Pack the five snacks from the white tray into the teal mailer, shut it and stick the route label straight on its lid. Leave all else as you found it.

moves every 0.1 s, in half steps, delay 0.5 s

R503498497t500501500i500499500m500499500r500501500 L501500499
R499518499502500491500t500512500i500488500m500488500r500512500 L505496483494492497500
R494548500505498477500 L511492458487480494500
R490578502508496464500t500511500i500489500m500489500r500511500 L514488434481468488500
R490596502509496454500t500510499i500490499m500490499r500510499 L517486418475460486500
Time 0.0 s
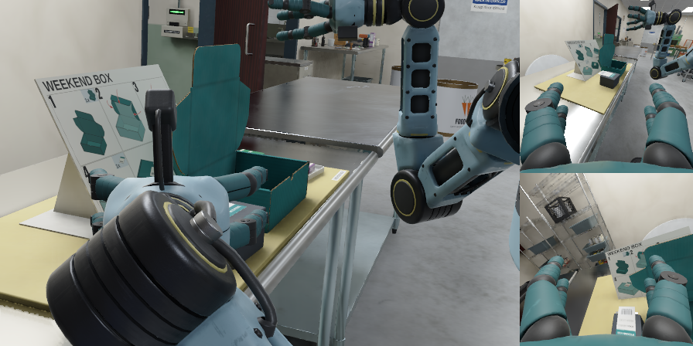C515 R502502508401510512515540590112t519434631i519566631m481566631r481434631e569572497 L480542372495512599600493506112t519566631i519434631m481434631r481566631e543582310

R487606502510496450500t500511500i500490500m500490500r500510500 L517484413474458484500
R485610502509496449500t500507500i500494500m500494500r500506500 L516484411472456483500e525476439
R483612504509496449500t500508500i500488500m500488500r500512500 L516484411472456483500e520472445
R483612504510496447500t500503500i500496500m500496500r500504500 L516484411472456483500
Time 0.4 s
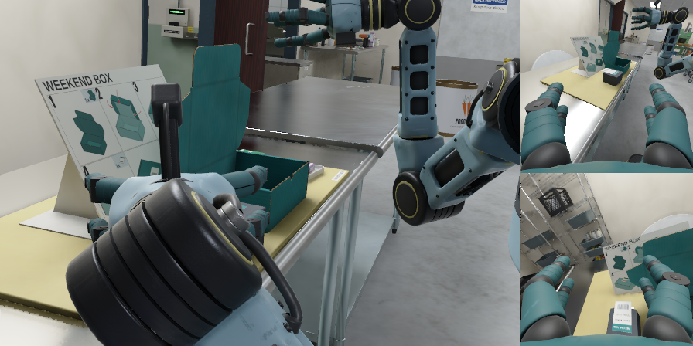C515 R501510508403521511518535592093t519446631i519555632m481555632r481445632e571573497 L481541366485519597598490517112t519566631i519434631m481434631r481566631e546582304

R483610504510496447500t500503500i500496500m500496500r500504500 L516486411472456483500
R485610502510496447500t500513499i500482498m500482498r500518498 L514484413471456484500
R486604503509496451500t500499500i500501500m500501500r500499500 L514484413471456484500
R487596502508496456500t500497500i500503500m500503500r500497500e510472525 L514484413471454482500
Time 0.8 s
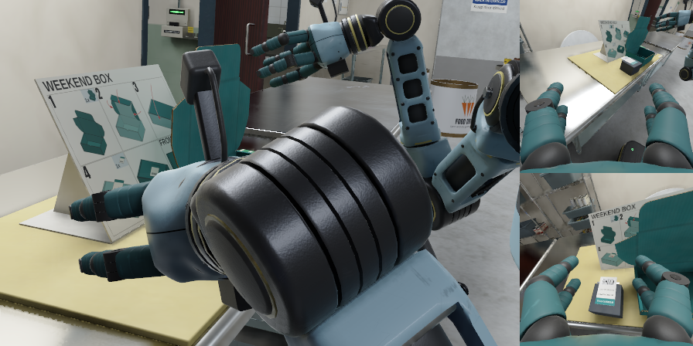C515 R498531509414549511525522594074t519456631i519546631m481546631r481454631e578573498 L484538350463538585588485545112t519566631i519434631m481434631r481566631e551577293

R492570503506496467500 L516486411471454482500e521430438
R496538502 L514484410471454482500e529422435
L514484416471456484500e534416439
R504500498 L513486423474460484500e530422449
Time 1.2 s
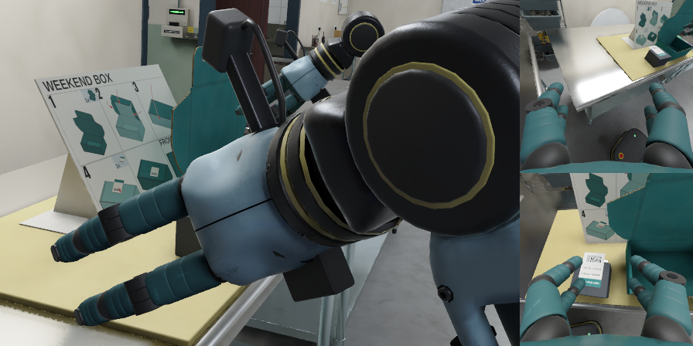C515 R495552509433573514527507596053t519465631i519534631m481534631r481466631e581569501 L486536334447555564570487570112t519566631i519434631m481434631r481566631e554570283

L509490443481470488500e524440465
L504494469
hold
hold
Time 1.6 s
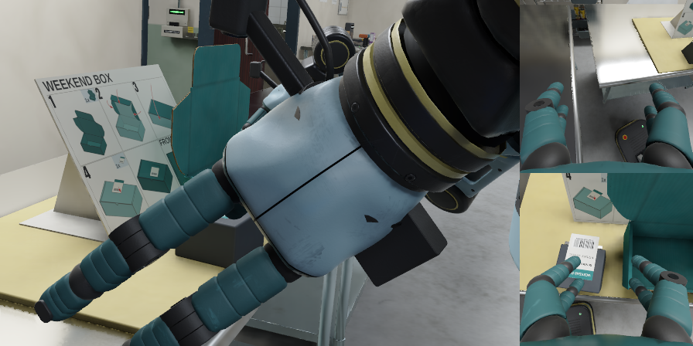C515 R494561510445582515526500597069t519458631i519542631m481542631r481458631e582566504 L489534317439571536546494589112t519566631i519434631m481434631r481566631e559557272

hold
hold
hold
hold
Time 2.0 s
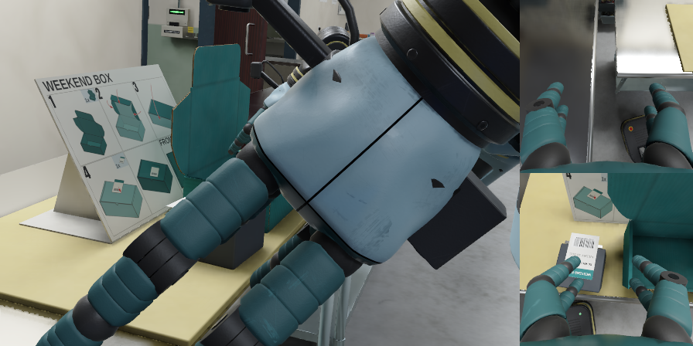C515 R494561510444582515526500597069t519458631i519542631m481543631r481457631e582566504 L490533310439576522534499594112t519566631i519434631m481434631r481566631e562550268

R503498500 L506500500
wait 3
R501498499
B500498500
B501492498
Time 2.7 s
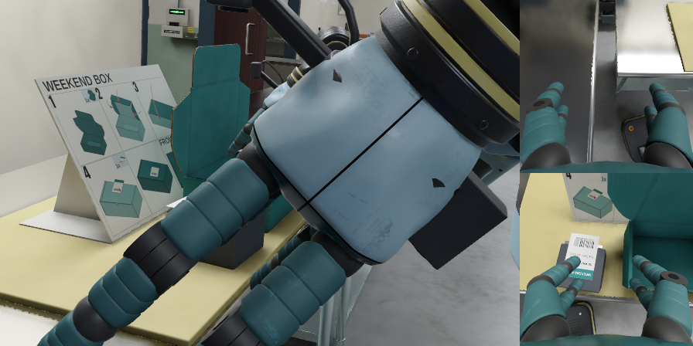C515 R494561510444582515526500597069t519458631i519543631m481543631r481457631e582566504 L490533310440577522534500594112t519566631i519434631m481434631r481566631e562550268

B503484496
R502502507500500500500 L502496507 B504475495
R502504510 B505467493
B506461491
B506455490
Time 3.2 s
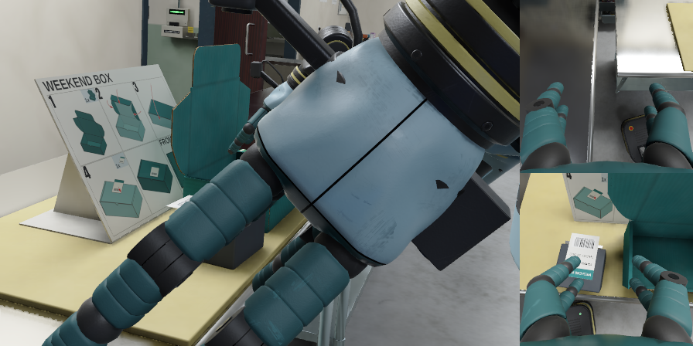C515 R494561510444582515526500597069t519458631i519543631m481543631r481457631e582566505 L490533310440577522534499594112t519566631i519434631m481434631r481566631e562550270

B507448489
B508443488
B509439487
B509436486
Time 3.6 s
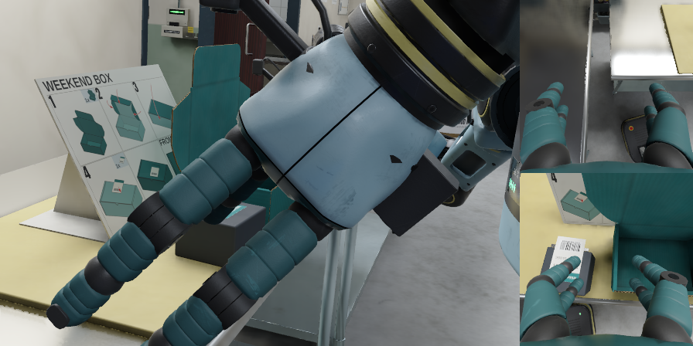C515 R495561524445582516528500596069t519457631i519543631m481543631r481457631e584566519 L487533324440577523535500594112t519566631i519434631m481434631r481566631e558549284

B509434486
B509433486
B509432485
B509433485
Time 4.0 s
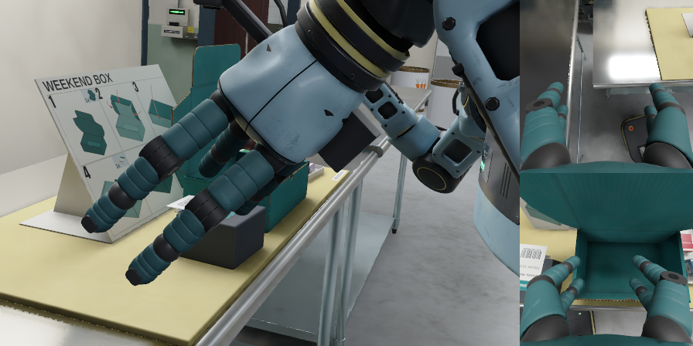C515 R499561551445582518531500595069t519457631i519543631m481543631r481457631e587566544 L484533351441577525539499592112t519566631i519434631m481434631r481566631e553550310

B510435486
B509437487
B508441487
B508446488
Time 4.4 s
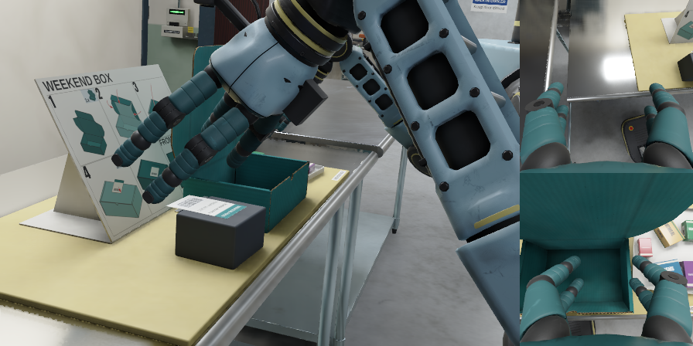C515 R505561584446582520535500594069t519457631i519543631m481543631r481457631e593566574 L481533386442577528543500590112t519566631i519434631m481434631r481566631e548550342

B507452489
B506458491
B505464492
B504471494
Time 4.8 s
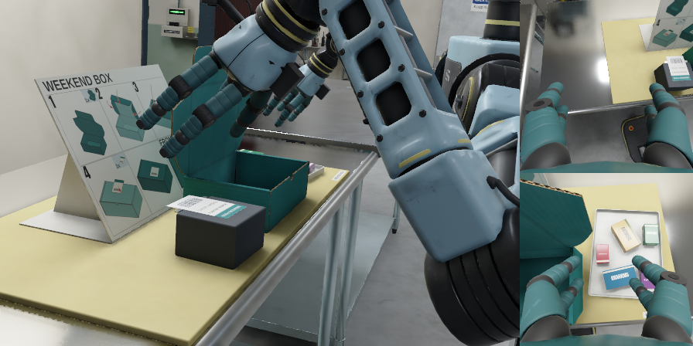C515 R511561613447582522539500592069t519457631i519543631m481543631r481457631e597566595 L480533416443577530546500589112t519566631i519434631m481434631r481566631e545550365

B503479496
B502488498
hold
hold
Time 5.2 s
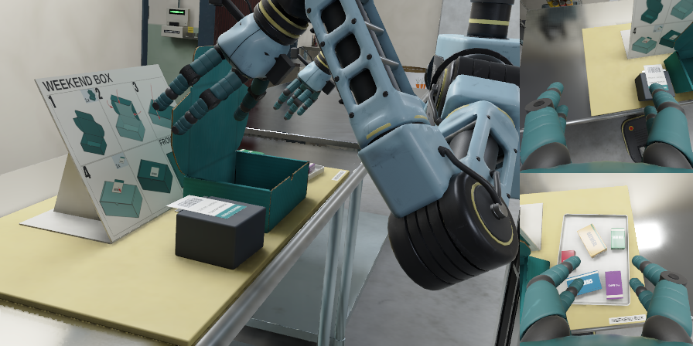C515 R518561640448582524542500591069t519457631i519543631m481543631r481457631e604566621 L480533444444577532549500587112t519566631i519434631m481434631r481566631e543550392

hold
hold
hold
hold
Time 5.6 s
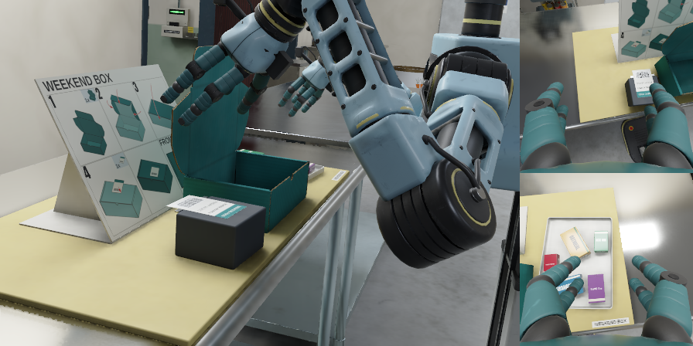C515 R520561649448582525543500590069t519457631i519543631m481543631r481457631e605566627 L480533453444577532550500587112t519566631i519434631m481434631r481566631e543550399

hold
hold
R498500496500498500500t500498500i500502500m500502500r500498500
R475510491500488500500t500496500i500504500m500504500r500496500
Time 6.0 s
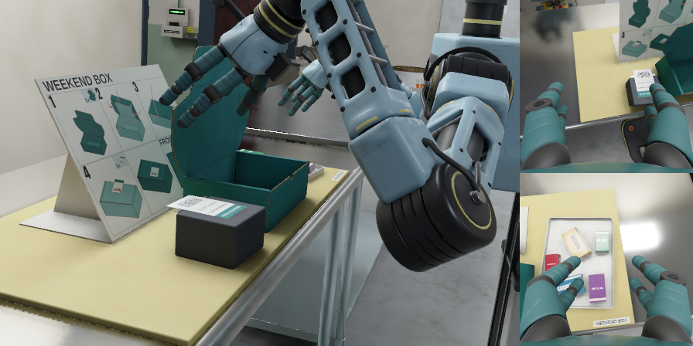C515 R520561648448582525543500590069t519457631i519543631m481543631r481457631e605566627 L480533452445577533550500587112t519566631i519434631m481434631r481566631e543550399

R448520484500478500500t500497500
R428530476500466500500
R416534472500462500500
R410536470499458502500
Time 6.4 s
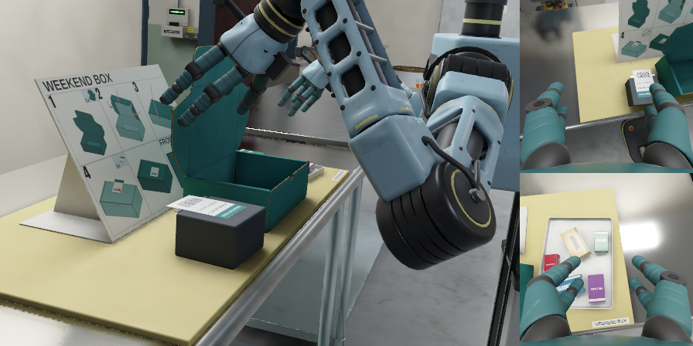C515 R520561648448582525543500590069t519457631i519543631m481543631r481457631e605566627 L480533452445577532550500587112t519566631i519434631m481434631r481566631e543550399

R409538469501458503500
R410540470501460503500
R415544473501462503500
R431550478499470502500
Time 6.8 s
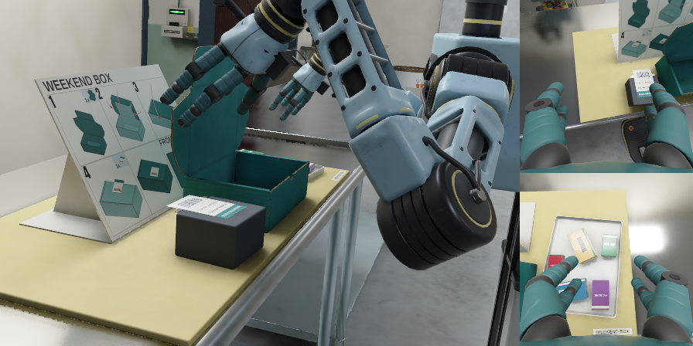C515 R510565645446582517529500596075t519454631i519546631m481546631r481454631e600564629 L480533452444577532550500587112t519566631i519434631m481434631r481566631e543550399

R448554484501480503500
R473538490501490503500
R489518495
R499504497
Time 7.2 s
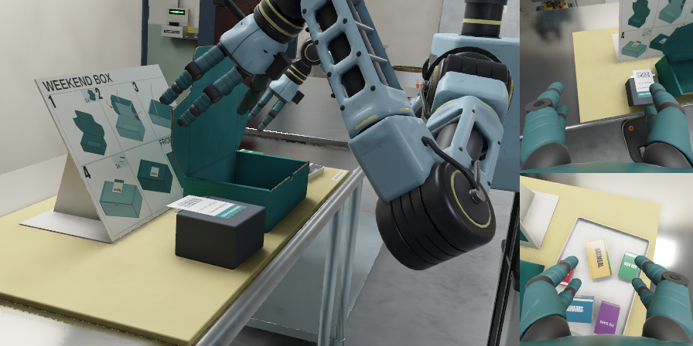C515 R493573639444583503505500600076t519454631i519546631m481546631r481454631e590563629 L480533452444577532550500587112t519566631i519434631m481434631r481566631e543550399

hold
R503500499
R502502501
R499518502
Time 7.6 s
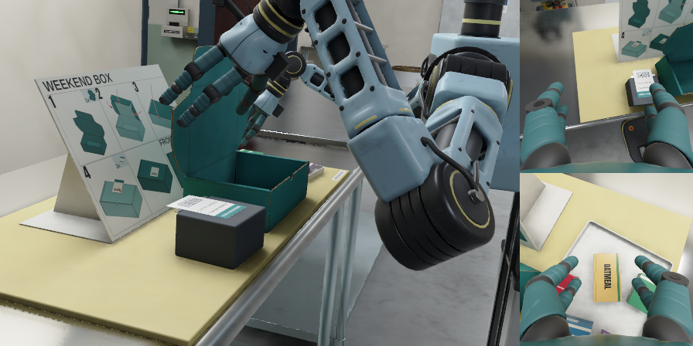C515 R485581637443582496493500600076t519454631i519546631m481546631r481454631e585565627 L479533452445577532550500587112t519566631i519434631m481434631r481566631e543550399

R497534501
R493546500500498500500
R493548500
R493544500
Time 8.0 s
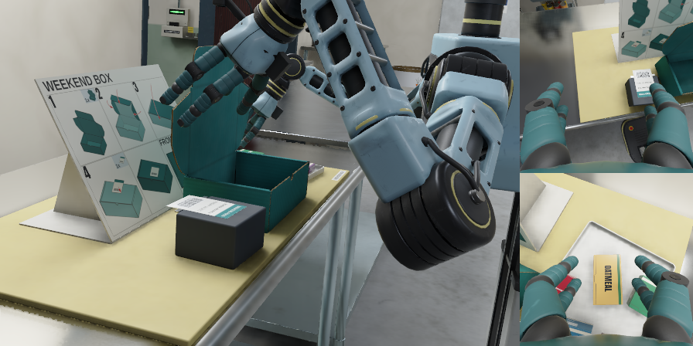C515 R484581637443582496493500600076t519454631i519546631m481546631r481454631e586565627 L480533452445577533550500587112t519566631i519434631m481434631r481566631e543550399

R496536500
R498522499
hold
hold
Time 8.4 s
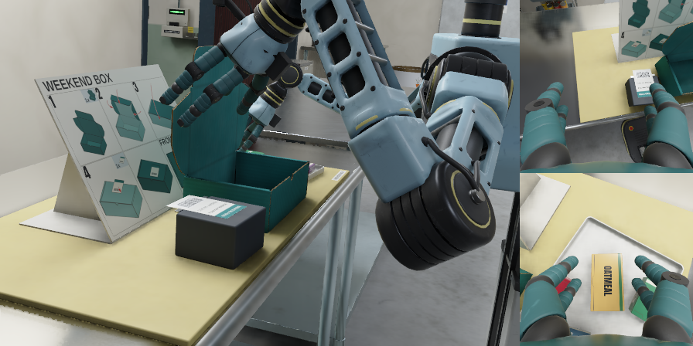C515 R483589637443582495492500600076t519454631i519546631m481546631r481454631e586567625 L480533452445577533550500587112t519566631i519434631m481434631r481566631e543550399

Rt500506500i500495500m500495500r500505500
Rt500512500i500489500m500489500r500511500
hold
Rt500506500i500489500m500489500r500511500
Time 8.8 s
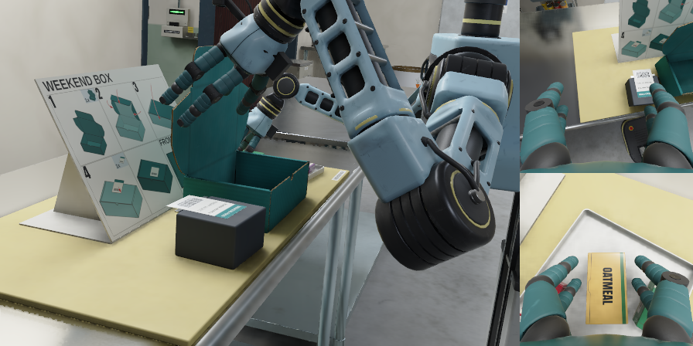C515 R482594637443582495492500600076t519454631i519546631m481546631r481454631e586569624 L480533452445577533550500587112t519566631i519434631m481434631r481566631e543550399

Rt500505500i500495500m500495500r500505500
Rt500503500i500495500m500500499r500500499
Rt500505499i500494499m500493499r500507499
Rt500510498i500484497m500482497r500518497
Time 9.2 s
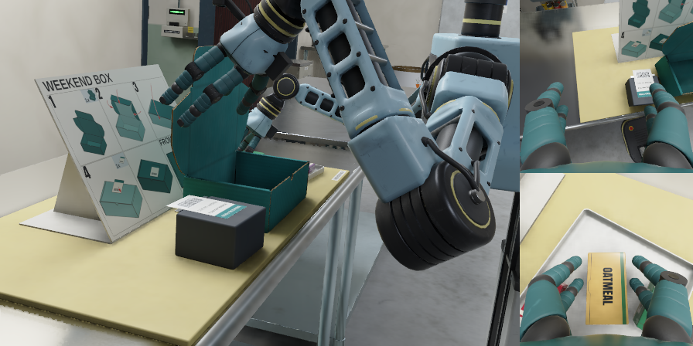C515 R482594637443582495492500600059t519464631i519539632m481539632r481461632e586569624 L480533452445577533550500587112t519566631i519434631m481434631r481566631e543550399

R503494499t500515496i500477494m500473494r500527494
R504476500t500498501i500503500m500496500r500504500
R507452500
R512432500t500490502m500496500r500504500
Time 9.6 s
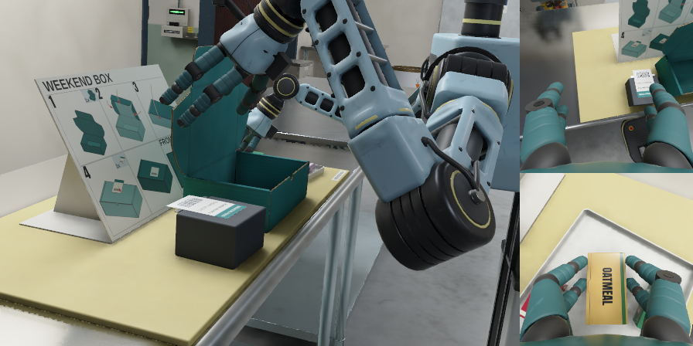C515 R482594637443582495492500600048t519468631i519532631m481536631r481464631e586569624 L480533452445577533550500587112t519566631i519434631m481434631r481566631e543550399

R514428500m500494499
R512446500r500506499
Rm500493499r500507499
Rm500492499r500508499
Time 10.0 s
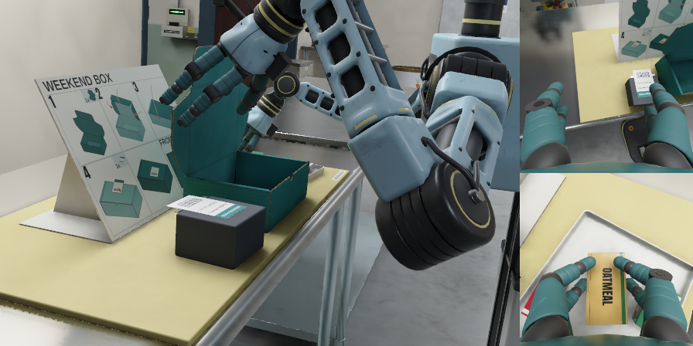C515 R482590637443582496492500600035t519473631i519524630m481535631r481465631e586568625 L480533452445577532550500587112t519566631i519434631m481434631r481566631e543550399

Rr500509499
Rm500491499
R507496497m500490499r500510499
R528488477
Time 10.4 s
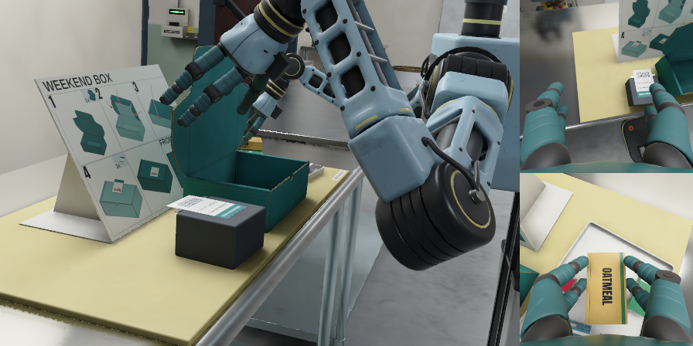C515 R484580637443582496492500600046t519469631i519531631m481535631r481465631e585565627 L480533452444577533550500587112t519566631i519434631m481434631r481566631e543550399

R555480457m500489498r500511498
R573472432r500512498
R579464418m500488498
R575460405r500513498
R567460400498498499500m500487498
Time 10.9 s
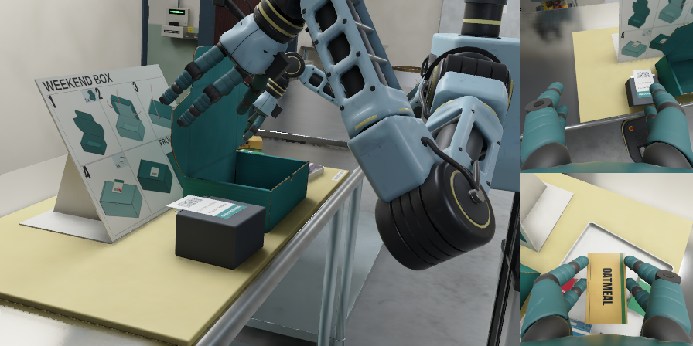C515 R485580637443582495492500600046t519469631i519531631m481535631r481465631e586565627 L480533452445577532550500587112t519566631i519434631m481434631r481566631e543550399

R542468394m500486498r500514498
R516476390
R488484387m500485498r500515497
R470488382
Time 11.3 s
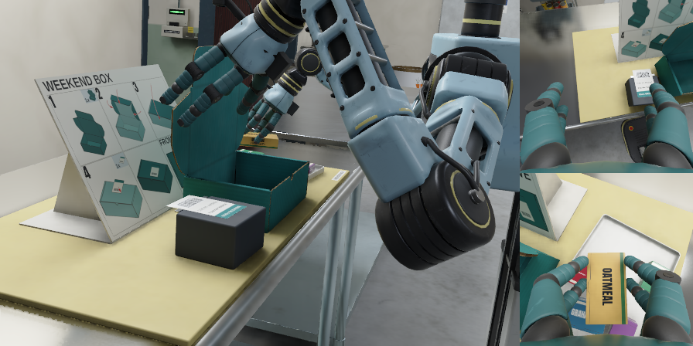C515 R497575625442582496492499600047t519469631i519531631m481535631r481465631e597567627 L480533452445577533550500587112t519566631i519434631m481434631r481566631e543550399

R457490379m500484498r500516497
R454492380
R457498384m500483497r500517497
R462510394m500482497
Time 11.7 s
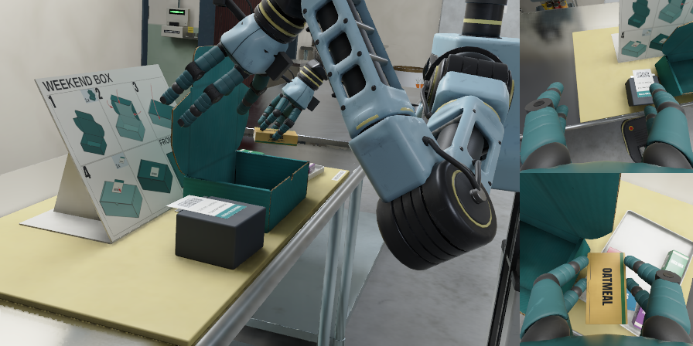C515 R504569606443582496492499600047t519469631i519531631m481535631r481466631e594568626 L480533452444577532550500587112t519566631i519434631m481434631r481566631e543550399

R472540417499498502500
R481570443m500481497r500518497
R493596470e535526489
R498606487m500480496r500519496e550524498
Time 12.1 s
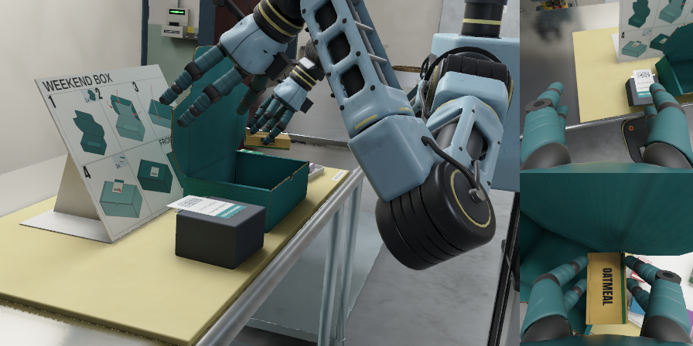C515 R497568584443582496492499600047t519469631i519531631m481535631r481466631e576570620 L479533452445577532550500587112t519566631i519434631m481434631r481566631e543550399

R502594497
R503572499t500493500i500507500m500487497r500513497
R503542499t500490500i500510500m500491498r500509498
Rm500492498r500507499
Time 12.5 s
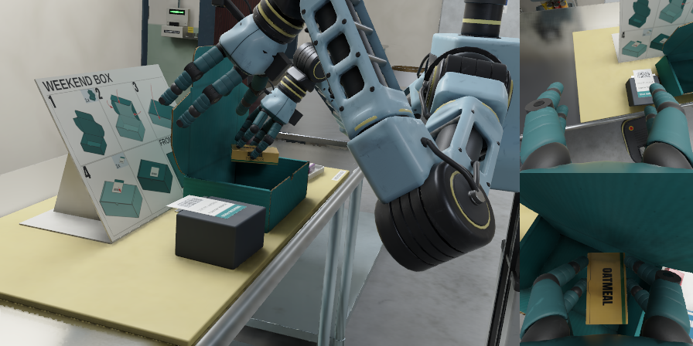C515 R491577570443582496491499600047t519469631i519531631m481534631r481466631e573574614 L479533452445577533550499587112t519566631i519434631m481434631r481566631e543550399

Rm500494499r500506499
Rm500495499r500505500
Rm500496499r500504500
Rm500497500r500503500
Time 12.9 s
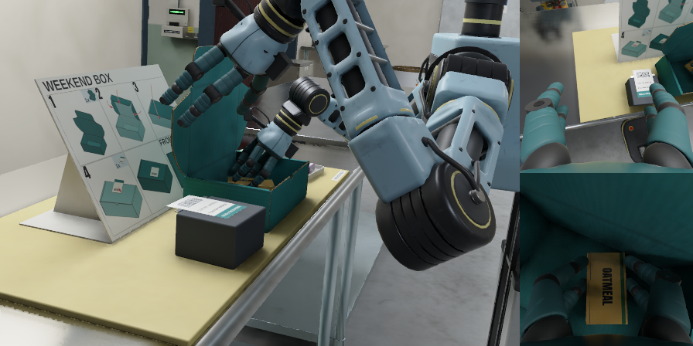C515 R491592569443582495491500600052t519466631i519534631m481534631r481466631e580577614 L480533452445577533550499587112t519566631i519434631m481434631r481566631e543550399

R503498499m500498500r500502500
Rm500499500r500501500
Rm500501500r500499500
Rm500501500r500499500
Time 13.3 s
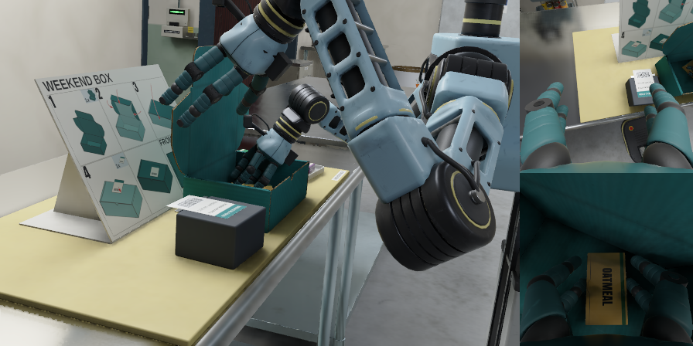C515 R491594569443582495491500600066t519459631i519541631m481535631r481465631e580577614 L480533452445577533550499587112t519566631i519434631m481434631r481566631e543550399

Rm500502500r500498500
Rm500503500r500497500
Rm500504500r500496500
Rm500504500r500496500
hold
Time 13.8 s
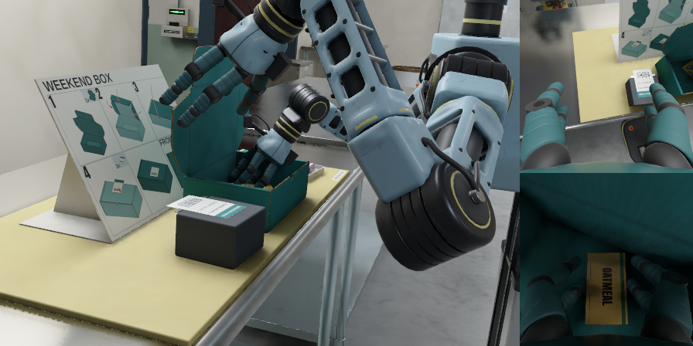C515 R491594569443582495491500600066t519459631i519541631m481536631r481463631e580577614 L480533452445577533550499587112t519566631i519434631m481434631r481566631e543550399

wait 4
R502500504
hold
hold
hold
R504468498
R507434497
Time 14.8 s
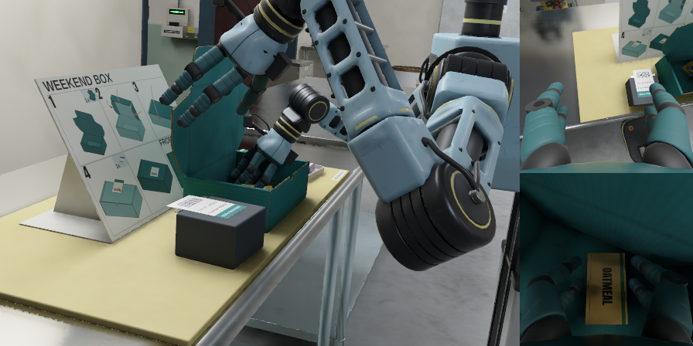C515 R491594569443582495491500600066t519459631i519541631m481541631r481459631e580577614 L480533452445577533550499587112t519566631i519434631m481434631r481566631e543550399

R513406494
R518400497t500499500i500502500m500502500r500499500e454478502
R525414516500504500500e471478513
R532438543500510500500i500501500
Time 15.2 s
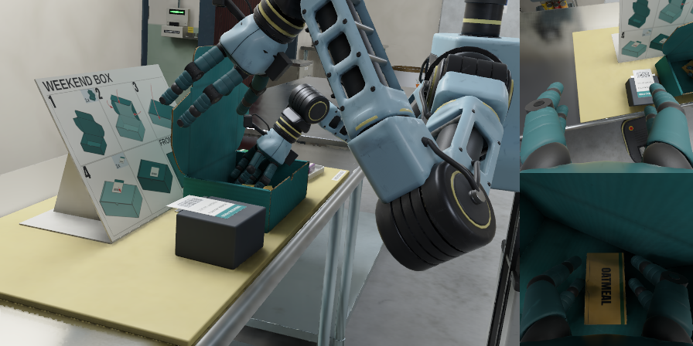C515 R491592569443582495491500600066t519459631i519541631m481541631r481459631e580577614 L480533452445577533550499587112t519566631i519434631m481434631r481566631e543550399

R536468579500516500500t500499500r500499500
R539490604500520500500
R538504618500522500500
R533508622501524498500
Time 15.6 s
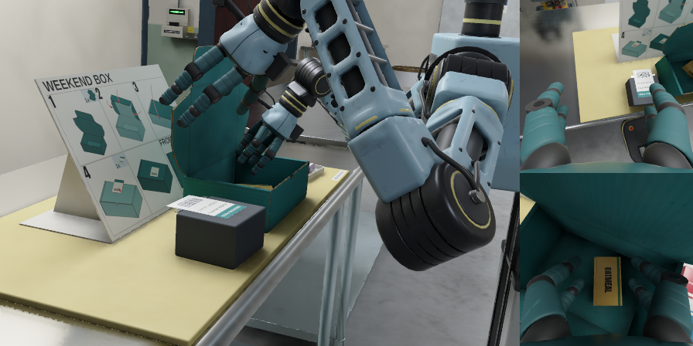C515 R494576569443582495491500600067t519458631i519542631m481542631r481458631e573573614 L479533452445577533550499587112t519566631i519434631m481434631r481566631e543550399

R526506622501524498500
R516506623501522498500e565474528
R510506624503522499500
R505506625503522499500
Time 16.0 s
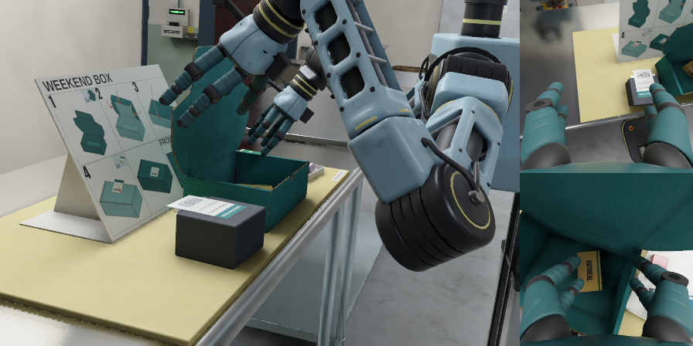C515 R500572586442582501503501600068t519458631i519542631m481543631r481458631e583571621 L480533452445577533550499587112t519566631i519434631m481434631r481566631e543550399

R500506625502524501500
R492504622502524501500
R480506619502524501500
R466506615502524501500
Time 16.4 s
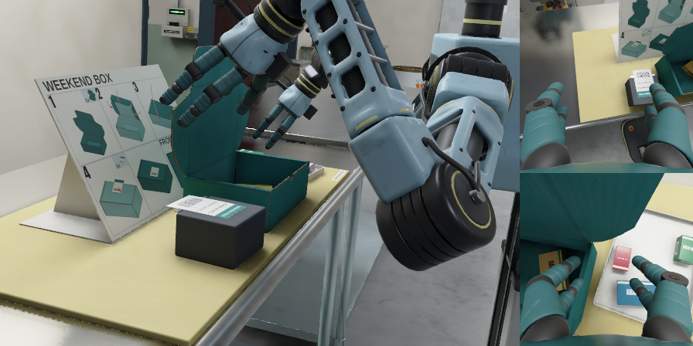C515 R503573608443582509516501599069t519458631i519542631m481543631r481458631e595567627 L480533452445577533550499587112t519566631i519434631m481434631r481566631e543550399

R459510611503522499500
R457514603503520499500
R464528584502516501500
R474538561502512501500
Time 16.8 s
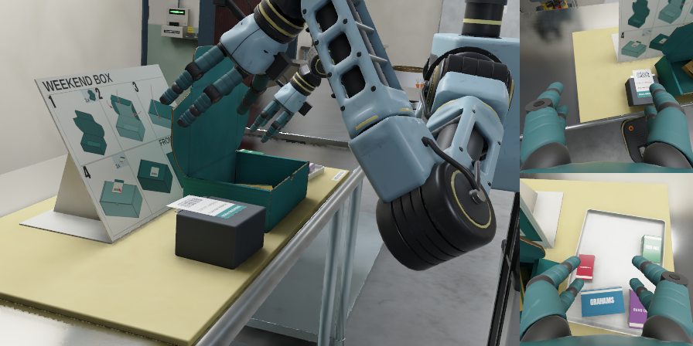C515 R500574630445582517530501595069t519458631i519542631m481543631r481458631e598565628 L480533452444577533550500587112t519566631i519434631m481434631r481566631e543550399

R488532535
hold
hold
hold
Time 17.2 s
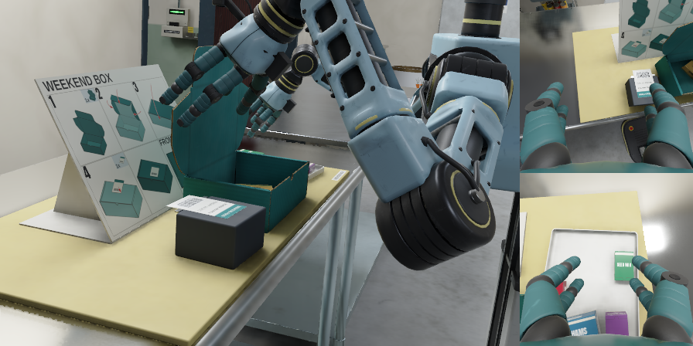C515 R492578649448582523541501591069t519458631i519542631m481543631r481458631e590563629 L479533452444577532550500587112t519566631i519434631m481434631r481566631e543550399

hold
hold
hold
R500516504500498500500
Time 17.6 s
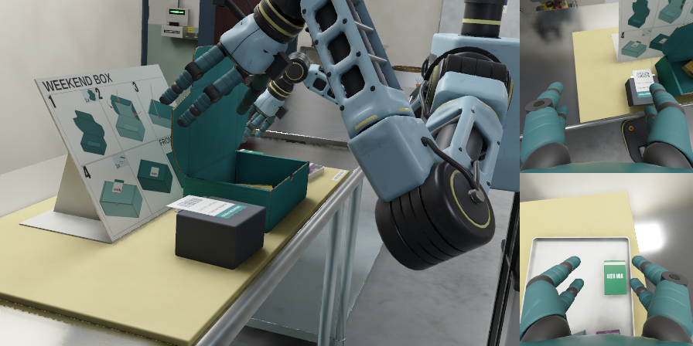C515 R490582653449582525544500590069t519458631i519542631m481543631r481458631e589564628 L480533452444577533550500587112t519566631i519434631m481434631r481566631e543550399

R496532510
R497546512500496500500
R497548512
R497542512
R496534510
R500520504
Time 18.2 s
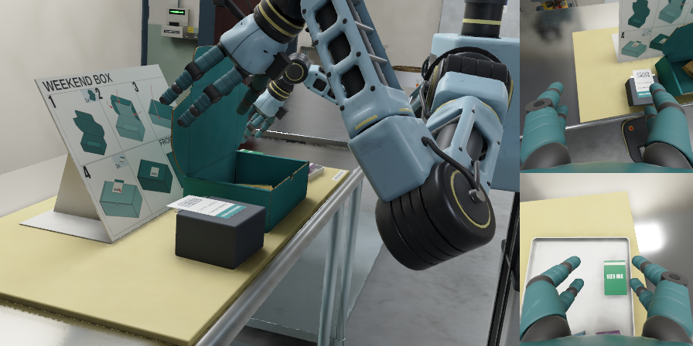C515 R490583654449582525543500590069t519458631i519542631m481543631r481458631e589565628 L480533452445577533550500587112t519566631i519434631m481434631r481566631e543550399

hold
hold
Rt500506500i500494500m500494500r500506500
Rt500512500i500488500m500488500r500512500
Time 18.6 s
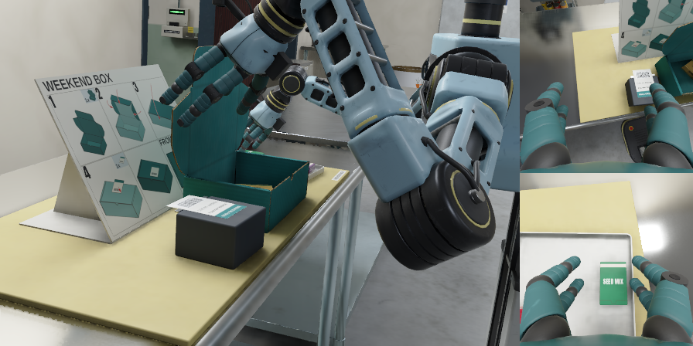C515 R489591656449582524542500591069t519458631i519542631m481543631r481458631e590566627 L480533452445577533550500587112t519566631i519434631m481434631r481566631e543550399

Rt500512500i500488500m500488500
Rt500512500i500488500m500501500r500512500
Rt500501500i500498500m500498500r500502500
Rt500504499i500491498m500489498r500509498
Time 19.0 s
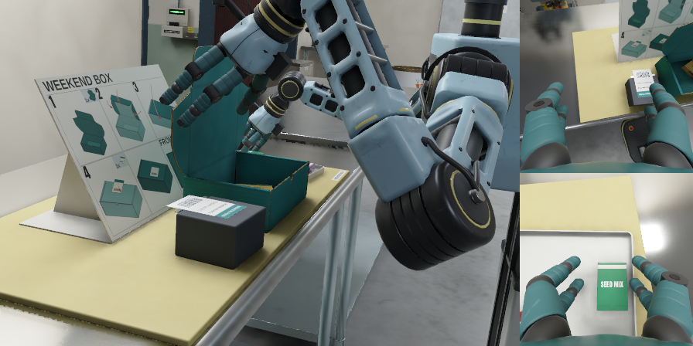C515 R489594657448582524542500591068t519458631i519542631m481543631r481458631e590567626 L480533452445577533550500587112t519566631i519434631m481434631r481566631e543550399

Rt500515496i500477493m500471494r500523493
Rt500521494i500470490m500465490r500530489
Ri500476491
Rt500492503i500512504m500494500r500500501
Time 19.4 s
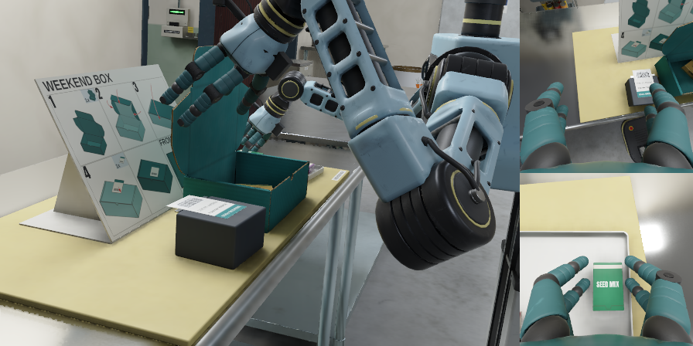C515 R489594657448582524542500591042t519471631i519530631m481537631r481470631e590567626 L480533452445577533550500587112t519566631i519434631m481434631r481566631e543550399

Rr500500501
Rm500492500
R500500500i500510503m500491500
R500504500m500490500r500504500e502496504
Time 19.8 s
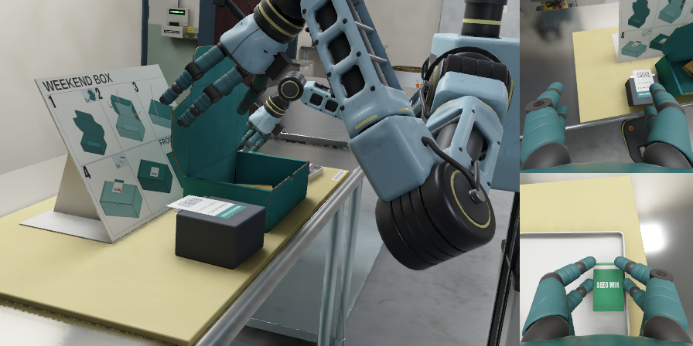C515 R489594657448582524542500591006t519486627i519508625m481530631r481475630e590567626 L480533452445577532550500587112t519566631i519434631m481434631r481566631e543550399

R501506498m500490499
R501508498m500489499r500505500
R500512500m500488498r500506499
R500512500r500507499
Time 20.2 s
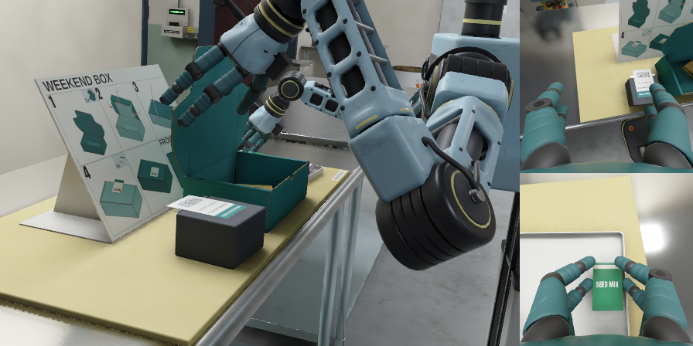C515 R489593657448582524542500591030t519476631i519522630m481530631r481472631e590567626 L480533452444577533550500587112t519566631i519434631m481434631r481566631e543550399

R501508498m500487498
R502490497m500486497r500508498
R504466493
R506438490m500485497r500509498
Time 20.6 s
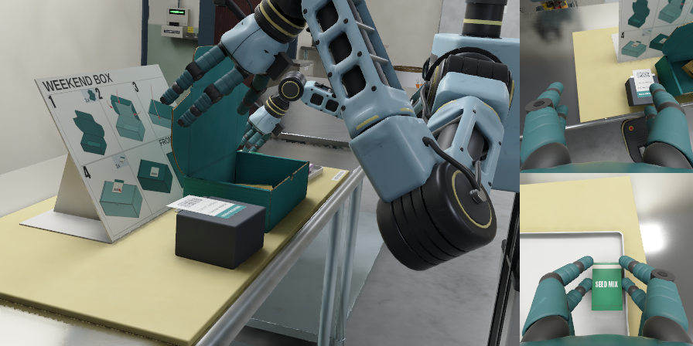C515 R489594657448582525542499591033t519475631i519524631m481529632r481472632e590566627 L480533452444577533550500587112t519566631i519434631m481434631r481566631e543550399

R511424486r500511498
R508444486m500486497r500512498
Rm500486496r500513497
Rr500514497
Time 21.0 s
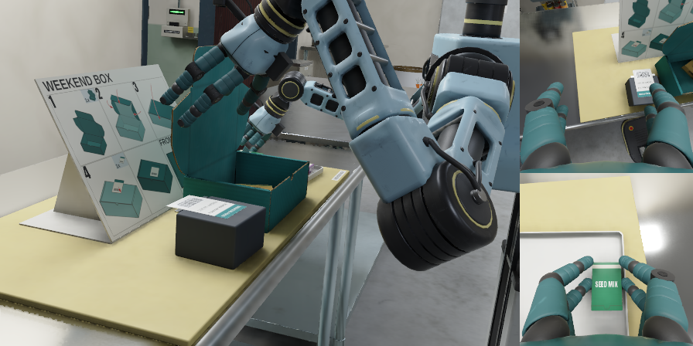C515 R489593656449582524542499591033t519475631i519525631m481528632r481471632e590566627 L479533452445577532550500587112t519566631i519434631m481434631r481566631e543550399

R502498501r500515497
Rm500486496r500516496
Rr500517496
Rr500518496
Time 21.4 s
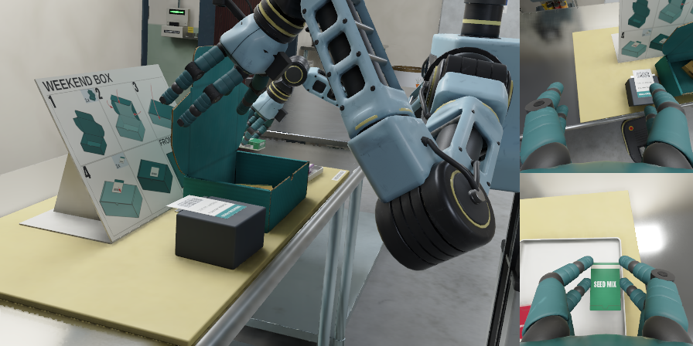C515 R490583654448582524542500591033t519475631i519525631m481526632r481470632e590564629 L480533452444577533550500587112t519566631i519434631m481434631r481566631e543550399

Rm500485495r500519495
R502498497
R509494470499494502500r500520495
R518490436499486502500m500484495r500520495
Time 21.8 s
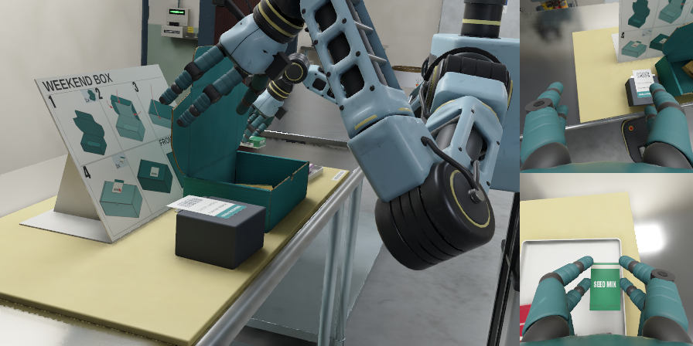C515 R490582654448582524542500591033t519475631i519525631m481526632r481470632e589563629 L480533452445577532550500587112t519566631i519434631m481434631r481566631e543550399

R528486406500478500500m500483495r500520494
R531482390500476500500m500482495r500521494
R532480384500474500500e527502498
R531478382498474499500m500481495r500521494
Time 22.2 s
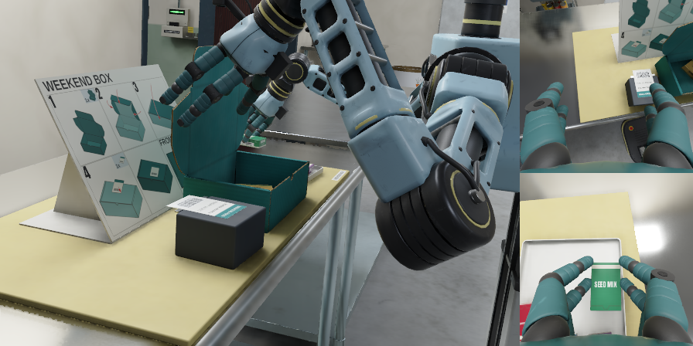C515 R490582653448582524541500591033t519475631i519525631m481527631r481471632e590564629 L479533452445577532550500587112t519566631i519434631m481434631r481566631e543550399

R529476381498472499500m500480494
R526472379498472499500r500522493
R518472380498470499500r500523493
R508474380498470499500m500479494
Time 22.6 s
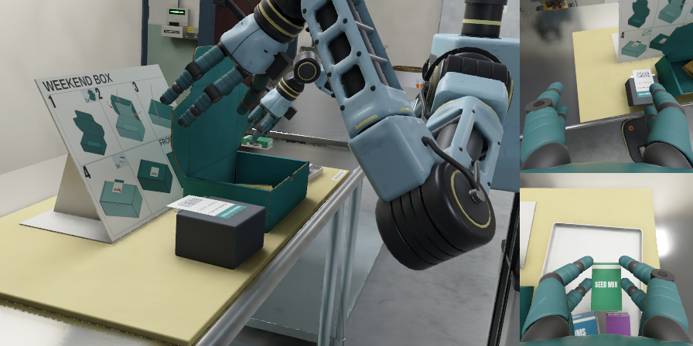C515 R496579635444581517528500596033t519475631i519525631m481528631r481472632e596565628 L480533452445577532550500587112t519566631i519434631m481434631r481566631e543550399

R493480378498470499500
R483486376498470499500m500478493r500524492
R474490375498470499500
R471492376500470500500m500477493r500525492
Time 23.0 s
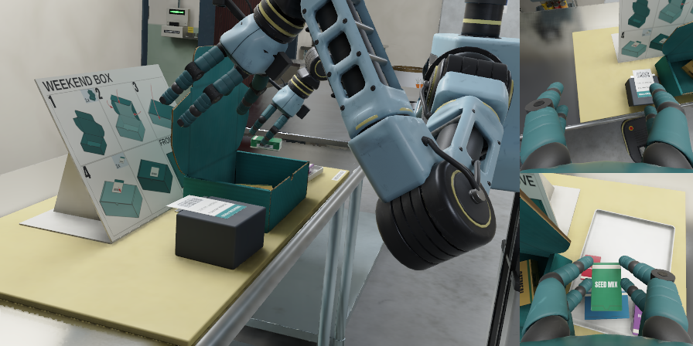C515 R500574613443582507512499599033t519475631i519525631m481528631r481472631e596566628 L480533452445577532550500587112t519566631i519434631m481434631r481566631e543550399

R471492376499468502500
R471492376497468501500m500476493
R471490376497468501500r500526491
R471492376498470499500m500475492
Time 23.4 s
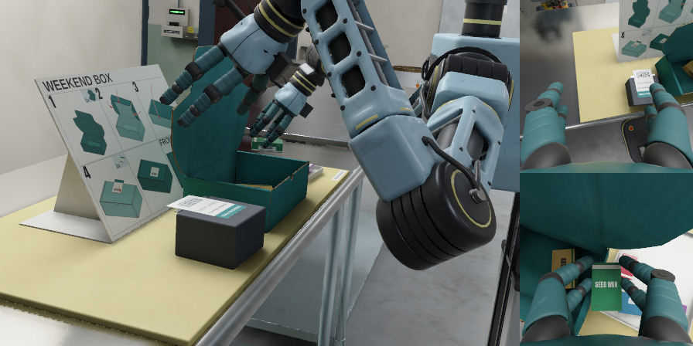C515 R498571591443582497494500600033t519475631i519525631m481528631r481472631e585568624 L480533452445577532550500587112t519566631i519434631m481434631r481566631e543550399

R472498382500472500500r500527491
R474510390499474502500m500474492e445500452
R481540417499480502500
R489570446499486502500m500473491r500528490
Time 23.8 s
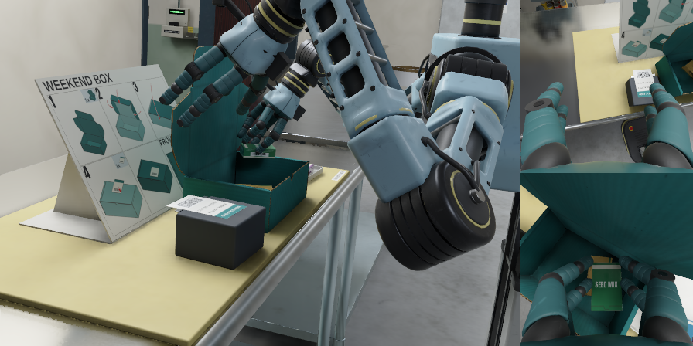C515 R493570568445582486475500597033t519475631i519525631m481528631r481473631e570571616 L480533452444577532550500587112t519566631i519434631m481434631r481566631e543550399

R495594474
R498604487m500472491
R501592494r500529490
R504572498t500494500i500506500m500476492r500524491
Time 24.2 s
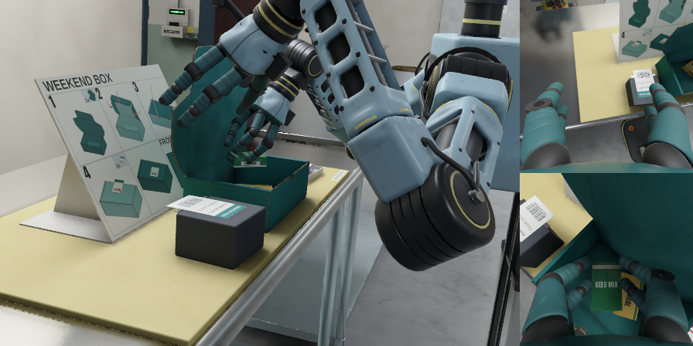C515 R488573548448582478460499592033t519475631i519525631m481528631r481473631e559571607 L479533452445577532550499587112t519566631i519434631m481434631r481566631e543550399

R503544499t500490500i500511500m500482494r500519493
Ri500510500m500483494r500517494
Rm500484494r500516494
Rm500485495r500514495
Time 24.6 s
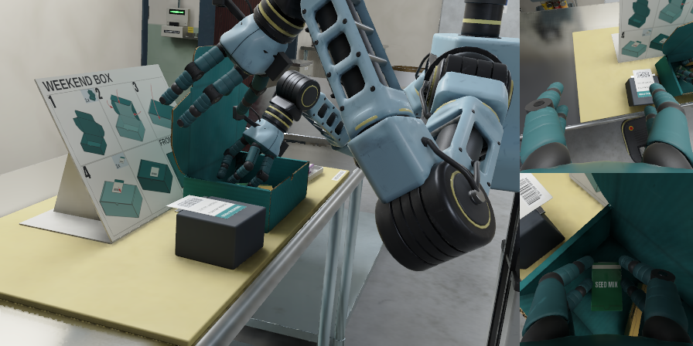C515 R487590544448582476457500590033t519475631i519525631m481528631r481473631e566576605 L480533452445577533550500587112t519566631i519434631m481434631r481566631e543550399

Rm500486496r500513496
Rm500487497r500511497
Rm500489498r500510498
R503506502m500490498r500509498
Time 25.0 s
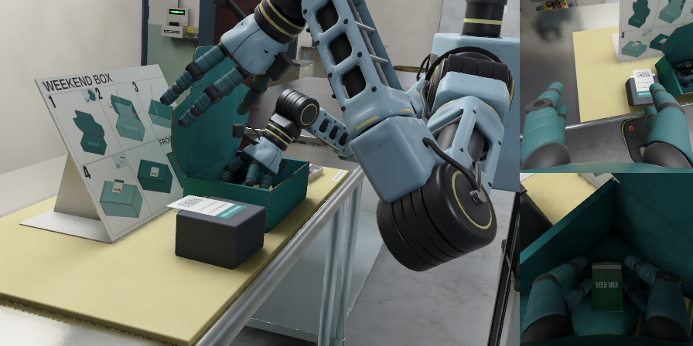C515 R487594543448582476457499590052t519466631i519534631m481529630r481473630e568578605 L480533452444576533550499587112t519566631i519434631m481434631r481566631e543550399

Rm500491499r500508499
Rm500492499r500506499
Rm500494500r500505500
Rm500495500r500504500
Rm500496500r500503501
R503498502m500497500r500502501
R503474502m500498500r500501501
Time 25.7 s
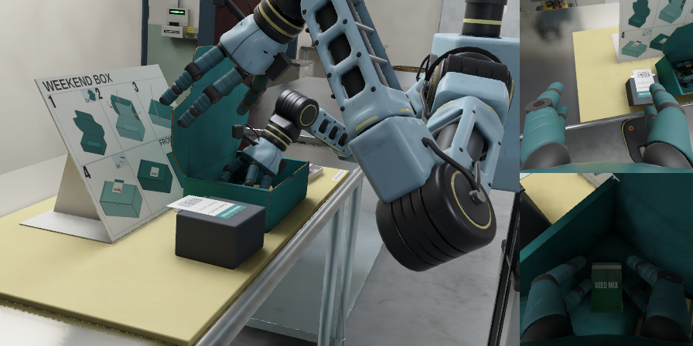C515 R487595544448582476457499590053t519465631i519535631m481529630r481472630e568578605 L480533452445577533550499587112t519566631i519434631m481434631r481566631e543550399

R508442503m500499500r500499500e478484505
R514412504m500500501r500499500e466476505
R521398508500498500500t500497500i500503500m500504501r500495500e462472507
R527406521500494500500t500490500i500510500m500513501r500487500e474472515
R532426536501486498500m500514500r500486500
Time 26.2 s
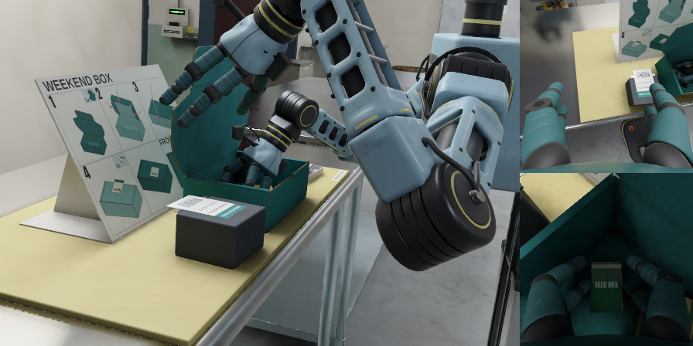C515 R487595544448582476457500590053t519465631i519535631m481529631r481471631e568578605 L480533452445577533550499587112t519566631i519434631m481434631r481566631e543550399

R535456562502476497500
R535482583502468497500m500507499
R536498598502462497500r500498500
R537504600504460498500
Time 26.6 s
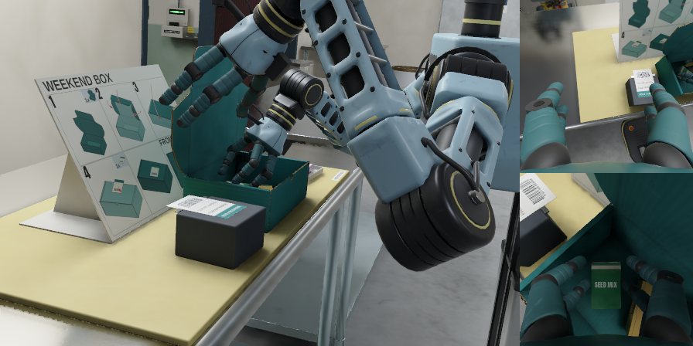C515 R490580545448582475457500590056t519464631i519536631m481531631r481468631e562573607 L480533452445577533550499587112t519566631i519434631m481434631r481566631e543550399

R537504603504460498500
R537502603504458498500
R536498605502458497500
R538496606502458497500
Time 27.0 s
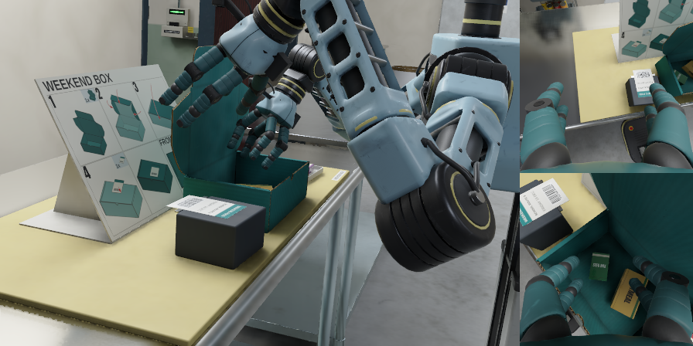C515 R495572556453583469443499582072t519456631i519544631m481543631r481456631e570570617 L479533452445577533550499586112t519566631i519434631m481434631r481566631e543550399

R538496606504458498500
R539498604505458496500
R537502603505458496500
R535510602505458496500
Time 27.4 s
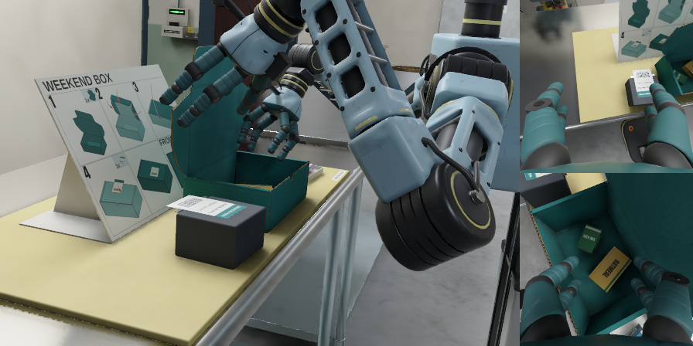C515 R501573574463584459424498565073t519456631i519545631m481545631r481455631e582564627 L480533452445576533550499586112t519566631i519434631m481434631r481566631e543550399

R534518597504460498500e518462521
R532526588504462498500e513466517
R525536565504472498500e508480510
R517546541504480498500
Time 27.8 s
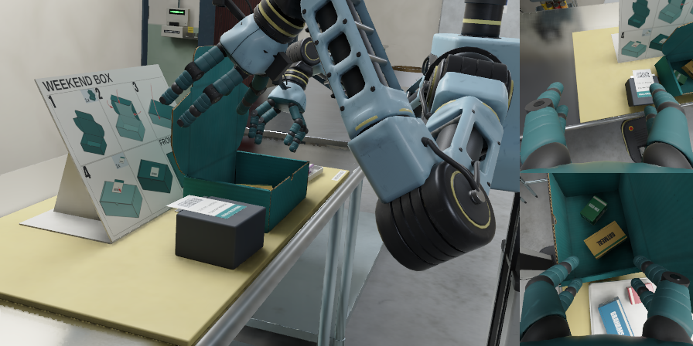C515 R508572593476585453410499543073t519456631i519545631m481545631r481455631e589559632 L480533452445577533550499587112t519566631i519434631m481434631r481566631e543550399

R510538518
hold
hold
R503498499500500500500
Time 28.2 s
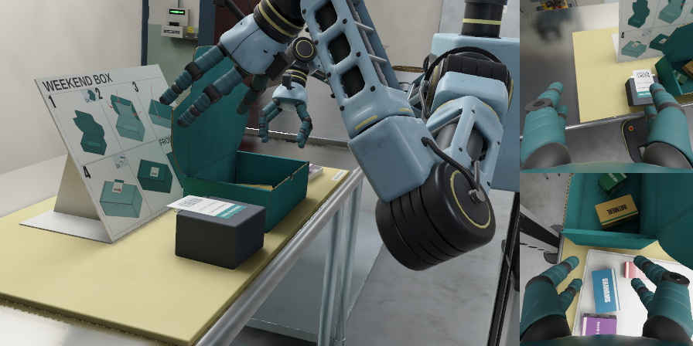C515 R513576610489586450402499520073t519456631i519545631m481545631r481455631e592553635 L480533452445577533550500587112t519566631i519434631m481434631r481566631e543550399

hold
R500500500
R499516497
R499532494
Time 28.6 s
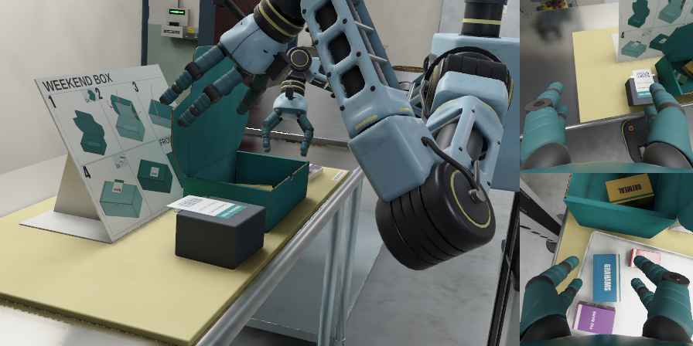C515 R515582614493587451401500513073t519456631i519545631m481545631r481455631e592554634 L480533452445577533550500587112t519566631i519434631m481434631r481566631e543550399

R500546493
R500548493500502500500
R501544491
R501536491
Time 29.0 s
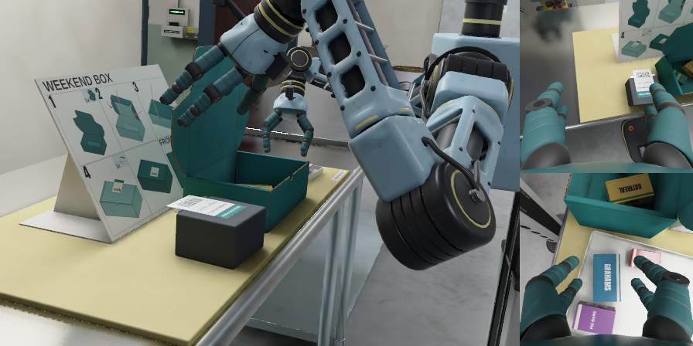C515 R515583614493587450401500513073t519456631i519545631m481545631r481455631e592554634 L480533452445577533550500587112t519566631i519434631m481434631r481566631e543550399

R501522494
hold
R503502499
Rt500505500i500495500m500495500r500504500
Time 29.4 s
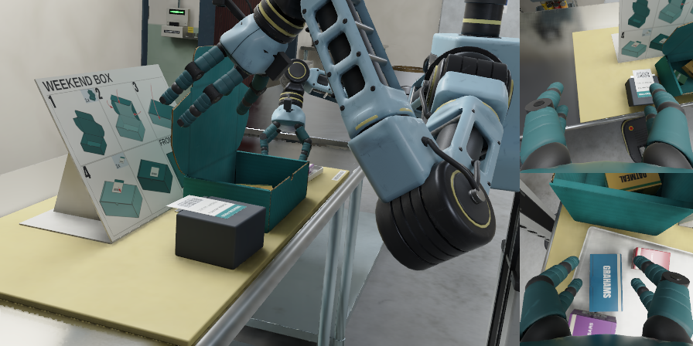C515 R514591612493586450401500514073t519456631i519545631m481545631r481455631e593557633 L480533452445577533550500587112t519566631i519434631m481434631r481566631e543550399

Rt500512500i500488500m500488500r500511500
Rt500512500i500488500m500488500r500511500
Rt500510500i500489500m500489500r500511500
Ri500495500m500495500r500505500
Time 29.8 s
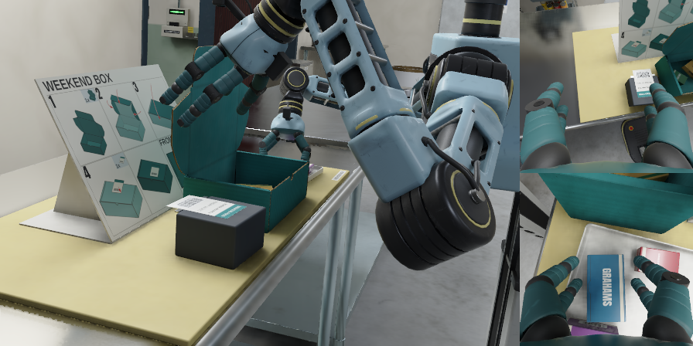C515 R514594612493586450401500514073t519456631i519545631m481545631r481455631e594558633 L480533452445577533550500587112t519566631i519434631m481434631r481566631e543550399

Rt500501500i500498500m500498500r500502500
Rt500505499i500491498m500489498r500511498
Rt500511497i500482495m500480495r500521495
Rt500514496i500478494m500475494r500525493
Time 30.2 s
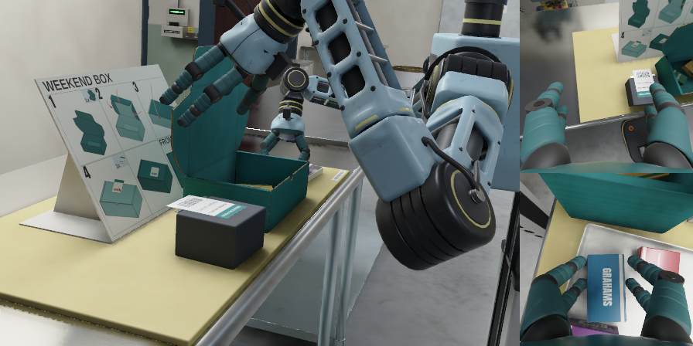C515 R514594612493586450401500514050t519467631i519534631m481534631r481465631e594558633 L480533452445577533550500587112t519566631i519434631m481434631r481566631e543550399

Rt500497501i500504501m500497500r500504500
R501496498i500512503
R502478501m500496500r500504500
R502456504m500495500r500506500
R504434509m500494500r500507500
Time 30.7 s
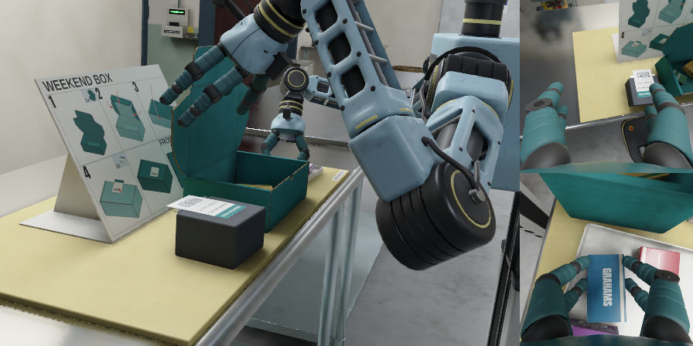C515 R514594612493586450401500514036t519473630i519526630m481533631r481467631e594558633 L480533452445577533550500587112t519566631i519434631m481434631r481566631e543550399

R504426509m500493500r500508499
R505444508
Rm500492499r500508499
R502490501m500491499r500509499
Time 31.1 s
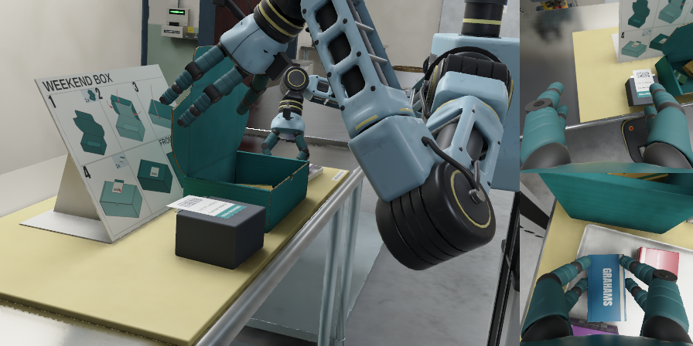C515 R514593612493586450401500514039t519471631i519527630m481534631r481466631e593557633 L480533452445577532550500587112t519566631i519434631m481434631r481566631e543550399

Rm500490499
Rm500489498r500510498
hold
Rm500488498r500511498
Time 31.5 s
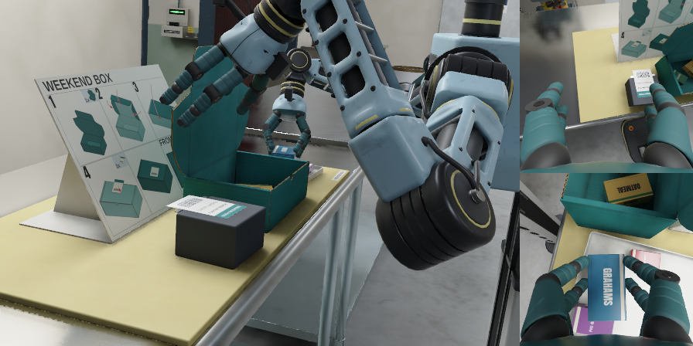C515 R514581614493587451401500514043t519470631i519530631m481534632r481467632e592554634 L480533452444577533550500587112t519566631i519434631m481434631r481566631e543550399

Rm500488498r500512498
R502500497m500487498
Rr500513497
Rm500486497
R503498499r500514497
Rm500485497r500514497
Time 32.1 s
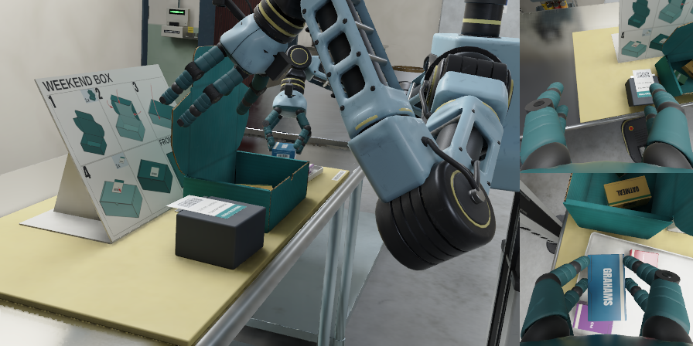C515 R514580614493586450401500514043t519470631i519530631m481533632r481467631e592554634 L480533452445577532550500587112t519566631i519434631m481434631r481566631e543550399

Rm500485497r500515497
Rm500484497r500516497
R499494494500506500500
R494484482500518500500m500483496r500517497
R488474469500530500500
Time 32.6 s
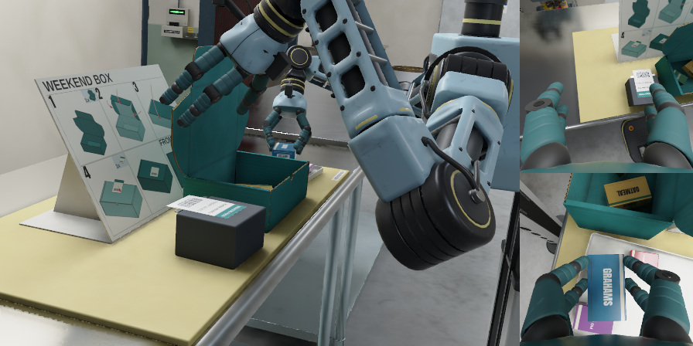C515 R514581613493586450401500514043t519470631i519530631m481533631r481467631e592554634 L480533452445577533550500587112t519566631i519434631m481434631r481566631e543550399

R484466462500538500500m500482496r500518497
R480462457500542500500
R480460457499544502500m500482496r500519496
R479462454499544502500r500520496
R479464454499544502500m500481495
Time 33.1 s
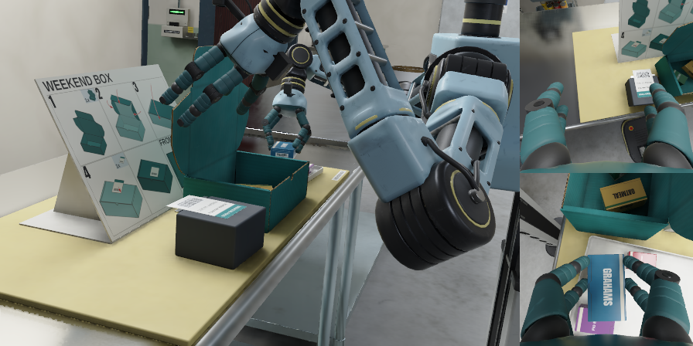C515 R513578611488587451403500524043t519470631i519530631m481532631r481467631e592554635 L480533452445577532550500587112t519566631i519434631m481434631r481566631e543550399

R478470451499544502500r500521496
R478480451499544502500m500480495
R475490449499544502500r500522495
R474498446499544502500m500479495
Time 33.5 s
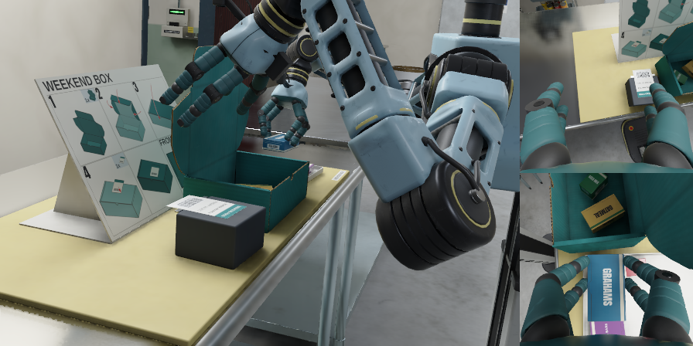C515 R509572603476587457413500549043t519470631i519530631m481532631r481467631e592553635 L480533452445577532550500587112t519566631i519434631m481434631r481566631e543550399

R474500444499544502500r500523495
R474502444499544502500
R474502444499544502500m500478495r500523494
R474500444499544502500r500524494
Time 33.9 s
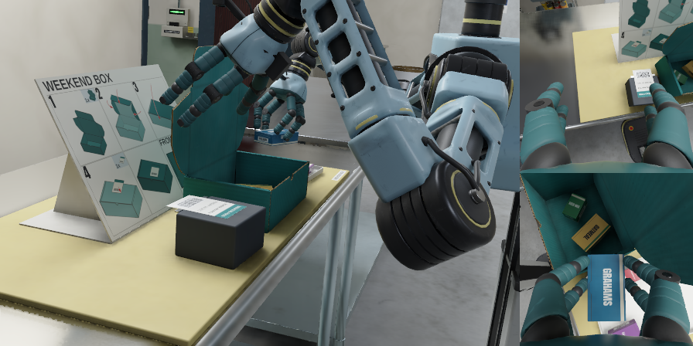C515 R504568594465587465430500571044t519470631i519530631m481532631r481467631e589554634 L480533452444577532550500587112t519566631i519434631m481434631r481566631e543550399

R474496444500544500500m500477494
R472494443500546500500
R474502446499542502500m500476494r500525493
R480522452499534502500
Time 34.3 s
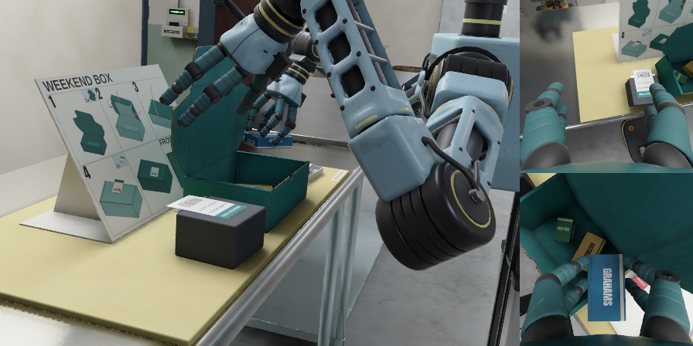C515 R499569584456587477453500588044t519470631i519530631m481532631r481467631e581558630 L480533452445577532550500587112t519566631i519434631m481434631r481566631e543550399

R484548464499524502500r500526493
R493576477500514500500m500475494
R497586489r500527492
R502580497m500474493
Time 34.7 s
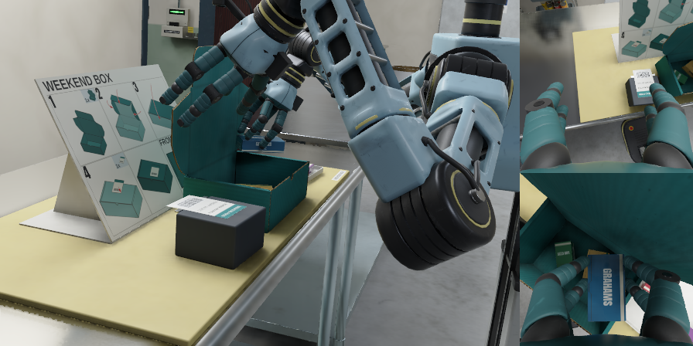C515 R493568574451587490479500598044t519470631i519530631m481532631r481467631e568561623 L479533452445577532550500587112t519566631i519434631m481434631r481566631e543550399

R503556499t500490500i500510500m500484496r500517495
R504530500m500485497r500516496
Rt500491500m500487497r500514496
Rm500488497r500513497
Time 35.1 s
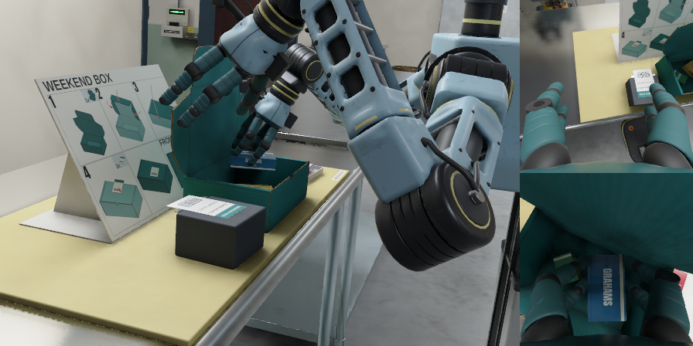C515 R491580569450587496491500600044t519470631i519530631m481532631r481468631e568566619 L480533452445577533550500587112t519566631i519434631m481434631r481566631e543550399

Rm500489498r500511497
Rm500490498r500510498
Rm500491498r500509498
Rm500492499r500507499
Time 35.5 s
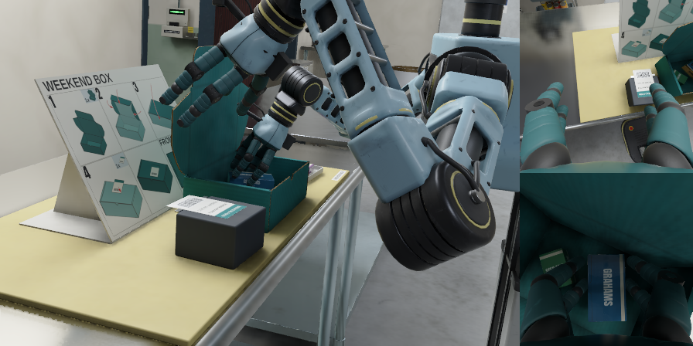C515 R491588569450587495490500600061t519461631i519538631m481533631r481468631e571569619 L480533452445577533550499587112t519566631i519434631m481434631r481566631e543550399

Rm500493499r500506499
Rm500495499r500505499
Rm500496500r500503500
Rm500497500r500502500
Rm500498500r500501500
Rm500499500r500500501
Rm500500499r500499500
Rm500501500r500498500
Rm500502500r500498500
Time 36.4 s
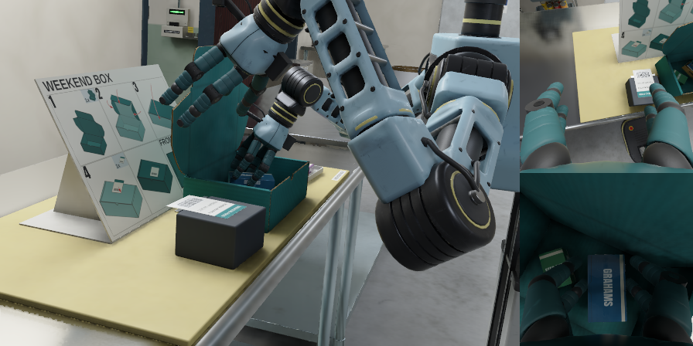C515 R491588569450587495490500600063t519460631i519540631m481534631r481466631e571569619 L480533452445577533550499587112t519566631i519434631m481434631r481566631e543550399

Rm500503500r500497500
Rm500504500r500496500
Rm500504500
hold
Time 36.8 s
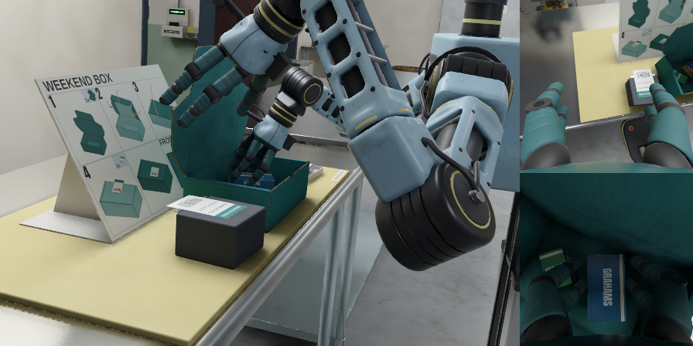C515 R491588569450587495490500600063t519460631i519540631m481535631r481465631e571569619 L480533452445577533550499587112t519566631i519434631m481434631r481566631e543550399

hold
hold
hold
R501500503
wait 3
R507466497
R512434496e475480503
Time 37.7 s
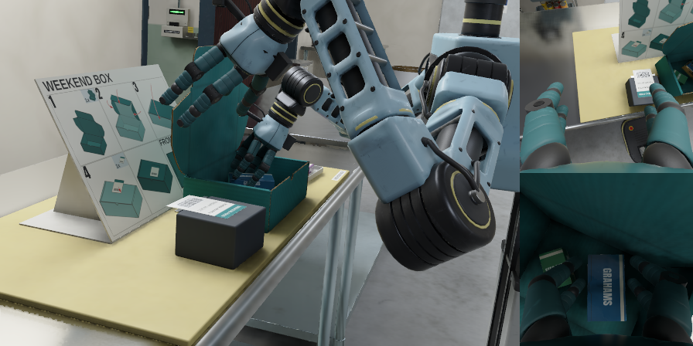C515 R491587569450587495490500600063t519460631i519540631m481539631r481460631e571569619 L480533452445577533550499587112t519566631i519434631m481434631r481566631e543550399

R523416500499496502500e477472511
R535420512499490502500t500494500i500506500m500506500r500494500
R548442540500478504500t500489500i500511500m500512500r500489500
R558466569500468504500r500489500
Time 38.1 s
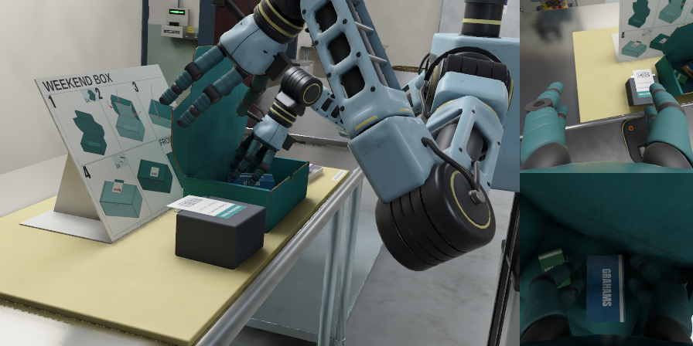C515 R491587569450587495490500600063t519460631i519540631m481539631r481460631e571568619 L480533452445577533550499587112t519566631i519434631m481434631r481566631e543550399

R566486591499462506500
R567496600499458506500m500503500
R556506603499456506500
R542516604500456507500e629428528
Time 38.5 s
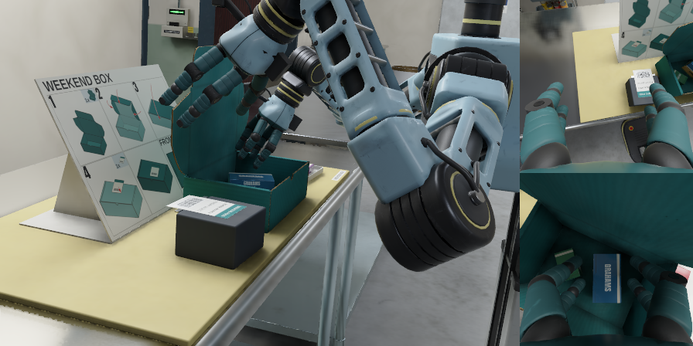C515 R495573569449586493486500599068t519457631i519542631m481542631r481458631e570563623 L479533452445577533550499587112t519566631i519434631m481434631r481566631e543550399

R523530604500456507500e593464506
R510542605500456507500
R503550608500456507500
R502552610500456507500
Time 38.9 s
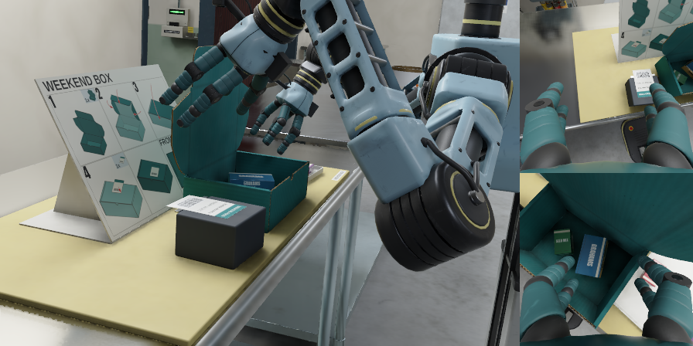C515 R506571585449584480463500593085t519449631i519550631m481551631r481449631e596553635 L480533452445576533550499586112t519566631i519434631m481434631r481566631e543550399

R500548599500456507500
R496538582500458507500
R483514539500458507500
R471490494500458507500
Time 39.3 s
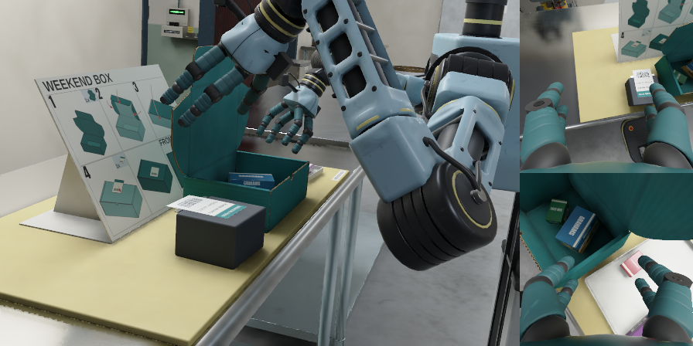C515 R509576604453581465438499579085t519449631i519550631m481551631r481449631e609550635 L480533452445576533550499587112t519566631i519434631m481434631r481566631e543550399

R460470451500458507500
R455466432500460507500
R458484434501470506500
R465508450501480503500
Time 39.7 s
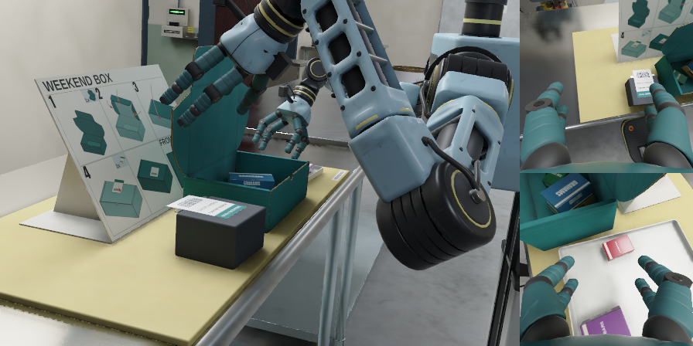C515 R509584621461578452419496559085t519449631i519550631m481551631r481449631e603553635 L480533453444577533550500587112t519566631i519434631m481434631r481566631e543550399

R480516471499490502500
hold
hold
hold
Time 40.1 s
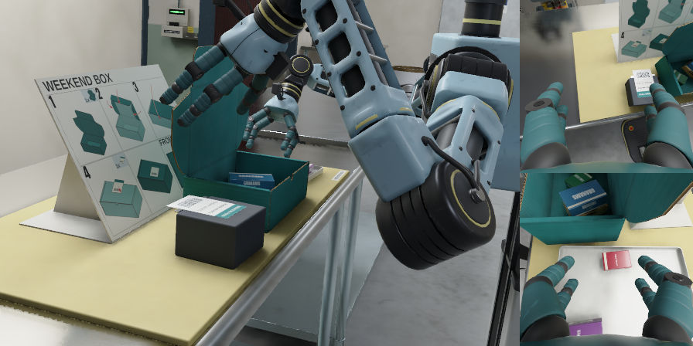C515 R501580613471577442407492536085t519449631i519550631m481551631r481449631e589556633 L480533452444577532550500587112t519566631i519434631m481434631r481566631e543550399

hold
R497516498
R492534495500502500500
R488546493
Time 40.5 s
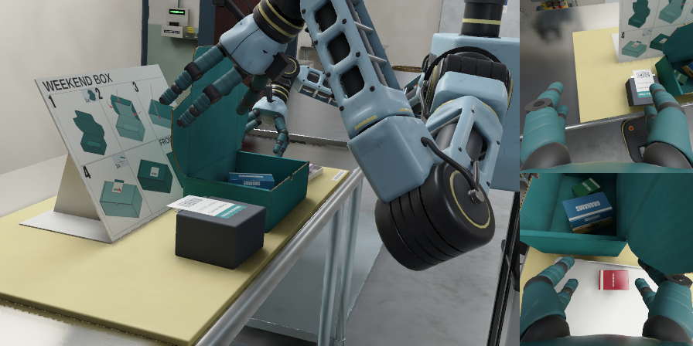C515 R498582608475576440405492530085t519449631i519550631m481551631r481449631e586558631 L480533452445577532550500587112t519566631i519434631m481434631r481566631e543550399

R488548493
R490542494
R493534493
R495520497
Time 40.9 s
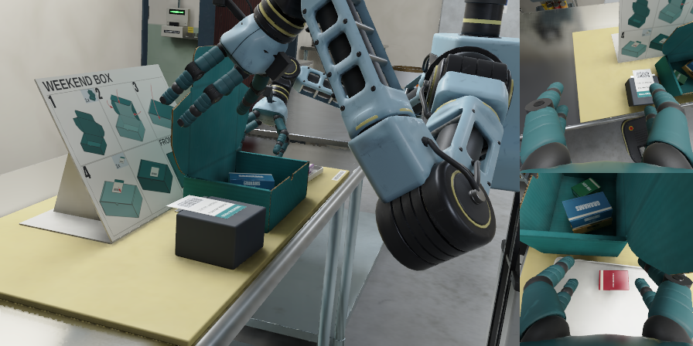C515 R497584607474576440405492530085t519449631i519550631m481551631r481449631e585559631 L480533452445577533550500587112t519566631i519434631m481434631r481566631e543550399

hold
hold
Rt500506500i500493500m500493500r500506500
Rt500512500i500487500m500487500r500512500
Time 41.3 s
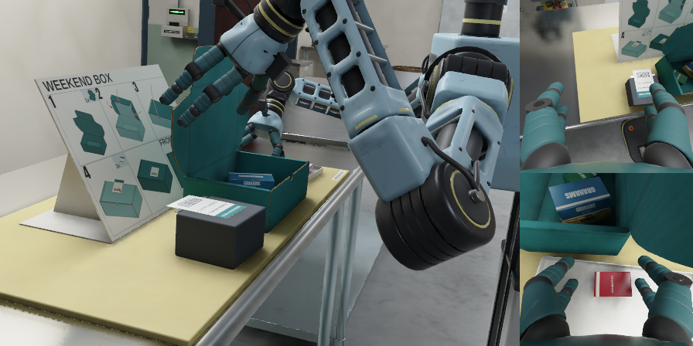C515 R495592606474576440405492530085t519449631i519550631m481551631r481449631e584562629 L480533452445577532550500587112t519566631i519434631m481434631r481566631e543550399

Ri500487500r500512500
Rt500511500i500488500m500488500r500512500
Rt500502500i500496500m500496500r500504500
Rt500509499i500486499m500486499r500514499
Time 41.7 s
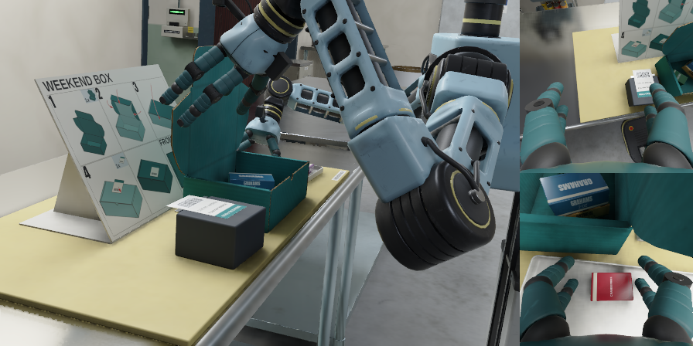C515 R494594606474576441405492531085t519449631i519550631m481551631r481449631e584562628 L480533452445577533550500587112t519566631i519434631m481434631r481566631e543550399

Rt500515497i500477495m500476495r500524495
Rt500520495i500470492m500468492r500531492
Rt500498501i500506501m500497500r500504500
Ri500515503m500497500r500504500
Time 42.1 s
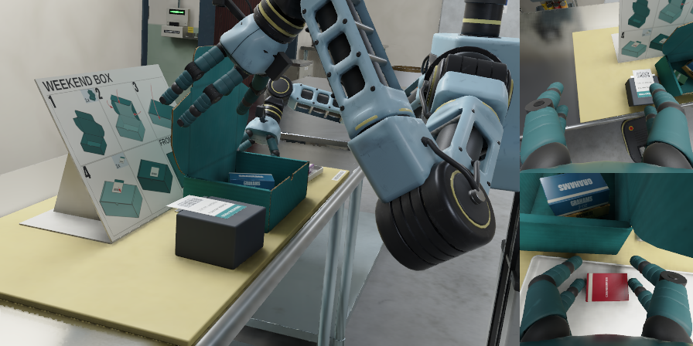C515 R494594606474576441405492531059t519462631i519537631m481538631r481461631e584562628 L480533452445577533550500587112t519566631i519434631m481434631r481566631e543550399

Rm500496500
R503500499r500506500
R503502499m500494500r500507500
R503504499m500493500r500508500
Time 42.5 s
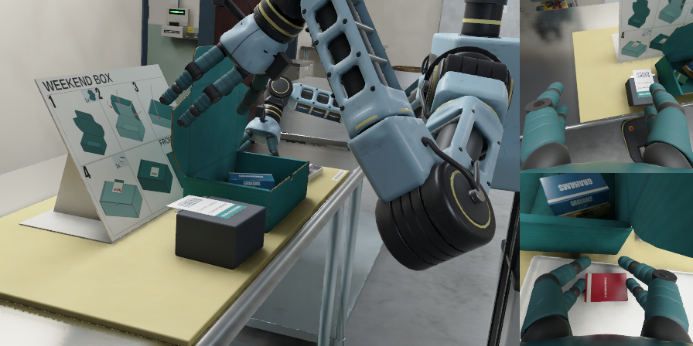C515 R494594606474576441405492531020t519478628i519515627m481536631r481464631e584562628 L480533452445577533550500587112t519566631i519434631m481434631r481566631e543550399

Rm500492500
R501504498m500491500r500509500
R500502500m500490499r500509499
R503482502m500489499
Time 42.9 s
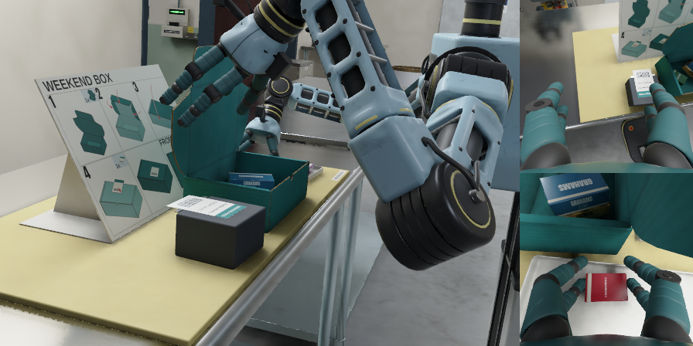C515 R494594606474576441405492531050t519467631i519533631m481537631r481463631e584562628 L480533452445577533550500587112t519566631i519434631m481434631r481566631e543550399

R508458503m500489499r500510499
R513434506m500488499r500511499
R516428508m500487499
R515448507r500512498
R508474503m500486498
R503492502500500500500r500513498
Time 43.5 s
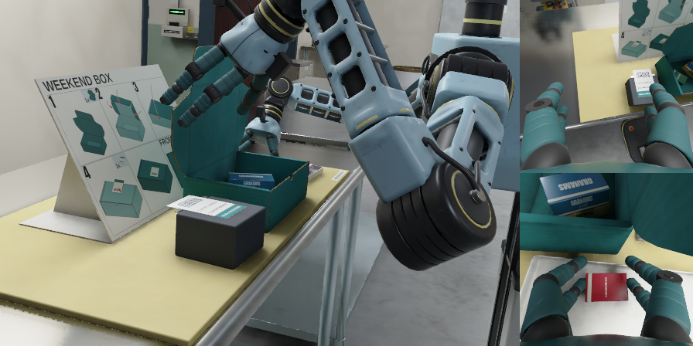C515 R495593606474576441405492531050t519467631i519533631m481537631r481463631e584562629 L480533452445577533550500587112t519566631i519434631m481434631r481566631e543550399

Rm500485498r500514498
Rr500515498
Rm500484498
R507498500500502500500m500484497r500516498
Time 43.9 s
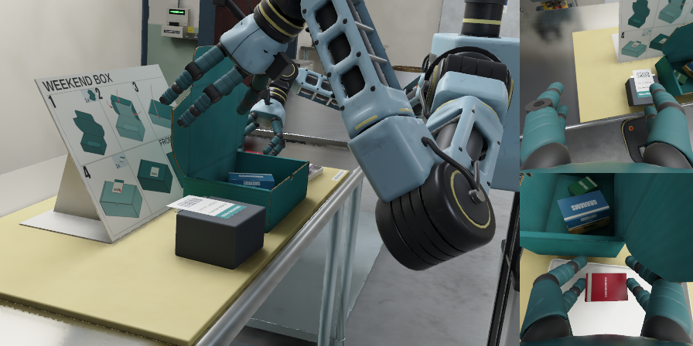C515 R497582607474576441405491531050t519467631i519533631m481537632r481463631e585558631 L480533452444577533550500587112t519566631i519434631m481434631r481566631e543550399

R536492506500510500500m500483497
R566484511500518500500r500517498
R581474503500524500500m500483497r500518497
R572468486500528500500m500482497
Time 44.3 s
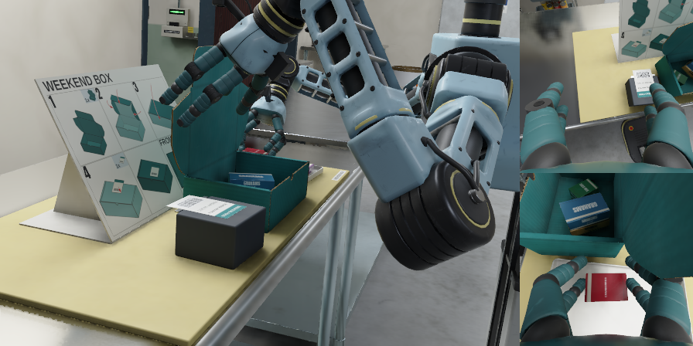C515 R497582607474576441405491531050t519467631i519533631m481537631r481463631e585558631 L480533452445577533550500587112t519566631i519434631m481434631r481566631e543550399

R538466453500528500500r500519497
R503466424498530499500m500481497r500520497
R474466401498530499500m500481496
R460464393497532501500r500521496
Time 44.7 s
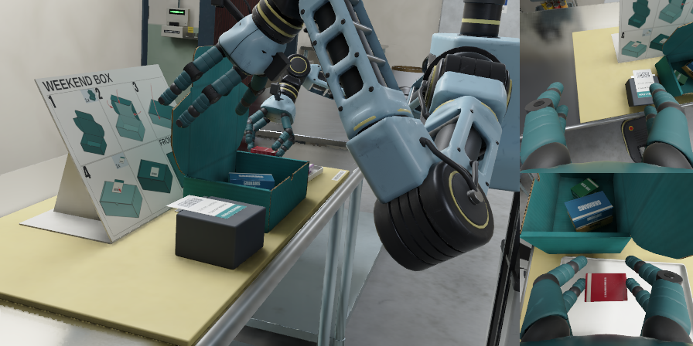C515 R504580609469576443408491538050t519467631i519533631m481536631r481463631e593557633 L479533452445577533550499586112t519566631i519434631m481434631r481566631e543550399

R458462389499532502500m500480496
R459460388499532502500r500522496
R459464388499530502500m500479496r500523496
R456468388498530503500
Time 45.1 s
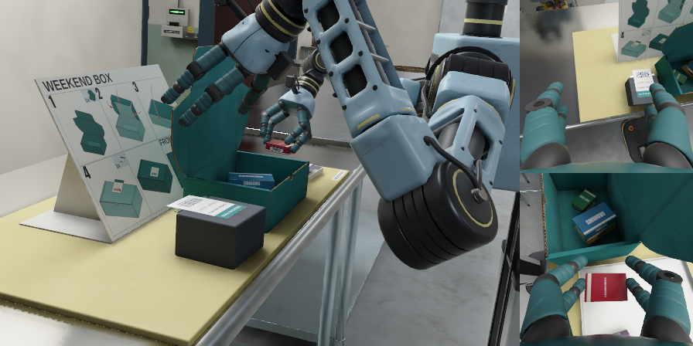C515 R508574598458577452418491557050t519467631i519533631m481536631r481463631e604550636 L480533452445577532550500587112t519566631i519434631m481434631r481566631e543550399

R455480387498530503500r500524495
R457494386499532502500m500478496
R461510389499530502500r500525495
R465522393499528502500m500477495
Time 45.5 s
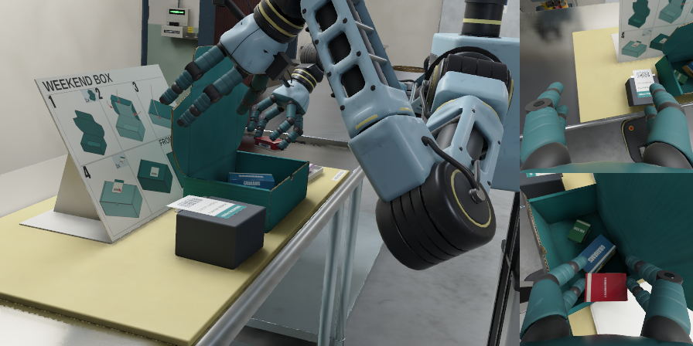C515 R501568578450577461431491572050t519467631i519533631m481536631r481463631e590555633 L480533452444577532550500587112t519566631i519434631m481434631r481566631e543550399

R470542411501524503500r500526494
R478562432501518503500m500476495
R489582460r500527494
R495590481m500475495
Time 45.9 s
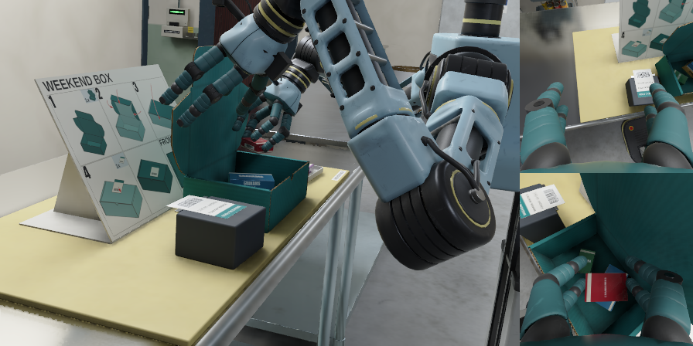C515 R492566558443577471446492584051t519467631i519533631m481536631r481463631e569563622 L479533452445577532550500587112t519566631i519434631m481434631r481566631e543550399

R501584494r500528493
R503564499500500500500t500493499i500507500m500481496r500522495
R503538499t500490500i500510500m500485498r500518497
Rm500487498r500516497
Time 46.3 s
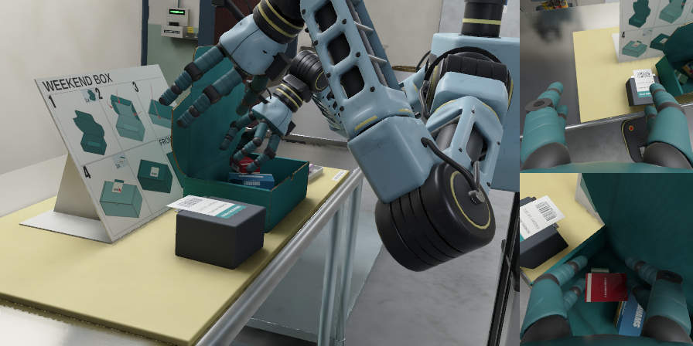C515 R488577544439576478457491590051t519467631i519533631m481536631r481464631e562569612 L479533452445577532550499587112t519566631i519434631m481434631r481566631e543550399

Rt500495500m500487498r500515498
R502502501m500488499r500513498
Rm500489499r500511499
Rm500490499r500510499
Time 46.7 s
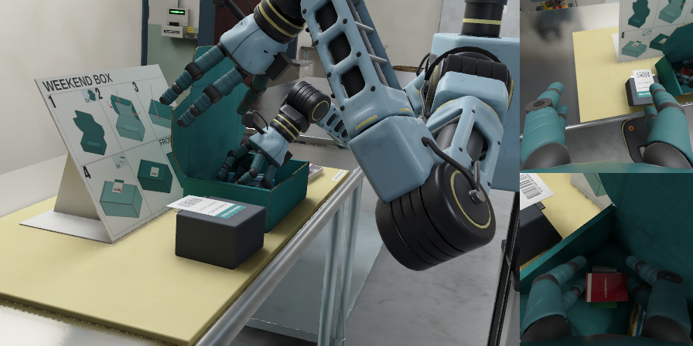C515 R487589544439576478457491590060t519461631i519538631m481537631r481464631e567573611 L480533452445577533550500587112t519566631i519434631m481434631r481566631e543550399

Rm500491499r500508499
Rm500492499r500507499
Rm500493500r500505500
Rm500494500r500504500
Rm500495500r500503500
Rm500496500r500501500
Rm500497500r500500501
Rm500498500r500499500
Rm500499500r500498500
Rm500500501r500498500
Rm500501500r500497500
Rm500502500r500496500
Rm500504500
Rm500504500r500497500
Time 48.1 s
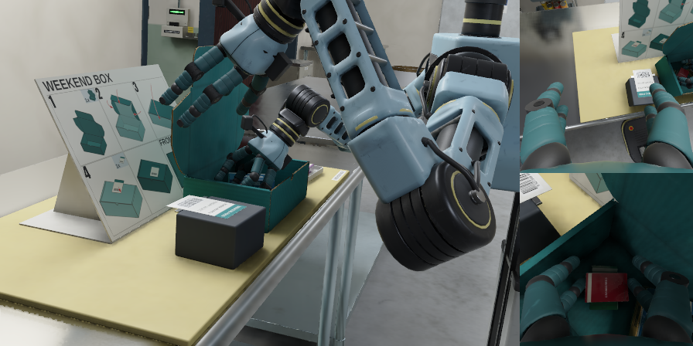C515 R487590543439576478457491590070t519457631i519543631m481538631r481462631e567573611 L480533452445577533550499587112t519566631i519434631m481434631r481566631e543550399

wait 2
R506466501
R513434506e477480507
R524412515500502500500e475472513
R533414530500506500500t500499500i500501500m500501500r500499500e486472519
R541438556498514496500e513478532
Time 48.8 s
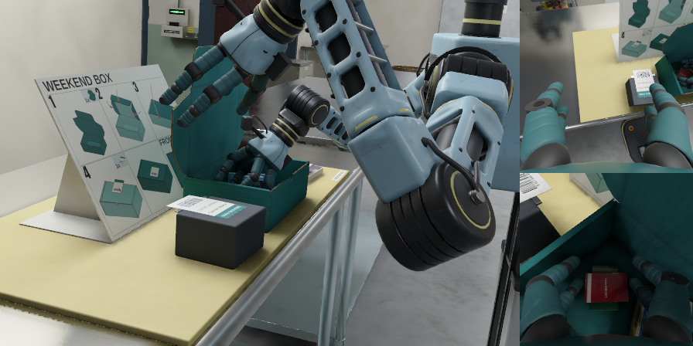C515 R487590543439576478457491590070t519457631i519543631m481543631r481457631e567573611 L480533452445577533550499587112t519566631i519434631m481434631r481566631e543550399

R545466582499520494500e541482544
R545490601497526493500e565482555
R543502614497528493500
R534506620498530492500
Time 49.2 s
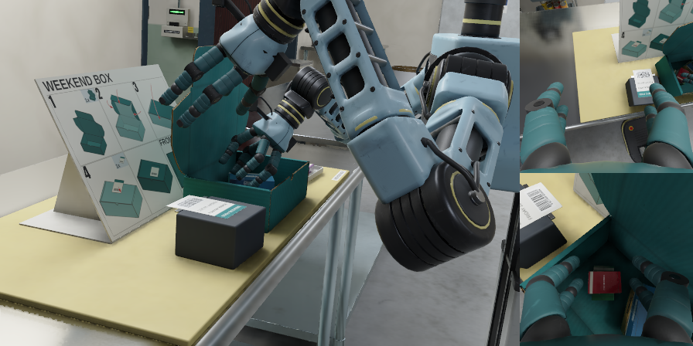C515 R491576546439576479458491591070t519456631i519543631m481543631r481457631e564569613 L479533452445577533550499587112t519566631i519434631m481434631r481566631e543550399

R523502622498532492500
R512498625498532492500
R506496626498532492500
R505496628498532492500
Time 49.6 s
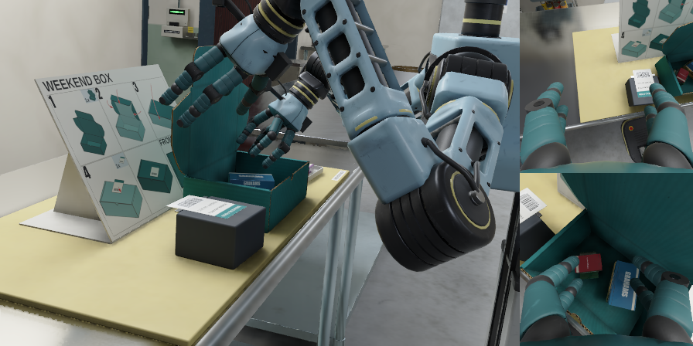C515 R497572560439578485469494595072t519456631i519544631m481543631r481456631e570567620 L480533452445577533550499586112t519566631i519434631m481434631r481566631e543550399

R509496626497532493500e556452530
R525500619499532494500e568442531
R545504610499532494500
R562508597500530493500e588434517
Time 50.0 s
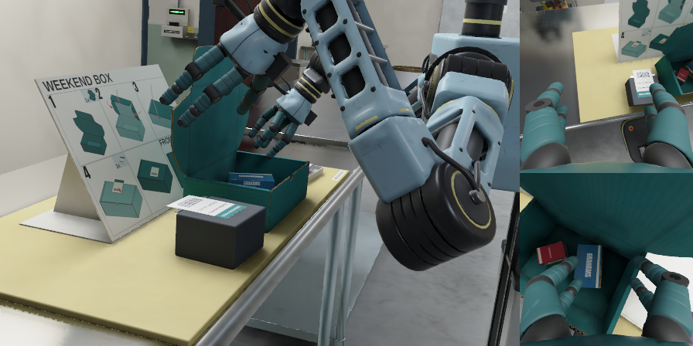C515 R500573585441581496490497599072t519456631i519544631m481543631r481456631e587559631 L480533452445577533550499587112t519566631i519434631m481434631r481566631e543550399

R571508586498528492500e583484495
R575514584498526492500
R577522585498528492500
R563534577500524493500
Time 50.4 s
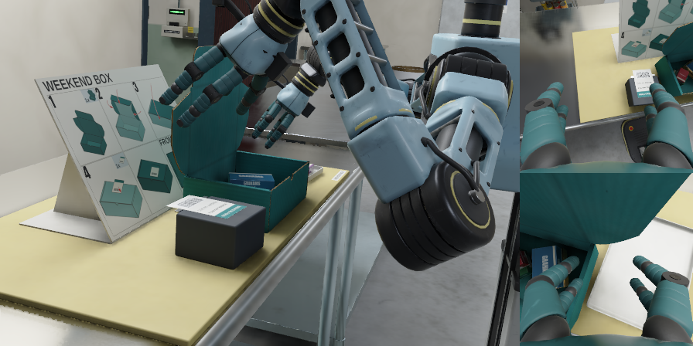C515 R503573607445583506510500600072t519456631i519544631m481543631r481456631e600549637 L479533452445577533550499586112t519566631i519434631m481434631r481566631e543550399

R544546558500518496500
R524540536502510497500
hold
hold
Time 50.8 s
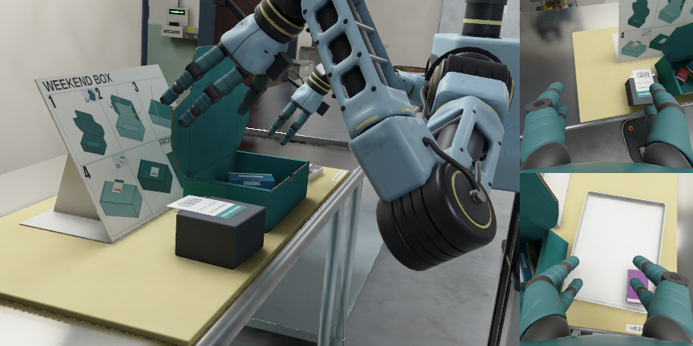C515 R516575623450585513526501597072t519456631i519544631m481543631r481456631e614552633 L480533452445577533550499587112t519566631i519434631m481434631r481566631e543550399

hold
hold
hold
hold
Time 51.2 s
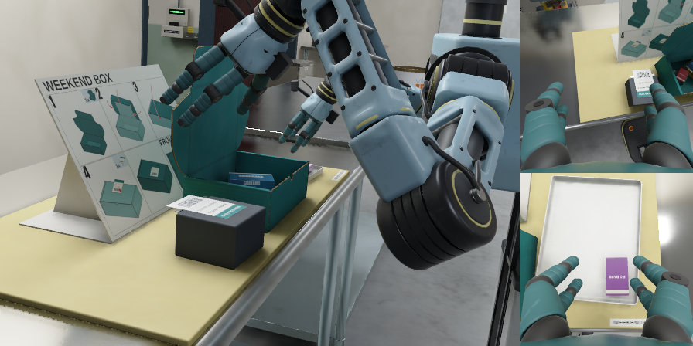C515 R521582632452586516533501594072t519456631i519544631m481543631r481456631e620558628 L480533452445577533550500587112t519566631i519434631m481434631r481566631e543550399

hold
R501500498
hold
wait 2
R500516504
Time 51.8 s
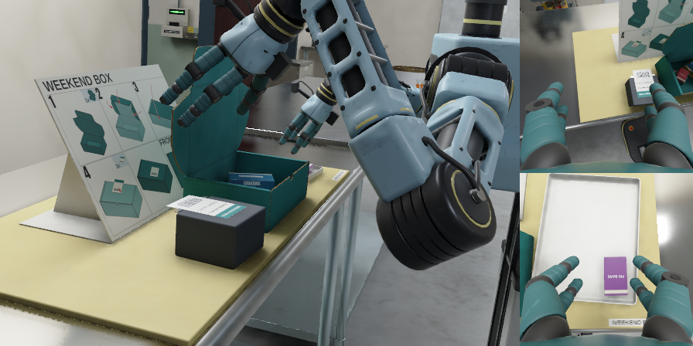C515 R521582632453587517533500594072t519456631i519544631m481543631r481456631e620558628 L480533452445577533550500587112t519566631i519434631m481434631r481566631e543550399

R499534509
R497546512500498500500
R497548512e509504494
R495542511e505502496
R497534508e504502498
R500520504
hold
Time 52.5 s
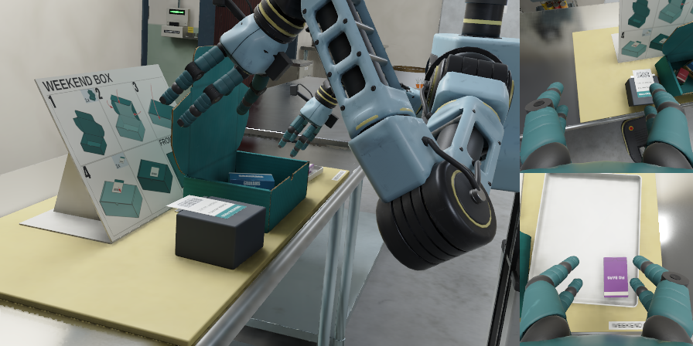C515 R521586633453587517533500594072t519456631i519544631m481543631r481456631e620559628 L480533452445577533550500587112t519566631i519434631m481434631r481566631e543550399

hold
Rt500506500i500494500m500495500r500505500
Rt500512500i500488500m500489500r500511500
Rt500512500i500488500m500489500r500511500
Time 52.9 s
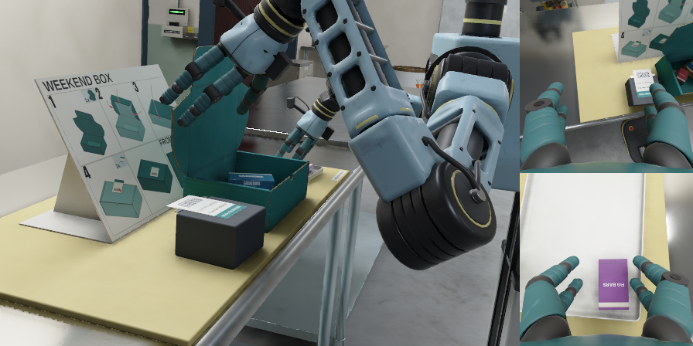C515 R520593635453587516533500595072t519456631i519544631m481543631r481456631e621559627 L480533452445577533550500587112t519566631i519434631m481434631r481566631e543550399

Rt500512500i500488500m500489500r500512500
Rt500502500i500497500m500497500r500503500
Rt500508499i500487498m500487498r500513498
Rt500502500i500498500m500497500r500503500
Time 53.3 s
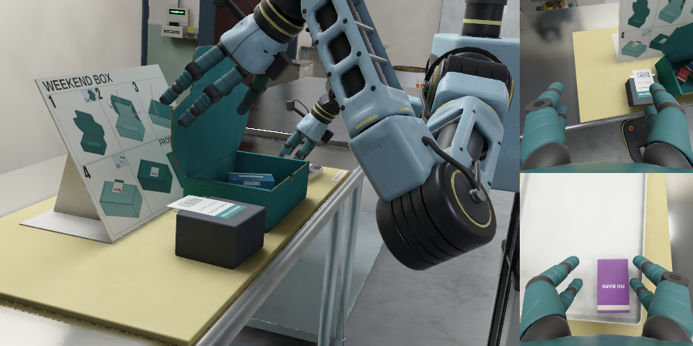C515 R520594635453587516533500595067t519458631i519542631m481542631r481458631e621559627 L480533452445577533550500587112t519566631i519434631m481434631r481566631e543550399

Rt500509498i500487497m500486497r500514497
Rt500514496i500481494m500476493r500524493
Rt500515495i500478492m500473491r500527491
Rt500495502i500507502m500497500r500503500
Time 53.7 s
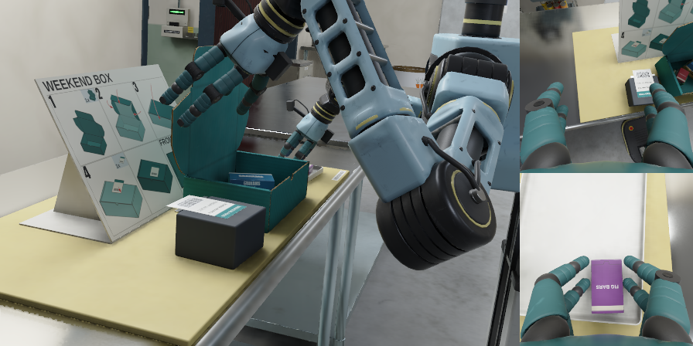C515 R520594635453587516533500595045t519470631i519531631m481532632r481468631e621559627 L480533452445577533550500587112t519566631i519434631m481434631r481566631e543550399

R501500498m500496500r500503500
Rr500504500
R500502500m500494500r500505500
R502506501t500499500m500493499r500506499
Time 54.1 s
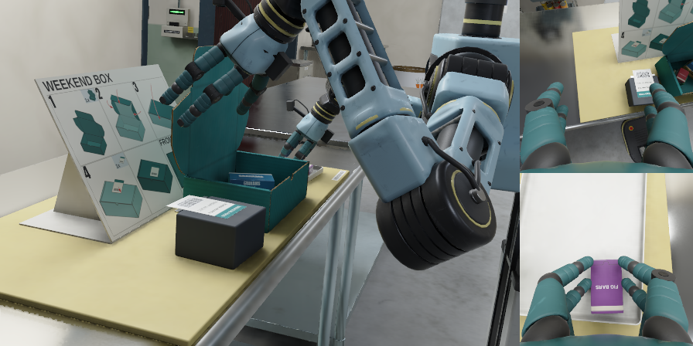C515 R520594635453587516533500595018t519481629i519516628m481529631r481471631e621559627 L480533452445577533550500587112t519566631i519434631m481434631r481566631e543550399

R502508501m500492499r500507499
R503510499m500492499
Rm500491499r500508499
R503504499
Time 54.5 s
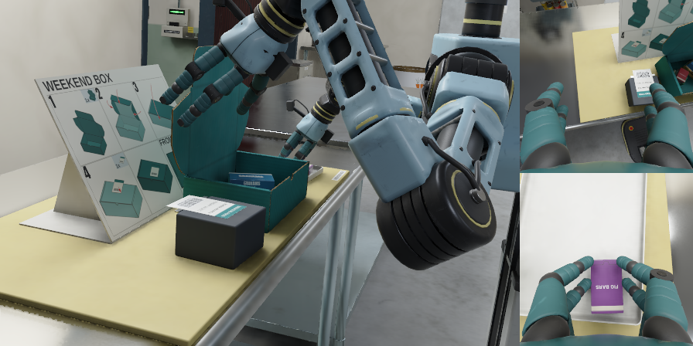C515 R519594634453587517533500595034t519474631i519524630m481531632r481470631e621559627 L480533452444577533550500587112t519566631i519434631m481434631r481566631e543550399

R504482498m500490498r500509499
R505458496m500489498r500510499
R505434492m500488498
R508428486r500511498
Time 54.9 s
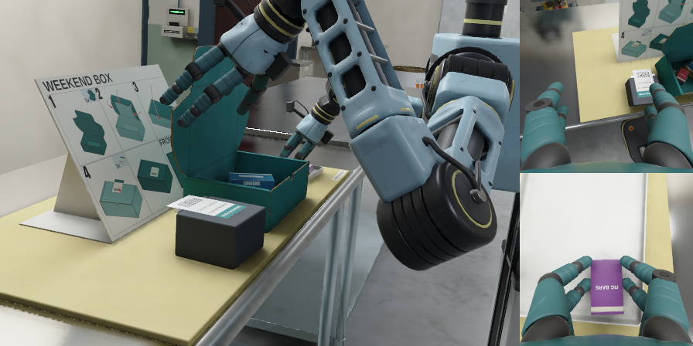C515 R519595634453587517533500595037t519473631i519526631m481530632r481470631e621560627 L480533452445577533550500587112t519566631i519434631m481434631r481566631e543550399

R509448489m500488498r500512498
R506474494m500487497r500513497
hold
Rm500486497r500514497
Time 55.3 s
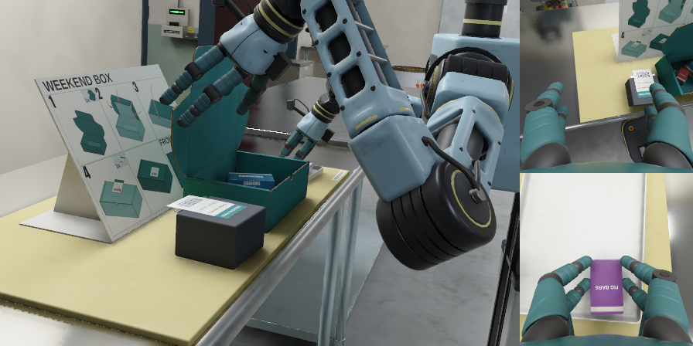C515 R520591634453587516533500595037t519473631i519526631m481530632r481470632e620559627 L479533452445577532550500587112t519566631i519434631m481434631r481566631e543550399

Rr500514497
R499496494500498500500m500485496r500515496
R486488473500494500500r500516496e488480516
R473480445500488500500m500484496e472464530
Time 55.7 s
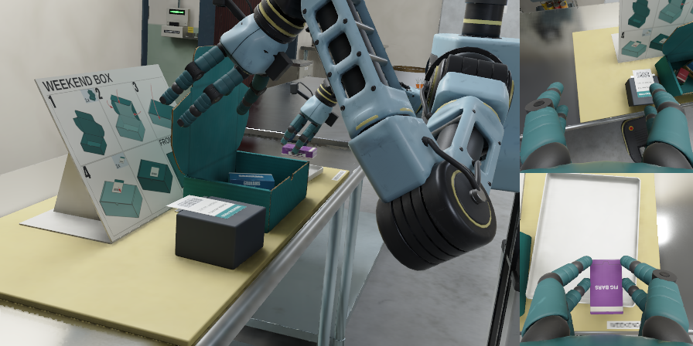C515 R521582633453587517533500595037t519473631i519526631m481529632r481470632e620558628 L480533452445577533550500587112t519566631i519434631m481434631r481566631e543550399

R462472420499484502500r500517496e457448539
R456470404499480502500m500483496r500517495e442434544
R454468400499480502500r500518495e429438538
R455468402498480499500m500482495e415486520
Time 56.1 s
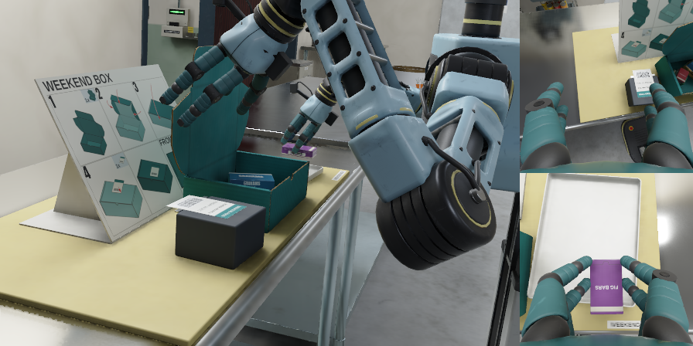C515 R520582632453587516532500595037t519473631i519526631m481529632r481470632e619558629 L480533452445577532550500587112t519566631i519434631m481434631r481566631e543550399

R454470403498480499500r500518495
R451472397497478501500m500481495r500519495
R449474396499478502500
R449476396499478502500m500480494r500520494
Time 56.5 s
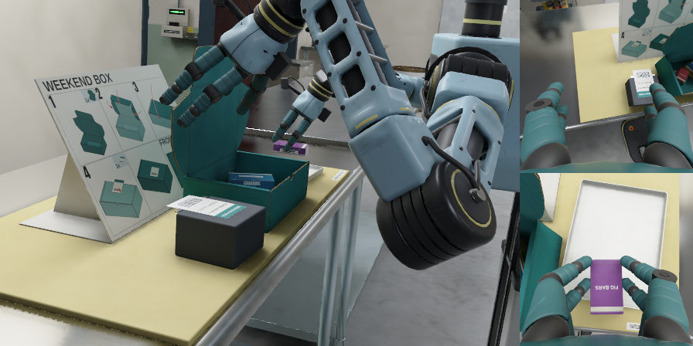C515 R512577615451586511521499598037t519473631i519526631m481529632r481471631e608546637 L480533452444577532550500587112t519566631i519434631m481434631r481566631e543550399

R449482396499478502500
R452488395499478502500m500479494r500521494
R457500403499482502500
R463514416499484502500m500478494r500522494
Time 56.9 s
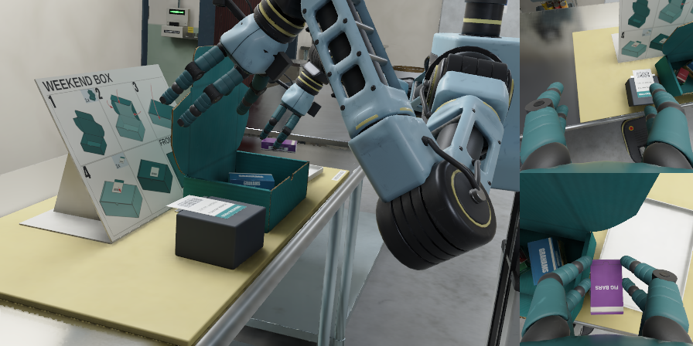C515 R504572597451587505509500600037t519473631i519526631m481529632r481471631e589555634 L480533452445577532550500587112t519566631i519434631m481434631r481566631e543550399

R474536439499488502500r500522493
R485554463m500477493r500523493
R496560483
R501552494t500493500i500507501m500483495r500517495
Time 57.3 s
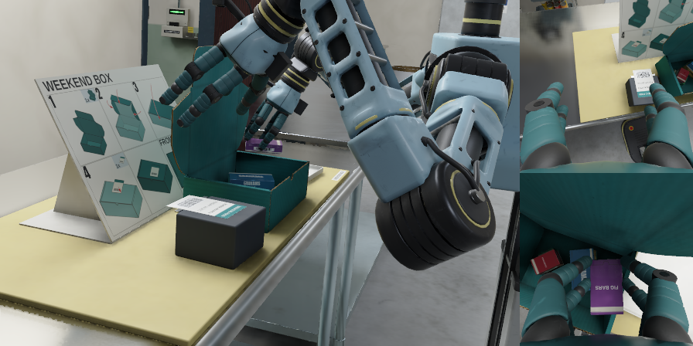C515 R495570578450587498496500600037t519473631i519526631m481529631r481471631e570561624 L480533452445577532550500587112t519566631i519434631m481434631r481566631e543550399

R503532499t500490500i500510501m500487496r500513496
Ri500509500m500489496r500511496
Rm500490496r500510496
Rm500491497r500509497
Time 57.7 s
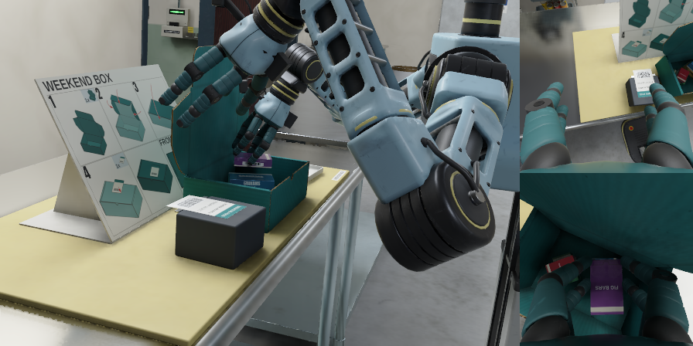C515 R491579569450587496491500600037t519473631i519526631m481529631r481471631e567565619 L479533452445577533550499587112t519566631i519434631m481434631r481566631e543550399

Rm500492498r500508498
Rm500493499r500506499
R503500502m500494499r500505499
Rm500496500r500504500
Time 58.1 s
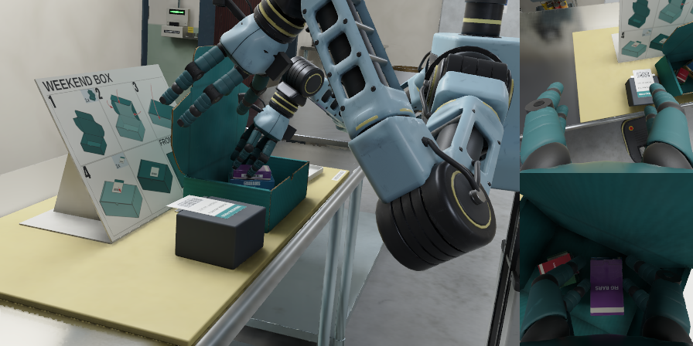C515 R491582568450587495491500600055t519464631i519536631m481530630r481471630e569566619 L480533452445577533550499587112t519566631i519434631m481434631r481566631e543550399

Rm500497500r500503500
Rm500498500r500502500
Rm500499500r500501500
Rm500500501r500500501
Rm500501501r500499501
Rm500502501r500498501
Rm500503500r500498500
Rm500504500r500496500
R501498503m500504500
Rr500497500
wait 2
R508470498e488486504 L487510525502506501500t500494500i500506500m500506500r500494500
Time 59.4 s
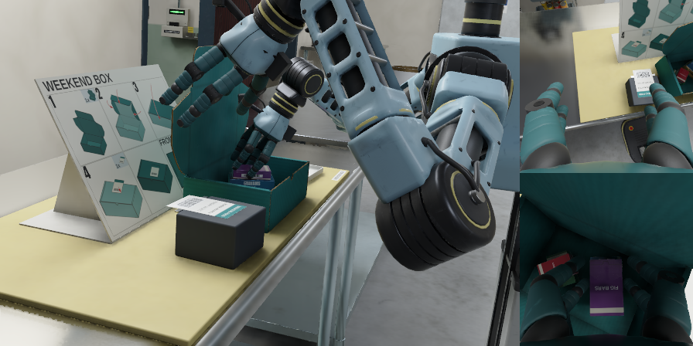C515 R491583569450587495491500600056t519464631i519536631m481533631r481467631e569566619 L480533452445577533550499587112t519566631i519434631m481434631r481566631e543550399

R516442501t500494500i500506500m500506500r500494500 L468524551504512505500t500488500i500512500m500512500r500488500
R527430517500498504500 L450534573506518506500t500488500i500512500m500512500r500488500
R534438540497494508500 L444538583506520509500t500489500i500511500m500511500r500489500
R541454575497492512500 L442540589506522509500t500489500i500511500m500511500r500489500
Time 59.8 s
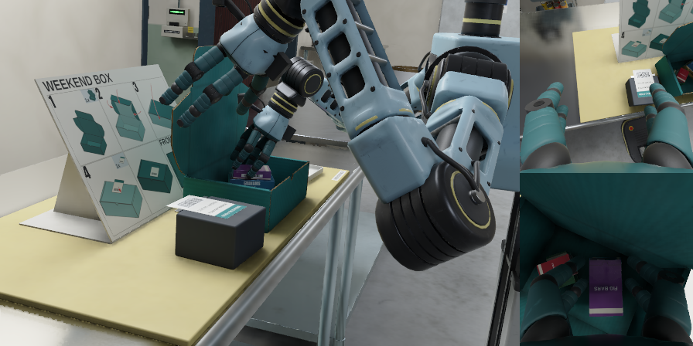C515 R491583569450587495491500600056t519464631i519536631m481536631r481464631e569566619 L480533452445577533550500587112t519566631i519434631m481434631r481566631e543550399

R543466602496492514500 L444540590508522510500t500489500i500511500m500511500r500489500e472450499
R544474619498490515500 L443540587509522508500t500498500i500504500m500504500r500496500e455488519
R542478622497490517500 L440540585511522509500t500489500i500518500m500518500r500482500e438538546
R537478619498490518500e650410539 L439540587509522508500t500498500i500502500m500502500r500498500
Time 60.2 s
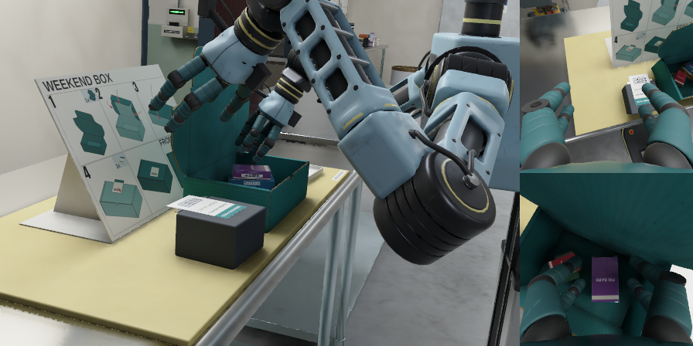C515 R494572571448585494489500599066t519458631i519541631m481541631r481459631e569562623 L471539463446575539558499581091t519553631i519446631m481446631r481554631e541545398

R526476613498490518500e616464506 L441540588508522510500t500487499i500518499m500518499r500482499
R509476611499490516500e566516485 L441540588508522510500t500502499i500497499m500497499r500503499
R490480614498490518500e529538480 L441542588508522510500
R467484614498492518500e500520493 L443542587506520509500t500506500
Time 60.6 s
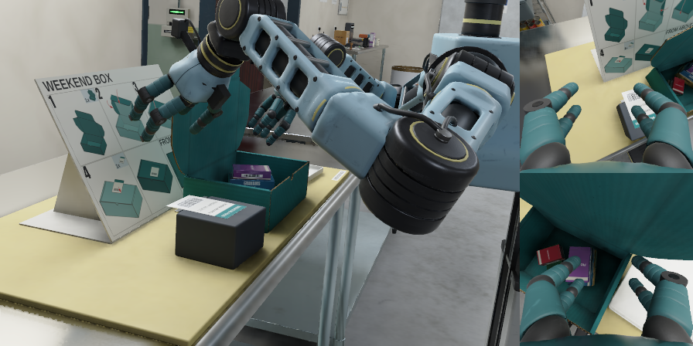C515 R501567591441580488483502599068t519458631i519542631m481542631r481458631e593553635 L460546479449571549568498573073t519545631i519455632m481455632r481545632e533542400

R450486610498492518500e476500504 L450538584506518509500
R433488593498492515500e456492510 L467528576505514508500r500502500
R426492570498492515500 L483518562504510505500
R431494532499494513500 L495508539
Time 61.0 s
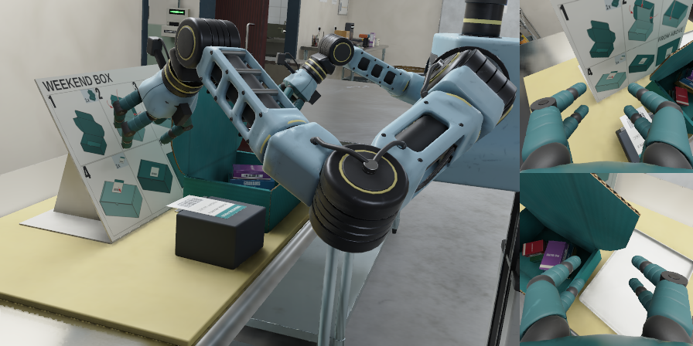C515 R503563609434573483477502597068t519458631i519542631m481542631r481458631e608549636 L450553492453566558577498564057t519538631i519464631m481464631r481536631e525550410

R443498500500496512500
R465498485 L503500502
hold
hold
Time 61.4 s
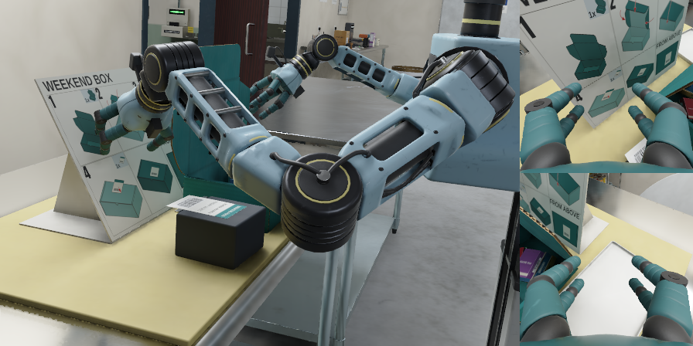C515 R491560629428565476470501595068t519458631i519542631m481542631r481458631e602550636 L441559509458563566584500554067t519542631i519459631m481459631r481541631e515557425

hold
R501500498
hold
R502498489 L507498504
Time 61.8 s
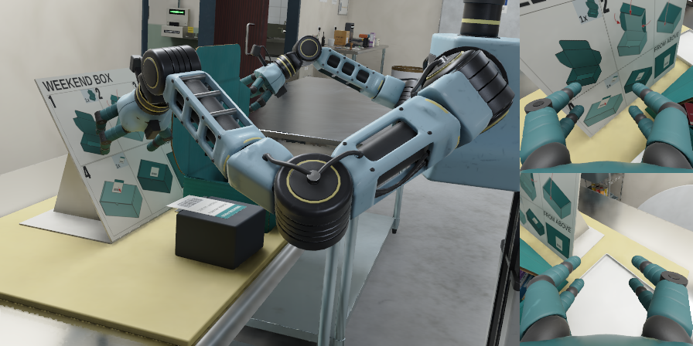C515 R483560629425561475468500595068t519458631i519542631m481542631r481458631e596552635 L441560511458562566584500554068t519542631i519459631m481459631r481542631e515557426

R503498480 L514498511
R510498473 L525498513
R518500471 L533498511
R532500468 L543500503
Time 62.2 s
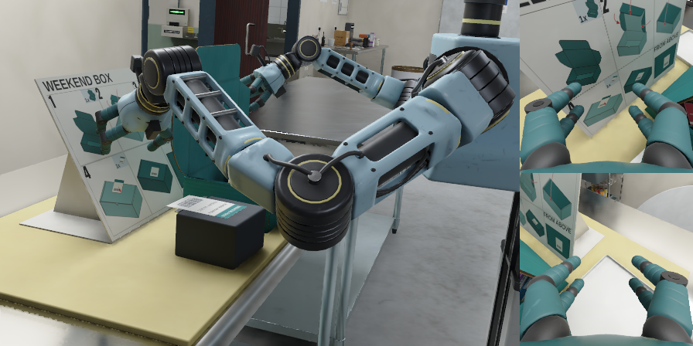C515 R482560629425561475468500595068t519458631i519542631m481542631r481458631e595552635 L441560511458562566584500554068t519542631i519459631m481459631r481542631e515557426

R542498467 L552500497
R545498462 L557500495
R542500455 L559502504
R535502451t500496500 L557502510t500504500
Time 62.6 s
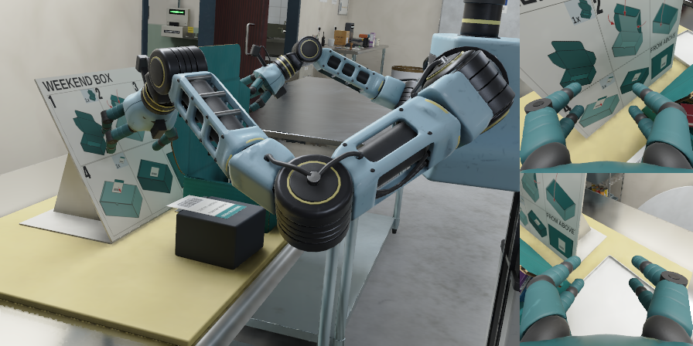C515 R484560625425561475468500595068t519458631i519542631m481542631r481458631e597552635 L444560513458562566584500554068t519542631i519459631m481459631r481542631e515558426

R532504449t500496499 L556504516t500504500
R524504449 L552504523t500504500
R518504448501500498500t500497499 L549504528499500502500
R509502451506492501500t500498500 L540502530496508507500
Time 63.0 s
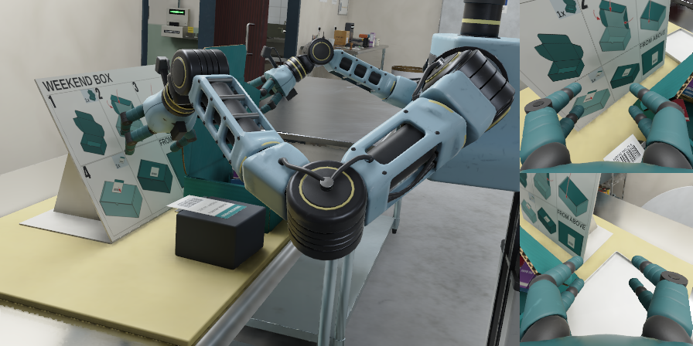C515 R491560620425561474468500595065t518460631i519542631m481542631r481458631e605552635 L453560513458561567585500553065t518539631i519459631m481459631r481542631e519558421

R502498459514482504500e495484508 L529498530493518512500
R492492467525466509500 L514492527488534523500
R484486476533454511500 L502488527484546530500
R480484483538446514500 L495484527481554535500t501502500
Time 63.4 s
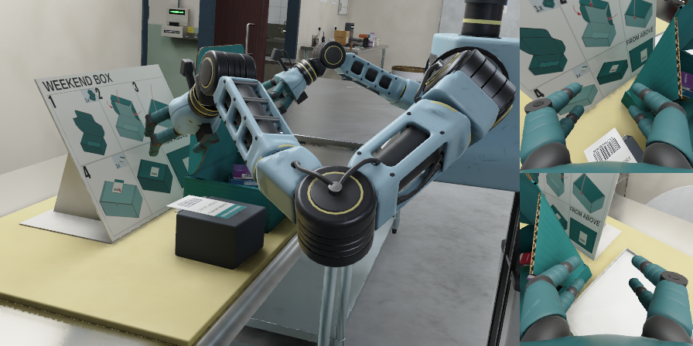C515 R496560611425561475468500595069t518457631i519542631m481542631r481458631e608553634 L463560517458561567585500553068t518543631i519459631m481459631r481542631e521559420

R477482484540442515500 L493482526481558538500
R480482483542440516500 L496482526480560539500e473486533
R481480481542440516500t501504501i500495500m500495500r500505500 L496480526480560539500t500496500i500505500m500505500r500495500
R485482479542440516500t500512500i500488500m500488500r500512500 L501482524479560541500t500488500i500512500m500512500r500488500
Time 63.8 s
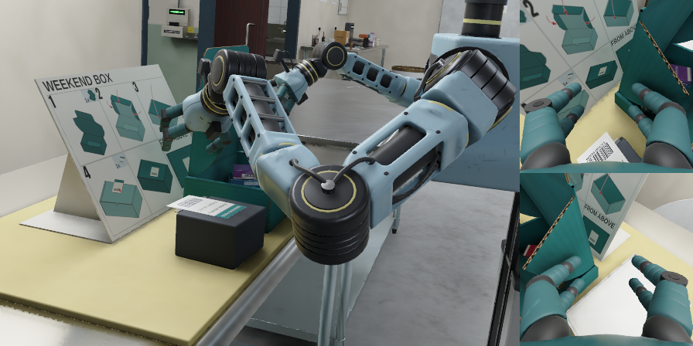C515 R495559605427562470452486586067t518459631i519542631m481542631r481458631e606550636 L466560522463561570592514537067t518542631i519459631m481459631r481542631e518558423

R486482477542440516500t500512500i500488500m500488500r500512500 L504482524479558541500t500488500i500512500m500512500r500488500
R490486478537446516500t500501500i500498500m500498500r500502500 L506486520481554538500t500499500i500503500m500503500r500497500
R494488480534452514500t500504499i500492499m500492499r500508499 L508490517483548532500t500495499i500509499m500509499r500491499
R501494484522468509500t501506499i500490498m500490498r500510498 L511494509489534521500t500494499i500510499m500510499r500491499
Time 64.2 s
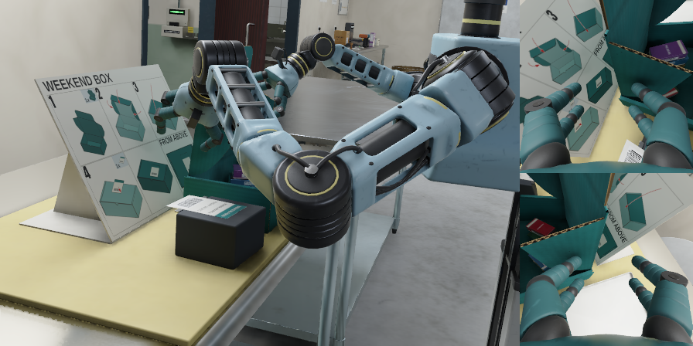C515 R491556602434564460427461556066t518459631i519541631m481541631r481459631e598548637 L464557527475564573592539498066t519541631i519459631m481459631r481541631e513555428

R505498489513482506500 L510498504494518513500
R507502493t501506500i500492499m500492499r500508499 L510500499t500494500i500508499m500508499r500492499
R509502494502498501500t500499501i500503501m500503501r500497501 L509502496t501501501i500496501m500496501r500503501
R509502496t500498501i500505502 L509504494i500495501
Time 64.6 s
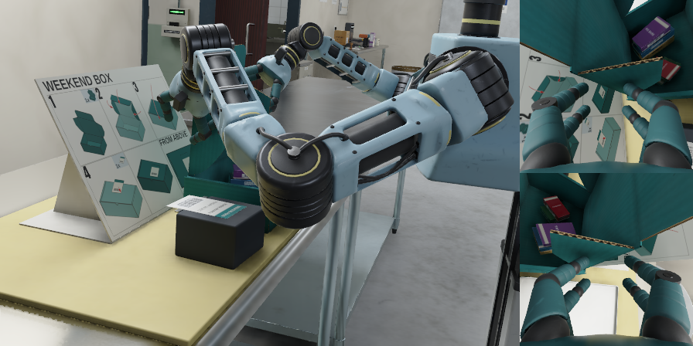C515 R489554598443568454419444517049t518468631i519533631m481533631r481467631e588550636 L465554531485568571573556462048t518532631i519468631m481468631r481532631e508551433

R509504496 L509506494t501502501i500494501m500494501
R512508496i500502501 L511508493i500497500
R517514492 L516512493i500499500
R525518487 L524518491i500501500
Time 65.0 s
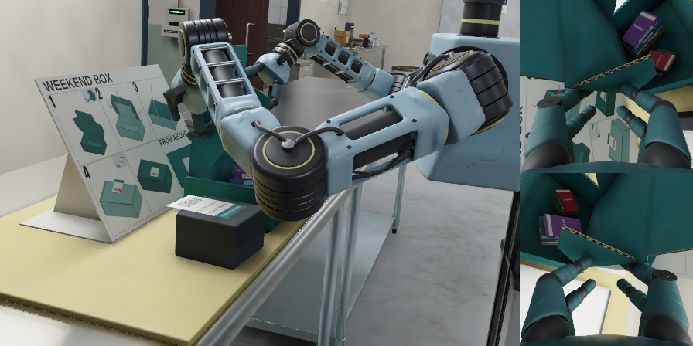C515 R490554597445569453420441506035t518473631i519524630m481523630r481477630e587550636 L466554532487570571566559454035t518527631i519476630m481478630r481523630e508551434

R531522484t501499500 L532524490i500501500
R535526482 L538526488
R534528483 L538528488
R531530484i500499499 L532530490
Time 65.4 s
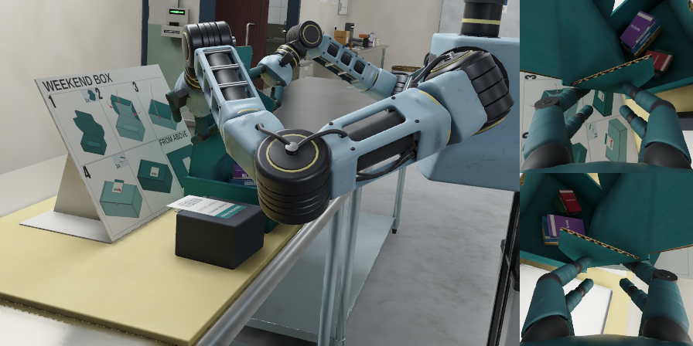C515 R491556597445569453420441506040t518472631i519528631m481527631r481473631e590550636 L468556531487569571566559454041t519528631i519471631m481472631r481528631e509551432

R527532486 L529534492t500500499
R523534489 L524536491
R522536490i500497499 L521536492i500503500
R520536491 L519536493
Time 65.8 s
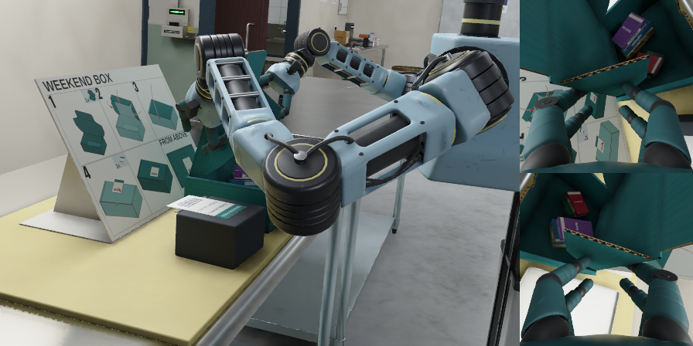C515 R497560594445569453420441507042t519471631i519529632m481528631r481472631e597548637 L474560529486569571567559455042t519529632i519471631m481472631r481528631e512554427

R519534493 L519534493i500504500
R516532493t500501501i500497500 L516532493
R515528495 L513530494i500504499
R512526496i500497500 L510526495i500505499
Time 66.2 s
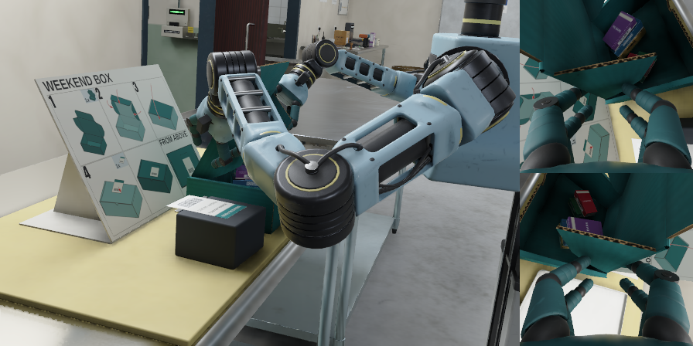C515 R501566592445569453420441507042t519471631i519529631m481528631r481472631e603547637 L478567528486569571567559455042t519528631i519470631m481472631r481528631e516556424

R509522496t500501500i500496500 L510522495t501500501
R507516497 L508516495i500506499
hold
R504502498t500502499i500496500 Lt500499500
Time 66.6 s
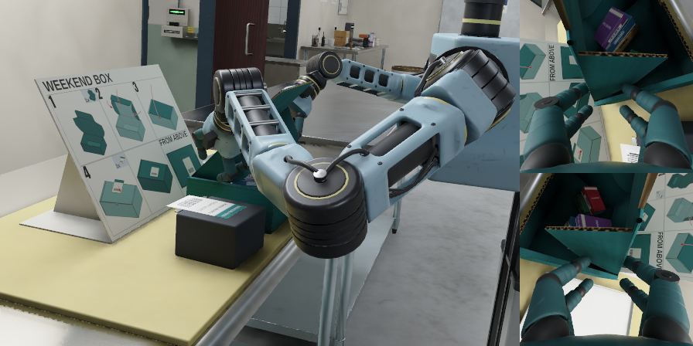C515 R504572591445569453420441507042t519471632i519529631m481528631r481472631e607547637 L481573527486569571567559455042t518529631i519470631m481472631r481528631e519557421

hold
L500500500t500498500i500506500
R502498501t500497499i500501500m500505500r500495500 L499498497t500503500i500501500m500495500r500505500
R508492517t500495499i500502500 L493492481t500504500i500501500
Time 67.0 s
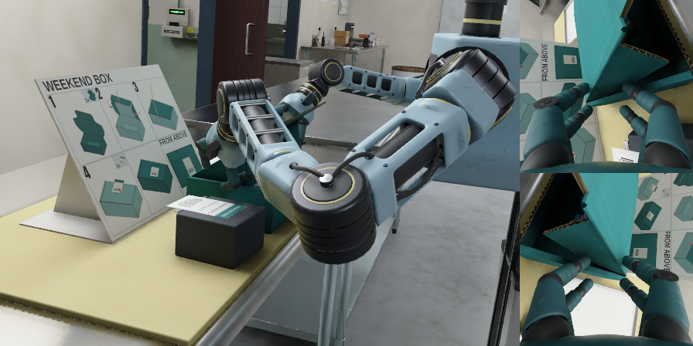C515 R505575591445569453420441507041t519471632i519528631m481528631r481472631e609548636 L482576526487569571566559455043t519529632i519471631m481472631r481528631e520558420

R516484536t500494499i500503499m500505500 L485484463t500505499i500499500
R522476551498502499500t500495500i500504500 L481474448i500499500
R520468559497504498500t500495500i500506500m500505500r500495500 L479464442499498497500t500495500i500501500m500505500r500495500
R504464550489510491500t500493500i500510500m500508500r500491500 L481448462497490489500t500495500m500505500
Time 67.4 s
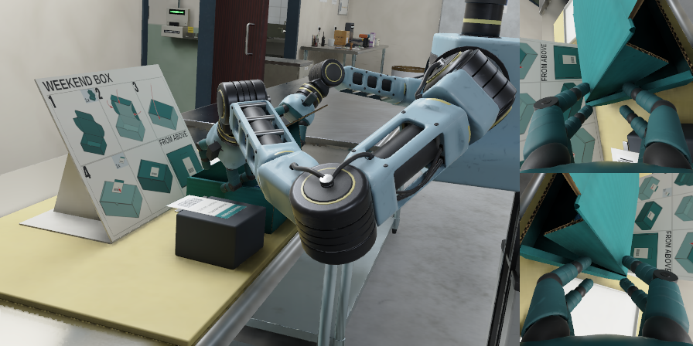C515 R505575591445569453420441506041t518472631i519528631m481528631r481472631e609548636 L482576526487569571567559455042t519530632i519471631m481472631r481528631e520558420

R483464534483516482500t500494500i500508500 L484434492493480481500
R463466517477524476500t500496501e454436528 L488422530491472473500t500495500i500500499m500505500r500495500
R451468507472530473500e437474518 L492416554490466468500t500495500i500499500m500505500r500494500
R444468498469532471500e427520504 L497412566489464465500t500495500i500499500m500505500
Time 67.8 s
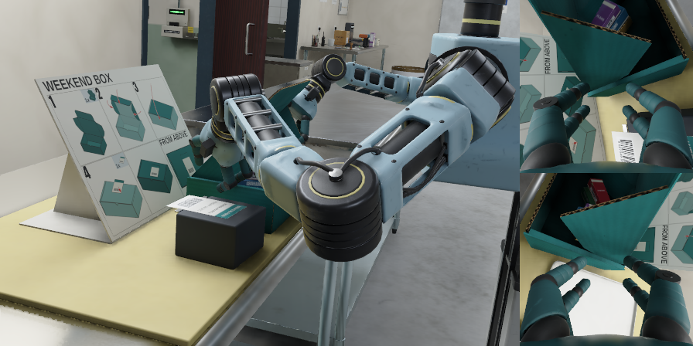C515 R508572600445569453419441508051t518465630i519532631m481533631r481467631e613549635 L479572518487569571567559455047t519533631i519470631m481468631r481532631e522554415

R443466490467532470500e410544493 L501408571489462465500t500495500m500505500r500494500
R440468486467532470500 L505408571487460464500t500495500m500505500r500494500
R440468486467534470500 L512412568487460464500t500495500m500505500r500494500
R441470485467534470500 L531418564489460465500t500495500m500505500r500494500
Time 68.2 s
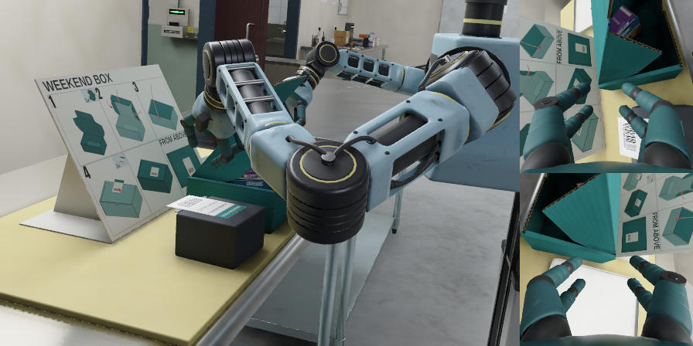C515 R502566604449570451414455526064t518459631i519540631m481540631r481460631e606541639 L476559521488575565582545464040t519526631i519471631m481474631r481525631e514550423

R444472484467534470500 L551426558489460465500t500495500m500505500r500494500
R453484478467534470500 L572434552489460465500t500495500m500505500r500494500
R465502469467534470500 L585440548490460463500t500495500m500505500r500494500e493440571
R478522460467534470500e477512488 L590444549490460463500t500495500m500505500r500494500e498432560
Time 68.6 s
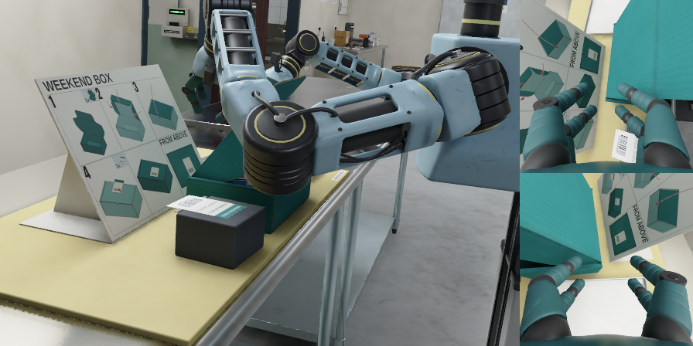C515 R491560602452570446416481550064t518459631i519540631m481540631r481459631e590548637 L476543534491582556596521483034t519520631i519470631m481480631r481519631e502540443

R486536454467534470500e488522485 L590446549490462463500t500495500m500505500r500494500e504426554
R488542450467532470500e493526484 L586456556490462463500t500495500m500505500r500494500e510436560
R489544449467532470500 L578470565490462463500t500495500m500505500r500495500
R484540450467532470500 L569492571490462463500t500495500m500505500
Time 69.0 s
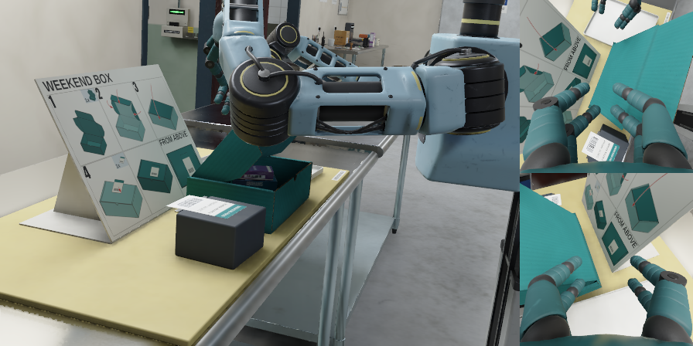C515 R482558599455567442427510568064t518459631i519540631m481540631r481459631e578550633 L487530545498587549600498508028t519515631i519470631m481485631r481512631e498529458

R476534452467532470500 L562508574491464466500t500495500m500505500
R468528452467532470500 L558526557493472474500t500498499i500504500m500503499r500496498
R462522451469532471500 L552536534496482483500t500493497i500513498m500512495r500487494
R467520447473528476500 L535530512499490490500t500499500i500505500m500504499r500498499
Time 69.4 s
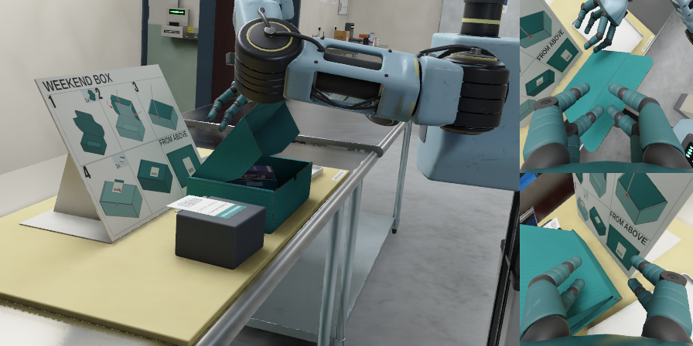C515 R479565590456564437448538576064t518459631i519540631m481540631r481459631e576554631 L503522555507590543592477533023t519509631i519470631m481491631r481506631e499517469

R475522442479522480500 L518516502t500500501i500505500
R486526442 L507504497i500503501
R499528445496506495500
R505520461498502499500 Li500504500
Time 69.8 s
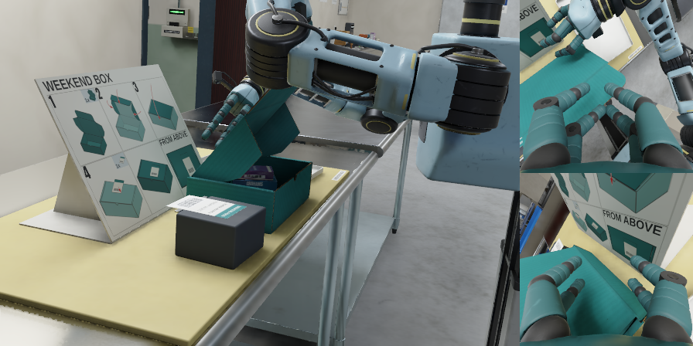C515 R474571582455559433473562574064t518459631i519540631m481540631r481459631e572559627 L513526567515590540579465550015t519504630i519473631m481493631r481505631e502517480

R504510479 Li500505500
Li500505500
Li500505500
Li500505500
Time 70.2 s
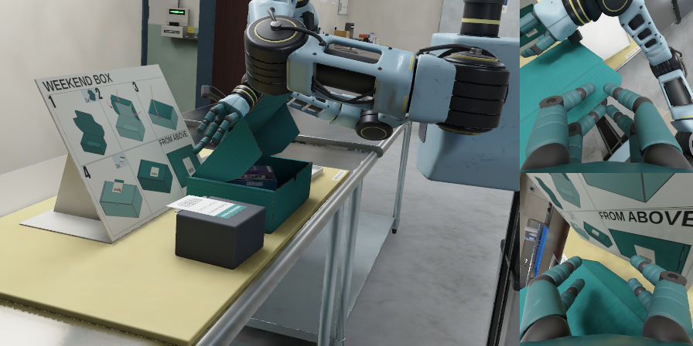C515 R471575572454558432487571570064t518459631i519540631m481540631r481459631e569562623 L515528568516590540577463552008t519504631i519479631m481493632r481506632e502518480

Li500505500
Li500505500
Li500505500
R503498495 L500498496i500505500
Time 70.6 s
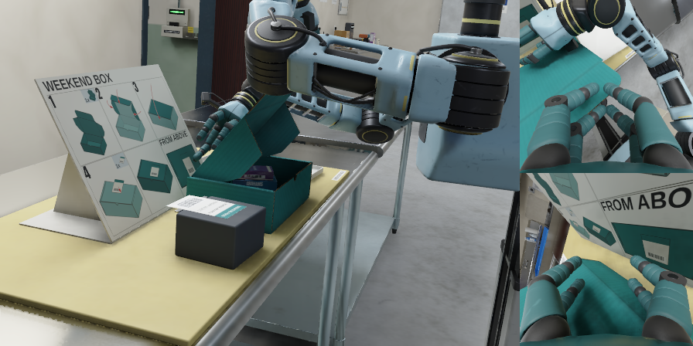C515 R471577569454557432487571569064t518459631i519540631m481540631r481459631e569563622 L515528568516590540577463552003t519504631i519484631m481493632r481506632e502518480

Li500505500
Li500506500
Lt500497498i500505497m500506497r500493497
R501498498 Li500504497r500494497
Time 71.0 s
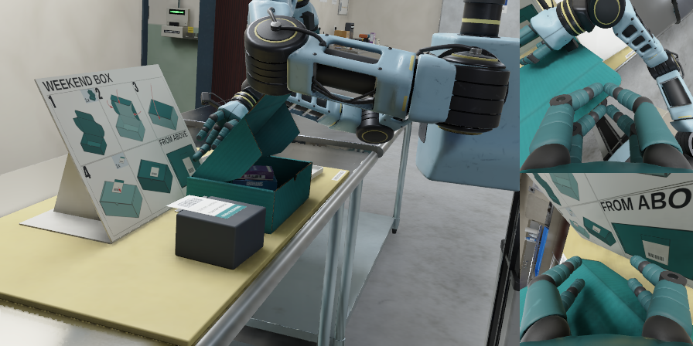C515 R471577569454557432487571569064t518459631i519540631m481540631r481459631e569563622 L515528568516590540577463552000t519504631i519489631m481493632r481506632e502518480

L502500497m500506498
Lt500496498i500505497m500507497r500493497
R503498495 L506504494502500501500t500497499i500505498
R509498494 L517518492t500497499
R512498491 L529534487501500506500m500506497
R514498492 L539544482504500509500r500494497
R511498493501498503500 L543548480505500515500
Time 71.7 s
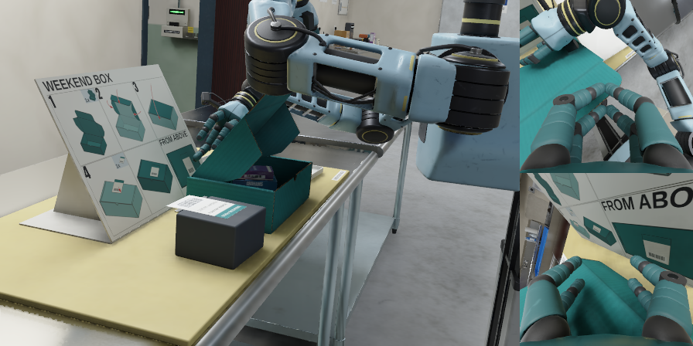C515 R471577569454557432487571569064t518459631i519540631m481540631r481459631e569563622 L515528568516590540577463552000t519504631i519491631m481493632r481506631e502518480

L549552478507500519500
L551554478508500521500t500498499
L551558478508500521500m500505498
L546558479506500518500r500495498
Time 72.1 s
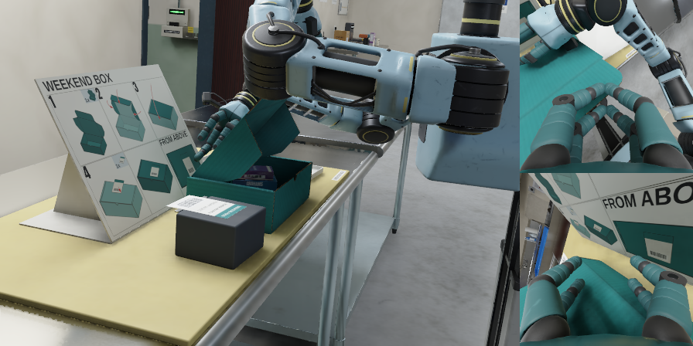C515 R472577568454557432487571569064t518459631i519540631m481540631r481459631e570563622 L518531567515590541578463551000t519504631i519491631m481494631r481506631e501520479

R504500498 L541560483504502512500i500504498
R505500496503498502500 L533558485503502511500e500530496
R505500496504496505500 L523556489504502512500
R505498496504496505500 L514554492507500519500t500494497i500511495m500512494r500488494
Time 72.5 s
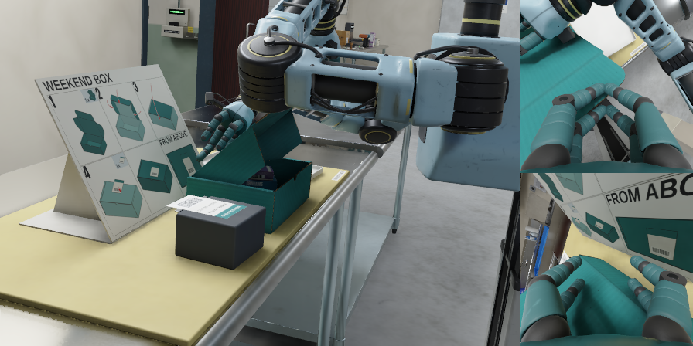C515 R473577568454557432485571569064t518459631i519540631m481540631r481459631e571563623 L526541564505589545581470550000t519504631i519491631m481494631r481506631e500524474

R505500496504496505500 L502552497510500525500t500487493i500521489m500521488r500478487
R506500494504494505500 L494548501510500532500t500482489i500527483m500527482r500471481
R506500494504494505500m500500501 L485542505513500536500
R509500494504496505500 L475536510515500537500t500483490i500526484m500524484
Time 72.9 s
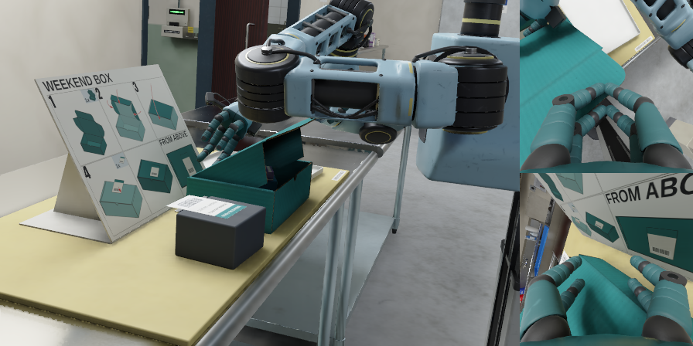C515 R474577568454557432484570570064t518459631i519540631m481540631r481459631e571564623 L533553561495587548584478549000t519504631i519491631m481494631r481506631e500530472

R509502494502500504500m500497501 L463530515515502537500
R510502492502502501500m500494501 L456528518515502537500m500518489r500466479
R510504492m500490501 L450530520512502538500
R508504495499506497500m500490501 L456530518510502532500m500517489
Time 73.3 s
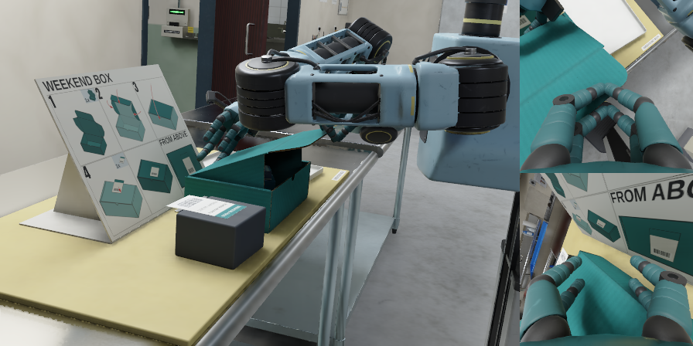C515 R474577568454557432479567571064t518459631i519540631m481542630r481459631e571563623 L535560560483583552586487549000t519503630i519493630m481497630r481507632e500531472

R506502494m500491501 L462526512509502524500
Rm500492501 L469522509t499483490m500518488
L474516507498500496500i500525485
L481510505494500487500
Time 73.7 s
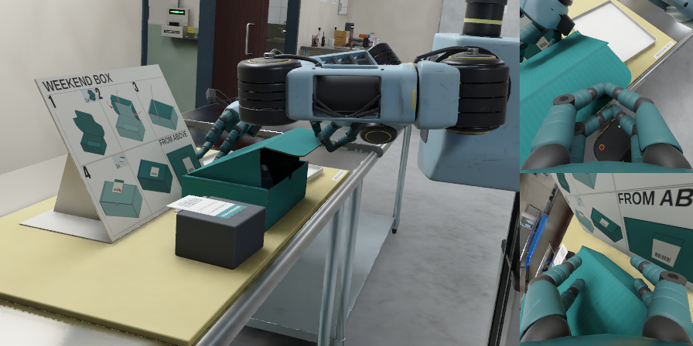C515 R474576567455557432473564572064t518459631i519540631m481546631r481459631e571563623 L529566562462571560587506549000t519503630i519493630m481504626r481511633e500531472

Rm500494500 L487506502t500484491i500523486m500516489r500467480
L493504500497498493500t500491495i500514493m500507495r500477488
L496502500499498497500t500498498i500504498m500497500r500487494
Lt500500499i500500499m500495502r500491496
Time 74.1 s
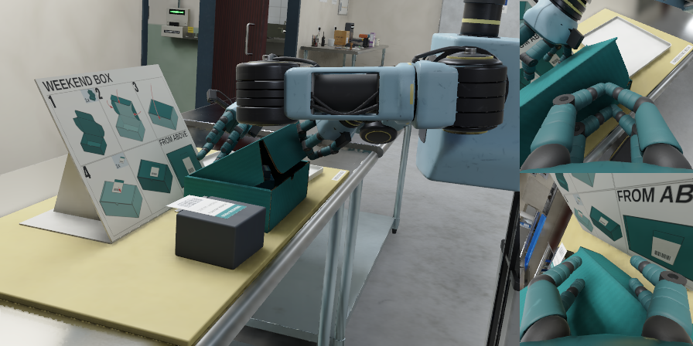C515 R475577567455558432473564572064t518459631i519540631m481541632r481459631e571563623 L523571565454563563586515548000t519503630i519494629m481503627r481511633e500532471

Rm500496499 Lt500499500i500499500m500495502
R506500494499502502500 L498502499499500497500m500497501r500492497
R508500495501498506500 L501510498497498493500t500498499
R508502495505496508500m500497500 L506516499494498487500t500498499
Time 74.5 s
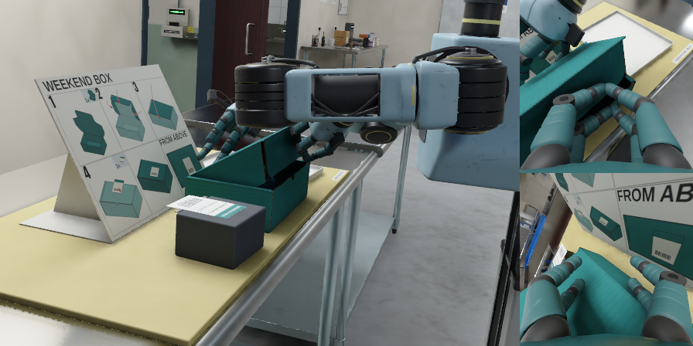C515 R475577567455558432474564572064t518459631i519540631m481539632r481459631e571563623 L521572565458567562587511548000t519504630i519494629m481502627r481510633e499532470

R509502496506492509500m500498500 L508520498493498484500r500495498
R509502496508492510500 L508520498493498481500
R509502496506492509500m500499500 L508522498493498484500
R509502496506494509500 L507520497495500485500
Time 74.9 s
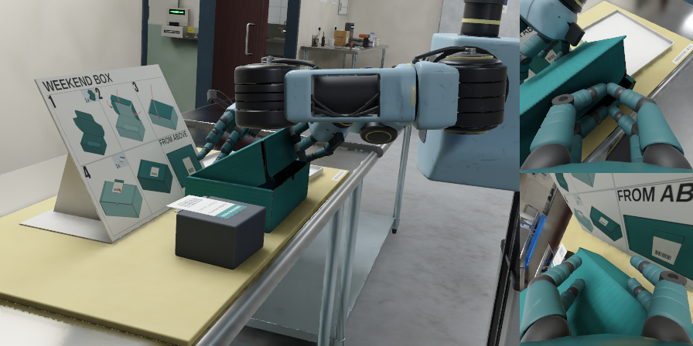C515 R475577567454557432473564572064t518459631i519540631m481539631r481459631e572564623 L522572565459567562587510548000t519506631i519494629m481495629r481508632e499532470

R509502496506494509500 L506520499496500488500r500496498
R509502496506494509500m500500501 L504518498496500491500
R509502496505492508500m500501500r500500501 L504516498495500492500
R509502496505492508500 L504516498m500502499
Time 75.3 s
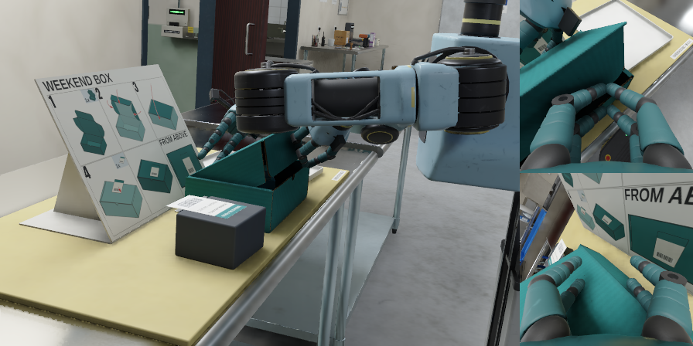C515 R476577567454557432465558573064t518459631i519540631m481538631r481459631e573564623 L523576565465573559588503548000t519506630i519493629m481494629r481507632e500535470

R510504495506492509500m500501500 L502514497498500496500
R510504495508492510500 L501510498
R510506495510490511500m500501500 L501504498
R512508496511486512500 L504500498
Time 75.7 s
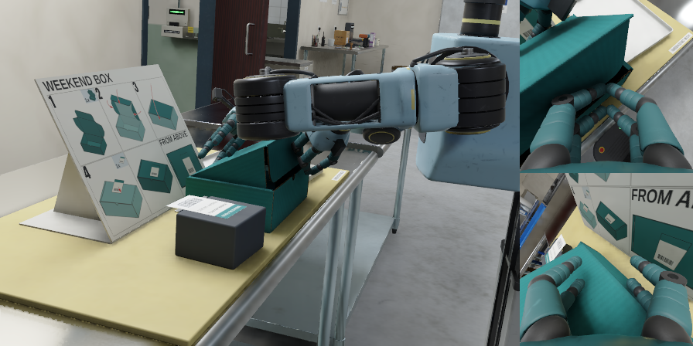C515 R476577567454557432459554574064t518459631i519540631m481539631r481459631e574564624 L525579565470576557588498548000t519506630i519493629m481494629r481507632e500536469

R512512496513486513500 L510494495
R512514496514484516500r500501500 L516488493
R511514497516484517500 L519478493
R511510497516484517500r500503500 L521466492
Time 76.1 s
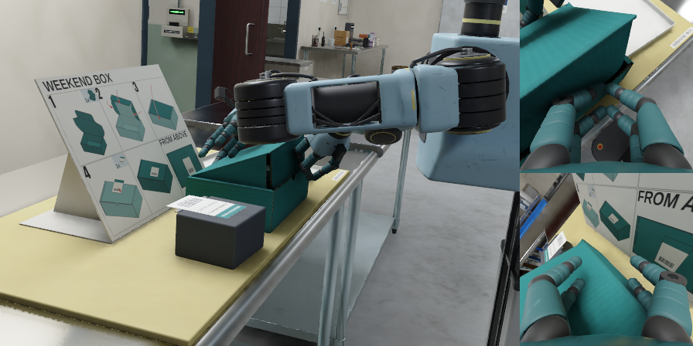C515 R477577566453556432453549573064t518459631i519540631m481540631r481460632e575564624 L526582564472578556588497548000t519506630i519493630m481494629r481507632e500537469

R511508497514486516500r500504499 L519452493t500494497i500509495m500509495r500489494
R511508497514486516500 L513442494t500487493i500519489m500519488r500479487
R510508499512486515500r500505499 L508440495t500485491i500522486m500522485r500476483
R507508500509488512500r500505500 L507450497t500492496i500512494m500512493r500485492
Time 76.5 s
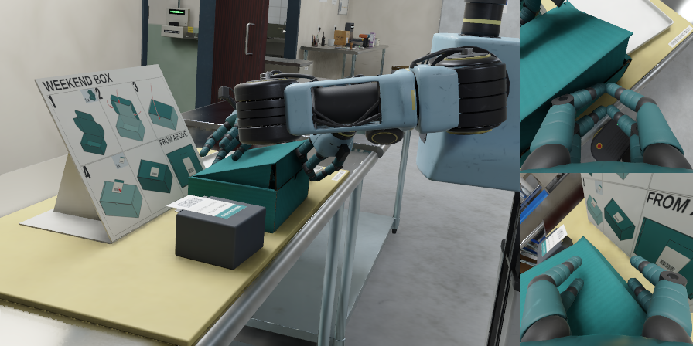C515 R478578566454557432444541572064t518459631i519540631m481540631r481457631e576564624 L528581564472578556588497548000t519506630i519492630m481494629r481507632e500537470

L504470498t500499500i500502499m500502499r500496498
R503504499 Lt500502501i500499501m500498501r500499500
R503504499503498502500r500505500 Li500499500m500499500
hold
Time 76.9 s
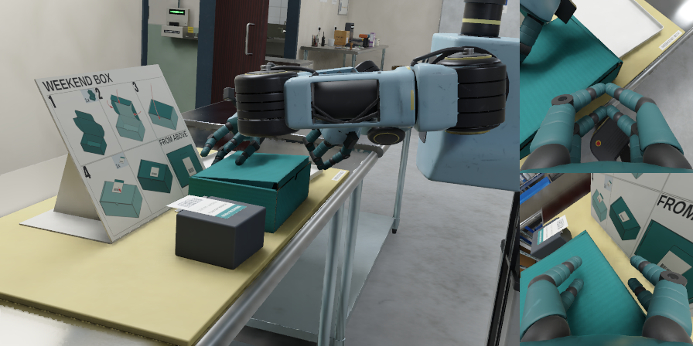C515 R480579566454557432434529569064t518459631i519540631m481540631r481458631e577564625 L531572563472578556588497548000t519504629i519493629m481496628r481506631e500533471

Lt500498499i500502499m500502499r500496498
Rr500506501 Lt500491495i500513493m500513492r500485491
Lt500485491i500522487m500522486r500476484
Lt500487492m500520487r500478485
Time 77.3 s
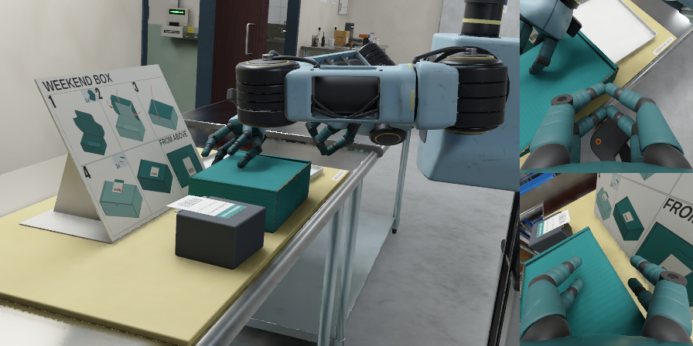C515 R480579566454557431431525567064t518459631i519540631m481540631r481458631e577564625 L531567562472578556588497548000t519506630i519491629m481494628r481507631e500531472

Lt500494497i500511494m500510494r500488493
L499500502t500501501i500501500m500501500r500498499
Rr500506500 Lt500503501i500497501m500497501r500501500
Lr500501500
hold
Lt500495497i500508496m500507496r500492496
Lt500487494i500519490m500518490r500481489
Lt500484491i500524486m500523486r500476484
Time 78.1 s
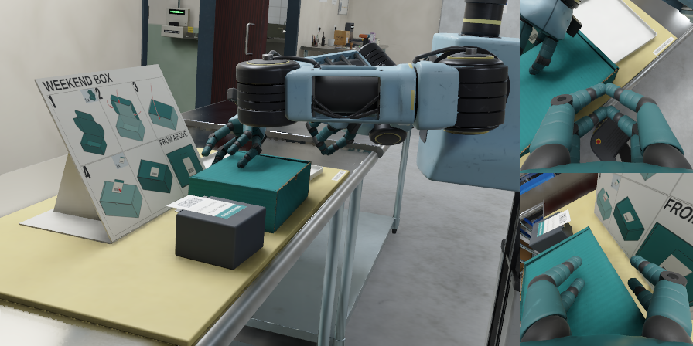C515 R480579566454557431430525567064t518459631i519540631m481540631r481459631e577564625 L531567563472578556588497548000t519505629i519492628m481494627r481506630e500531472

Rr500507500 Lt500490495i500515492m500515492r500484491
Lt500497499i500505498m500505498r500494497
Lt500502501i500498501m500497501r500501501
Lt500502501i500498501m500497501r500501501
hold
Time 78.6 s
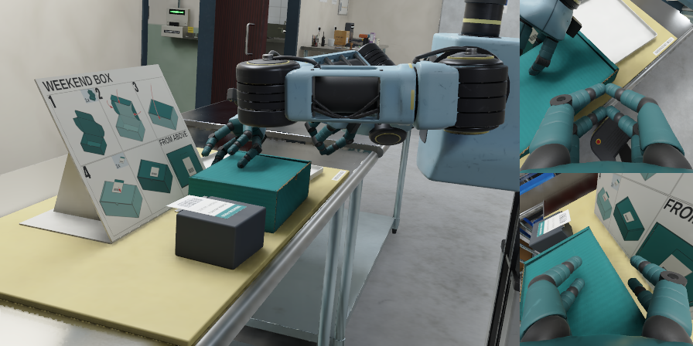C515 R480579566454557431430525567064t518459631i519540631m481540631r481459631e577564625 L531567563472578556588497548000t519504629i519493628m481495627r481506629e500531472

Li500501500m500501500r500498500
Lt500493496i500511494m500512494r500486493
Lt500485492i500522487m500523488r500476485
Rr500507499 Lt500484491i500522486m500523486r500476484
Lt500492497i500512494m500514494r500485492
R500504500 L501500498500498500500t500498499i500504498m500505498r500493496
R502484501504500500500r500508500 L489500491507490500500t500502500i500501499m500501499r500497498
R501454503506498501500t500502500i500498500m500498500r500509500 L473500479516476501500t500511502i500491502m500490502r500509501
R512428503515494502500t500512500i500488500m500488500r500514500 L456500465522462502500t500519503i500483503m500481503r500518502
R529416502526488500500r500512500 L448500456528454504500t500518502i500483503m500480503r500520502
R547418503536484499500t500512500i500488500m500488500r500512500 L444500454531452503500t500511501i500489502m500486502r500514502
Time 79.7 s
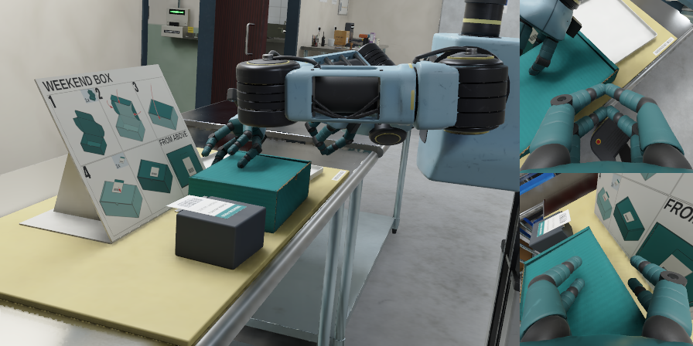C515 R480579566454557431430525567064t518459631i519540631m481540631r481459631e577564625 L531567563472578556588497548000t519504628i519493628m481495627r481505630e500531472

R559424504543480499500t500513500i500488500m500488500r500505500 L443502455531450503500t500503500i500496501m500494501r500506500
R562434506546478498500t500506500i500489500m500489500r500504500 L440502456531448503500t500499500m500499500r500500499
R560442506544478497500t500506500i500495500m500495500r500504501 L440502456530448505500t500498500i500501500m500502500r500498499e500504474
R543460506533484497500t500502499r500501500 L440502456530448505500t500498500i500502500e495482481
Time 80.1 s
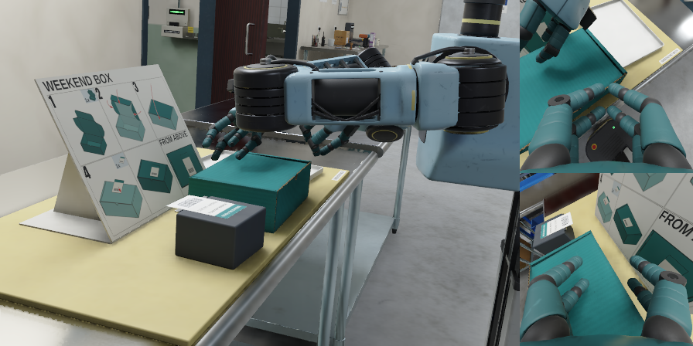C515 R481571567455560434429521567054t518465631i519535631m481535631r481470631e574560627 L525567559462572558579492561017t519517631i519484630m481484629r481516631e499534466

Rt500508498i500492498m500492498r500509498 L439500458530448505500m500503500r500498500e493466489
R510494499t500502499i500497499m500497499r500503499 L439500458531448503500t500499500r500498500e496468495
R504498498t500506498i500490497m500489497r500510497 L439500458531450503500t500499500i500501500e498456503
Rt500498501i500502501m500501501r500498501 L441500459530450505500i500501500e496454510
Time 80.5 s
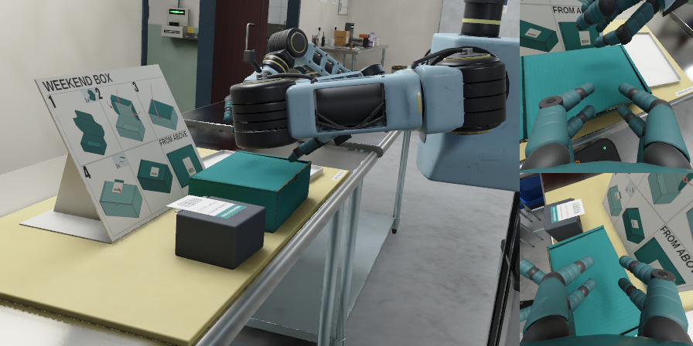C515 R492558568462576447421504561028t518478631i519522631m481522631r481478631e571550631 L514567551443560556557479580031t519523631i519477631m481475630r481524631e499538459

L442500457530448505500t500499500m500501501r500499500e498460515
Re501494503 L444500454530448505500r500499500e500474512
Ri500502501 L442500452531448503500t500499500i500501500m500502501r500498500e499480509
L443500451529448502500m500501500r500499500e500476507
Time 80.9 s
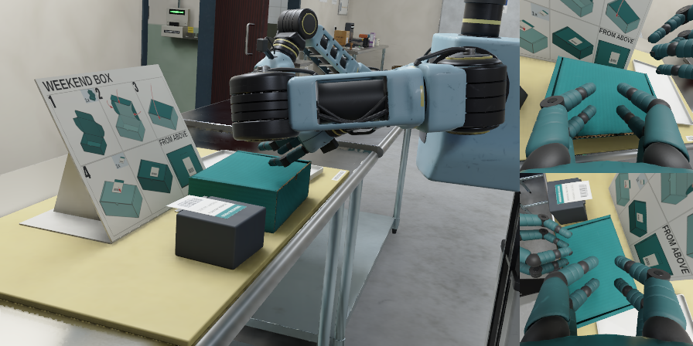C515 R496554569466582454418498557019t518483630i519517630m481518630r481483630e570548631 L503567543425548546530463588027t519522631i519478631m481478630r481522631e498531457

Rm500501500 L443500451529448502500e502470513
L445500452529448502500e502472513
L444498454530448505500e501476510
L444498454530448505500e503476511
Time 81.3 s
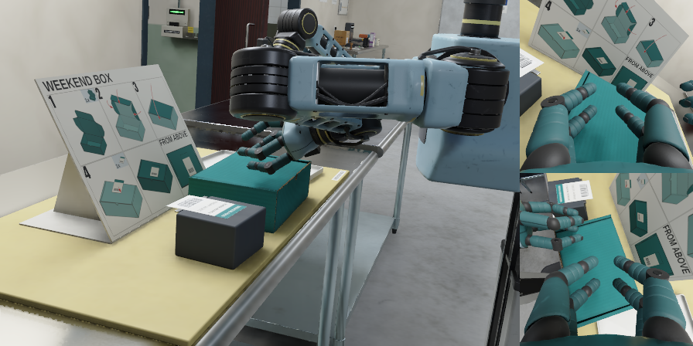C515 R496554569466582454418498557021t518481631i519519631m481518631r481482631e570547631 L492568534412539528504447584025t519521631i519479631m481479631r481521631e498526458

L442498452531448503500e504474509
L442498452531448503500e503472507
L442498452531450503500e502476504
L442498452529450502500e504474505
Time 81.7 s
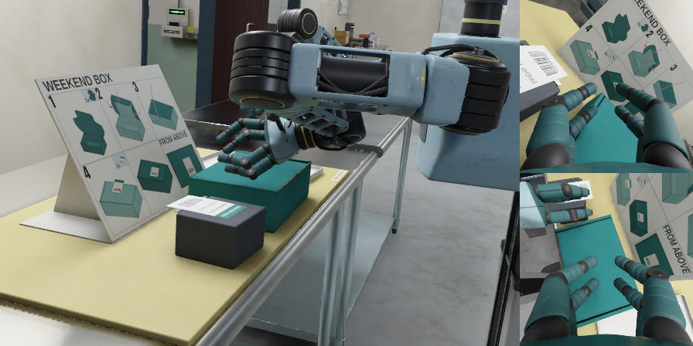C515 R496554569466582454418498557022t518481631i519519631m481519631r481481631e570547631 L481568525406534506480431570024t519520631i519480631m481480631r481520631e498521460

L441496454529450502500e504474505
L441498454531448503500e505476508
L440496456531448503500e504480505
L439498455531450503500e501496498
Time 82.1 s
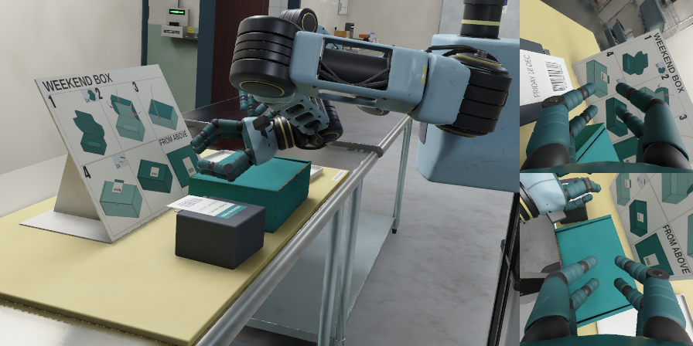C515 R496554569466582454418498557022t518481631i519519631m481519631r481481631e570547631 L470568516407532483463419546024t519520631i519480631m481480631r481520631e499516461

L438496457531450503500
L439498455532450501500
L439496455531450503500
L442496457531454503500
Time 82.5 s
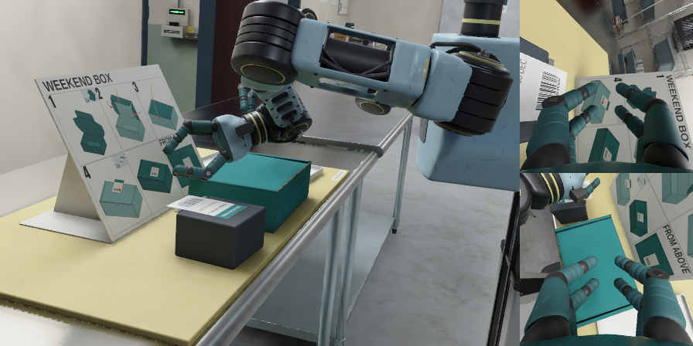C515 R496554569466582454418498557022t518481631i519519631m481519631r481481631e570547631 L460568507416536460455412516024t519520631i519480631m481480631r481520631e499512462

L447496460528458504500
L464498471520470503500
L482498484
hold
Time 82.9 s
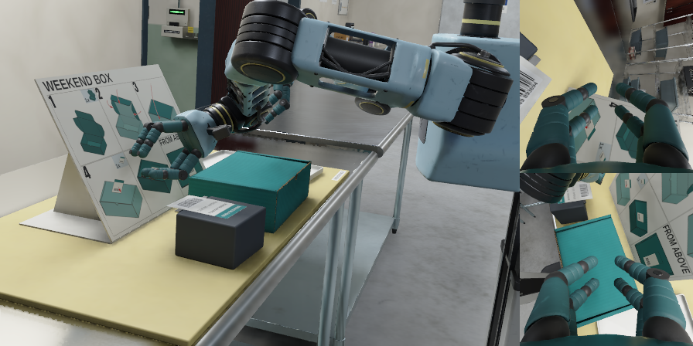C515 R496554569466582454418498557022t518481631i519519631m481519631r481481631e570547631 L448567499431545443457411483024t519520631i519480631m481480631r481520631e499514460

hold
hold
hold
hold
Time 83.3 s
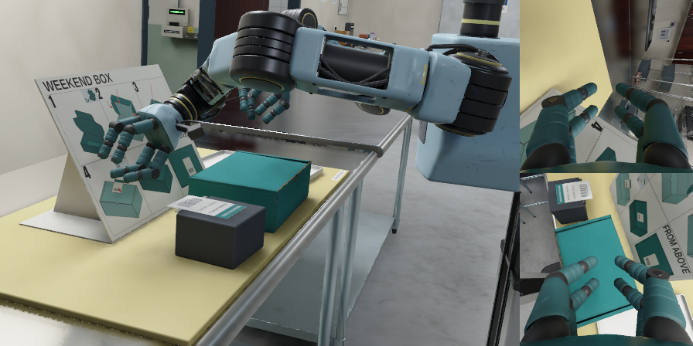C515 R496554569466582454418498557022t518481631i519519631m481519631r481481631e570547631 L440567492445553435465415460024t519520631i519480631m481480631r481520631e499516460

B499496503
B497487509
B495475516
B493464524
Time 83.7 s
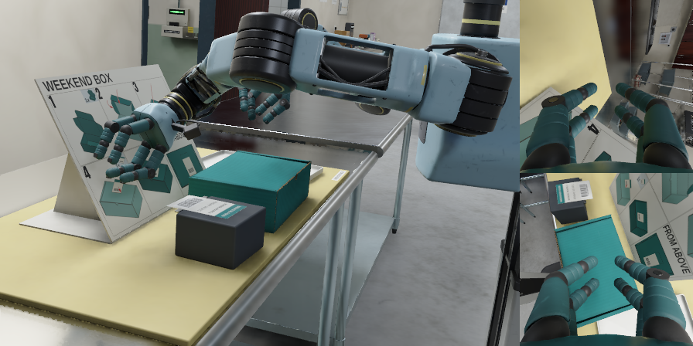C515 R496554569466582454418498557022t518481631i519519631m481519631r481481631e570547631 L439567492445553435466415460024t519520631i519480631m481480631r481520631e499516460

L506496509 B491454530
B490447535
B489443538
B489441539
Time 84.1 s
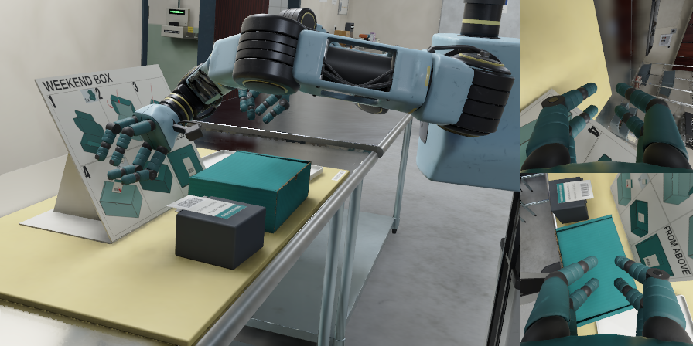C515 R496554570467582453417498555022t518481631i519519631m481519631r481481631e569547636 L442568492447553434467415459024t519520631i519480631m481480631r481520631e503516462

B489441539
B489444537
B490450534
R501498496501500501500 B492457529
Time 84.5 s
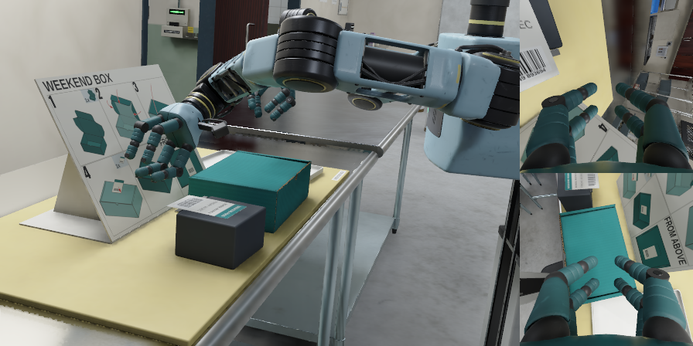C515 R501554581472582450411498546022t518481631i519519631m481519631r481481631e566547653 L455567498453553429471415456024t519520631i519480631m481480631r481520631e517517473

B494467522
B496478514
R502500493 B498490507
hold
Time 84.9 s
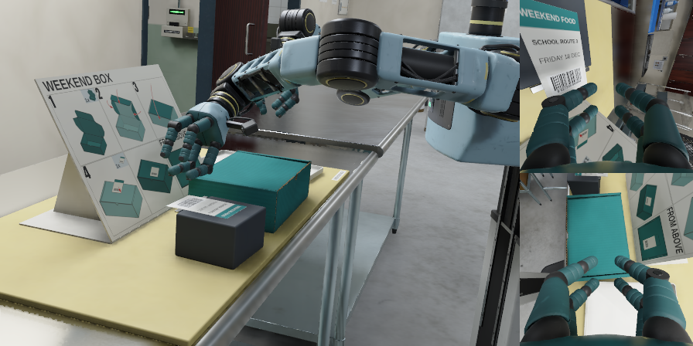C515 R504554593478582447407498536022t518481631i519519631m481519631r481481631e561547670 L467567505462552424476415453024t519520631i519480631m481480631r481520631e533517487

hold
hold
hold
hold
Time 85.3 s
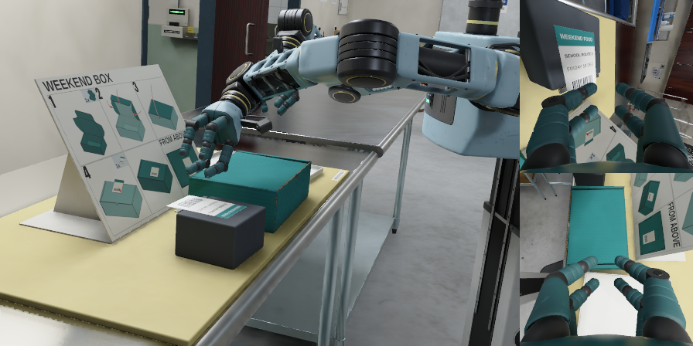C515 R504554598480582446405498531022t518481631i519519631m481519631r481481631e557547678 L472567508466553422479415452024t519520631i519480631m481480631r481520631e538517493

hold
hold
hold
L480508507
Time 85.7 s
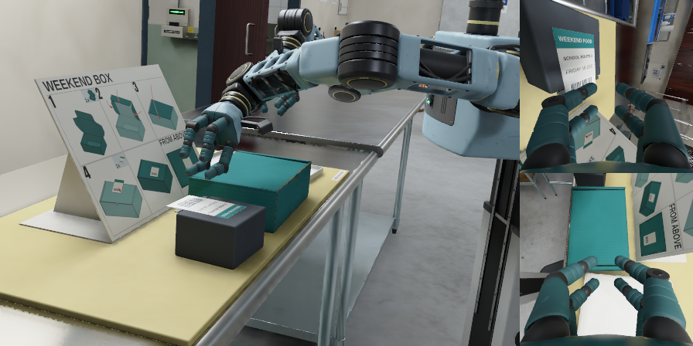C515 R504554597480582446405498531022t518481631i519519631m481519631r481481631e557547678 L472567507466553422479415452024t519520631i519480631m481480631r481520631e538517493

L454520517
L436530527
L435538529
L452546521
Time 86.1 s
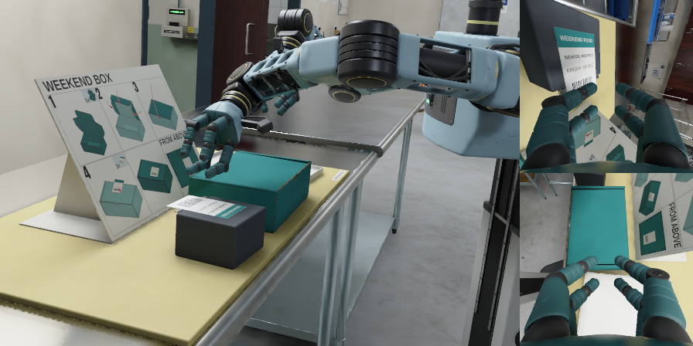C515 R504554597480582446405498531022t518481631i519519631m481519631r481481631e557547678 L472567507466553422479415452024t519520631i519480631m481480631r481520631e538517493

L471552512501502501500
L490550504
L501544499
L506528498
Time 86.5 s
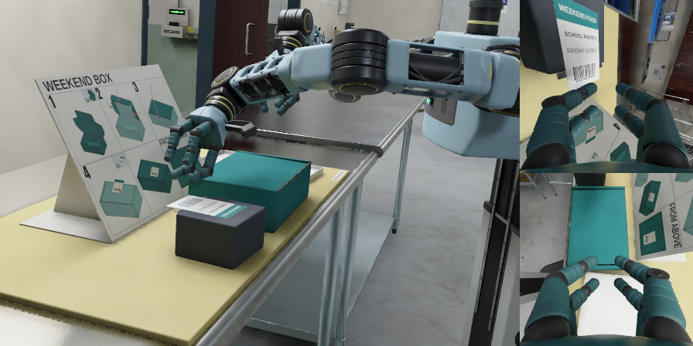C515 R504554597480582446405498531022t518481631i519519631m481519631r481481631e557547678 L464571510467553422478415452024t519520631i519480631m481480631r481520631e536520500

hold
hold
hold
hold
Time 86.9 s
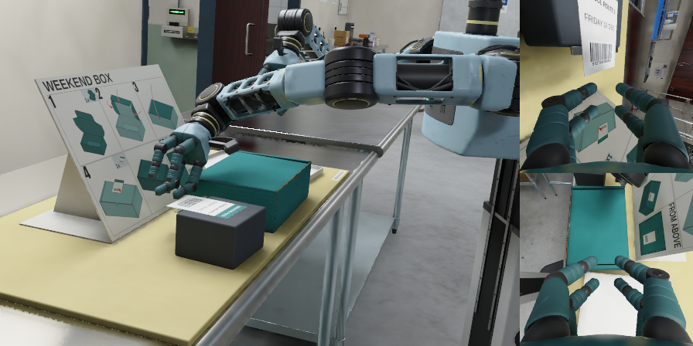C515 R504554597480582446405498531022t518481631i519519631m481519631r481481631e557547678 L458581512466553422479415451024t519520631i519480631m481480631r481520631e535529511

hold
hold
L503498497
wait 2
L518498490
L529500485
L538500480
L537502481
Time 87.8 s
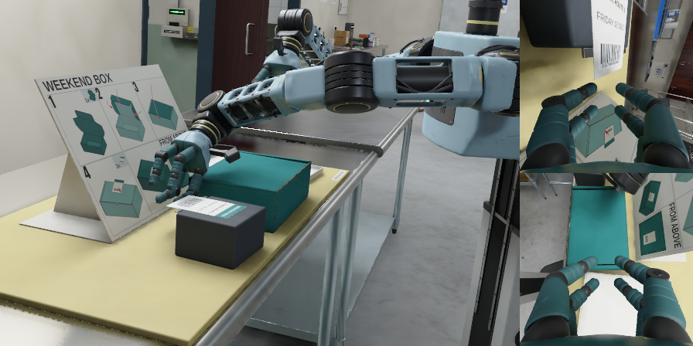C515 R504554597480582446405498531022t518481631i519519631m481519631r481481631e557547678 L458583512466553422478415451024t519520631i519480631m481480631r481520631e535529510

L525502486
L513500494
hold
Lt500495500i500505500m500505500r500495500
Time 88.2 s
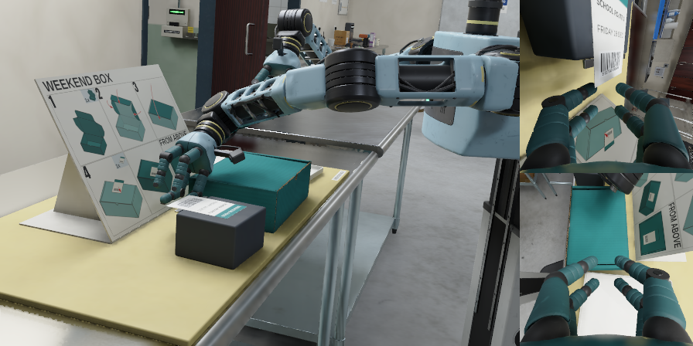C515 R504554597480582446405498531022t518481631i519519631m481519631r481481631e557547678 L462583511465553423479415452024t519520631i519480631m481480631r481520631e536528505

hold
Lt500495500i500505500r500495500
Lt500495500i500505500m500505500r500495500
Lt500495500i500505500m500505500r500495500
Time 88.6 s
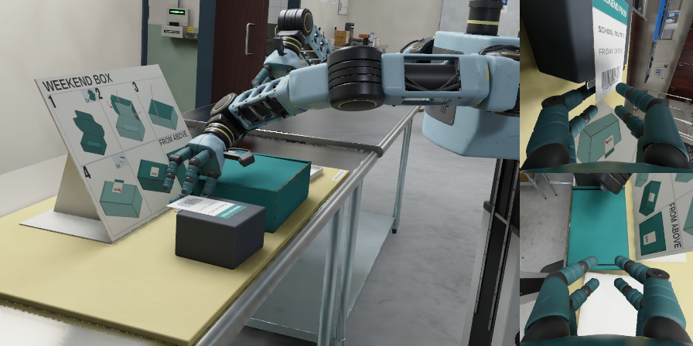C515 R504554597480582446405498531022t518481631i519519631m481519631r481481631e557547678 L465583509466553423479415451024t519520631i519480631m481480631r481520631e536527502

Lt500495500i500505500m500505500r500495500
Lt500495500i500505500m500505500r500495500
Lt500495500i500505500m500505500r500495500
Lt500495500i500505500m500505500r500495500
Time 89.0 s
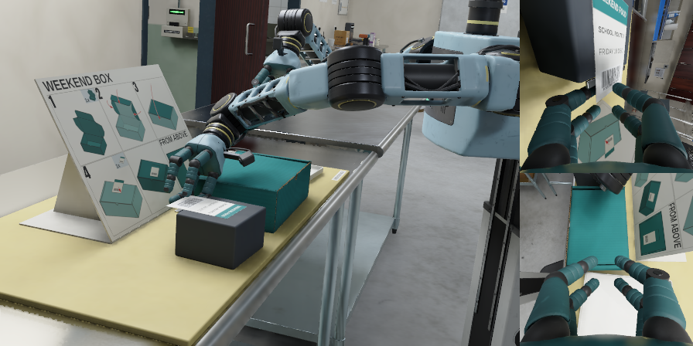C515 R504554597480582446405498531022t518481631i519519631m481519631r481481631e557547678 L465583509466553422479415451013t519514631i519485631m481485631r481515631e536527502

Lt500496500i500505500m500505500r500495500
Lt500498499i500502499m500502499r500498499
Lt500495497i500506497m500506497r500494497
Lt500492495i500511494m500510494r500489494
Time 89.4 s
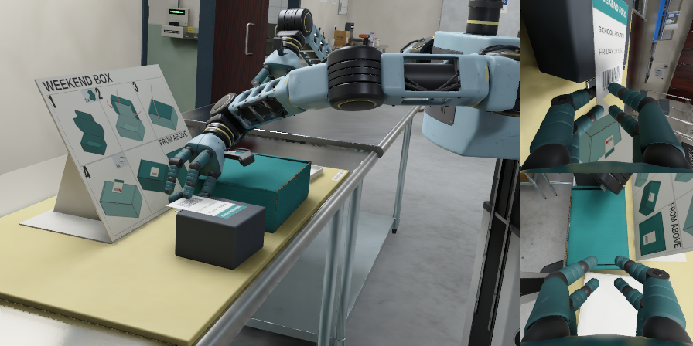C515 R504554597480582446405498531022t518481631i519519631m481519631r481481631e557547678 L465583509466553422479415451003t519509631i519490631m481490631r481510631e536527502

Lt500491496i500512494m500511494r500488494
L503498497m500511494
L504488496m500511495
L506476495
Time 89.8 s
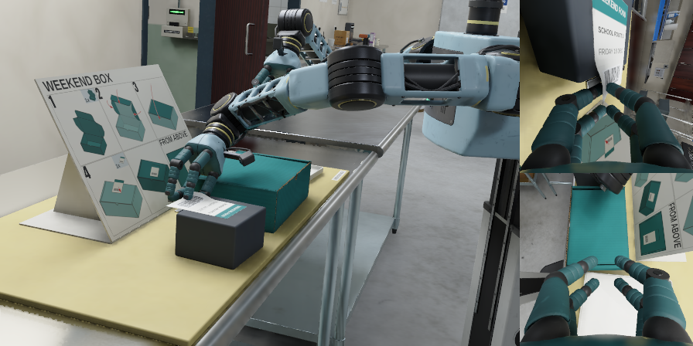C515 R504554597480582446405498531022t518481631i519519631m481519631r481481631e557547678 L465583509466553422479415451000t519507631i519493631m481493631r481507631e536527502

L508462491
L509454486
L512446481
L516442475
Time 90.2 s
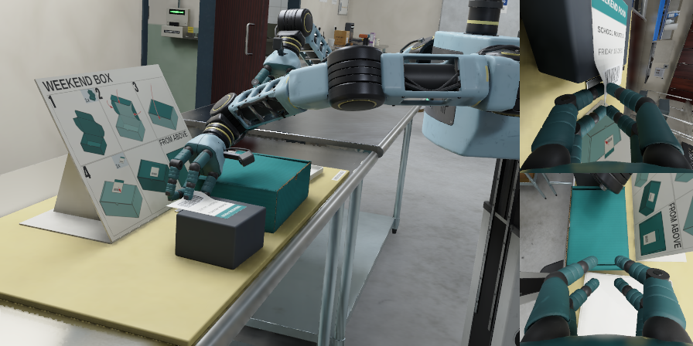C515 R504554597480582446405498531022t518481631i519519631m481519631r481481631e557547678 L465583509466553423478415452000t519506631i519494630m481494630r481506630e536527501

L517444471
L517450471
L512466481
hold
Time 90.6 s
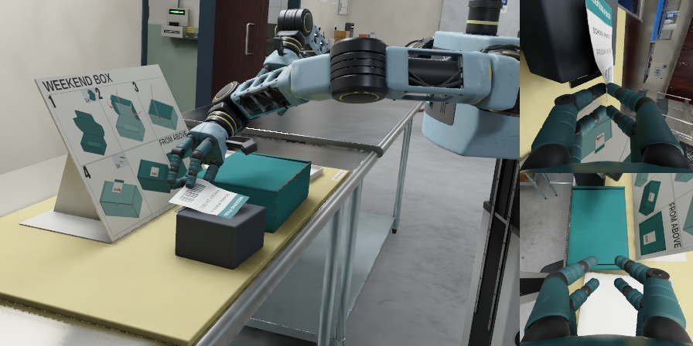C515 R504554597480582446405498531022t518481631i519519631m481519631r481481631e557547678 L466575507466553423479415451000t519506631i519494630m481494630r481506630e537522498

L503496497
hold
hold
L509494508500516500500
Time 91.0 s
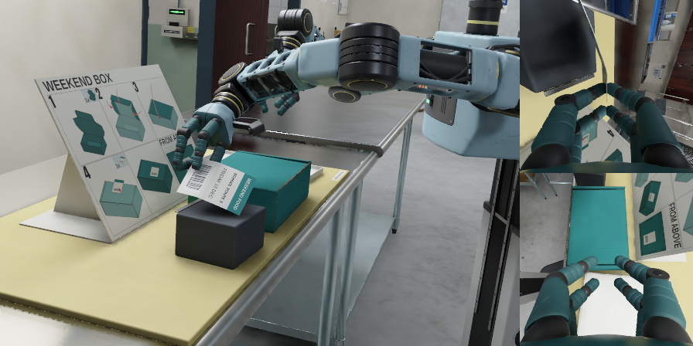C515 R504554597480582446405498531022t518481631i519519631m481519631r481481631e557547678 L469566503465553423478415451000t519506631i519494630m481494630r481506630e539516491

L516488518500534500500
L521482527500550500500
L524482530500558500500
L524482533500560500500e533472441
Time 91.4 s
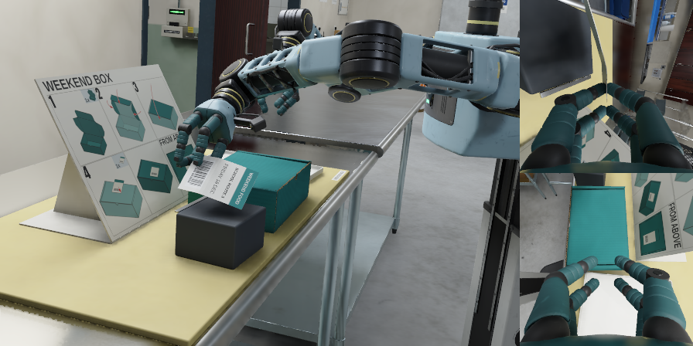C515 R504554597480582446405498531022t518481631i519519631m481519631r481481631e557547678 L469566503466553423478415451000t519506631i519494630m481494630r481506630e539516491

L524484533500560500500e536474441
L525486531500560500500e540478440
L525488531500562500500
L527490530500562500500
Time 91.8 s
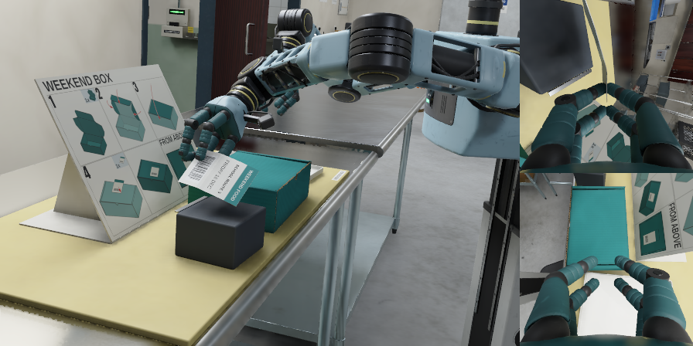C515 R504554597480582446405498531022t518481631i519519631m481519631r481481631e557547678 L471563507446553434466415459000t519506631i519494630m481494630r481506630e543512483

L527490530501562499500
L527492530500562500500
L527494530500562500500
L527496530500562500500e557510447
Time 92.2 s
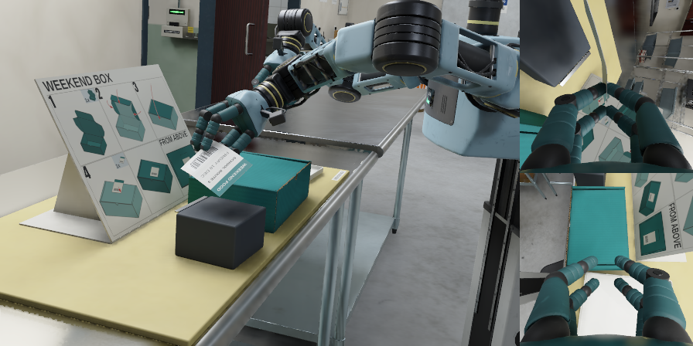C515 R504554597480582446405498531022t518481631i519519631m481519631r481481631e557547678 L475561514425553459454415475000t519506631i519494630m481494630r481506630e550508472

L528496529500562500500e558510451
L528498529500562500500e557512455
L530498527500562500500e553520461
L530500527501562499500e549526465
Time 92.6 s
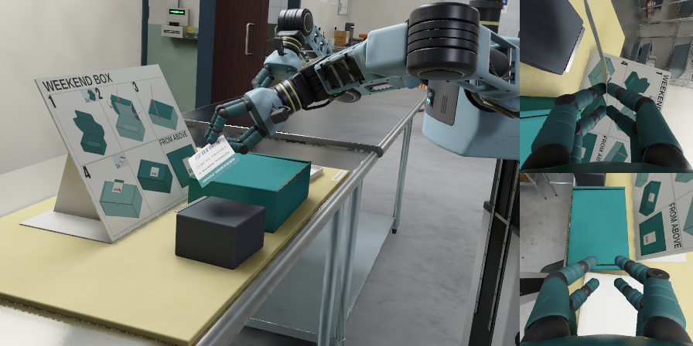C515 R504554597480582446405498531022t518481631i519519631m481519631r481481631e557547678 L479559521416553491448415495000t519506631i519494630m481494630r481506630e560509461

L531500526501562499500e541522474
L531500526500562500500e532512482
L531500526501562501500e522508489
L532502527501562501500e510512494
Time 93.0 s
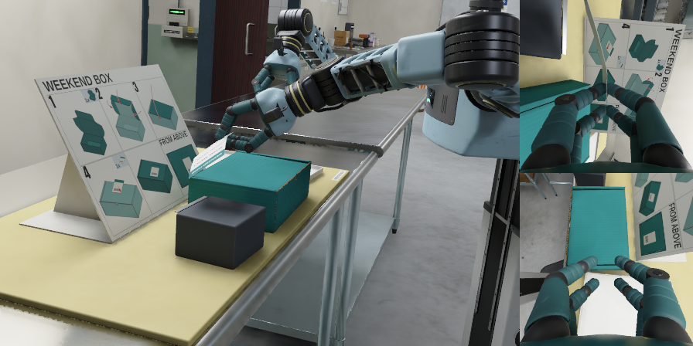C515 R504554597480582446405498531022t518481631i519519631m481519631r481481631e557547678 L484559527418553523449415515000t519506631i519494630m481494630r481506630e570512453

L530502527501562501500e499516499
L531502529503562500500
L534502529503562500500
L536502529503562500500
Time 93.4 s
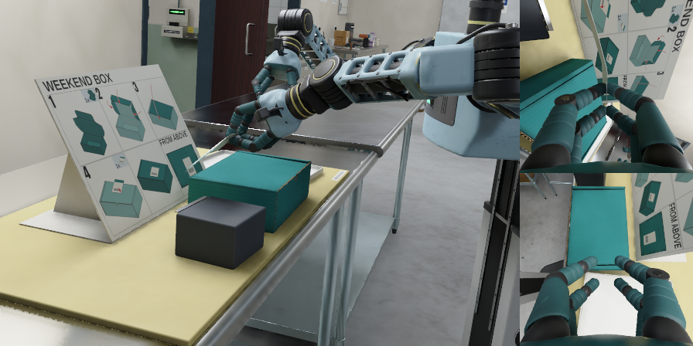C515 R504554597480582446405498531022t518481631i519519631m481519631r481481631e557547678 L490560533434554552458416534000t519506631i519494630m481494630r481506630e577515449

R501502499 L538504528503564500500
R497512484 L538508531503564500500
R491526468 L539508532503564500500
R483538454 L538510531503562500500
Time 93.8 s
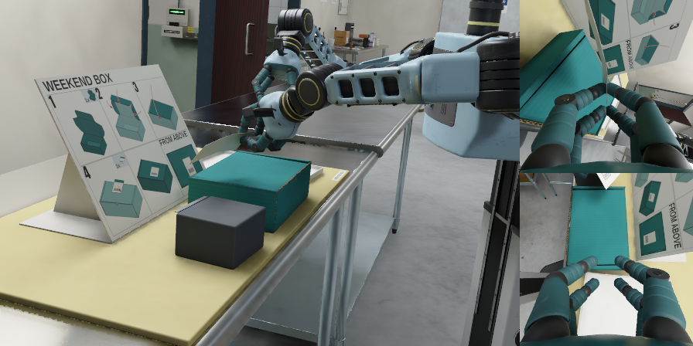C515 R504554597480582446405498531022t518481631i519519631m481519631r481481631e557547678 L496561538458554573474416547000t519506631i519494630m481494630r481506630e576519448

R482544446 L539512529501562499500
R483542448 L538512528500558500500
R486536454 L534510523500550500500e451504541
R492524473 L525506516500532500500
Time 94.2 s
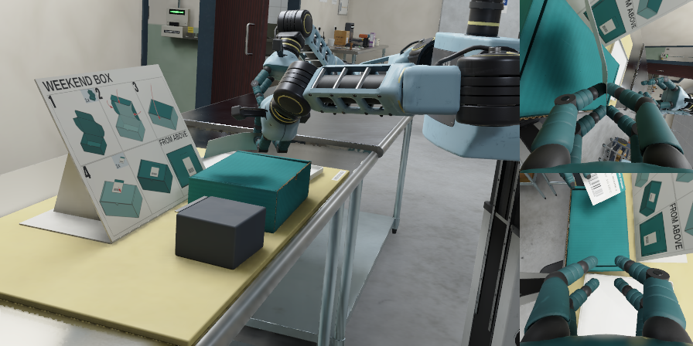C515 R503556594480582446405498531022t518481631i519519631m481519631r481481631e556548676 L503562544489553584494415553000t519506631i519494630m481494630r481506630e570523451

R498510489
R503502497
hold
hold
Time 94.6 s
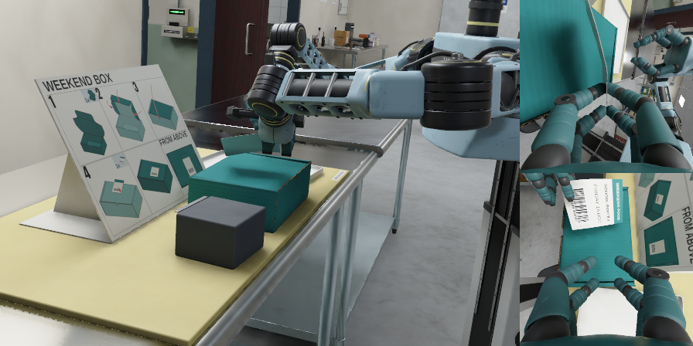C515 R500564585481582446405498531022t518481631i519519631m481519631r481481631e552552670 L510564549520553583514415551000t519506631i519494630m481494630r481506630e560525458

hold
L501500501
R501498501
L501502504
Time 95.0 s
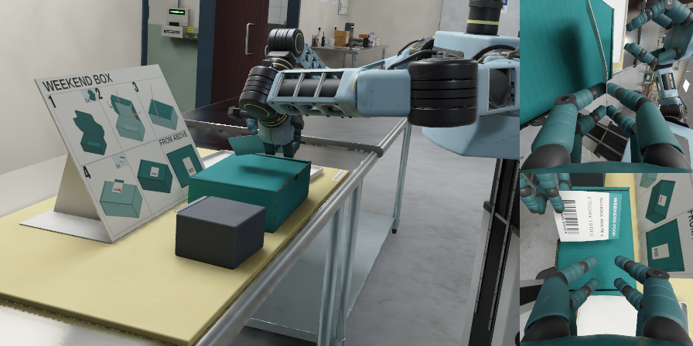C515 R499566583480582446405498531022t518481631i519519631m481519631r481481631e551552669 L512565550525553581517415550000t519506631i519494630m481494630r481506630e559525459

R501500501
R501500501
hold
hold
L504500510
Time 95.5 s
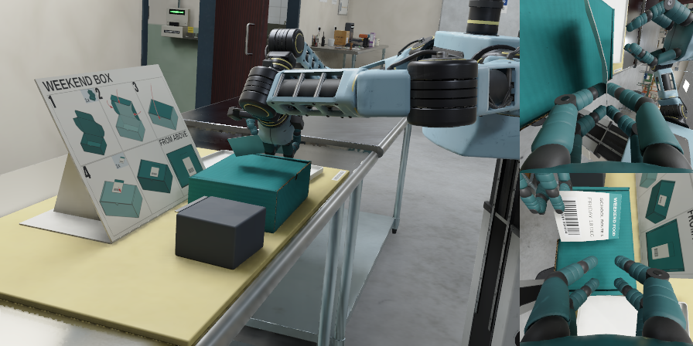C515 R499566583480582446405498531022t518481631i519519631m481519631r481481631e552552669 L512565550525553581517415550000t519506631i519494630m481494630r481506630e558525459

L506502519
L507504526
L507506526
L503512516
R501500499 L503518503
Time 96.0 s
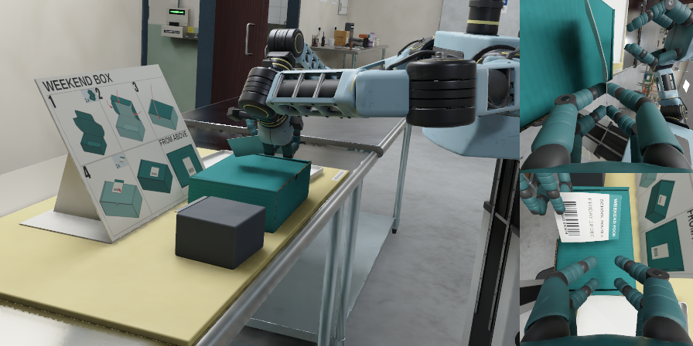C515 R499566583480582446405498531022t518481631i519519631m481519631r481481631e552552669 L511565551525553581517415550000t519506631i519494630m481494630r481506630e558525460

R497506481 L502524490
R492512461 L502526485
R488518444 L500526482
R484520437 L500528482
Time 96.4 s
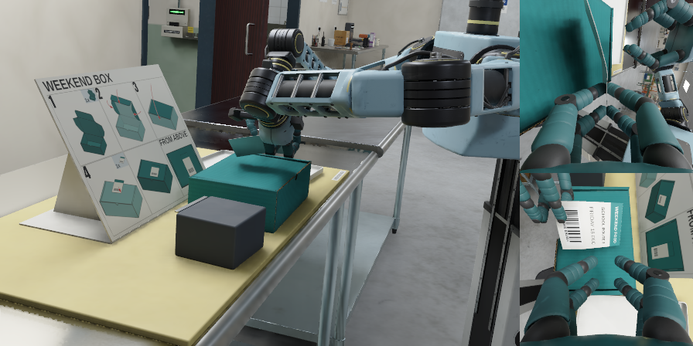C515 R499566583480582446405498531022t518481631i519519631m481519631r481481631e552552669 L512566555525553581517415550000t519506631i519494630m481494630r481506630e556526462

R484522437 L501526486
R486518445 L501522492
R494510466 L503514497
R498504486 L503506500
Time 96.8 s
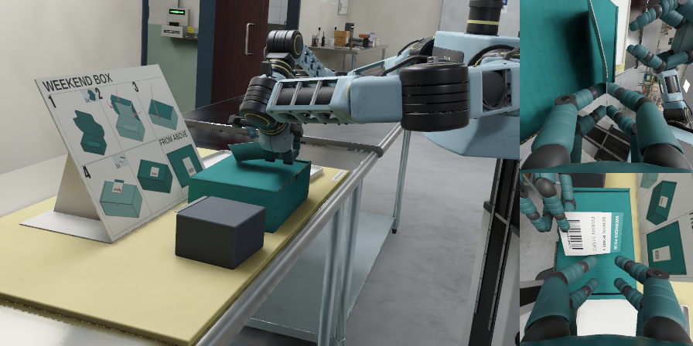C515 R498567579480582446405498531022t518481631i519519631m481519631r481481631e549553664 L512570554525553581517415550000t519506631i519494630m481494630r481506630e557528461

hold
hold
hold
hold
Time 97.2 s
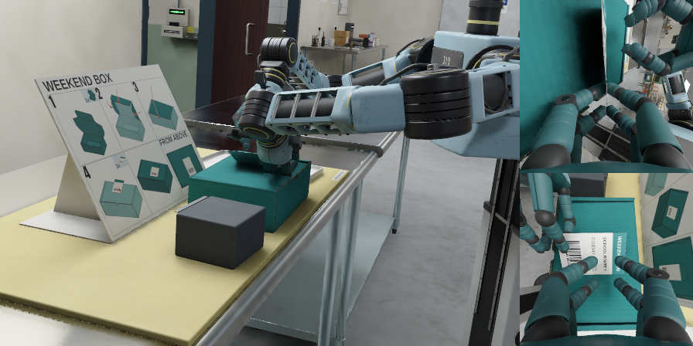C515 R495571568481582446405498531022t518481631i519519631m481519631r481481631e545555656 L512575551525553581517415550000t519506631i519494630m481494630r481506630e557530461

R503498500500498500500
L503498500
L503496500
hold
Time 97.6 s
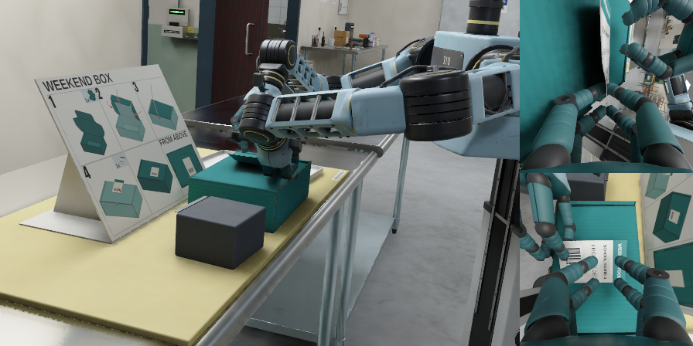C515 R495571567480582446405498531022t518481631i519519631m481519631r481481631e545555656 L512576551525553581517415550000t519506631i519494630m481494630r481506630e557530461

hold
hold
R499512493
R497524487
R495532486
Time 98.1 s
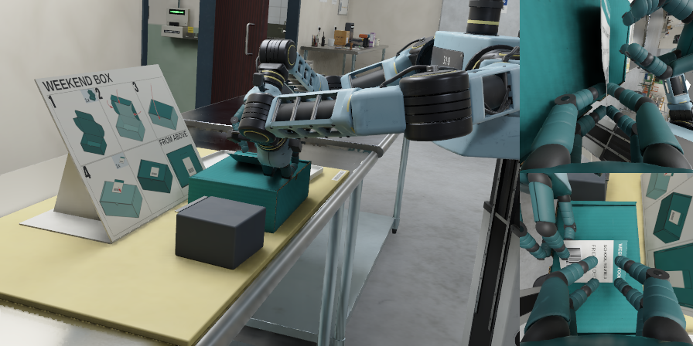C515 R495571567481582446405498530022t518481631i519519631m481519631r481481631e545555656 L512575551525553581517415550000t519506631i519494630m481494630r481506630e557530461

R498528491
R500518497
hold
hold
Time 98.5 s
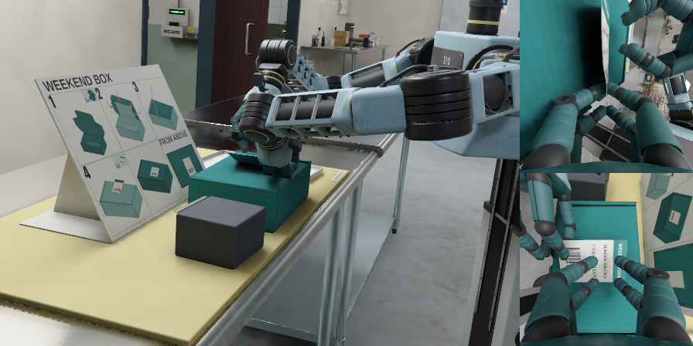C515 R494573566481582446405498530022t518481631i519519631m481519631r481481631e545556655 L512575551525553581517415550000t519506631i519494630m481494630r481506630e557530461

hold
R499492499 L501496499499500501500t500494497i500510495m500508496r500491496
R493478493r500499501 L501494499496500501500t500498499i500503499m500503499r500497499
R490474480 L501494499490500504500t500501500i500499500m500499500r500501500
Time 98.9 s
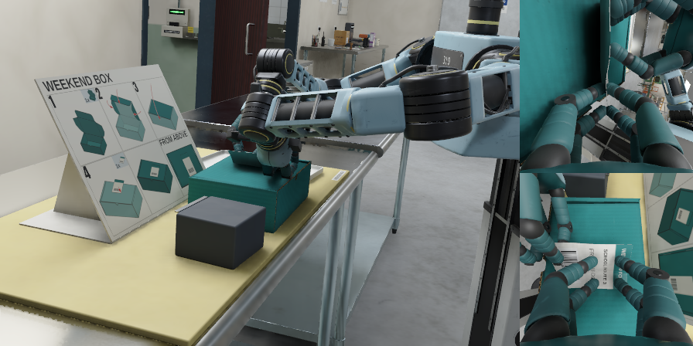C515 R494576565481582446405498530022t518481631i519519631m481519631r481481631e545557654 L512575551525553581517415550000t519505631i519493631m481494630r481506630e557530461

R489480470 L503496500486500505500t500503500i500496500m500497500r500503500
R492500470 L503498500480500507500t500505500i500494500m500495500r500505500
R494514478r500501500e494500484 L501500499477500510500t500508500i500491500m500494500r500506500e491468508
R498524489 L501500499483500507500i500492500
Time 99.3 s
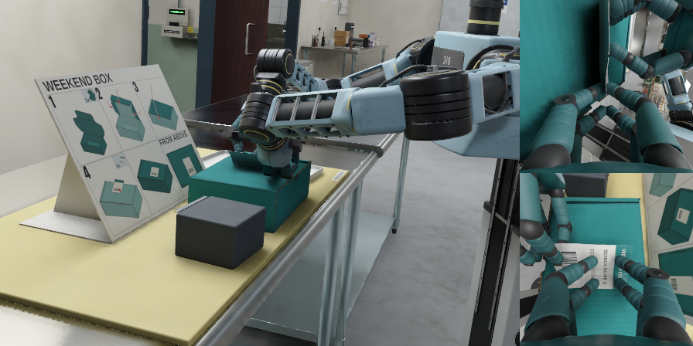C515 R493576564481582446405498530022t518481631i519519631m481519631r481481631e544556653 L512575551525553581517415551000t519505631i519493630m481494630r481506630e557529461

R500524497 L501500501490500504500i500493500m500496500r500504500
R501516501 L501500501487500503500i500496500
L501500499481500506500i500501500
R501510501 L500500497478500509500i500503500
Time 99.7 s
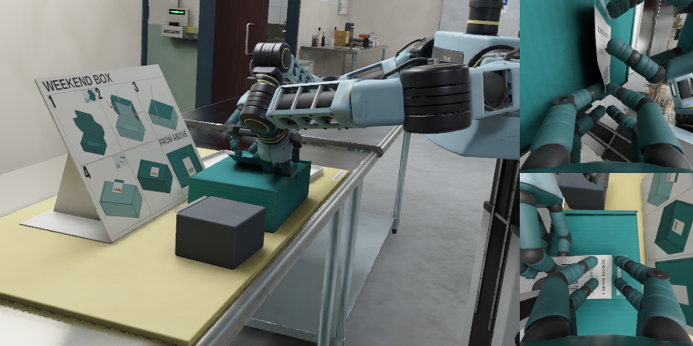C515 R491574559481582446405498530022t518481631i519519631m481519631r481480632e542555648 L512575550523562575519421559003t519509631i519489631m481491630r481509631e557525461

L499500499481500506500
Rr500499500 L500498500487500503500
L500500500491500502500
L499500499
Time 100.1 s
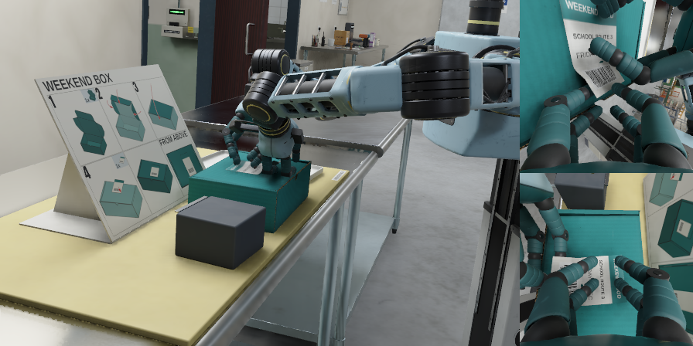C515 R491576558481582446405497530022t518481631i519519631m481519631r481481631e542556648 L512575550521569569522428566017t519515631i519482631m481486630r481514631e556522462

L500500497497500503500
L500498497
L500498497497500500500
L499498499497500500500
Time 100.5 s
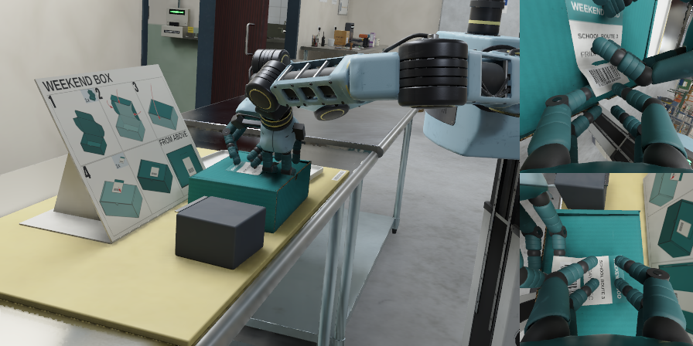C515 R491576558480582446405497530022t518481631i519519631m481519631r481481631e542556648 L512576550519576562524435572014t519515631i519485631m481486630r481514631e555519463

L499500499496500501500
L499500499
L500500497
L500498497499500501500
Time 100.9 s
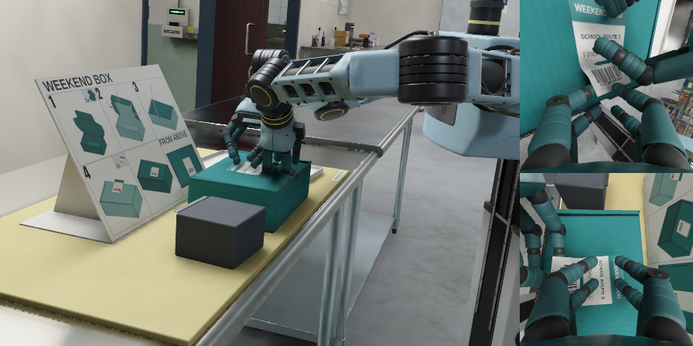C515 R491576558480582446405497531022t518481631i519519631m481519631r481481631e542556648 L511576549518578560525437574013t519515631i519485631m481486630r481514631e555519463

L500498497496500501500
hold
L499500499
Rm500500501r500499501 L500500497499500501500
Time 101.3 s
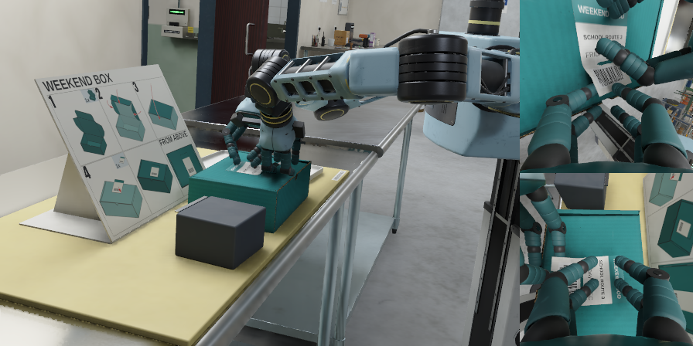C515 R491576558480582446405497531022t518481631i519519631m481519631r481481631e542556648 L511576548518579558525439575013t519515631i519485631m481486630r481514631e555518463

L500500497
L500500497496500501500
hold
L499500499
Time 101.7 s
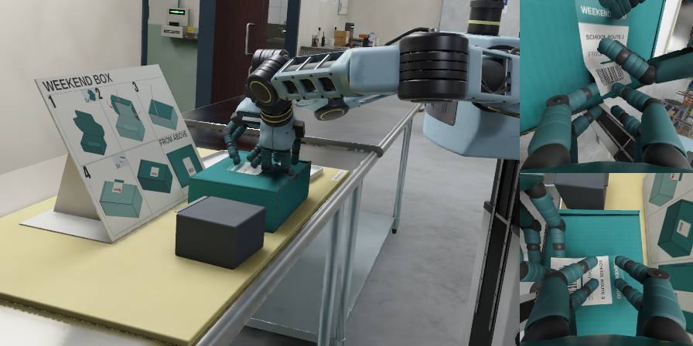C515 R491576558480582446405497531022t518481631i519519631m481519631r481481631e542556648 L511576548517580557525440576013t519515631i519485631m481486630r481514631e555518463

L499500499499500501500
Rm500500501 L500500497499500501500
Rr500499501 L500500497
L500500497497500500500
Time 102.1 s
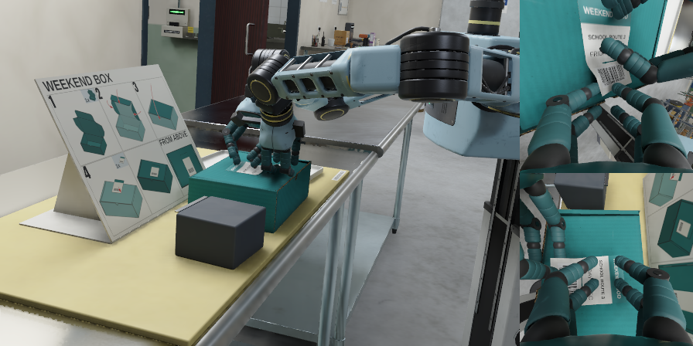C515 R491576558480582446405497531022t518481631i519519631m481519631r481481631e542556648 L511576547517581556525442577013t519515631i519485631m481486630r481514631e555517463

hold
L499500499496500501500
L500498497
L500498497
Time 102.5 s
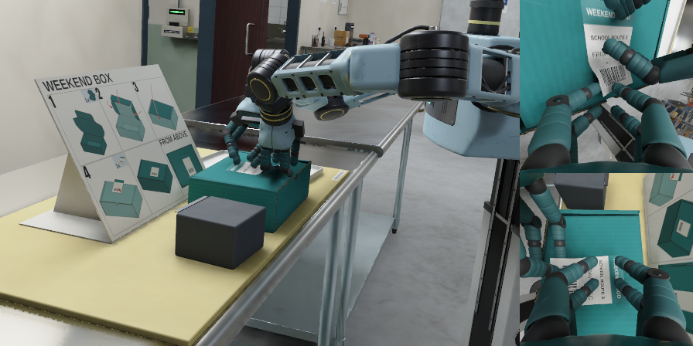C515 R491576558480582446405497531022t518481631i519519631m481519631r481481631e542556648 L510576546516582555526443578013t519515631i519485631m481486630r481514631e555517463

L500498497499500501500
L499500496
L498500494497500500500
L498500494497500500500
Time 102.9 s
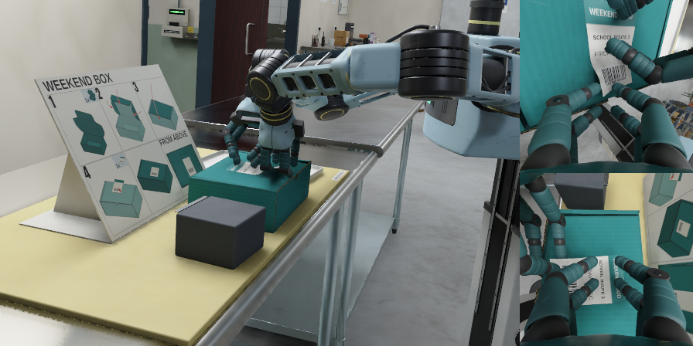C515 R491576558480582446405497531022t518481631i519519631m481519631r481481631e542556648 L510576546516583553526444579013t519515631i519485631m481486630r481514631e555517464

L496500493496500501500
L496500490
L497500487497500503500
L497500487
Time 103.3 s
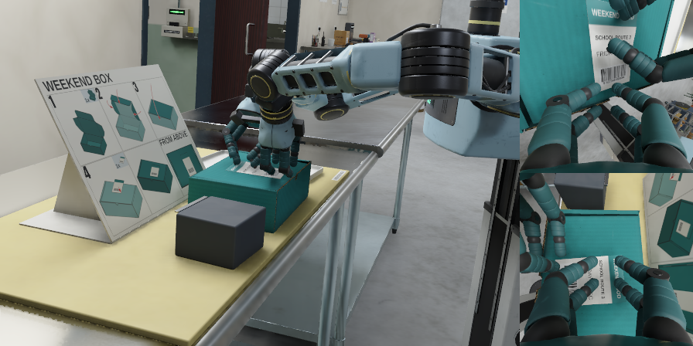C515 R491576558480582446405497531022t518481631i519519631m481519631r481481631e542556648 L510576545516584553526445579013t519515631i519485631m481486630r481514631e555516463

L497500487497500500500
Rm500501500 L498500491497500500500
hold
hold
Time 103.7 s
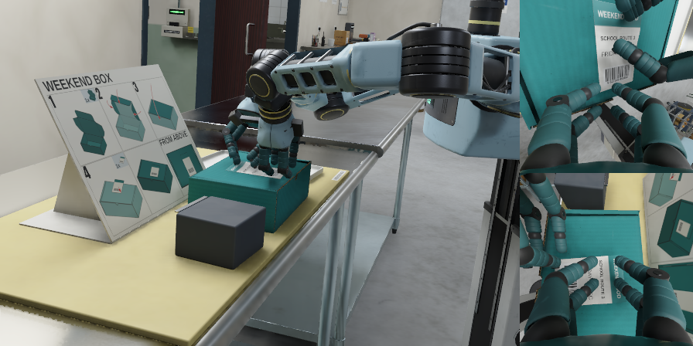C515 R491576558480582446405497531022t518481631i519519631m481519631r481481631e542556648 L509576543515585551526447581013t519515631i519485631m481486630r481514631e556516463

hold
hold
hold
L500500503
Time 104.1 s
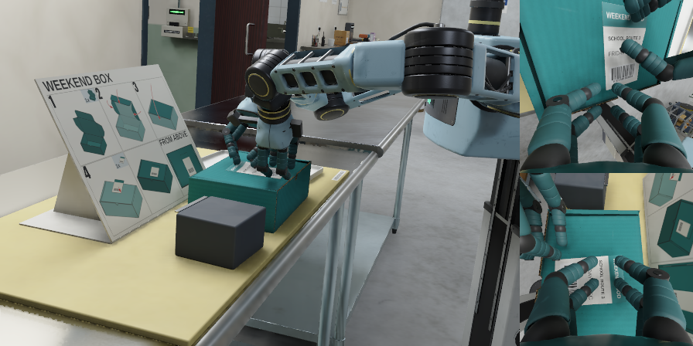C515 R491576558480582446405497531022t518481631i519519631m481519631r481481631e542556648 L509576541515586550527448581013t519515631i519485631m481486630r481514631e556516463

hold
hold
hold
R504494504m500499500 L505482488
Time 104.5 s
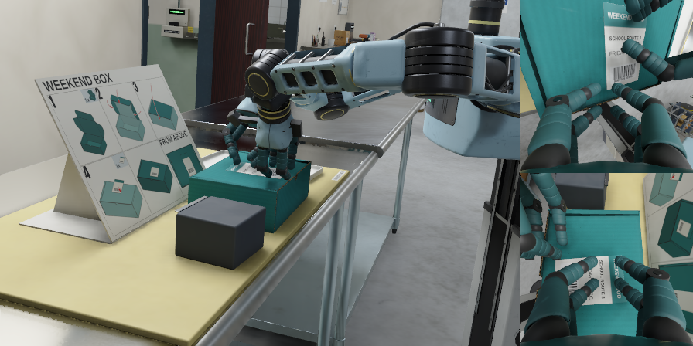C515 R491576558481582446405498531022t518481631i519519631m481519631r481481631e542556648 L509576541515586549527448581013t519515631i519485631m481486630r481514631e556516463

R507480507 L513464470t500507500i500494500m500493500r500507500
R516478515r500498501 L527452449t500509500i500492500m500491500r500509500
R526486520r500500499 L545450436e558488454
R525508516 L554456434e565490453
R515524511r500501499 L549464441t500501500
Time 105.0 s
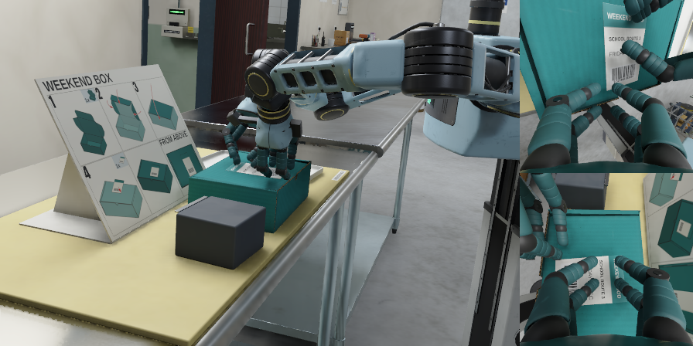C515 R491576558481582446405498530022t518481631i519519631m481519631r481481631e542556648 L509576541515586549527448581013t519515631i519485631m481486630r481514631e556516462

R504524504m500501500 L532478461
R500512503
R497492497m500501500
R494480484
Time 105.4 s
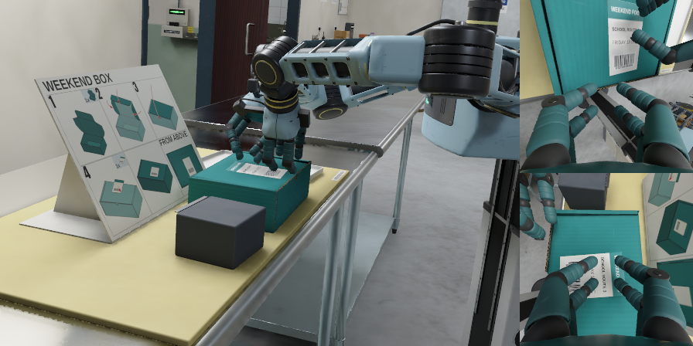C515 R494574561481582446405498531022t518481631i519519631m481519631r481480632e543556651 L514568531514586550527448581028t519523631i519478631m481478630r481522631e567514454

R486478457
R481488434
R485508441
R492522464
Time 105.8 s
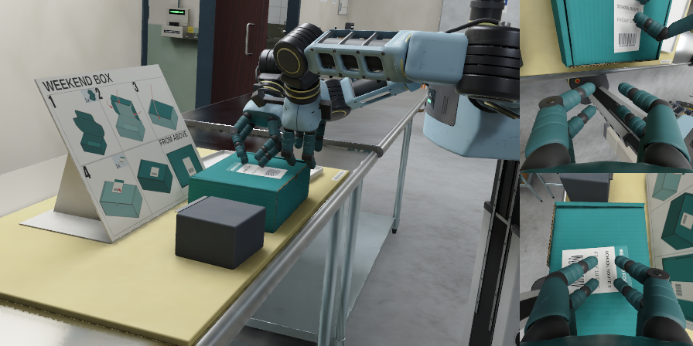C515 R495576561481582446405497530022t518481631i519519631m481518631r481481631e544557652 L519564525514586550527448581030t519523631i519477631m481477630r481523631e572514451

R498520489
R500508500
R507492502
R514480498
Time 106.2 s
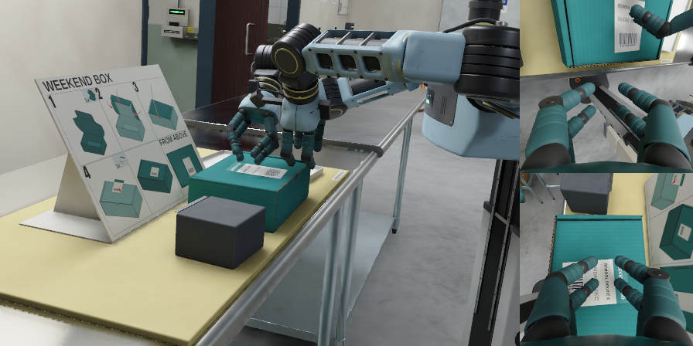C515 R492574553481582446405498530022t518481631i519519631m481519631r481481631e540555643 L519564525515586549527448581030t519523631i519477631m481477630r481523631e572514451

R536478489
R555488483
R549510486
R532524493
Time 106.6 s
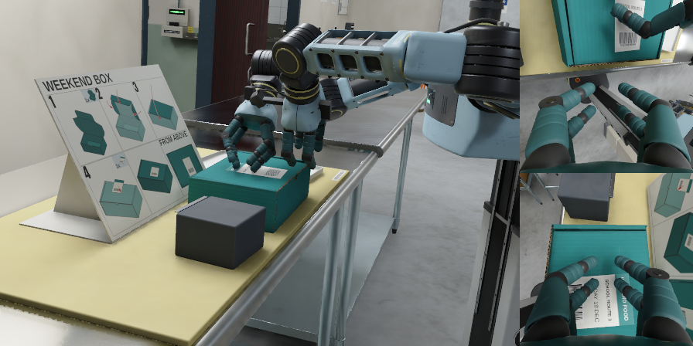C515 R491576550481582446405498530022t518481631i519519631m481519631r481481631e540555641 L519564525515586549527448581030t519523631i519477631m481477630r481523631e572514451

R513524499
R504510502
R504490504
R505478512e497488508
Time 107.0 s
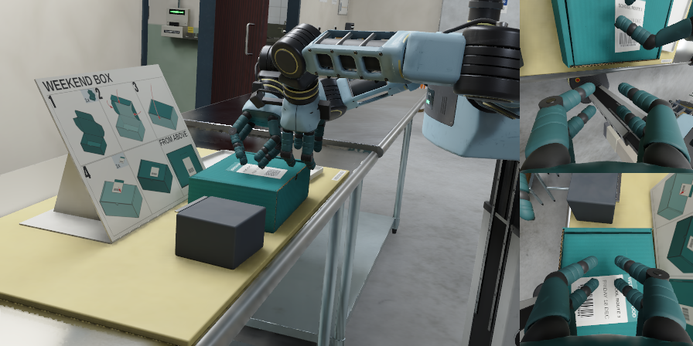C515 R498574548480582446405497531022t518481631i519519631m481519631r481481631e540556641 L519564525515586549526448581030t519523631i519477631m481477630r481523631e572514451

R508478525e500488521
R513488536
R512510532
R509524519
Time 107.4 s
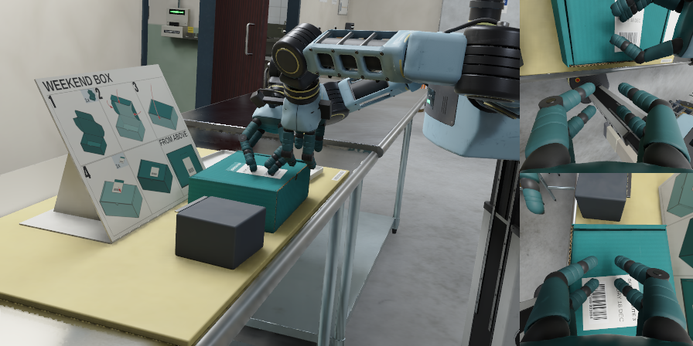C515 R500577547481582446405497531022t518481631i519519631m481519631r481481631e541558642 L519564525515586549527448581030t519523631i519477631m481477630r481523631e572514451

R504522507
R503510503
R504490504
R505478512
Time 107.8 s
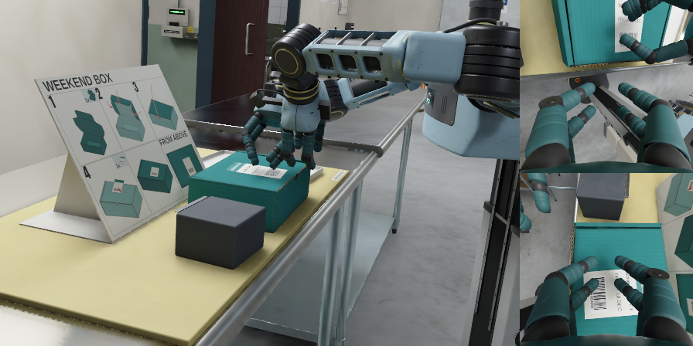C515 R501574551480582446405497531022t518481631i519519631m481519631r481481631e542557647 L519564525515586549527448581030t519523631i519477631m481477630r481523631e572514451

R508478525
R513490536
R514510531
R509522519
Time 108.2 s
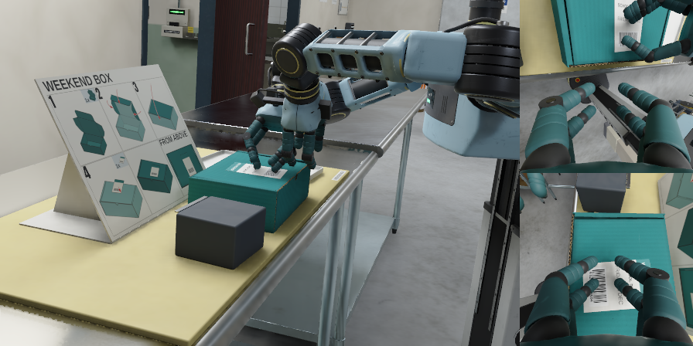C515 R502577553481582446405497530022t518481631i519519631m481520631r481481631e543558648 L519564525515586549527448581030t519523631i519477631m481477630r481523631e572514451

R504522507
R501506501
R501476501
R501452501
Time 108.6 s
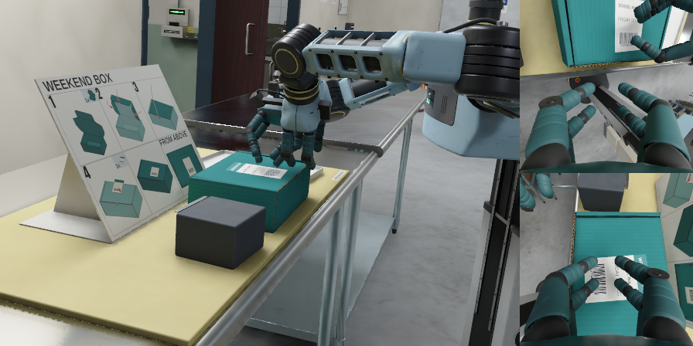C515 R503574557480582446405497531022t518481631i519519631m481519631r481481631e544558652 L519564525515586549527448581030t519523631i519477631m481477630r481523631e572514451

R503452500
R504474502
hold
hold
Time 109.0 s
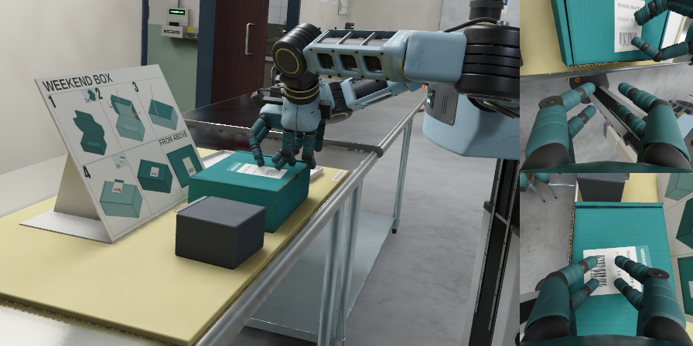C515 R504577558481582446405498531022t518481631i519519631m481519631r481481631e545559653 L519564525515586549527448581030t519523631i519477631m481477630r481523631e572514451

hold
R501472501t500488500i500512500m500512500r500488500 L523490493t500512500i500487500m500487500r500512500
R501444501t500483500i500517500m500516500r500483500 L548480484
R503418500t500485500r500485500 L568472477i500489500r500511500
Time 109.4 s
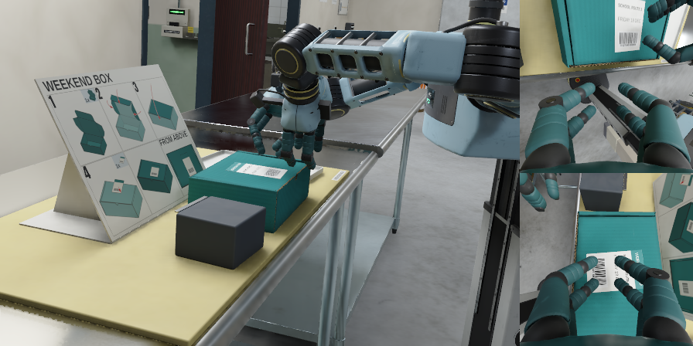C515 R504570558481582446405498531022t518481631i519519631m481519631r481481631e543556652 L519564525515586549527448581030t519523631i519477631m481477630r481523631e572514451

R504410499 L578470474m500495500
R503412500 L577470475
R501422501 L568474480
R501450501 L543482488
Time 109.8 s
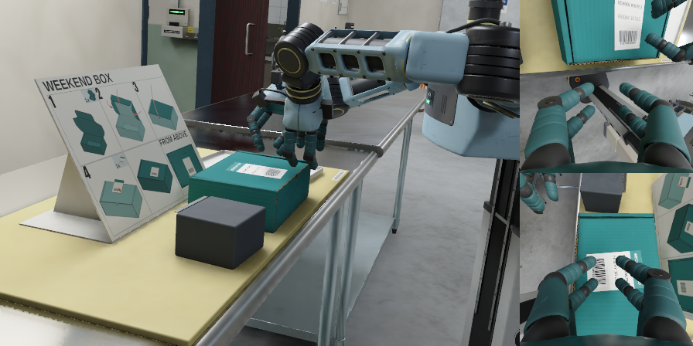C515 R503567559481582446405498530031t518476631i519523632m481524631r481477631e543555651 L521563524515586549526448581039t519528631i519473631m481473631r481527631e573514451

hold
R503494503
hold
hold
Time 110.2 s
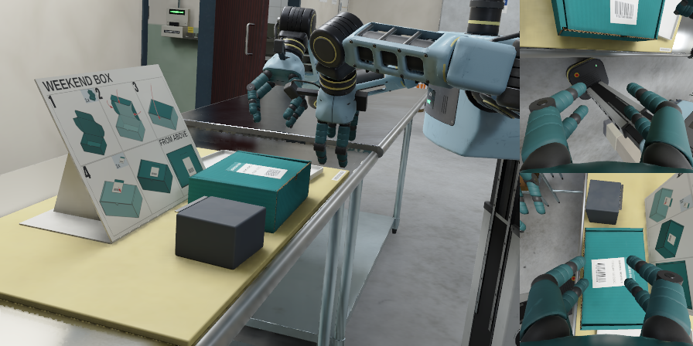C515 R504550558481582446405498530055t518464631i519535631m481535631r481465631e538547647 L536558519514586550527449581054t519535631i519465631m481465631r481535631e587518445

hold
hold
L504498502
R503500503 L505498503
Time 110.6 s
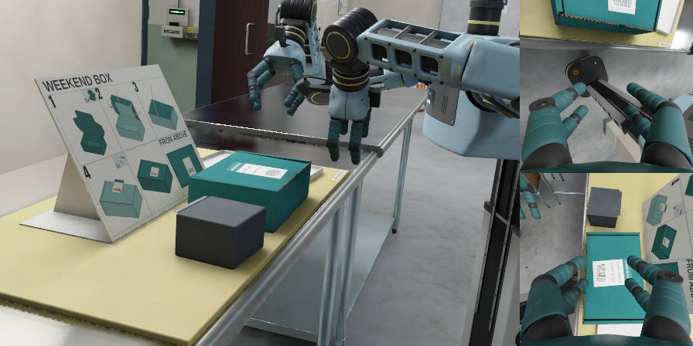C515 R504547558481582446405498530055t518464631i519536631m481535631r481465631e537545647 L538557518515586549527448581054t519535631i519465631m481465631r481535631e589519444

hold
hold
hold
hold
hold
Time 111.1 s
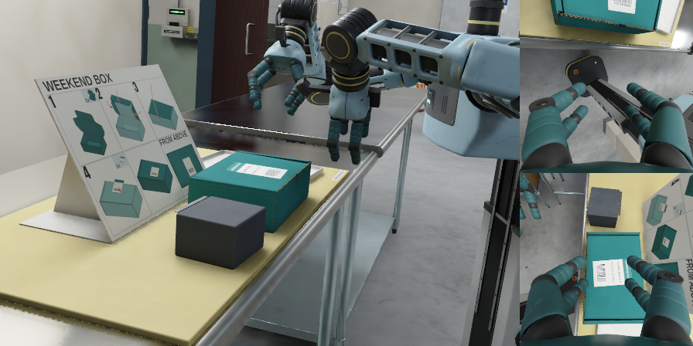C515 R504547558481582446405498530055t518464631i519536631m481535631r481465631e537545647 L538557518515586549527448581054t519535631i519465631m481465631r481535631e589519444

hold
hold
hold
hold
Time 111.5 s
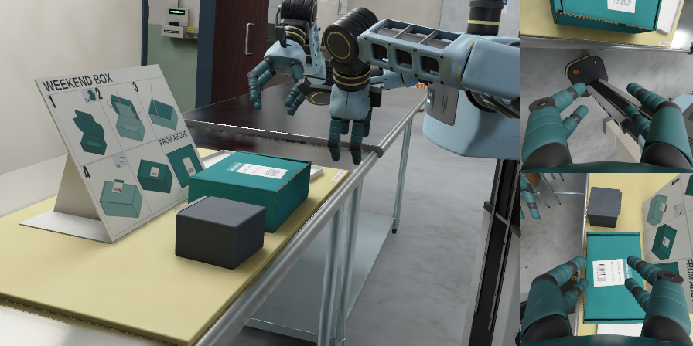C515 R504547558481582446405498530055t518464631i519536631m481535631r481465631e537545647 L538557519515586549527448581054t519535631i519465631m481465631r481535631e589519444

hold
hold
hold
hold
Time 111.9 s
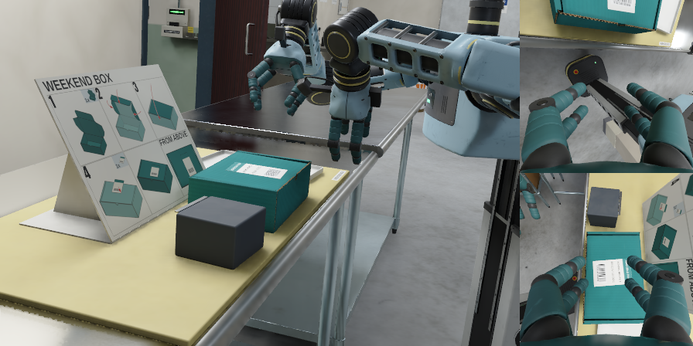C515 R504547558481582446405498530055t518464631i519536631m481535631r481465631e537545647 L538557519515586549527448581054t519535631i519465631m481465631r481535631e589519444

hold
hold
hold
hold
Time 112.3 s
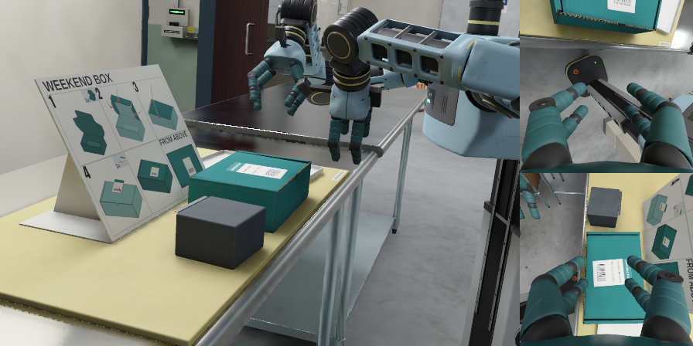C515 R504547558481582446405498530055t518464631i519536631m481535631r481465631e537545647 L538557519515586549527448581054t519535631i519465631m481465631r481535631e589519444

done
